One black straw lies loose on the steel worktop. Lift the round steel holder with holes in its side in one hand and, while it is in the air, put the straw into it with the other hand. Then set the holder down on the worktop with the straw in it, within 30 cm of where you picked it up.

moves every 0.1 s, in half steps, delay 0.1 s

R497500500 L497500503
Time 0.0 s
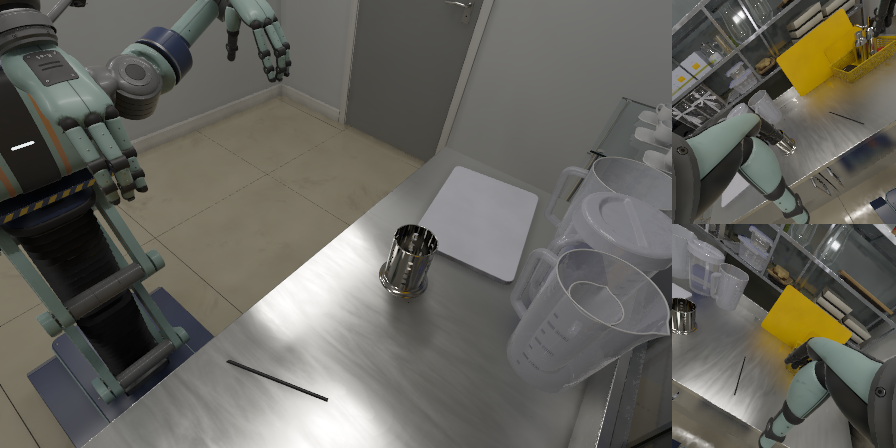C544 R437577346499600500579501438096t515488623i521606624m504606625r487607622e357526303 L466574428500600499421500561096t515512623i521394624m504394625r487393622e429568515

Lt500501499i500498499
R497498503 Lt500508497i500491496m500495498r500498499
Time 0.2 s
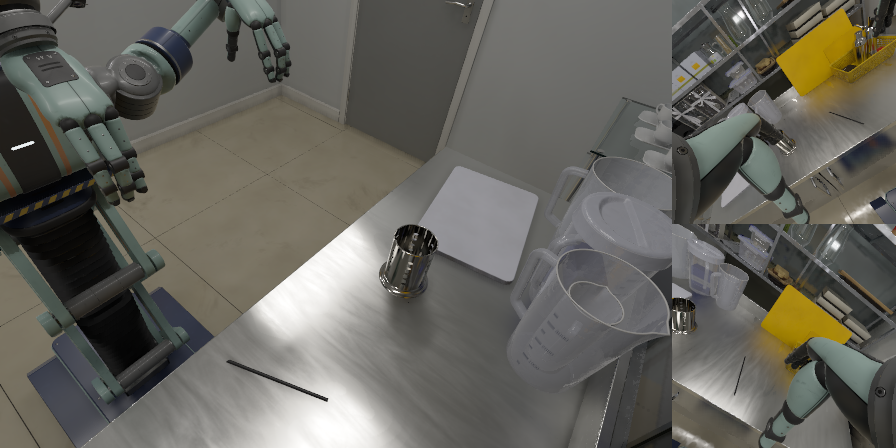C544 R437577345499600500579501438096t515488623i521606624m504606625r487607622e357527303 L466574428500600500421500561096t515512623i521394624m504394625r487393622e429568515

L497500506t499515492i500485491m500486492r500491495
Lt501520487i500479486m500484489r500485490
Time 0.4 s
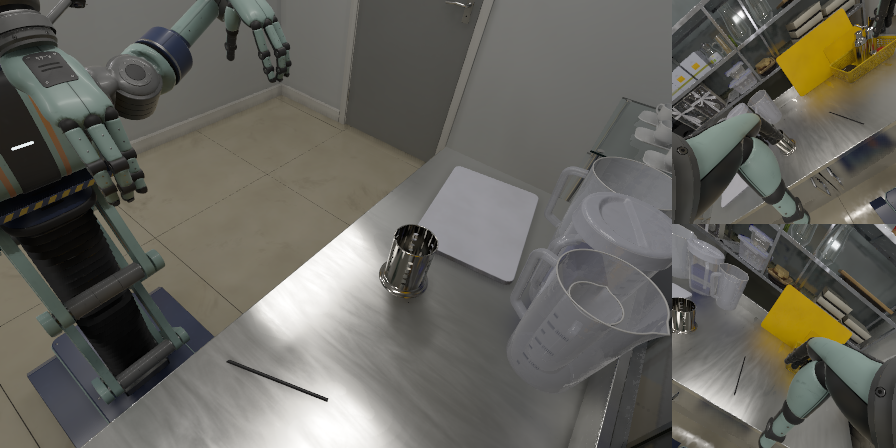C544 R437577345499600500579501438096t515488623i521606624m504606625r487607622e357526303 L466574428500600500421500561096t515519620i521388621m504389623r487390620e429568515

Lt502517486i500483486m500485488r500483488
Lt500510490
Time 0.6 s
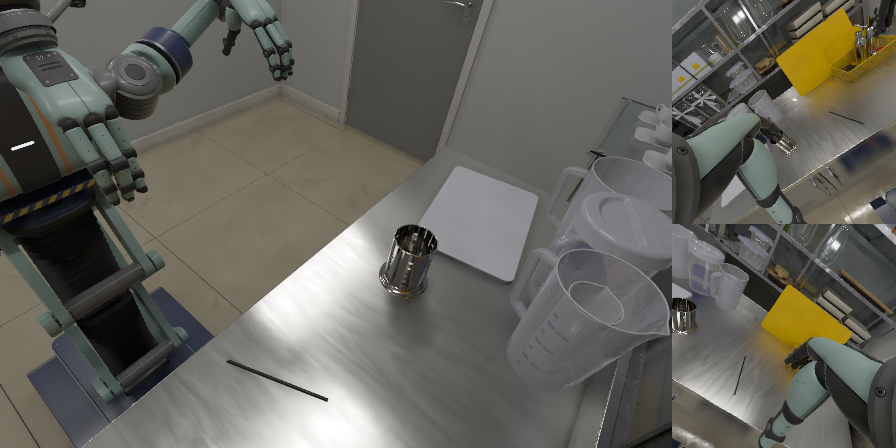C544 R437577346499600500579501438096t515488623i521606624m504606625r487607622e357526303 L466574429500600500421500561096t516531612i521375612m504378615r487379613e429568515

Li500495495m500492493r500492494
Lt499501498r500494495
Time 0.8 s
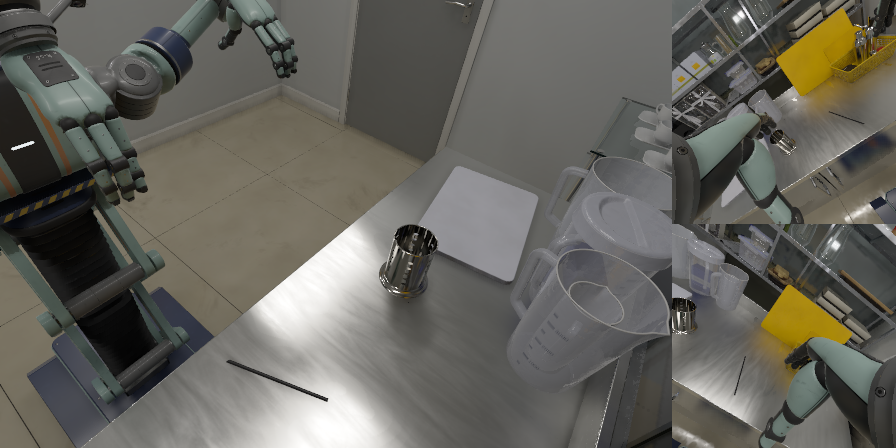C544 R437577346499600500579501438096t515488623i521606624m504606625r487607622e357526303 L466574429500600500421500561096t515536606i521371608m504373611r487373608e429568515

hold
Rm500498500
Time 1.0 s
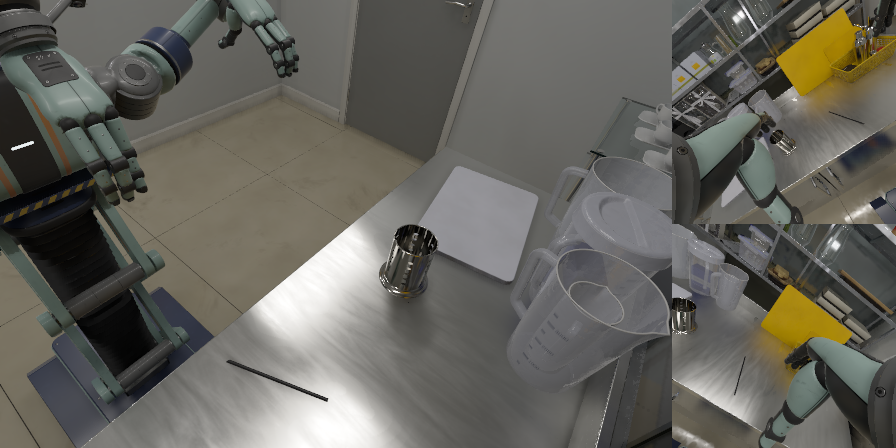C544 R437577345499600500579501438096t515488623i521606624m504606625r487607622e357526303 L466574429500600500421500561096t515536606i521370607m504370608r487371606e429568515

Ri498500500m500481499r500489501
Ri496500500m500456485r500458494
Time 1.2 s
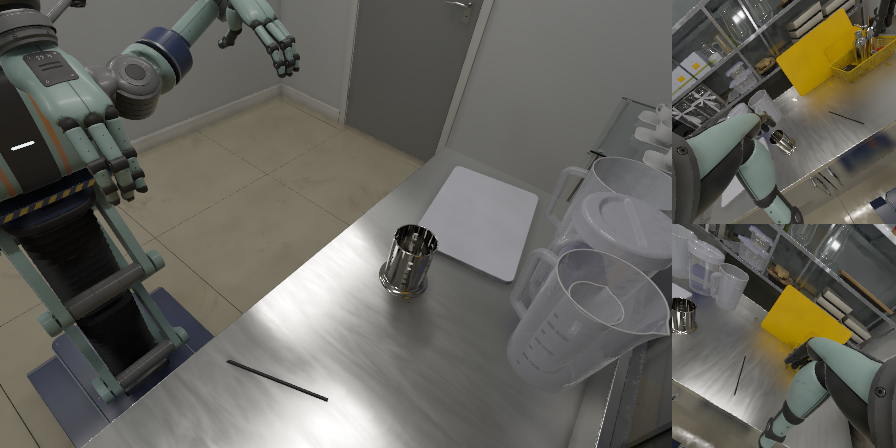C544 R437577346499600500579501438096t515488623i521606624m504605625r487606622e357526303 L466574429500600500421500561096t515536606i521370607m504370608r487369605e429568515

Ri495500500m502444462r502436467
Rm502458456r503448447
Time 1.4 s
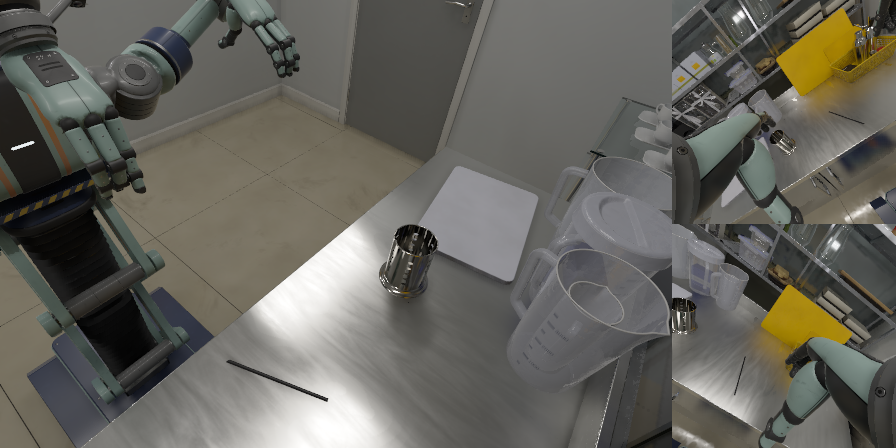C544 R437577346499600500579501438081t515488623i517606624m504562610r488564614e357526303 L466574429500600500421500561096t515536606i521370607m504370608r487369605e429568515

Ri498500500m502481468r502477457
Rr501496478
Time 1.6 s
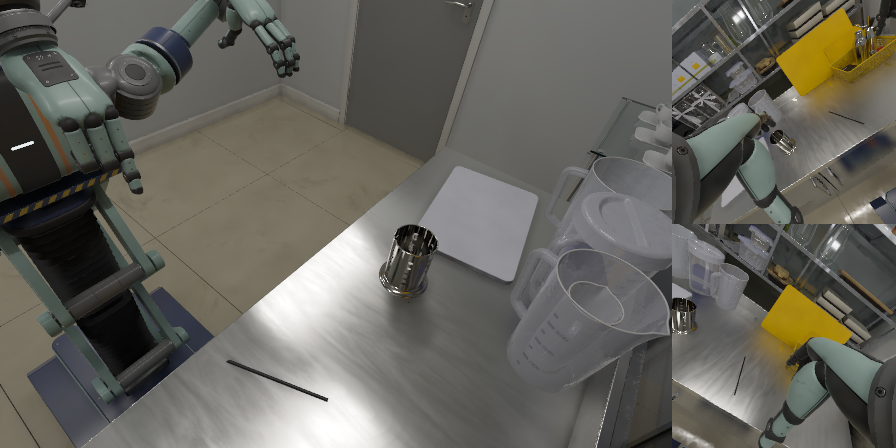C544 R437577346499600500579501438072t515488623i516604624m506545586r490540581e357526303 L466574429500600500421500561096t515536606i521370607m504370608r487369605e429568515

Rm500499494r500499493
Ri499500500m500500495r500500495 Lr500501501
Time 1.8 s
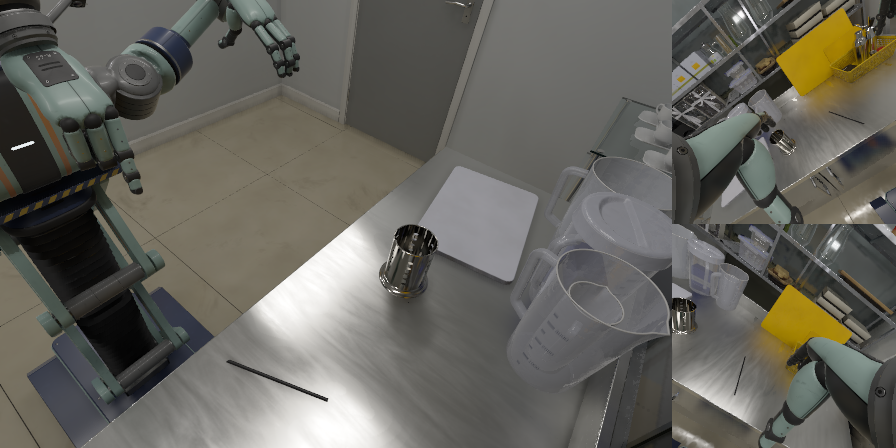C544 R437577346499600500579501438071t515488623i516605624m506543578r490540571e357526303 L466574429500600500421500561096t515536606i521370607m504370608r487369605e429568515

R504506498500504500500t500503501i500496501r500501496 L506512505494500500500t500497504i500504504m500503504r500504504
R515520495500512500500t500507501i500493501 L520528508483500501500t500493507i500507507m500507507r500508506e519538504
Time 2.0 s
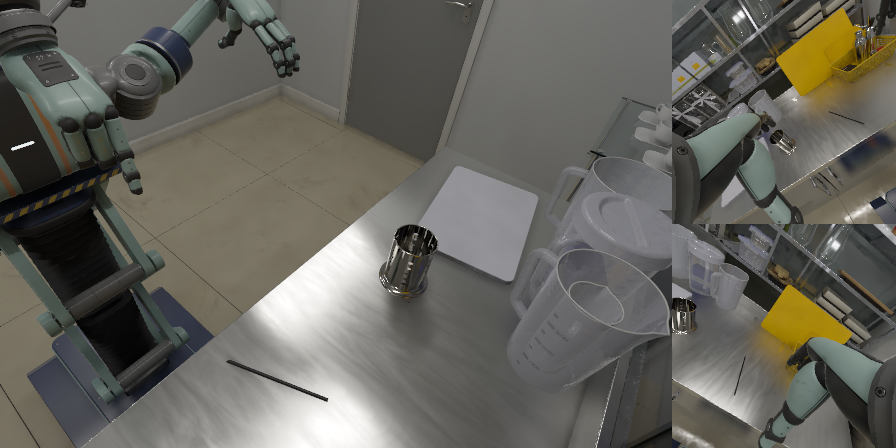C544 R437577345499600500579501438071t515488623i515605624m506543575r490540567e357526303 L466574429500600499421500561096t515536606i521370607m504370608r487370605e429568515

R527530492500518500500t500510501i500490501 L531542507476500502500t500490508i500506504m500510508r500506505e498544514
R532536492500520500500t500511500i500490500 L539550509473500502500t500497502i500506504m500506504r500506504e470528518
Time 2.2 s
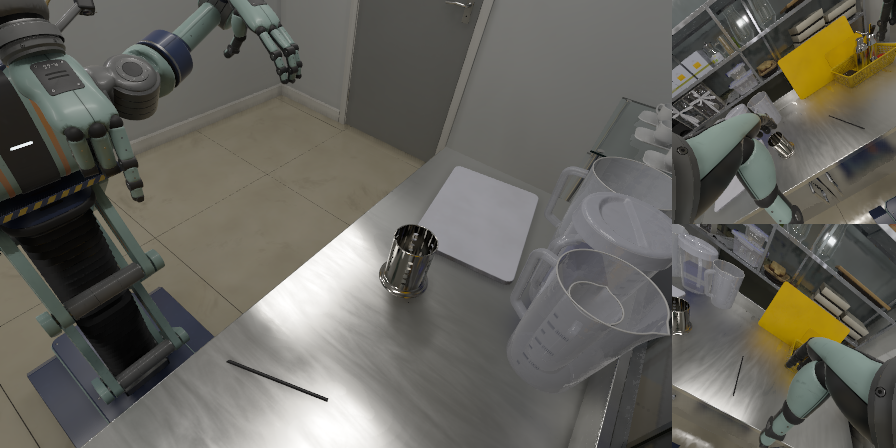C544 R440581344499600500574501433061t515495624i515598625m506543574r490540566e360527304 L470579429499599489421505561096t515530612i521376613m504376614r487376610e427576518

R529540489500522500500t500509499i500490496 L540556507472500504500t500499501i500505503m500504503r500504503e457512517
R528544488499522499500t500509495i500490491 L540558507469498504500e459506511
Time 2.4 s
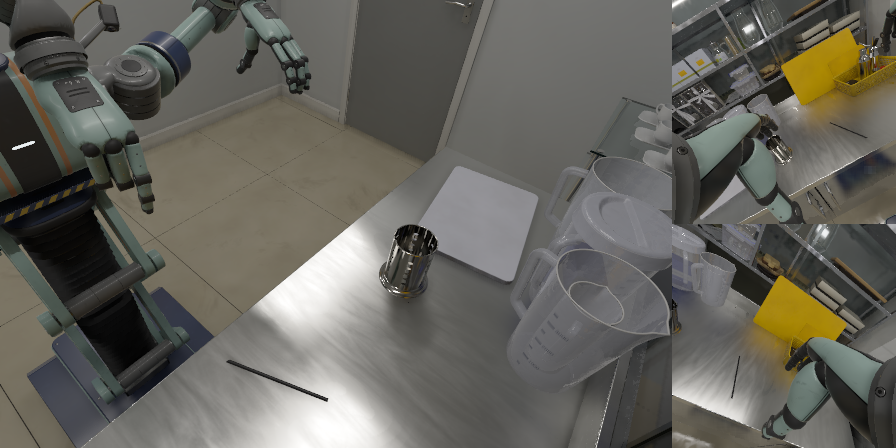C544 R444585343499600500568501427051t515501624i515590624m506543574r490540566e364528306 L475585429497598479420511560096t515529613i521379614m504379616r487378612e420578520

R533552485500526497500t500511488i500490487 L550566505463496507500t500499501i500502502e466496507
R542568484501532499500t501512484i501491486 L564582505457492511500t500497502e486500503
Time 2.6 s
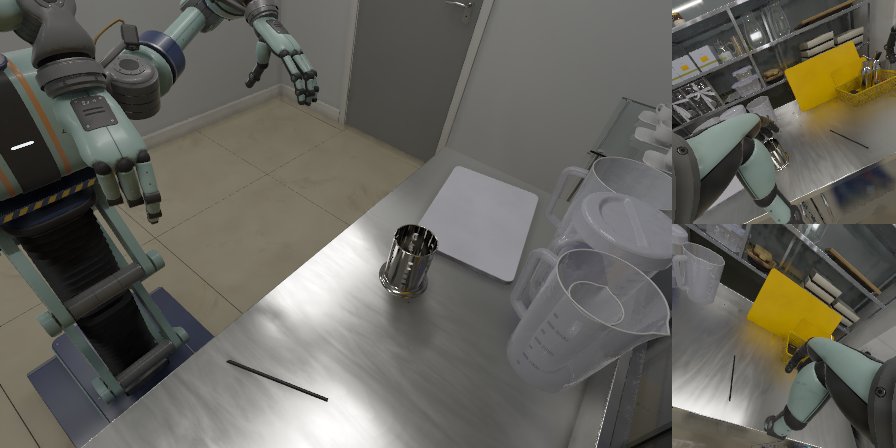C544 R446589342499600500564500423043t515506622i515585619m506543574r490540566e366528307 L478589429497595470420515558096t515529613i521381615m504380617r487379613e416578521

R548580484500536500500t501509487i501491491 L574592506454484514500t500499500i500501500m500501500
R546586486500536500500t500509493i501491496 L577596503452478516500t500494503i500505502m500503501
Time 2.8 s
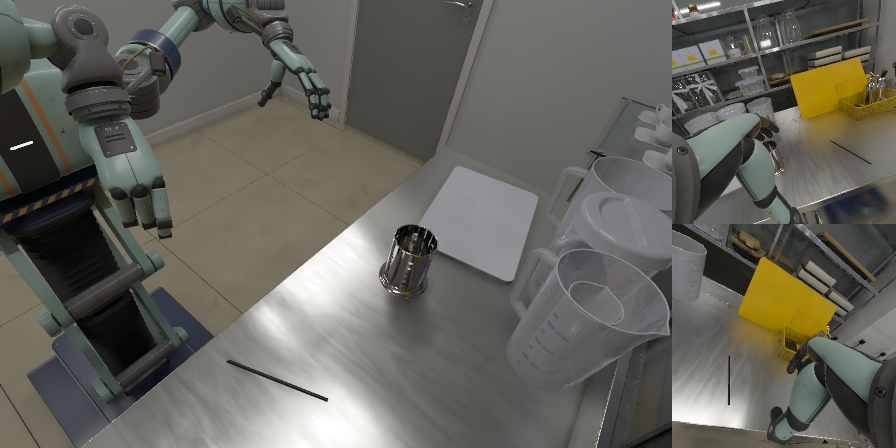C544 R451597340499600501554501416032t516514611i516578610m506543574r490540566e371530309 L486598429494589455417520552096t515527614i521381616m504380617r487380613e411579522

R538588486499536499500t500509497i501490499 L574594500455474516500t500499500i500501500m500501500
R532590486499534499500t500506499i500495500 L568590498458470516500i500499500m500499500
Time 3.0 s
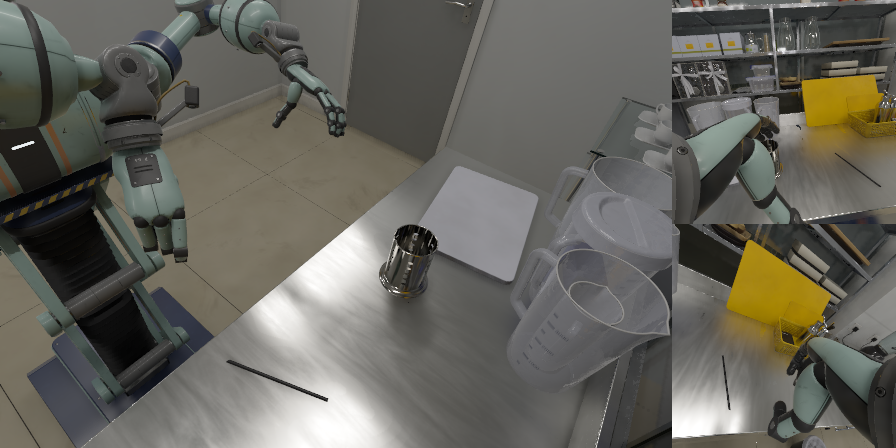C544 R457608338499600500539501408022t516520607i517571608m506543574r490540566e382536313 L496610428494577437411524538096t515524616i521384617m504382618r487380613e413584523

R528590488499532499500i500496500e576582497 L564586496458464516500i500497499
R526592489501530499500e577610476 L562582495459462514500t500501500
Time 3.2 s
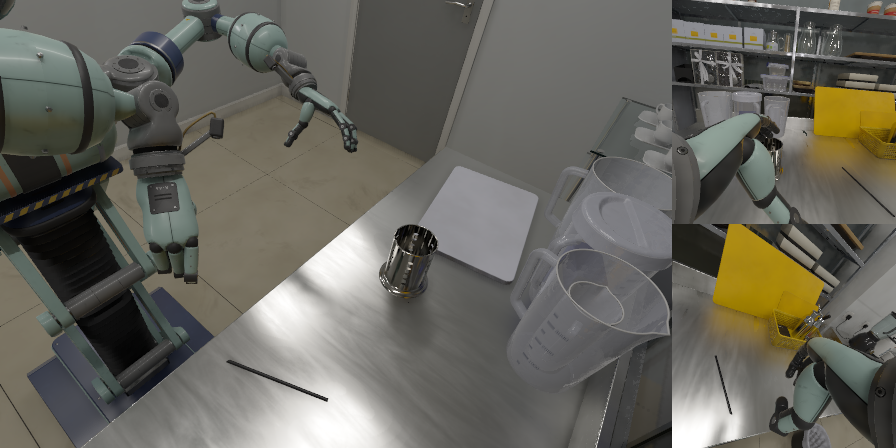C544 R459616337499600500531500405018t516523606i517569608m506543574r490540566e385538314 L502617428497569428407524527096t515525615i521382616m504381617r487380613e414585523

R524594489501530499500e572626469 L562580495464460513500
R519596491500528500500t501503500i500499500e563632474 L559578489464458513500e608464461
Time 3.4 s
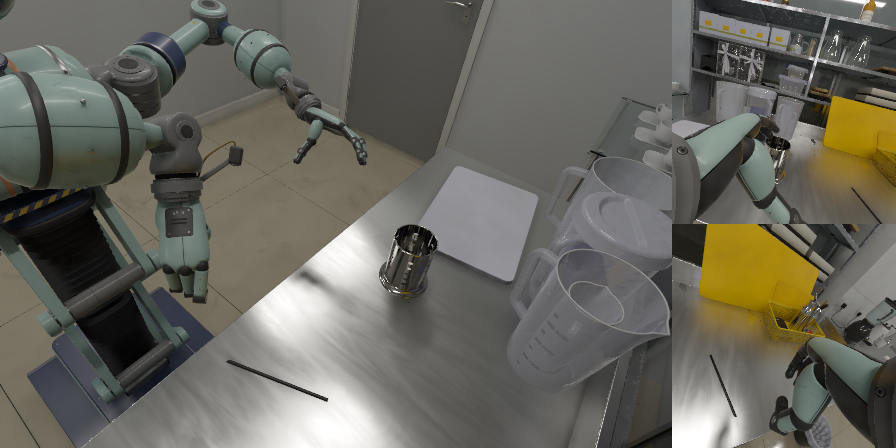C544 R462625336500600500520500402017t516523606i517568608m506543574r490540566e392548312 L509625427505558419403522510096t515525615i521381616m504380617r487380613e418587522

R515596492499526499500e553634481 L556580487465458511500
R513596495499526499500t500500499i500498499e542636487 L558580488466456510500
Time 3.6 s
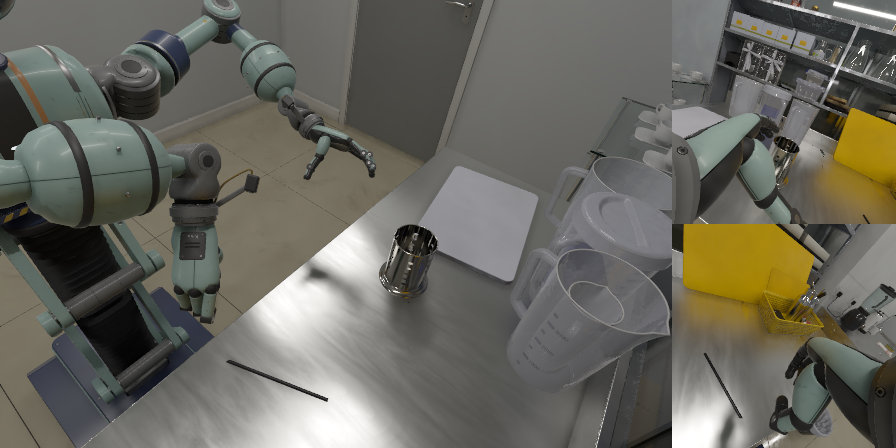C544 R464636335499600500510500401016t517525606i517568608m506543574r490540566e399560310 L515632425516548414402519493096t515526615i521381616m504380617r487380613e426583520

R510594498499524499500t500502499i501495498m500500498r500500498e532638492 L559580487466454510500
R507592498500520500500t500500501i500499500m500500501r500499500e521638495 L559582484468454508500
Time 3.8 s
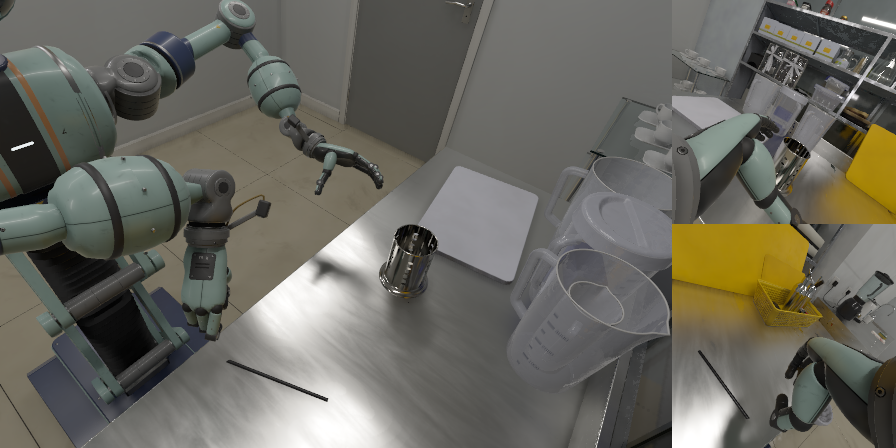C544 R466646334500600500501500400015t517525606i517567607m506543574r490540566e403573308 L522640424528538412404514475096t515526615i521381616m504380617r487380613e436584516

R503586497501516499500t500502500i500498500m500501500r500500499e514620502 L557578477470456505500e572552455
R500576497500514500500t500500501i499503501m500500501r500500501e509588511 L554574471472460504500e562552457
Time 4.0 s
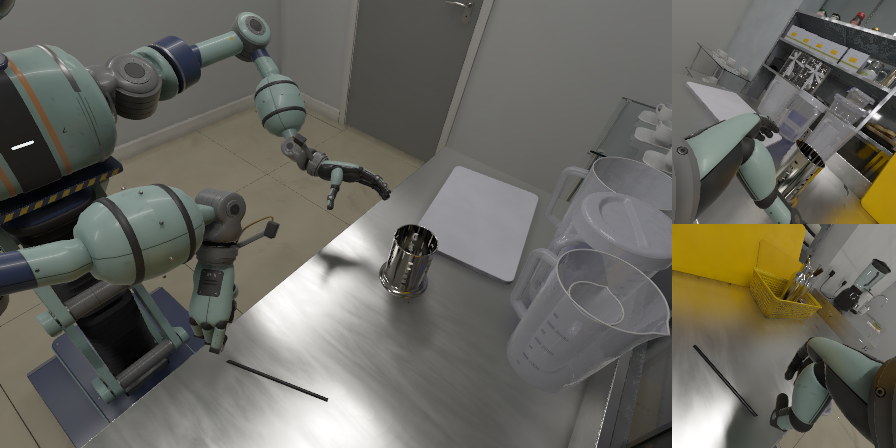C544 R467658334500600500493500400013t517526606i517565607m506543574r490540565e406593307 L531650423544528415411507456096t515526615i521381616m504380617r487380613e450594509

R499560501499510499500e505564513 L548560471477468501500
R499548501499506499500i500502500m500500501e502560513 L539552476484476499500
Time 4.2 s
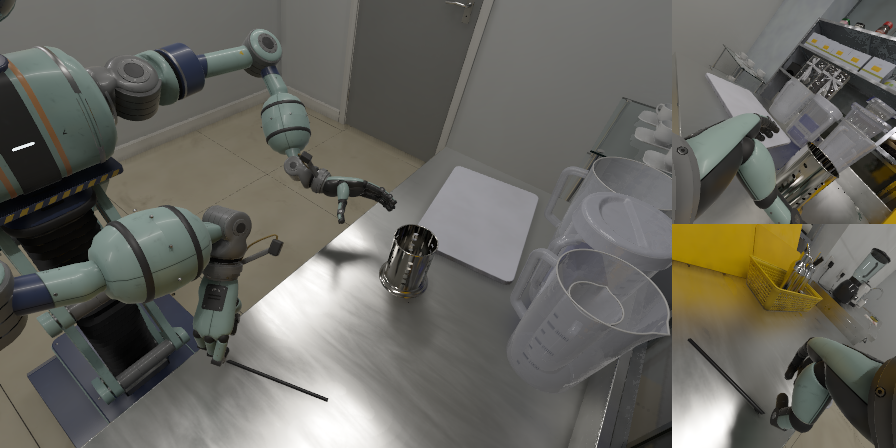C544 R467665334500600500489500401013t517527607i517567608m506543574r490540566e406599309 L536657420554521419417502445096t515526615i521381616m504380617r487380613e457601503

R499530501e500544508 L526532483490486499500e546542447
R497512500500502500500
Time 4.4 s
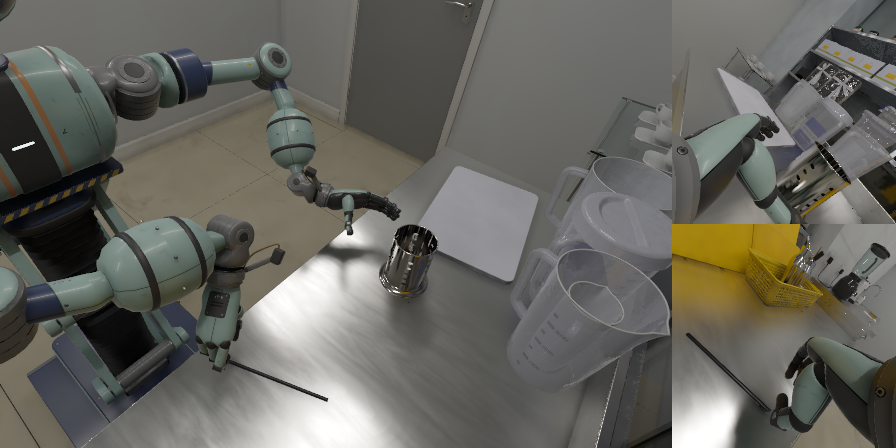C544 R467667334500600500488500401014t517526607i517567608m506543574r490540566e406602309 L539660419558518421419501441096t515526615i521381616m504380617r487380613e460603500

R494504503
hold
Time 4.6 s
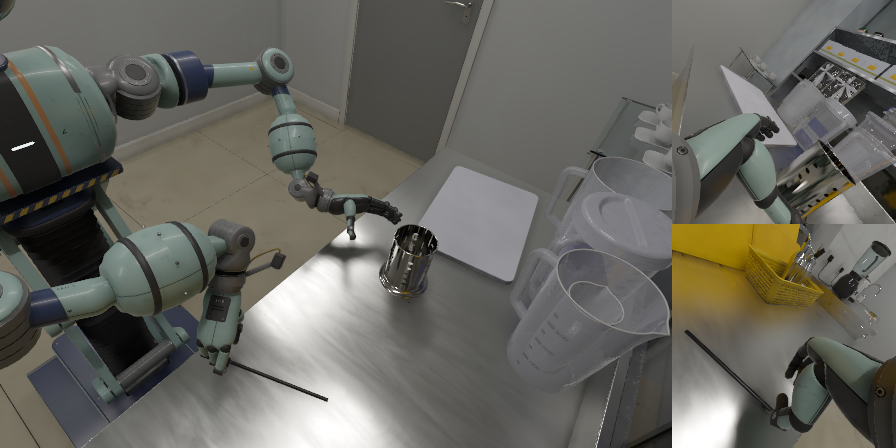C544 R467669334500600500487500401014t517526607i517567607m506543574r490540566e406604309 L540661418559517421420500440096t515526615i521381616m504380617r487380613e462605498

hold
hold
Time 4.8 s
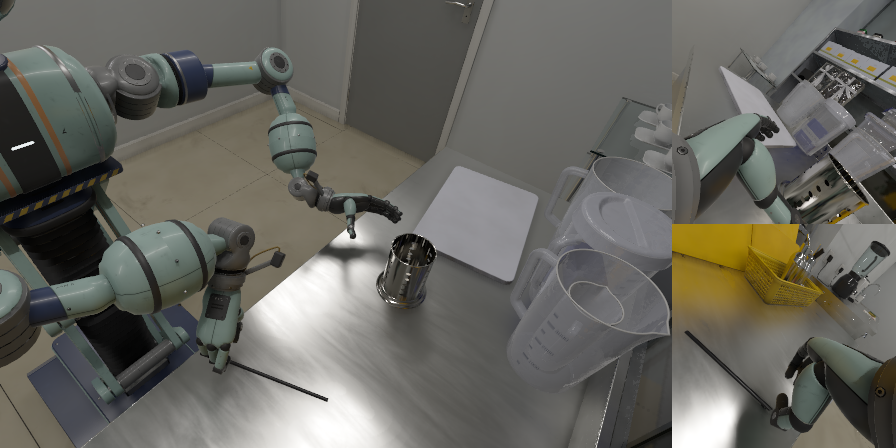C544 R467669334500600500487500401014t517526607i517567607m506543574r490540566e406604309 L540661418559517421420500440096t515526615i521381616m504380617r487380613e462605498

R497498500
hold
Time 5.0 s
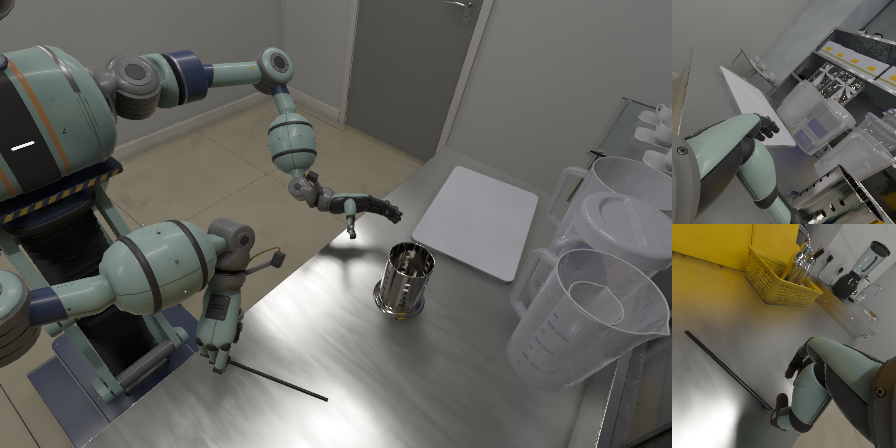C544 R467669334500600500487500401014t517526607i517567607m506543574r490540566e406604309 L540661418559517421420500440096t515526615i521381616m504380617r487380613e462605498

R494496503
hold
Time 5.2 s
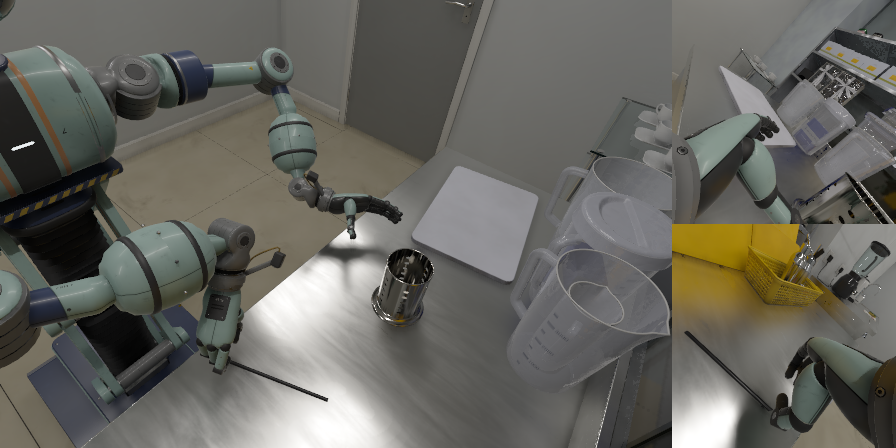C544 R467668334500600500487500401014t517526607i517567607m506543574r490540566e406604309 L540661418559517421420500440096t515526615i521381616m504380617r487380613e462605498

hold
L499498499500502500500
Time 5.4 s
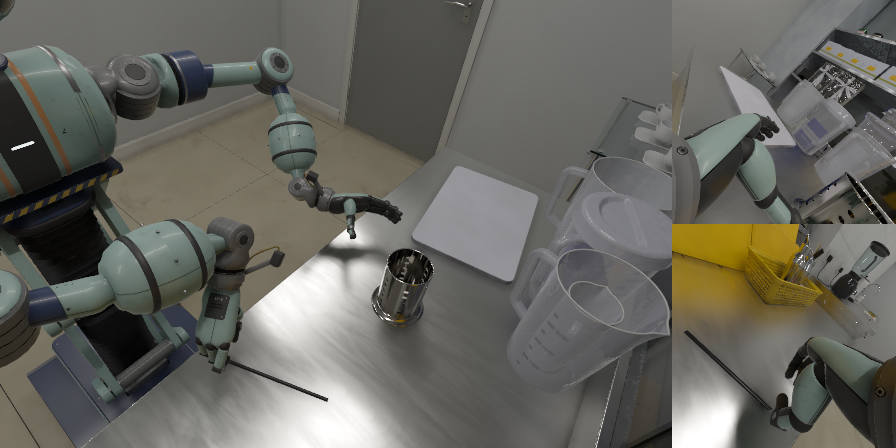C544 R467668334500600500487500401014t517526607i517567607m506543574r490540566e406604309 L540661418559517421420500440096t515526615i521381616m504380617r487380613e462605498

L501496484500510500500
L503492467500520500500
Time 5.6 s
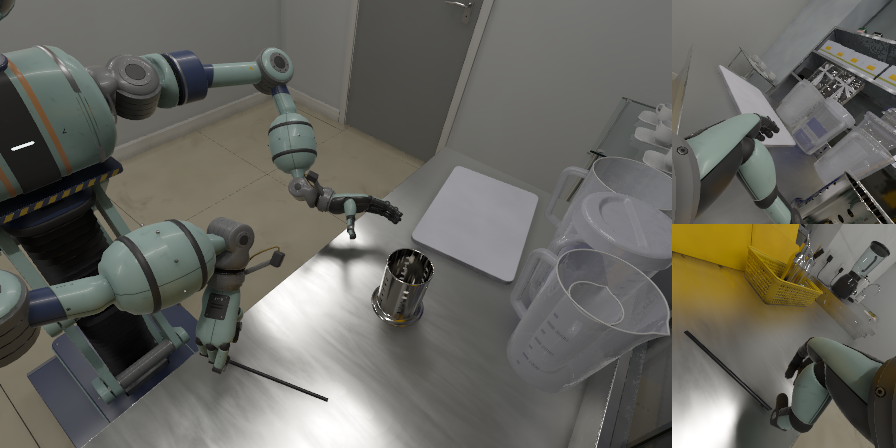C544 R467668334500600500487500401014t517526607i517567607m506543574r490540566e406604309 L540661417558517421419500441096t515526615i521381616m504380617r487380613e462605498

L503490456500526500500
L501490455500526500500
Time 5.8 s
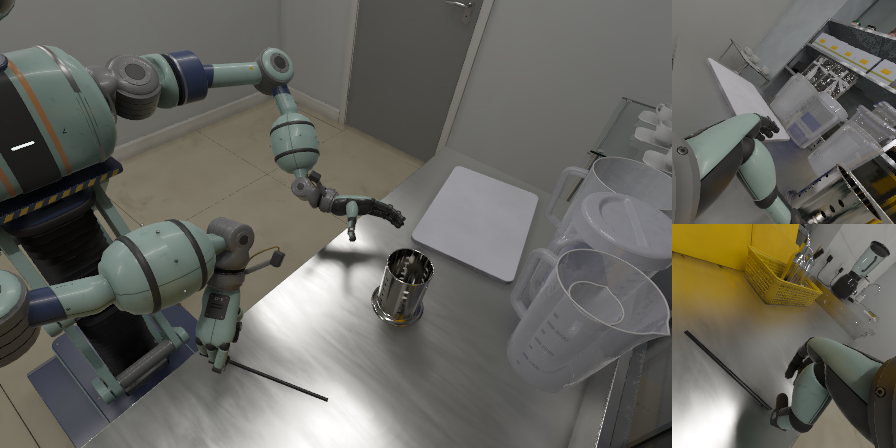C544 R467668334500600500487500401014t517526607i517567607m506543574r490540566e406604309 L541660413551517416415500448096t515526615i521381616m504380617r487380613e462605497

L501490460500524500500
L500492470500520500500
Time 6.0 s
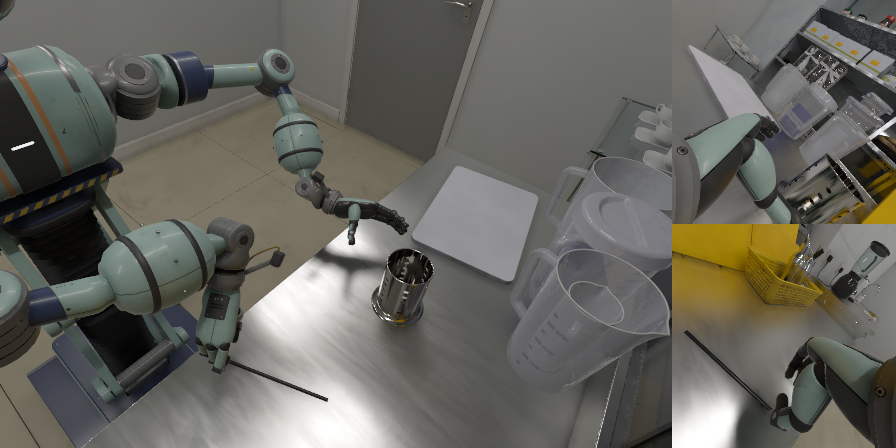C544 R467668334500600500487500401014t517526607i517567607m506543574r490540566e406604309 L541659407542517411409500458096t515526615i521381616m504380617r487380613e463605496

L499496486
L498498496
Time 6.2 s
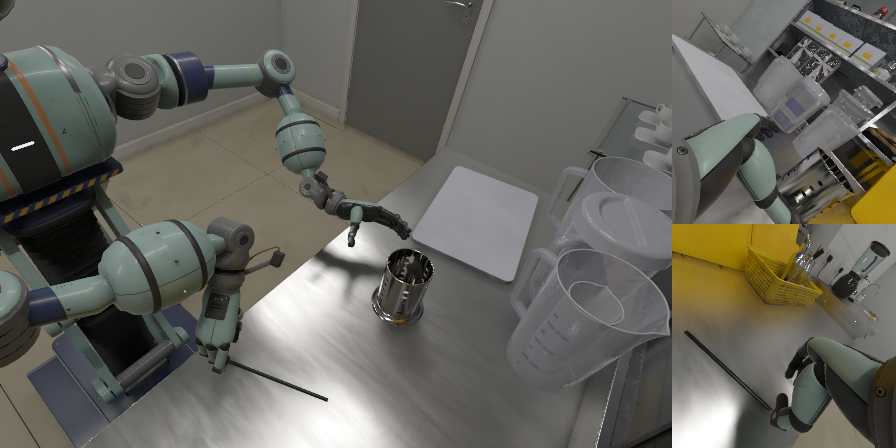C544 R467668334500600500487500401014t517526607i517567607m506543574r490540566e406604309 L541658405537517409407500462096t515526615i521381616m504380617r487380613e463606496

hold
hold
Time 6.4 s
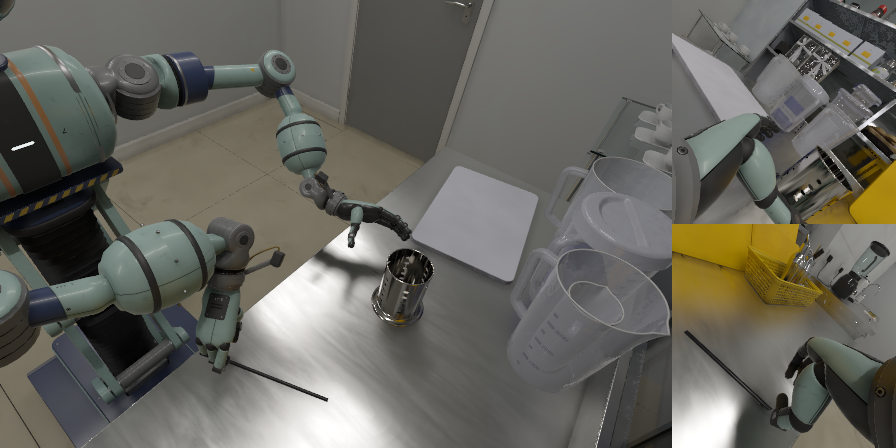C544 R467668334500600500487500401014t517526607i517567607m506543574r490540566e406604309 L541658405537517409407500462096t515526615i521381616m504380617r487380613e464606496

hold
hold
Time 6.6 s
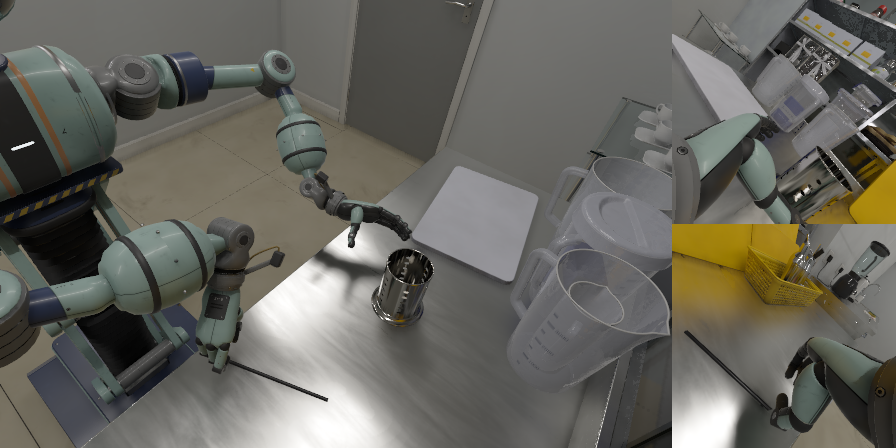C544 R467668334500600500487500401014t517526607i517567607m506543574r490540566e406604309 L541658405537517409407500462096t515526615i521381616m504380617r487380613e464606496

L497498503
L496496504
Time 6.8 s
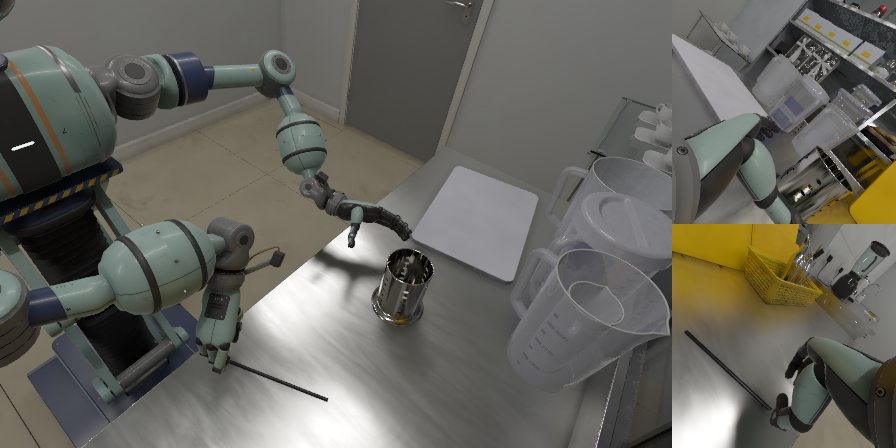C544 R467668334500600500487500401014t517526607i517567607m506543574r490540566e406604309 L541658405537517409407500462096t515526615i521381616m504380617r487380613e464606496

hold
hold
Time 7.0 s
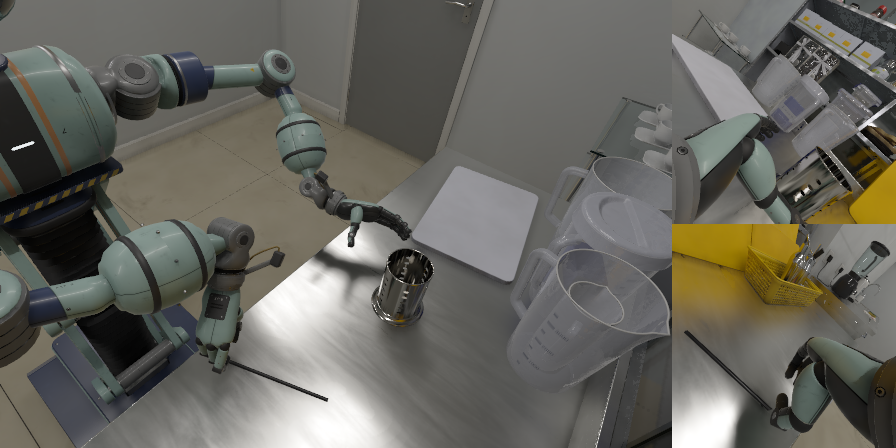C544 R467668334500600500487500401014t517526607i517567607m506543574r490540566e406604309 L541658405537517409408500462096t515526615i521381616m504380617r487380613e463605496

hold
R499512504 L505502480500502500500t500497502i500503502m500504502r500503502
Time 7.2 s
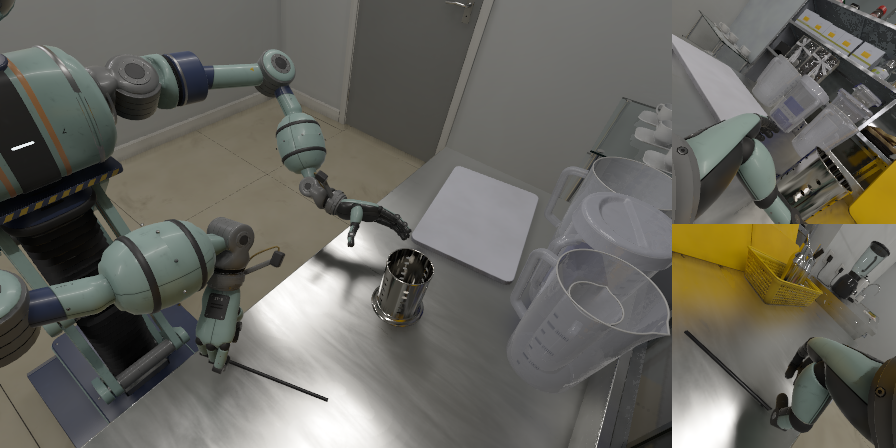C544 R467668334500600500487500401014t517526607i517567607m506543574r490540566e406604309 L541658405537517409408500462096t515526615i521381616m504380617r487380613e463605496

R500524508 L513506457t500495503i500502501m500502500r500505504
R499534510 L520510437t500487505i500507503m500504501r500504503
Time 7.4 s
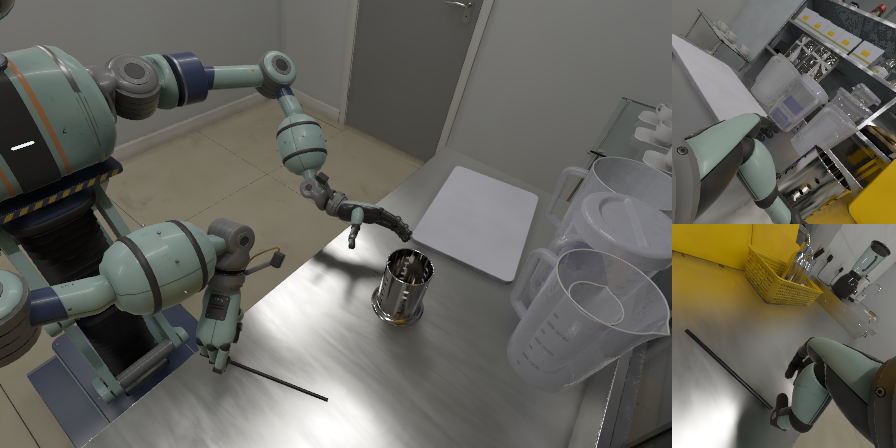C544 R467670334500600500487500401014t517526607i517567607m506543574r490540566e406604309 L542658402537517409407500463096t515524616i521382617m504382618r487381614e464606495

R500536508501500499500e501538514 L526512431t500499501i500502502m500502502r500501501
R499536507e496550513 L524510430t500497501i500501500m500500501r500501500
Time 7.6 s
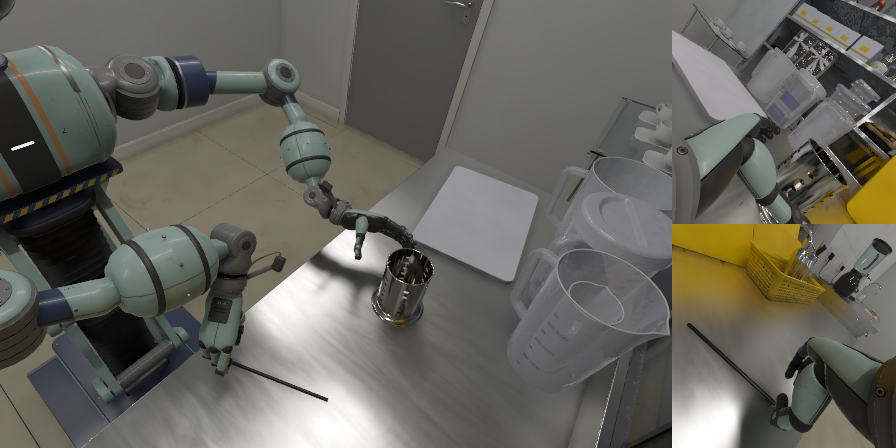C544 R467674335500600500487500401014t517526607i517567607m506543574r490540566e407606311 L544660395537517408407500463096t515518619i521385618m504384618r487384616e467609491

R496532504 L522510436t500490503i500506502m500503501
R496528504 L519508444t500503499i500500501m500501501
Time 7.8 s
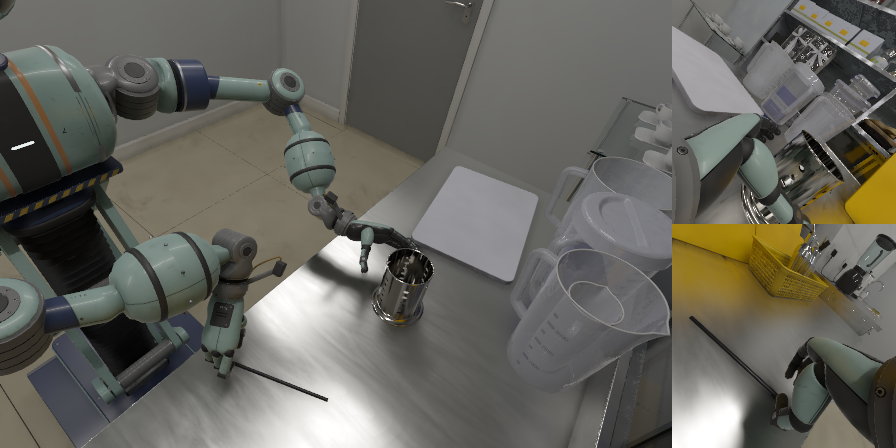C544 R467678336500600501487501401014t517526607i517567607m506543574r490540566e406613312 L548661386536517408407500463096t515516620i521387619m504384619r487384616e472613482

R497522503 L515506454t500499501i500502502m500502501
R497518503 L512504467500500500500t500491502i500506502m500504501
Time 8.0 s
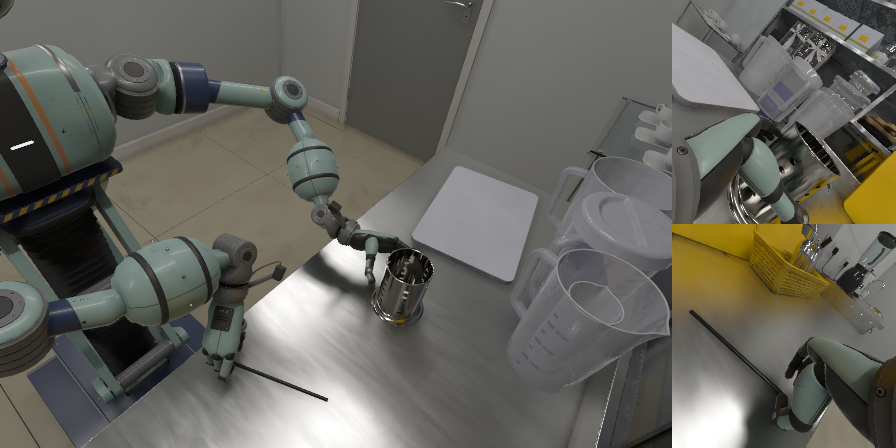C544 R467681336500600500487501401014t517526607i517567607m506543574r490540566e406614312 L550662381536517408407500463096t515517620i521387620m504385620r487385616e474615478

R497512500 L508502477t500504498i500499499m500499500
R497506500 L502500489m500498500
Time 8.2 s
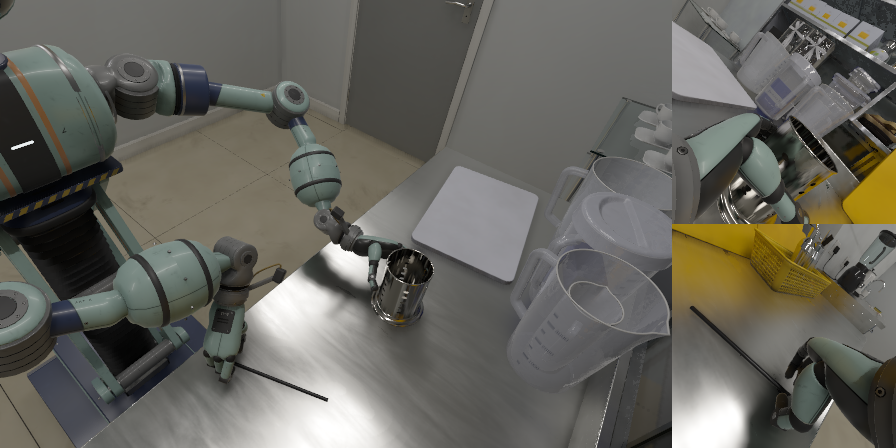C544 R467683336500600500487500401014t517526607i517567607m506543574r490540566e406615312 L551663379536517408407500463096t515511622i521391621m504388620r487385616e475616476

Li500494498
hold
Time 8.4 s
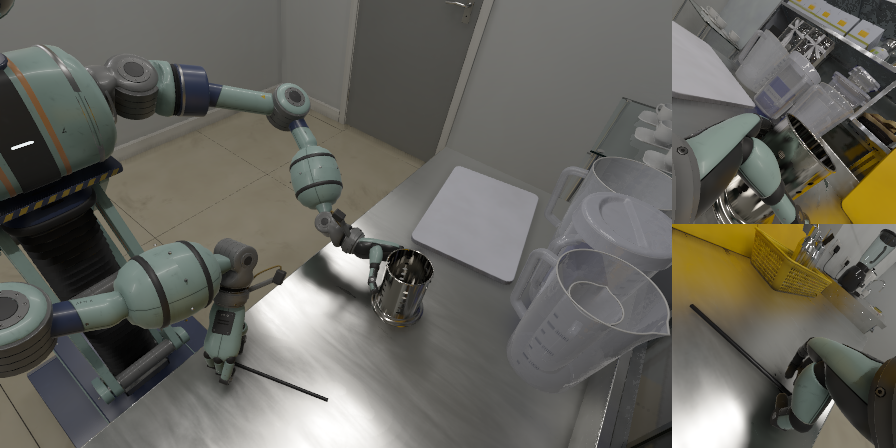C544 R467683336500600500487500401014t517526607i517567607m506543574r490540566e406615313 L552663378536517408407500463096t515519619i521387619m504385620r487385616e475617475

R497498503
hold
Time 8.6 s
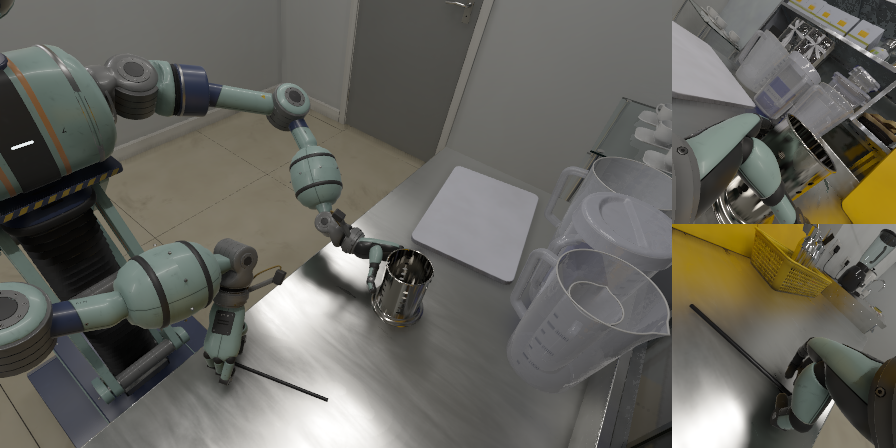C544 R467683336500600500487500401014t517526607i517567607m506543574r490540566e406615313 L551663378536517408407500463096t515521618i521385619m504385620r487385616e475617475

hold
R497500503 L497498500
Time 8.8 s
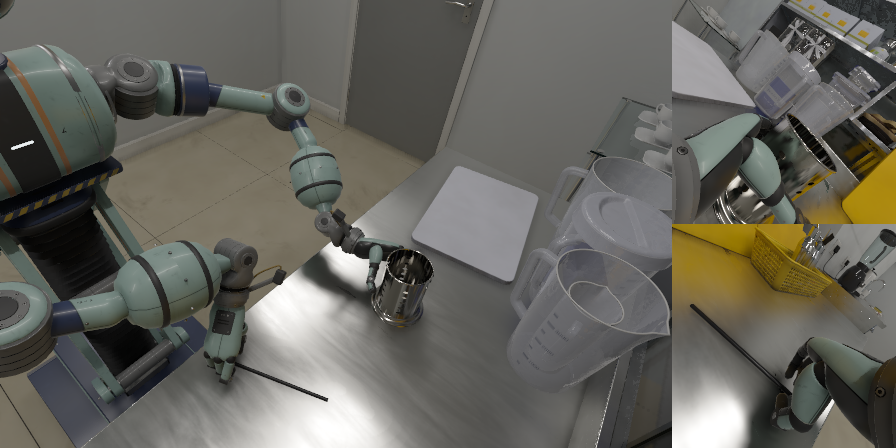C544 R467683336500600500487500401014t517526607i517567607m506543574r490540566e406615313 L551663378536517408407500463096t515521618i521385619m504385620r487385616e475617475

R497504503e500516508
R497508503e499522510 Le510504477
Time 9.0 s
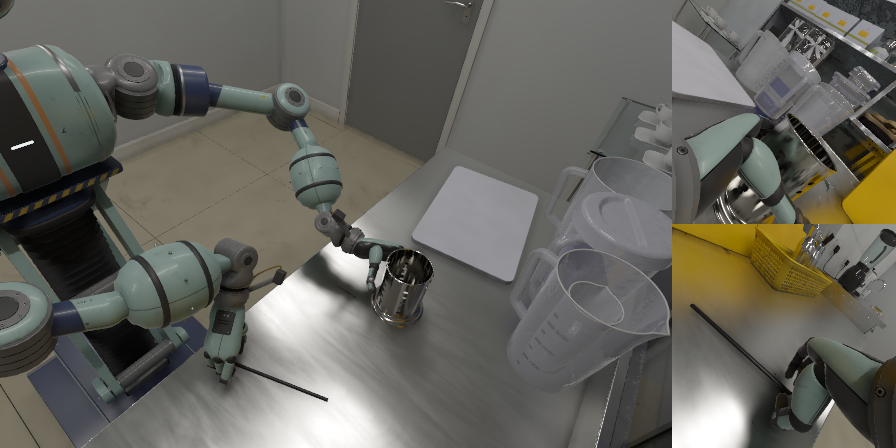C544 R467683336500600500487500401014t517526607i517567607m506543574r490540566e406616313 L551663377536517408407500463096t515521618i521385619m504385620r487385616e475617475

R496512502e497524509
R496510502e499520510
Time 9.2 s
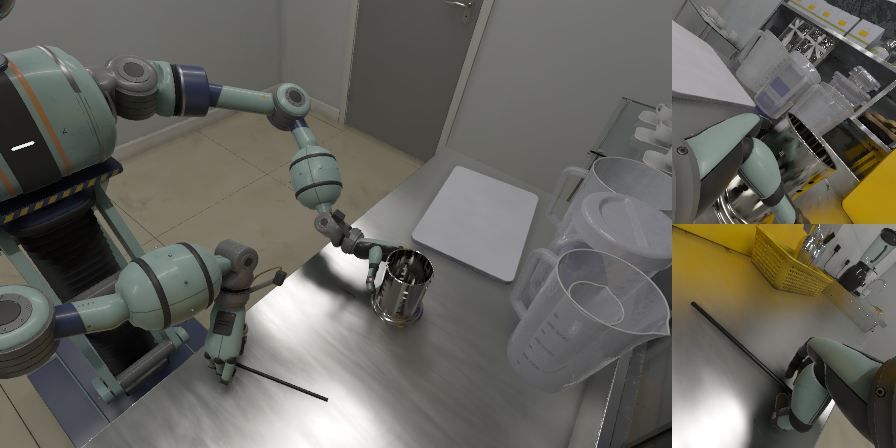C544 R467685336500600501487501401014t517526607i517567607m506543574r490540566e405618313 L551663377536517408407500463096t515521618i521385619m504385620r487385616e476616474

R496510502
R496498502
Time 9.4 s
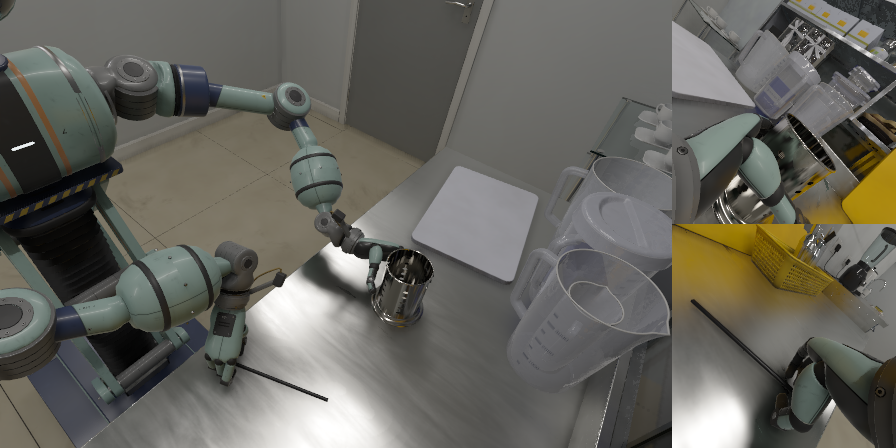C544 R467685336500600500487501401014t517526606i518567607m506543574r490540566e405619313 L551663377536517408407500463096t515521618i521385619m504385620r487385616e476616474

L499498501
hold
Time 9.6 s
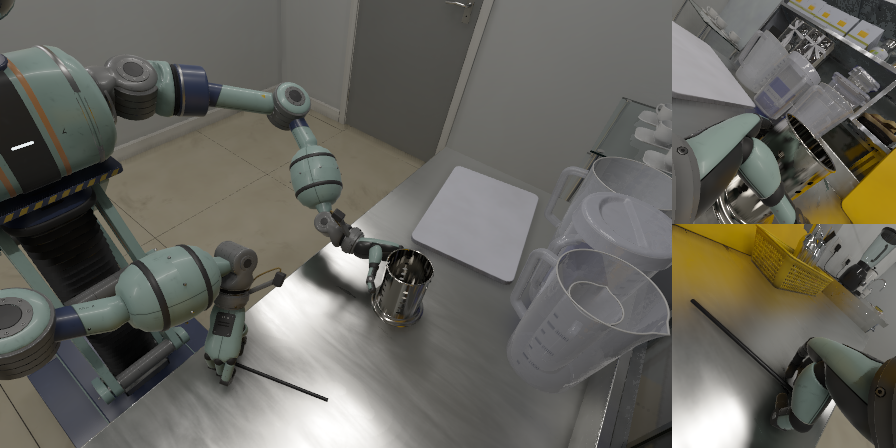C544 R467685336500600500487501401014t517526607i518567607m506543574r490540566e405619313 L551663378536517408407500463096t515521618i521385619m504385620r487385616e476616474

hold
hold
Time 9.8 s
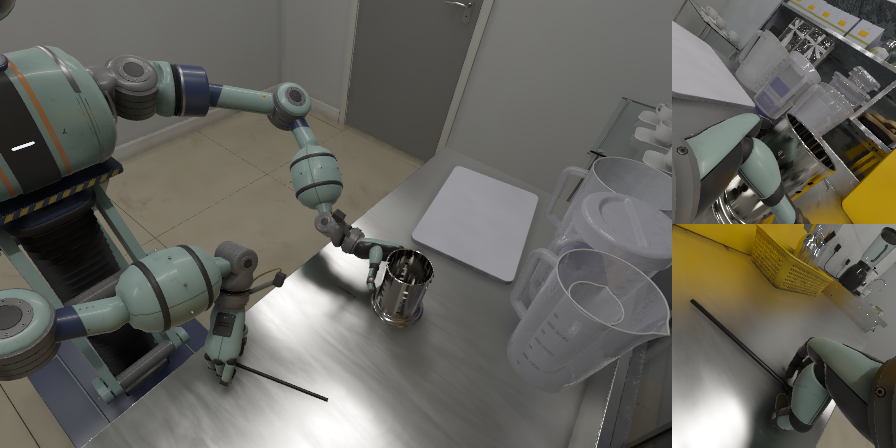C544 R467685336500600501487501401014t517526607i518567607m506543574r490540566e405619313 L551663377536517408407500463096t515521618i521385619m504385620r487385616e476616474

hold
R499498501t501502500i500498501 Lt500499501i500503502m500502502r500500501
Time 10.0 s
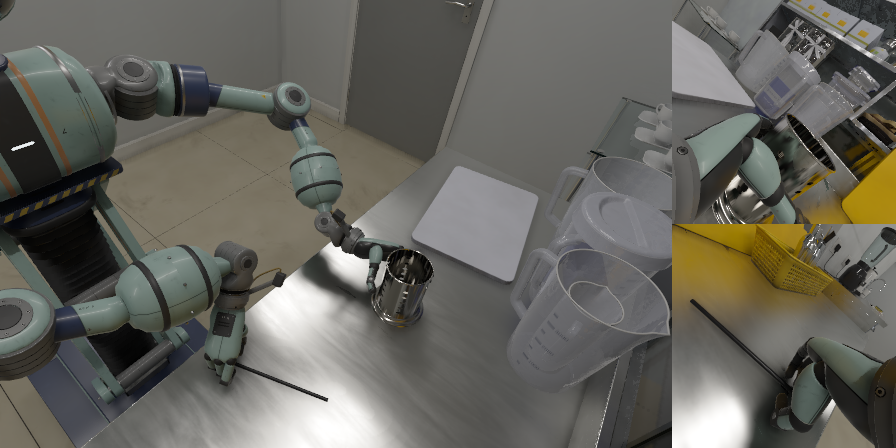C544 R467685336500600500487500401014t517526607i518567607m506543574r490540566e405619313 L551663377536517408407500463096t515521618i521385619m504385620r487385616e476616474

Rt500505500i500496501 Lt500495503i500506504m500506504r500504503
Ri500495501 Lt500492505i500509505m500509505r500508505
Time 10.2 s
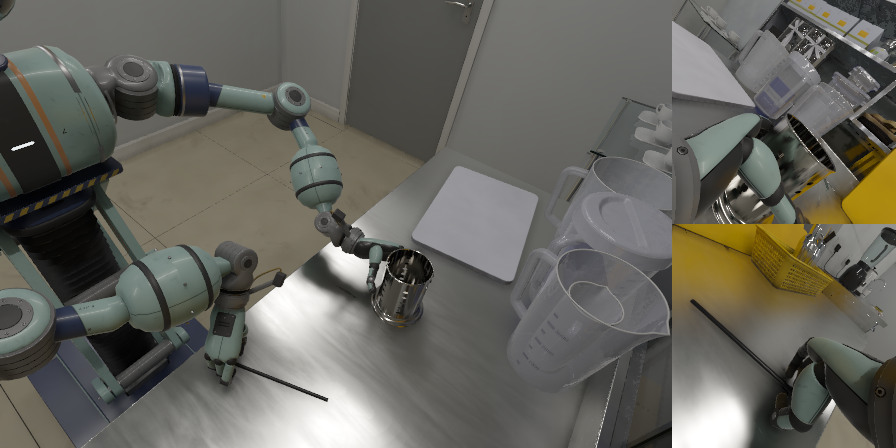C544 R467685336500600500487500401013t517527607i518567608m506543574r490540566e405619313 L551663377536517408407500463096t515521618i521386620m504386621r487385617e476616474

Ri500495500 Lt500490505i500507503m500511503r500510504
Rt500502500i500495500 Lt500489504i500500499m500511502r500511503
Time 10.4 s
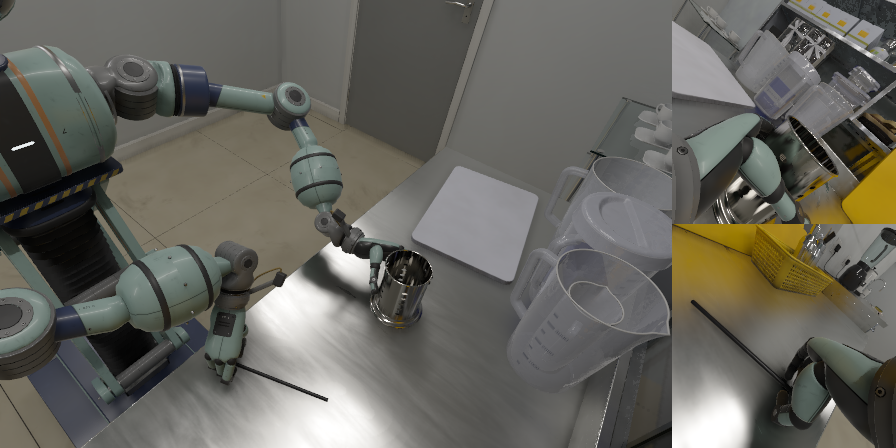C544 R467685336500600500487500401008t517531607i518563608m506543574r490540566e405619313 L551663378536517408407500463096t515516622i521391623m504392625r488390620e476616474

Ri501495500 Lt500488502i500497498m500511500r500511501
Rt501502500i501495500 Lt500490501m500511500r500511500
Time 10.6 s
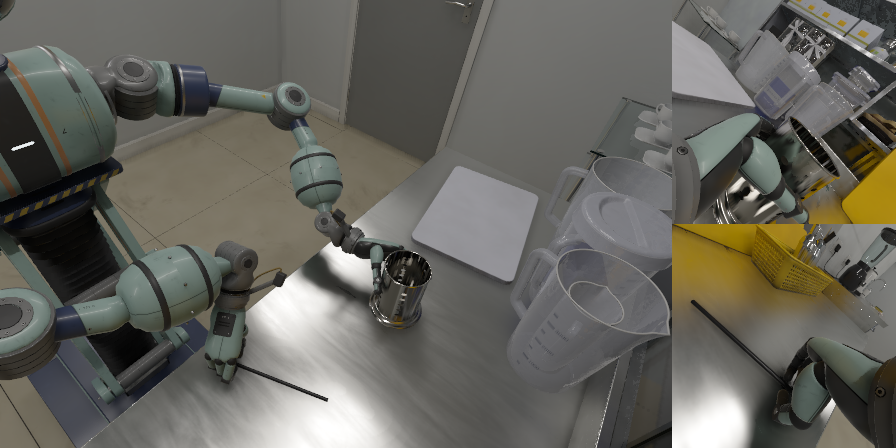C544 R467685336500600500487500401005t517532607i518561608m506543574r490540566e405619313 L551663377536517408407500463096t515509624i521392623m504398626r488397621e476616474

Rt500503500i500495500 Lt500496501i500505502m500502500r500501500
Rt500503500i500495500 Lt500481504i500514505m500504501
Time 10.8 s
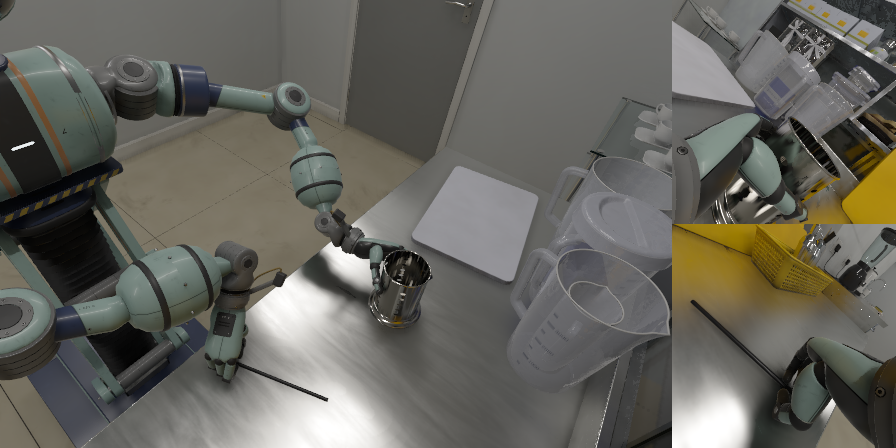C544 R467685336500600500487500401003t518533607i519558608m506543574r490540566e405619313 L551663377536517408407500463096t515508623i521390622m504401625r487401621e476616474

Rt500503500i501495500 Lt501465503i499521505m500507501r500498500
Rt500503500i501495500 Lt501465502i499518503m500511500r500506501
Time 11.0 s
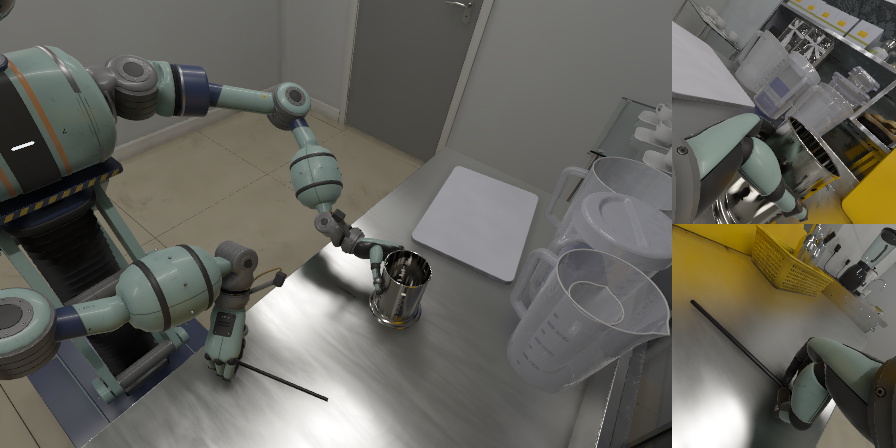C544 R467685336500600500487500401000t517535607i519554608m506543574r490540566e405619313 L551663377536517408407500463093t515505625i521397624m504398625r487397621e476616474

Rt500503500 Lt501463501i499522504m500518499r500508502
Rt500501498i500498498m500500499 Lr501509502
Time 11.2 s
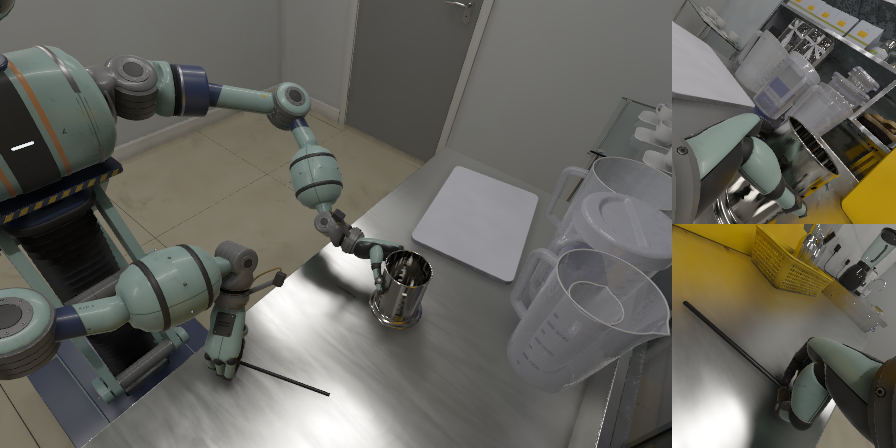C544 R467685336500600500487500401000t517536607i519553609m506543574r490540566e405619313 L551663377536517408407500463091t515504625i520398624m504399625r487398621e476616474

R497500503t500503497i500497497m500500497r500500498
R497496503r500500497 L496498502t500463501i500521504r501506501
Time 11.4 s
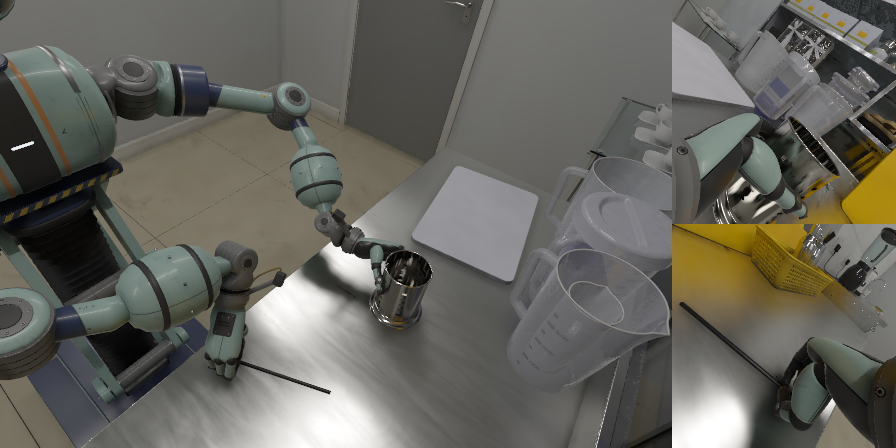C544 R467685336500600500487500401000t517535606i519553608m506543573r490540566e405619313 L552663378537517409407500463091t515505625i520398625m505400625r487399622e476616474

R496476502t501505498i501495498m500500497 L496494502
R497452500497498500500t501506498m500500497r500500497 L497488500500500500500
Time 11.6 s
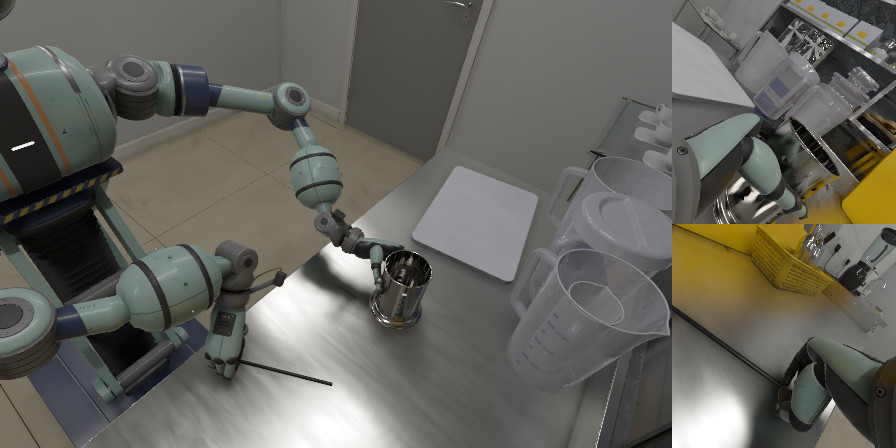C544 R467684336500600500487500401000t517536606i519553607m506544571r490540563e405618313 L551663377537517408407500463092t515506625i520398625m505400625r487399622e475616475

R497428500497496500500i501494498m500500497r500500497 L497480500501500499500
R497408503497494503500t501507497i501494496m500500497 L494474500
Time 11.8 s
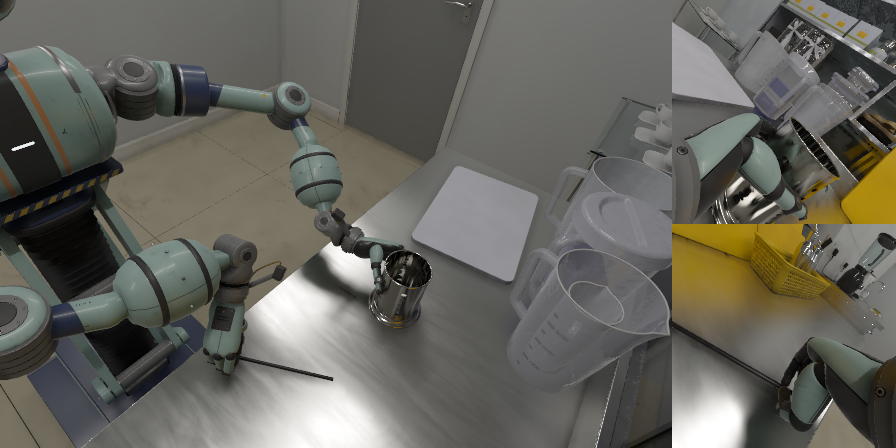C544 R467679336500600499488499401000t517536606i519552608m506544570r490540562e405617312 L551662377537517409407500463092t515506625i520398625m504401625r487399622e475616475

R497392500496492504500t501507497i501493496m500500497r500501497 L491468497501500496500
R497384500495490506500t501508496i501492495m500500497e513416501 L490466493503500494500
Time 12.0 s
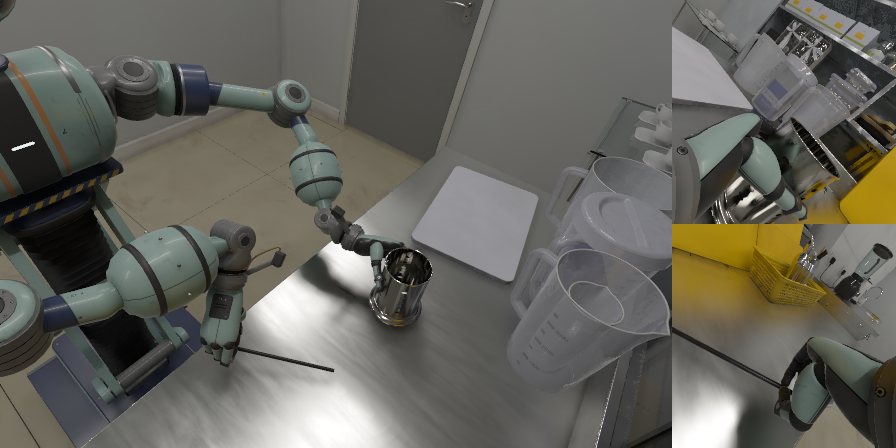C544 R467669336499600498491498400000t517536606i519552608m506544568r490540561e406611311 L551659377537518409407501463092t515506625i520398625m504401625r487399622e475615475

R497382497493488507500e511396502 L488468492504500493500
R500380494490486507500t501509496m500500497r500501498e506388508 L485468489504500493500
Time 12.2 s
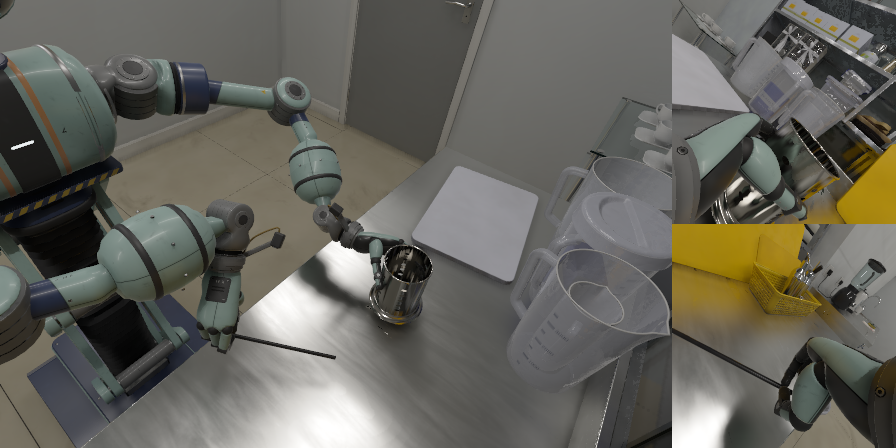C544 R468656335497600496495496400000t517536606i519552608m506544566r490541559e407603310 L550656376537518409407504463092t515506625i520398625m504401625r487399622e475613476

R498384493489482509500e501396514 L478474485507500493500
R501380490488480510500e496402519 L474466481507500490500
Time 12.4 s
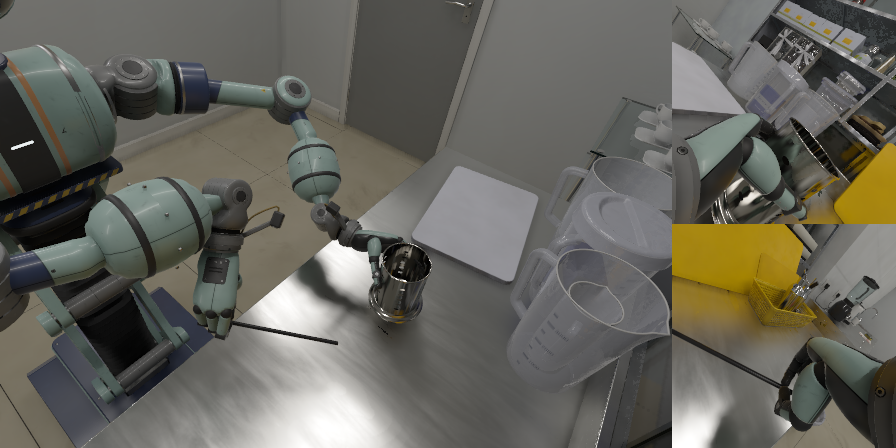C544 R468645334495600492500492400000t517536606i519552608m506544565r490542558e407591310 L549654375538519409407507463092t515506625i520398625m504401625r487399622e476613476

R502384486485476513500i502491494m500501499r500501498e491414519 L469468477508500488500
R504384481484474515500e486420517 L463466469509500487500t501462501i500519504m499514500
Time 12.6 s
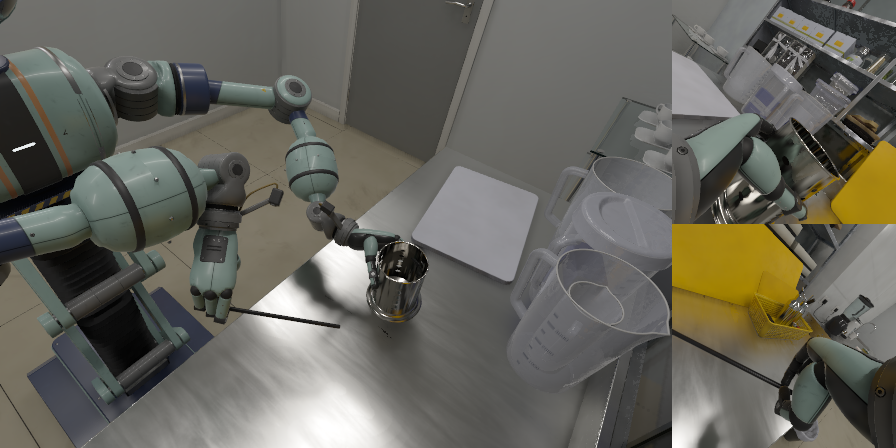C544 R468632333492599487508487401000t517537606i519552609m506544564r490542557e406579312 L546650373538520410408511463092t515506625i520398625m504401625r487399622e476612476

R505390474481468518500e484430515 L453472459511500485500
R506394467478464518500e482442508 L444472451511500483500
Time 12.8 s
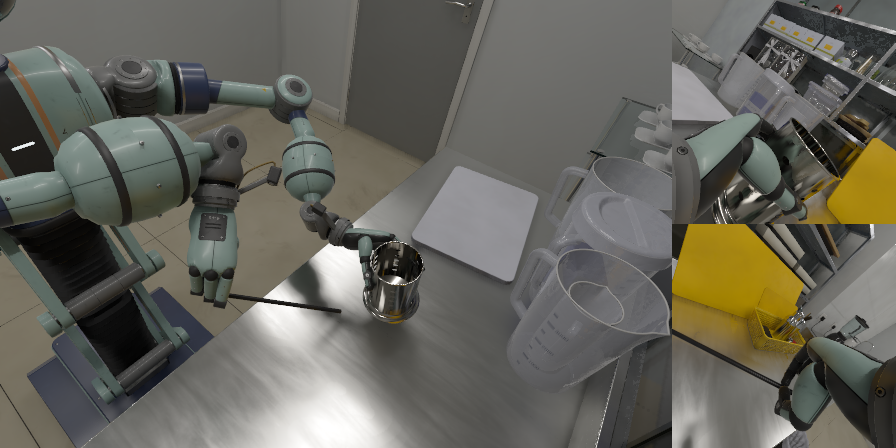C544 R469617329487597477523481405000t517537606i519552609m506545563r490543556e403566314 L541647368540522411409518464093t514507624i521396625m504401625r487400622e477611474

R507408460477460519500 L434476444512500481500
R507422457475458521500 L430476437512500481500
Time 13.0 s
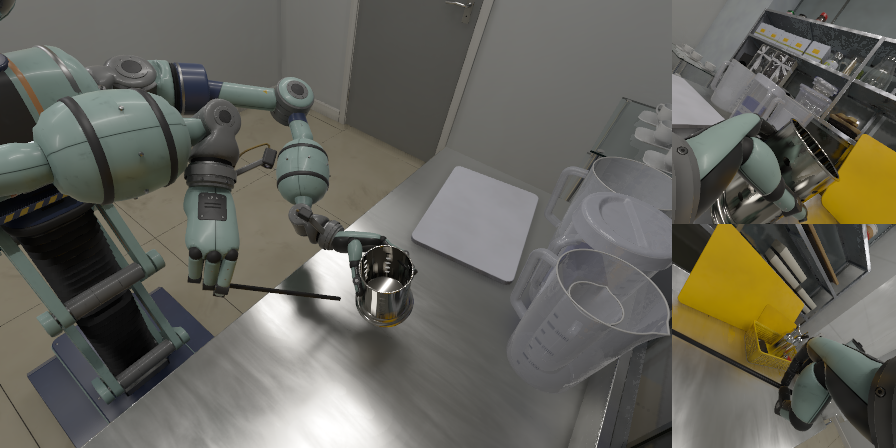C544 R470610326485594470534476409000t517537606i519552609m506545563r490543556e402562314 L537645363541523412410524464093t514507624i521397625m503402625r487401622e478612472

R508438453474458522500e480476487 L427480435513500480500e520516429
R507456454472460521500e482490478 L425484433513502480500e520516423
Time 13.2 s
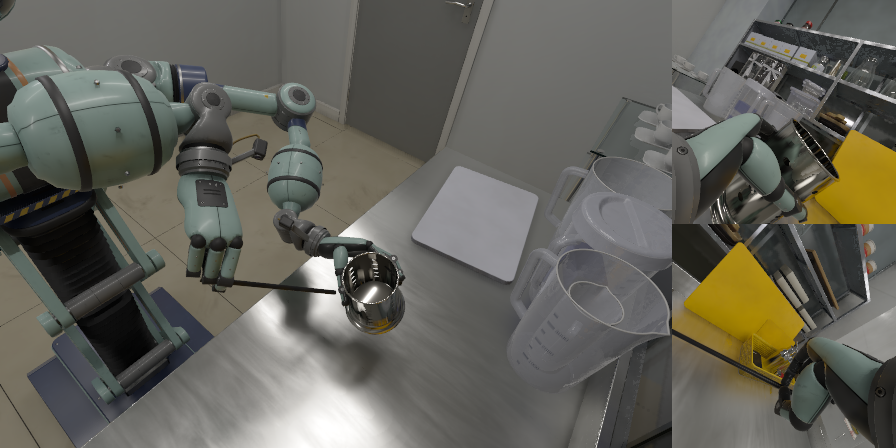C544 R471602320483590459549471418000t517537606i519552609m506545563r490543556e399557313 L530643356543525413412532466093t514508624i521397625m503402625r487401622e479613468

R507472457477464519500 L430490437511502483500e516518422
R507484460479468516500 L437494444511500485500
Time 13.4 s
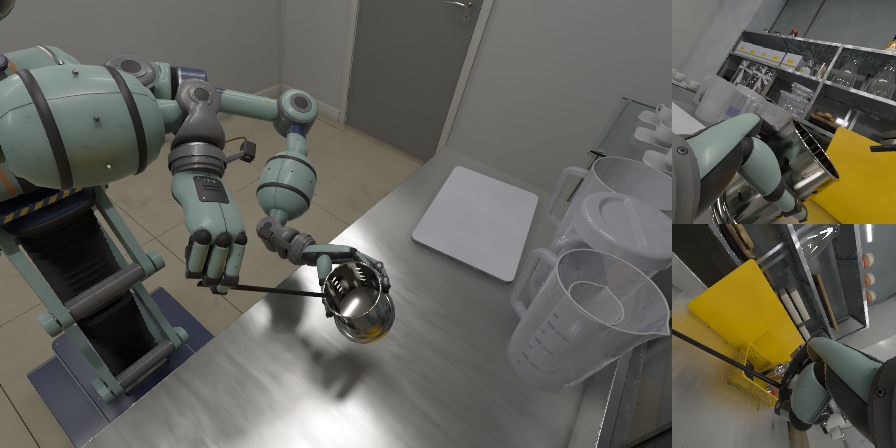C544 R473597314484583446565468431000t517537606i519552609m506545563r490543556e395553310 L521642347544526414414541468093t514508624i521397625m503402625r487401622e482615458

R506490467483474512500 L446496455508500488500
R502496477489480509500 L458496466505500491500
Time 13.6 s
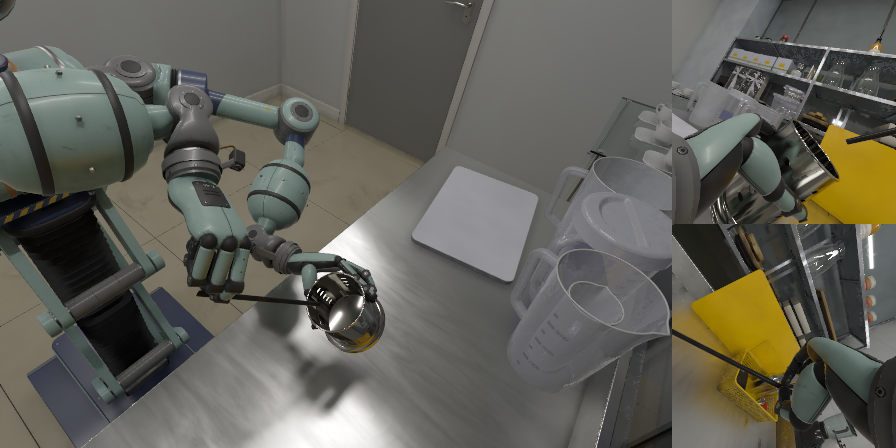C544 R474596310485579441572468438000t517537606i519552609m506545563r490543556e394553309 L517642343545527415416545469093t514508624i521397625m503402625r487401622e482616455

R500498489495488506500 L477496484503500494500
hold
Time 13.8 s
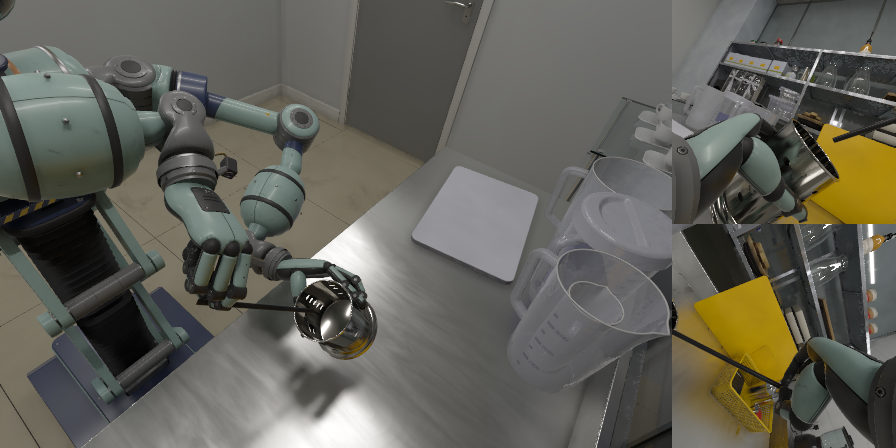C544 R474596308487576437577468445000t517537606i519552609m506545563r490543556e392552307 L513642340546528416417548470093t514508624i521397625m503402625r487401622e483618450

hold
L499498501
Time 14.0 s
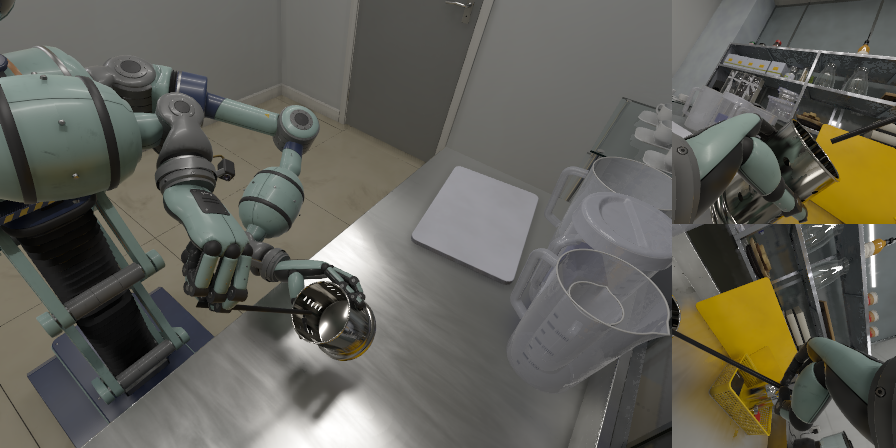C544 R474596308487576437577468445000t517537606i519552609m506545563r490543556e392552306 L513642340546528416417548470093t514508624i521397625m503402625r487401622e483618450

hold
hold
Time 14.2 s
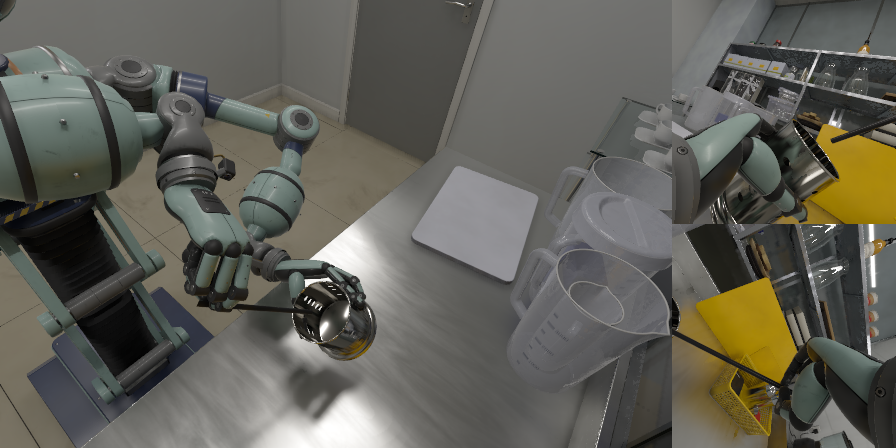C544 R474596308487576437577468445000t517537606i519552609m506545563r490543556e392552306 L513642340546527416417548470093t514508624i521397625m503402625r487401622e483618450

R494498503 Lt503460502m500512500r500503500
hold
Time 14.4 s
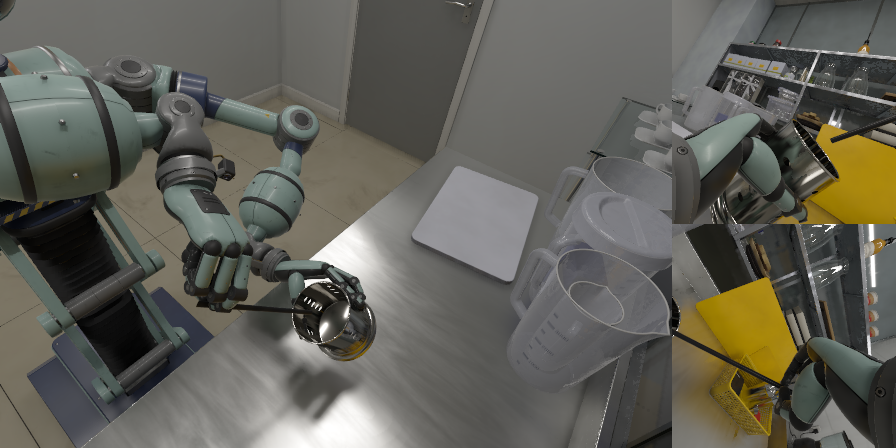C544 R474596308487576437577468445000t517537606i519552609m506545563r490543556e392552306 L513642339546528416417548470093t514508624i521397625m503402625r487401622e483618450

hold
R500500503t502508497
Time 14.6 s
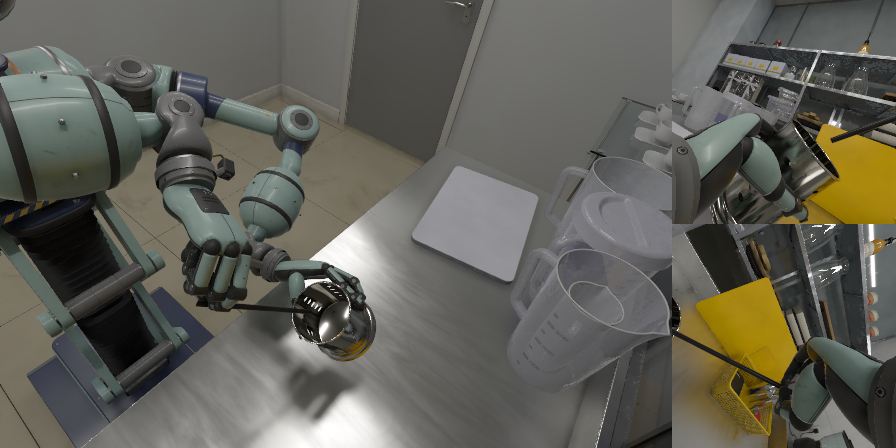C544 R474596308487576437577468445000t517537606i519552609m506545563r490543556e392552306 L513642339546527416417548470093t515508624i520397625m503402625r487401622e483618450

R513506504 L494492500t501460502i500519504r501504500
R530514506 L491486497
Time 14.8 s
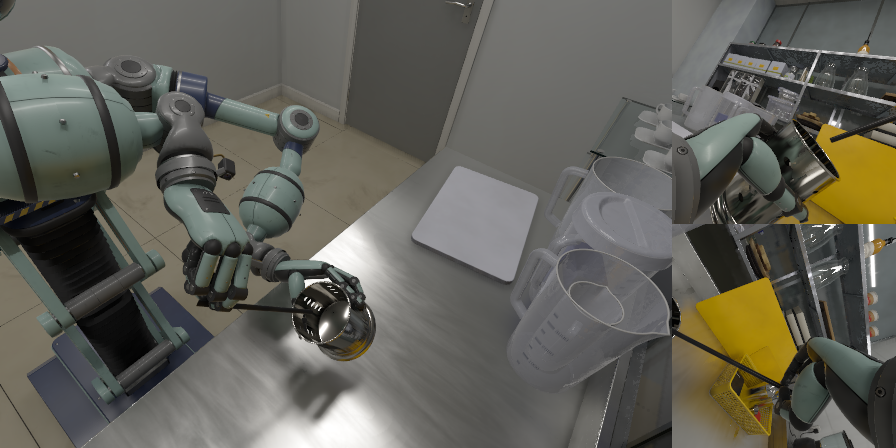C544 R475596308487576437577468445000t518537607i519552609m506545563r490543556e392552307 L513641339546528416417548470093t515508624i520397625m503402625r487401622e483618450

R546526513e549558521 L487472491
R553538522e559582525 L484462488
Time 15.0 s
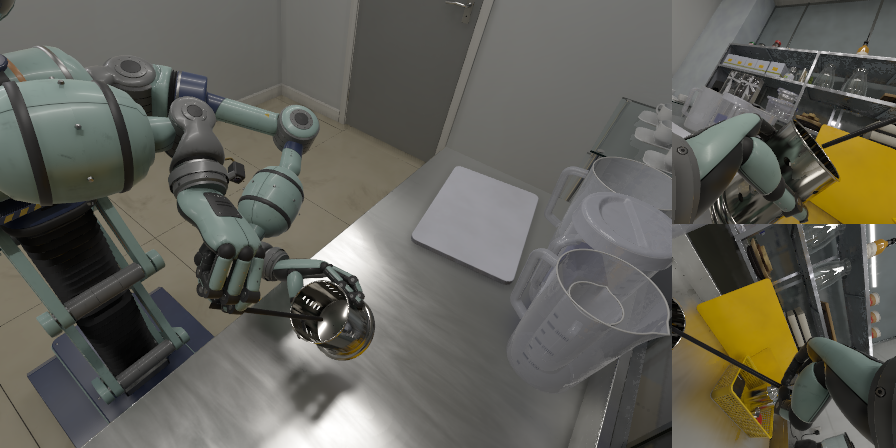C544 R479598308487576437577468445000t518537607i519552609m506545563r490543556e394553308 L512640339546528416417548470093t515508624i521397625m503403625r487401622e483617449

R549550529e559594528 L484466488
R541554532e553592531 L490480493
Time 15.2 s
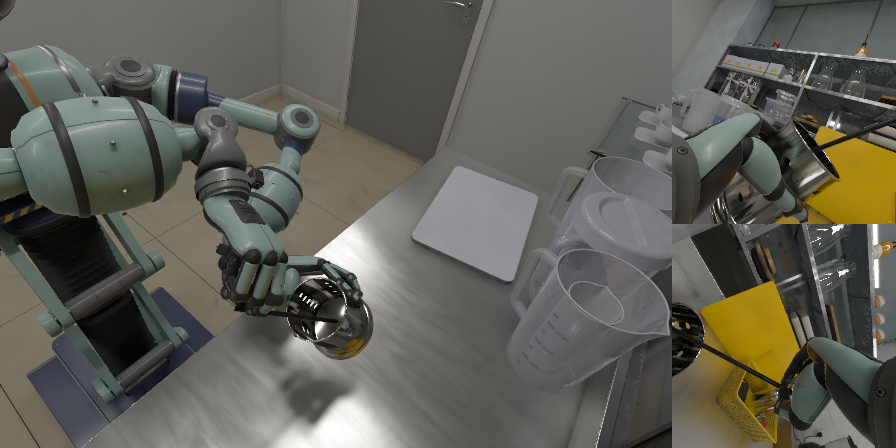C544 R485602311486577437577468445000t518537607i519552609m506545563r490543556e399560311 L511636337546527416417548470093t515508624i521397625m503403625r487401622e483616448

R531550531e542576531 L493488499501500499500
R524542527e534562531 L494492500
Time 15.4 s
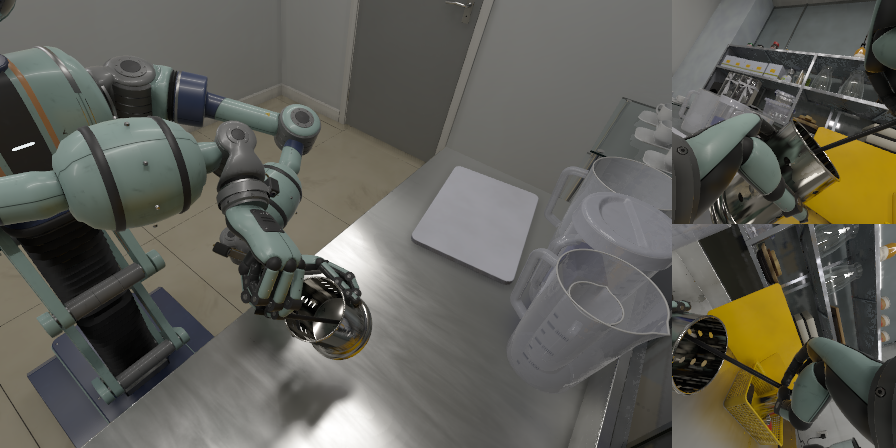C544 R490609315486576437577468445000t518537607i519552609m506545563r490543556e406571315 L510634336546528416417548470093t515508624i521397625m503403625r487401622e483615447

R516532523e524548527
R510522515e518538522
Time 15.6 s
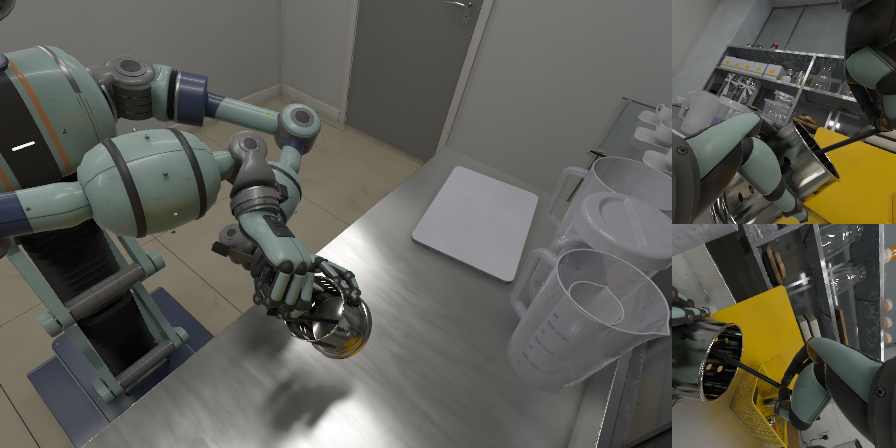C544 R492613317486576437577468445000t518537607i519552609m506545563r490543556e407573316 L510634336546528416417548471093t515508624i521397625m503403625r487401622e484615447

R503510508e512526514
Re507520507
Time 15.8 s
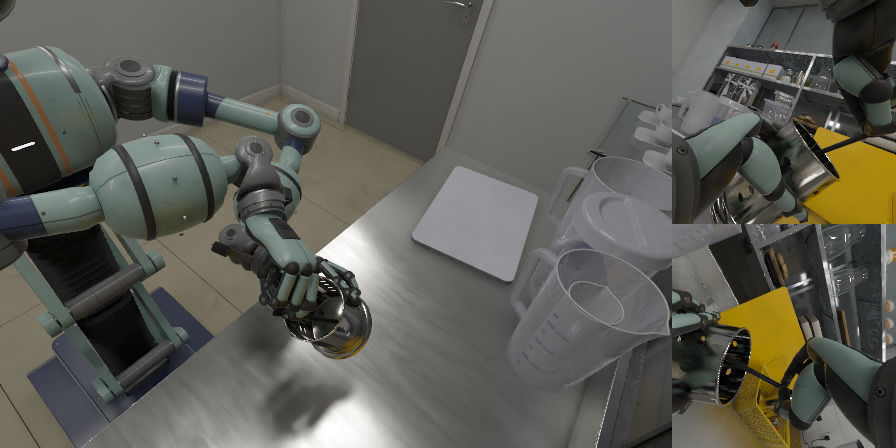C544 R493615318486576437577468445000t518537607i519552609m506545563r490543556e409577318 L510634336546528416417548471093t515508624i521397625m503403625r487401622e484615447

L497496503
hold
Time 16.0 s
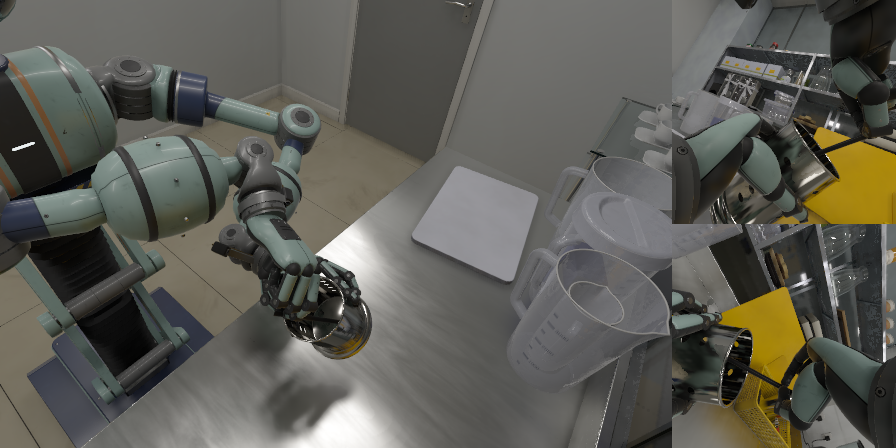C544 R493615318487576437577468445000t518537607i519552609m506545563r490543556e409577318 L510634336546528416417548471093t515508624i521397625m503403625r487401622e484615447

hold
hold
R497498503t500504498i501495497 Lt500460502i500518504r501505501
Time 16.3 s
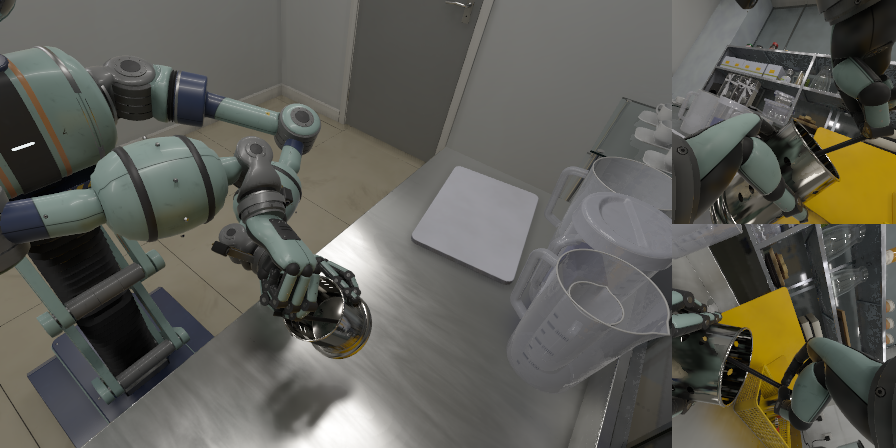C544 R493615318487576437577468445000t518537607i519552609m506545563r490543556e409577318 L510634336546528416417548471093t515508624i521397625m503403625r487401622e484615447

Rt499500500i500499500
R496496504t500499500i500501500
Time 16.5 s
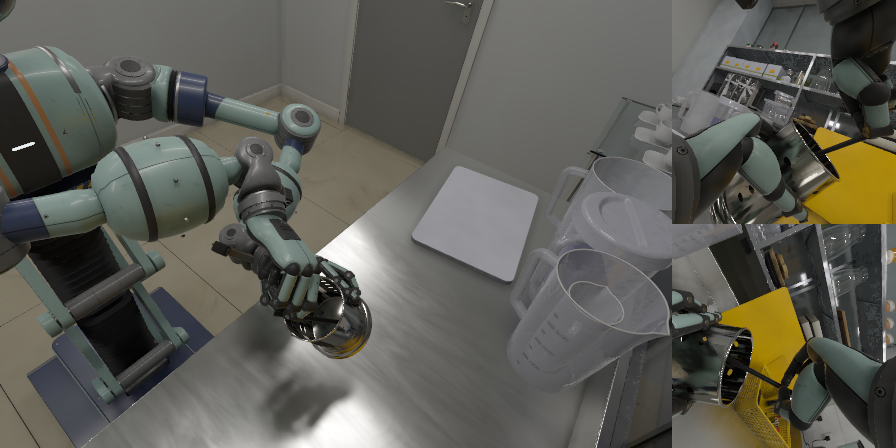C544 R493615318487576437577468445000t518537607i519552609m506545563r490543556e409577318 L510634336546528416417548471093t515508624i521397625m503403625r487401622e484615447

R494492503 L497498503499500501500
R485478502t501499500i500502500 L505506510496500504500
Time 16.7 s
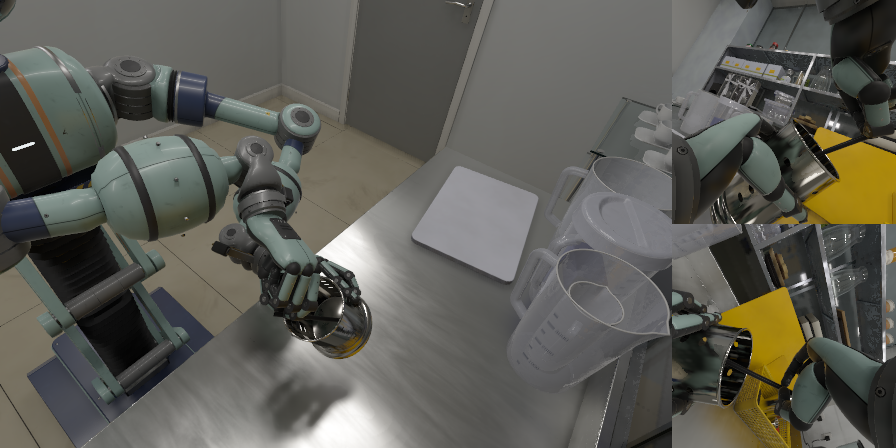C544 R493614319487576437577468445000t517536607i519553609m506545563r490543556e409577318 L510634336546528416417548470093t514508624i521397625m503403625r487401622e484615447

R470462500t501498500 L511514518492500509500
R459448497t500495500i499506500m500499502r500499502 L518522528485500513500e496508513
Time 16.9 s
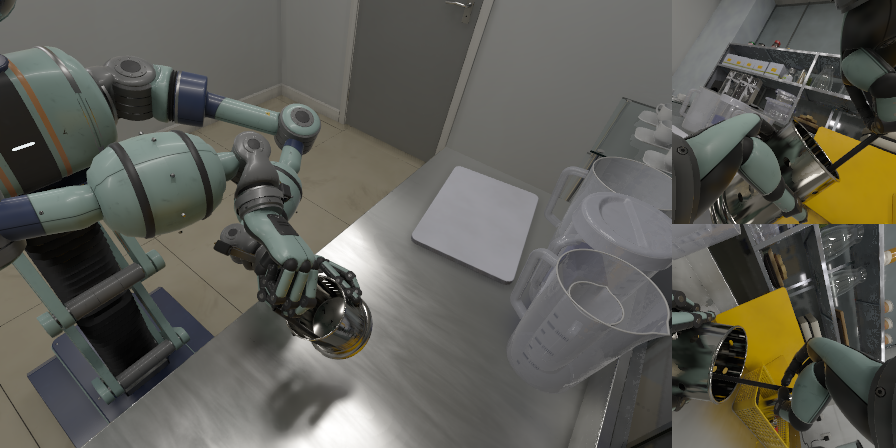C544 R491611318487576437577468445000t518535607i519554609m506545563r490543556e407574317 L511636338545527415416544469093t514508624i521397625m503403625r487401622e483616449

R455444499t500492501i499510499m500499506r500499505 L520530532481502518500
R456444497t499490500i499512499r500499505 L524540533480502522500
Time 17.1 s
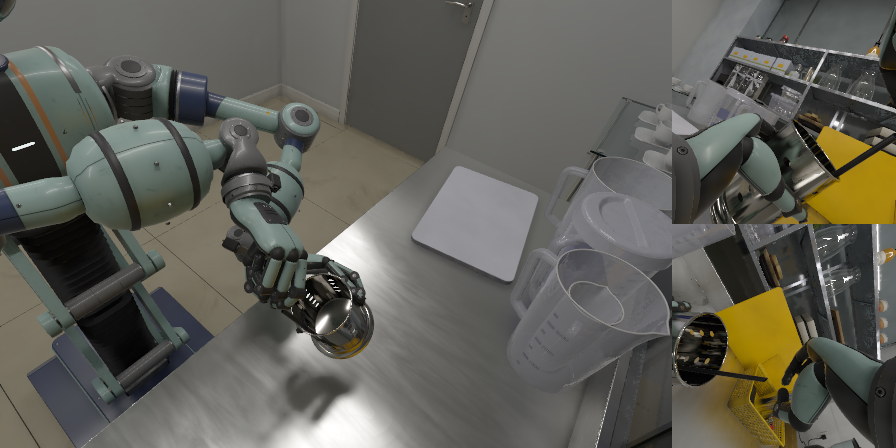C544 R488606318487576437577468445003t518533607i518557609m506544564r490542557e406572315 L513638340544524413414539467093t514508624i521397625m503403625r487401622e483616450

R463450498t499490500i499512499m500500506r500499505 L524550533477502525500
R470458500t498489499i498511499m500500506r500499505 L521554530477502525500
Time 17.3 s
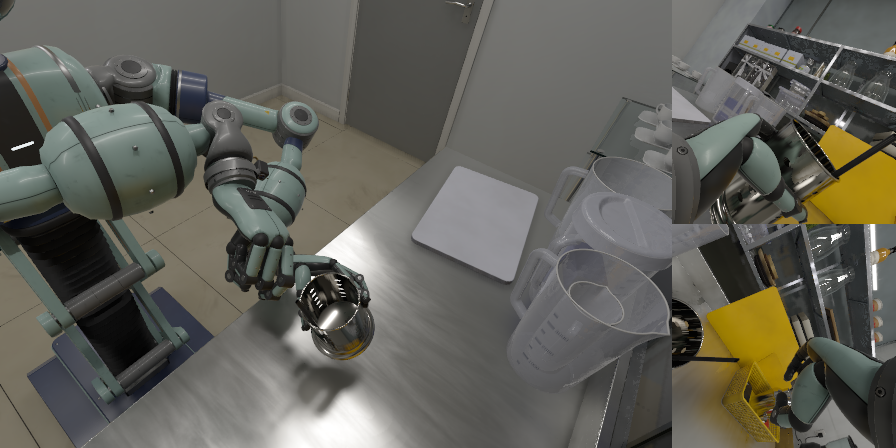C544 R483601317487576437577468445013t518526607i518565608m506544569r490542560e404569312 L515643343541521411411529465093t514508624i521397625m503403625r487401622e482618454

R474468498i498509500r500499505 L518558525478502523500
R483482501i499505500 L512556519481500520500
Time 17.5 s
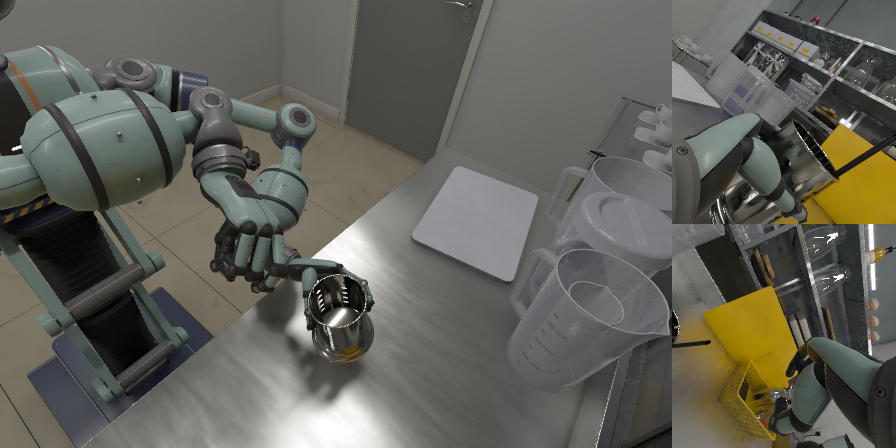C544 R481597317487576437577468445023t517520607i517572607m506543572r490541563e402566310 L517649346539517409408518464093t514508624i521397625m503403625r487401622e480620457

Rt500499500 L508552515484500515500e495524487
Rt500501500 L503546508486500512500
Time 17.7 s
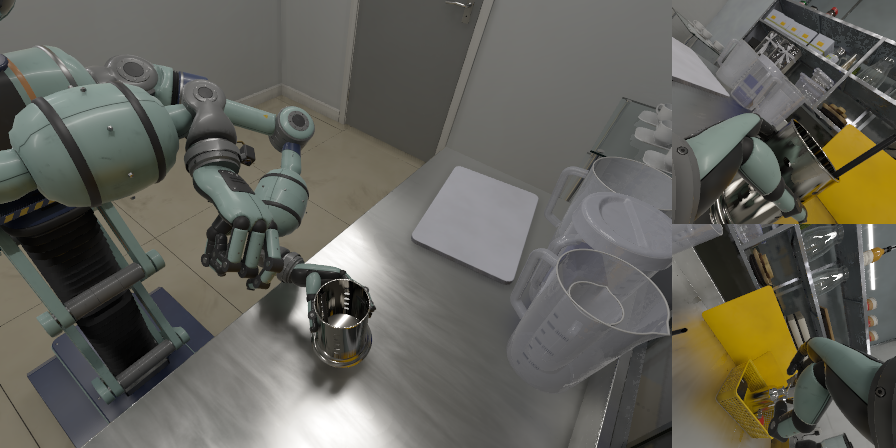C544 R480595317487577437577468445027t516517607i516575608m506543574r490541566e401564310 L519654348538513408408509463093t514508624i521397625m503403625r487401622e479623458

L502540504490500510500t503460502i500517504r500504501
L500530503493500507500
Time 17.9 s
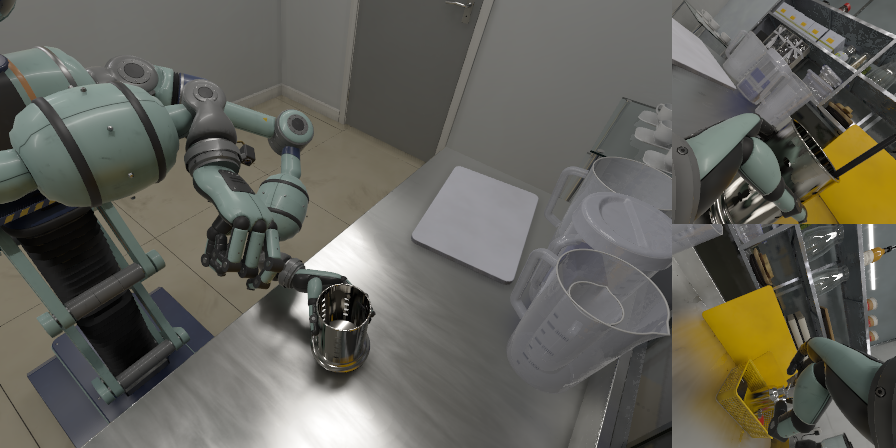C544 R480596317487576437577468445026t516518607i516575608m506543574r490541566e401564310 L519659349537510408407504463093t514508624i521397625m503402625r487401622e479625458

L497518503
L496506502499500501500
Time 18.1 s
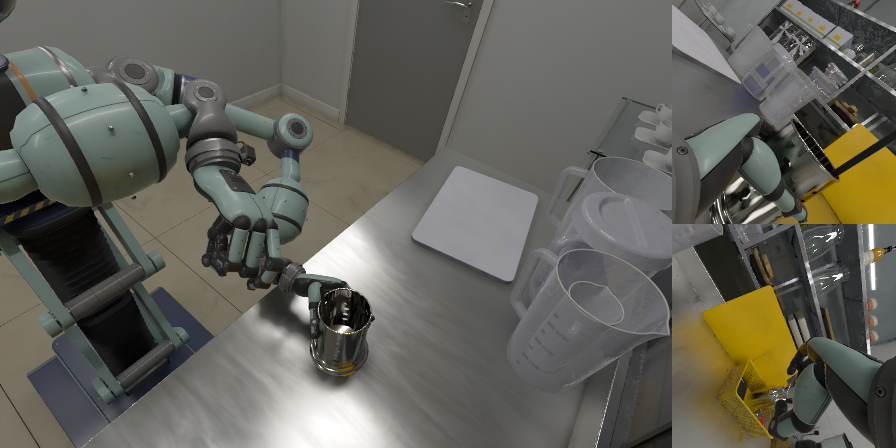C544 R480596317487576437577468445026t516518607i516575608m506543574r490541566e401564310 L520662349537509408407501463093t514508624i521398625m503402625r487401622e478627457

hold
hold
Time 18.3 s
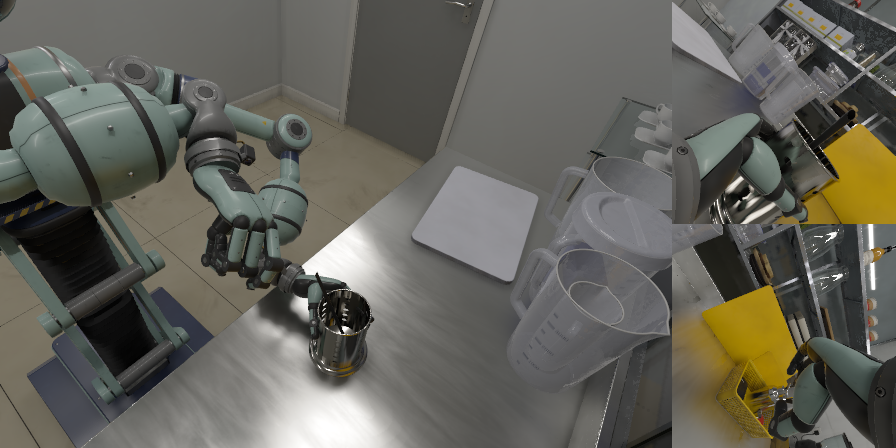C544 R480595317487576437577468445026t516518606i516575608m506543574r490541566e401564310 L520663349537508408407501463093t515508624i521398625m503402625r487401622e478627457

Lt501470503i499512503m501509501r501503500
L496500504t500490502i500504501m500503500r500501500
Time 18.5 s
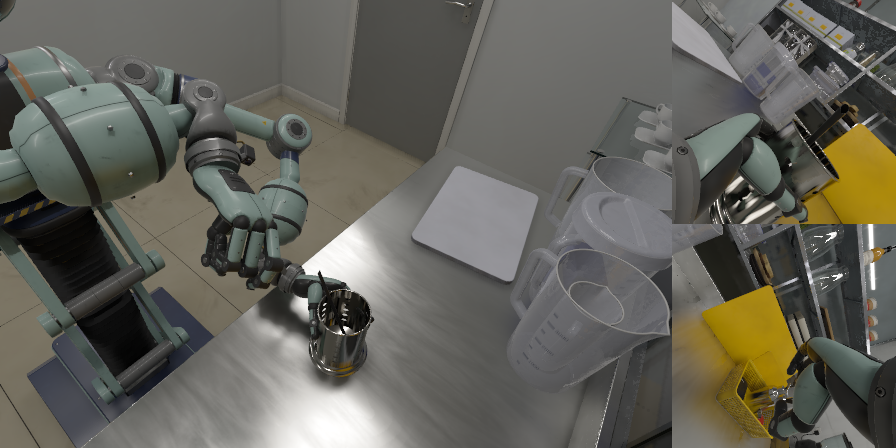C544 R480595317487576437577468445026t516518606i516575608m506543574r490541566e401564310 L520663349537509408407501463093t515508624i521398625m504402626r487401622e478627457

L497500506t500501500i500499500m500499500r500499500
L497500506
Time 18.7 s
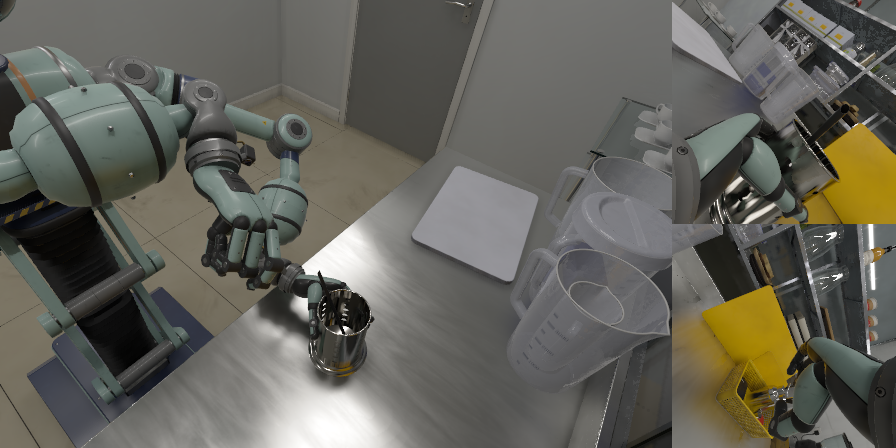C544 R480596317487576437577468445026t516518606i516575608m506543574r490541566e401564310 L519663349537509408407501463095t515509624i521396625m504402626r487401622e478627457

L497500506t500499500m500499500r500499500
L496498507t500498501i500499500m500499500r500498500
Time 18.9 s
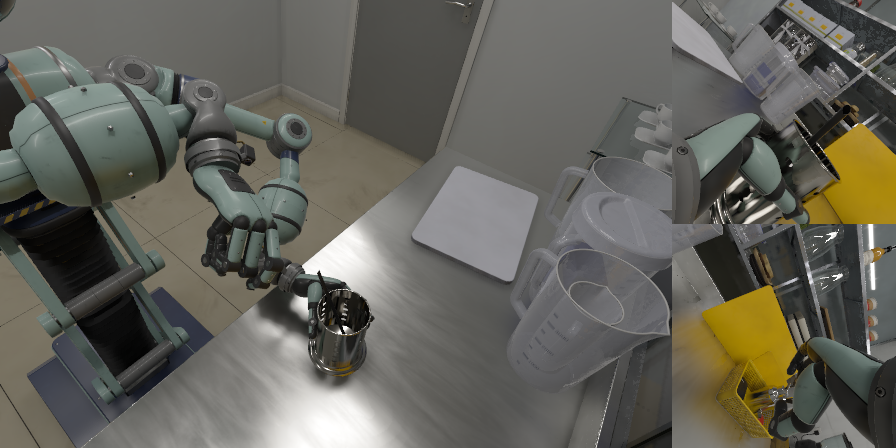C544 R480595317487576437577468445026t516518606i516575608m506543574r490541566e401564310 L519663349537509408407500463096t515513623i521396625m504401626r487400622e478627458

L492498514t499500500i500497499m500497500r500496500
L487496526t500504498i500491495m500491499r500492499
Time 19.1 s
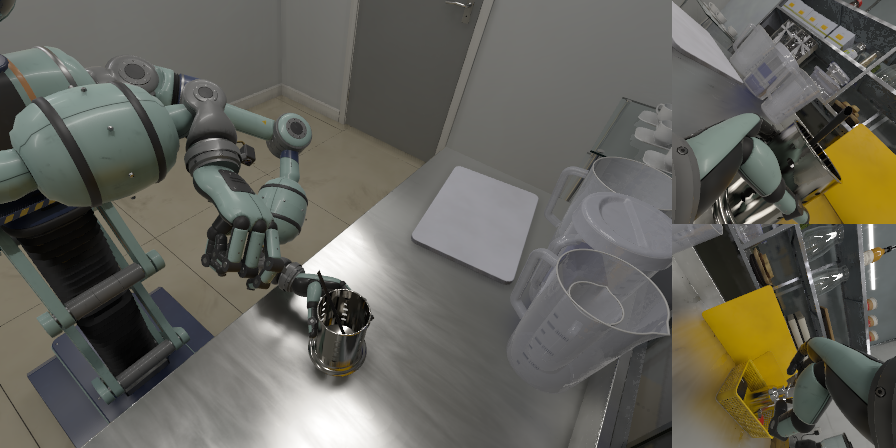C544 R480596317487576437577468445026t516518606i516575608m506543574r490541566e401564310 L519663351537509408407500463096t515511623i521395625m504400626r487398622e478627459

L482494543t500508496i500488493m500488496r500489496
L478492562t500511494i500492494m500487494r500489495
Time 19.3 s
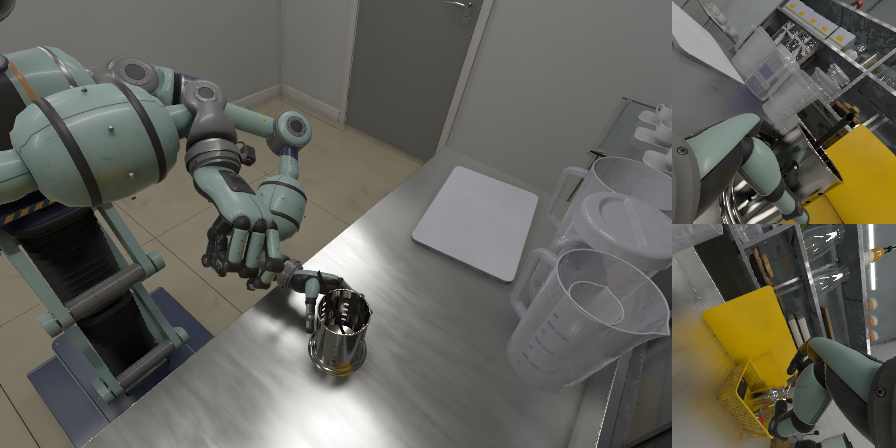C544 R480596317487576437577468445026t516518606i516575608m506543574r490541566e401564310 L518663353537509408407500463096t515513622i521392623m504395625r487394622e477627460

L472488575t498510494i500488492m500488493r501489493e491478551
L468482582t500511493i500488491m500488492r501489493e488472557
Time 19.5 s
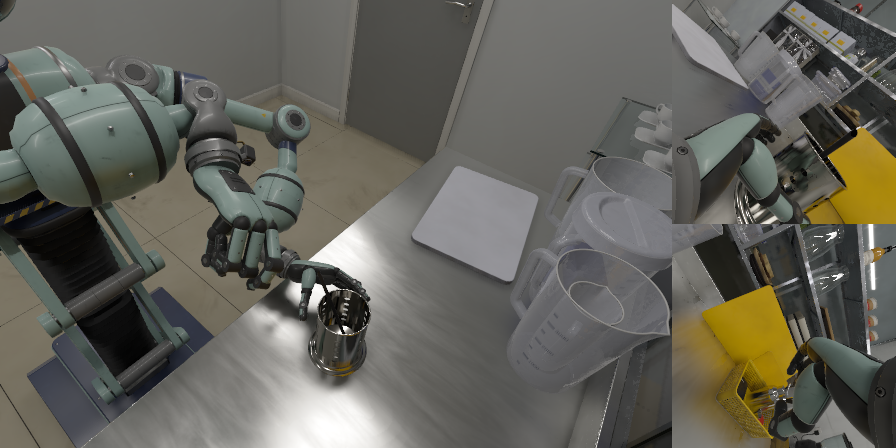C544 R480596317487576437577468445026t516518606i516575608m506543574r490541566e401564310 L515662360537509408407500462096t515520619i521386619m504387621r487387618e476626466

L469476578i500492494m500492495r500492494e485472554
L473476567i500498498r500495496
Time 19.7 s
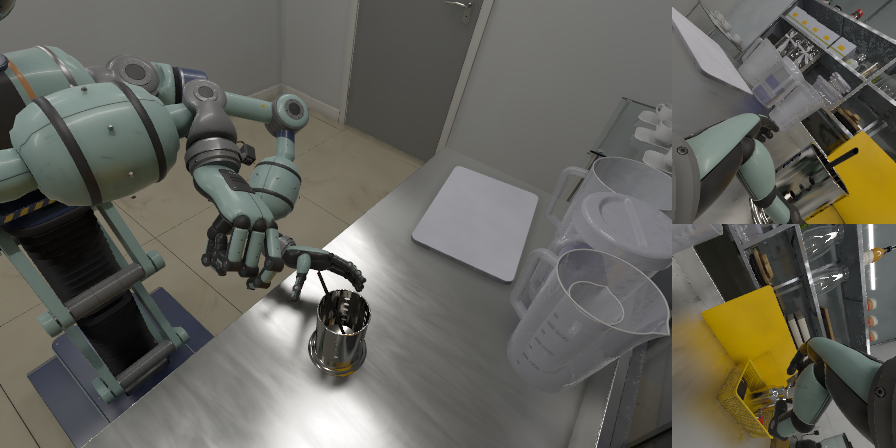C544 R480596317487576437577468445026t516518606i516575608m506543574r490541566e401564310 L511660370537509408407501462096t515528614i521376612m504378615r488379613e473621476

L478476553t500501499
L483480542i500502502
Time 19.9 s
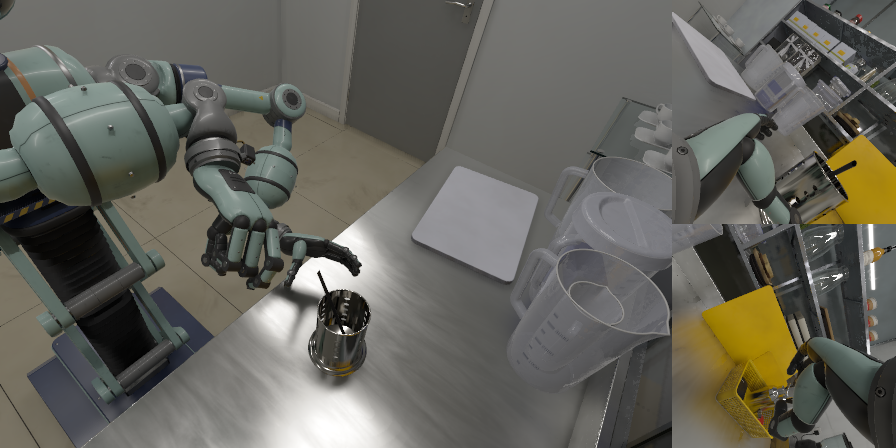C544 R480595317487576437577468445026t516518606i516575608m506543574r490541566e401564310 L509657376537509408407501462096t515529613i521377613m504377615r488377611e471618482

L490486523i500501501
hold
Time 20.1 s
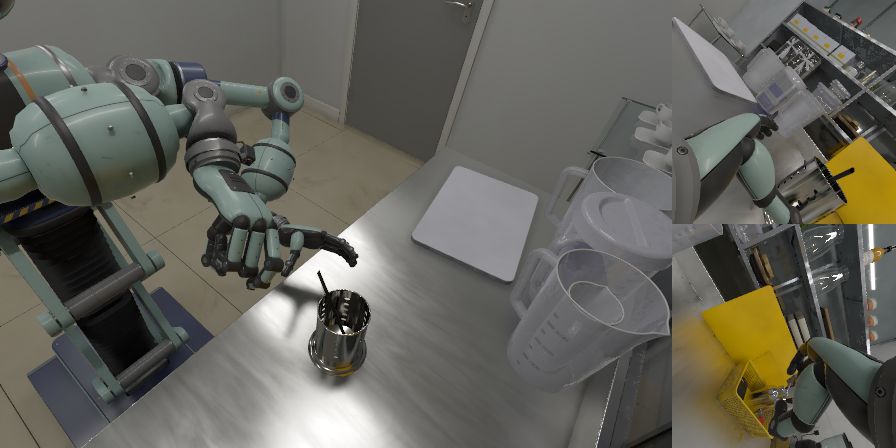C544 R480596317487576437577468445026t516518606i516575608m506543574r490541566e401564310 L508656379537509408407501463096t515529613i521377613m504377615r488377611e470616484

hold
hold
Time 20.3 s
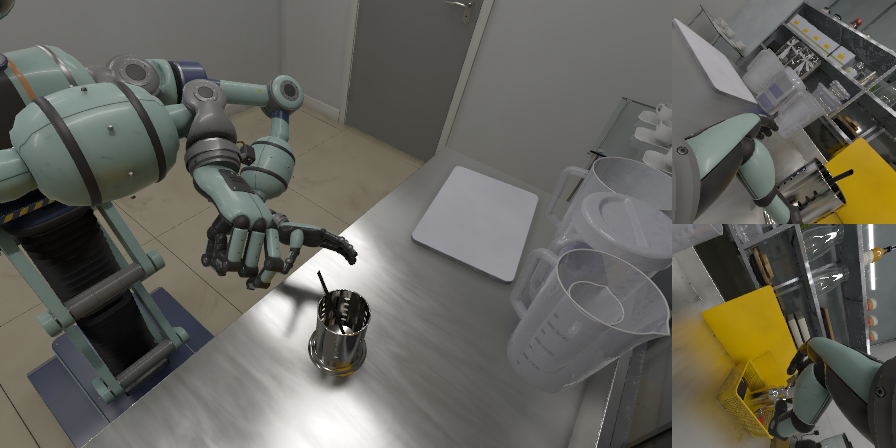C544 R480596317487576437577468445026t516518606i516575608m506543574r490541566e401564310 L508656379537509408407501463096t515529613i521378614m504377615r488377611e470616485

hold
hold
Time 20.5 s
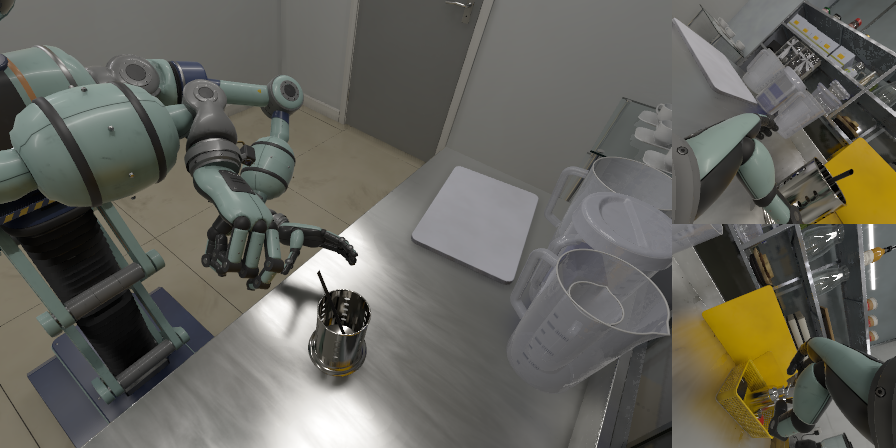C544 R480596317487576437577468445026t516518606i516575608m506543574r490541566e401564310 L508656379537509408407501463096t515529613i521378614m504377615r488377611e470616485

hold
hold
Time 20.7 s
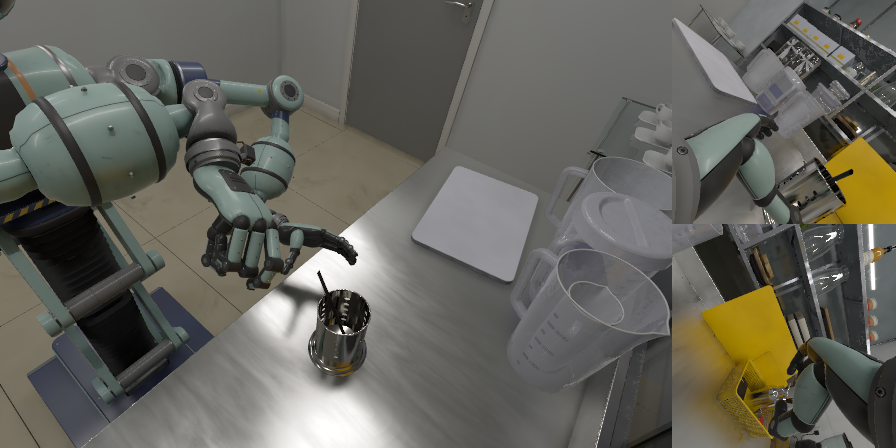C544 R480595317487576437577468445026t516518606i516575608m506543574r490541566e401564310 L508656379537509408407501463096t515529613i521378614m504377615r488377611e470616485

hold
hold
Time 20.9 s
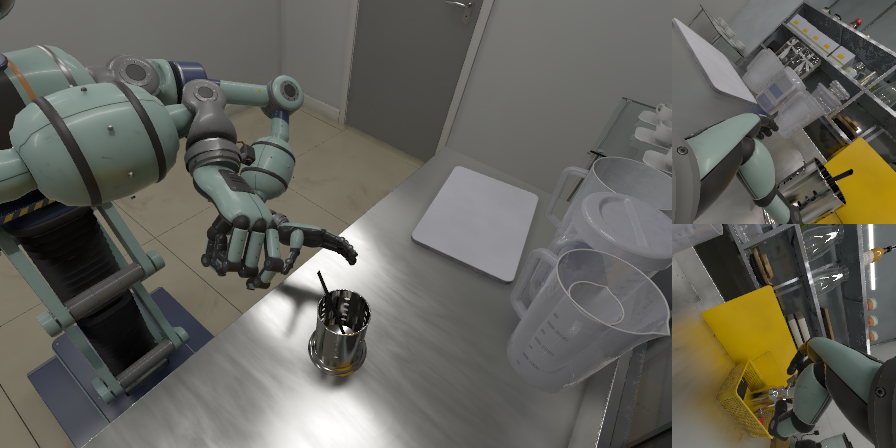C544 R480595317487576437577468445026t516518606i516575608m506543574r490541566e401564310 L508656379537509408407501463096t515529613i521378614m504377615r488377611e470616485

hold
hold
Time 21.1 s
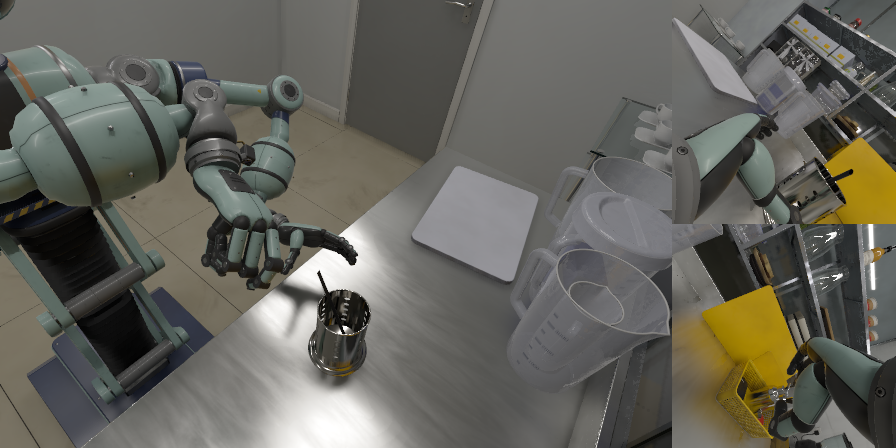C544 R480596317487576437577468445026t516518606i516575608m506543574r490541566e401564310 L508656379537509408407501463096t515529613i521378614m504377615r488377611e470616484

done
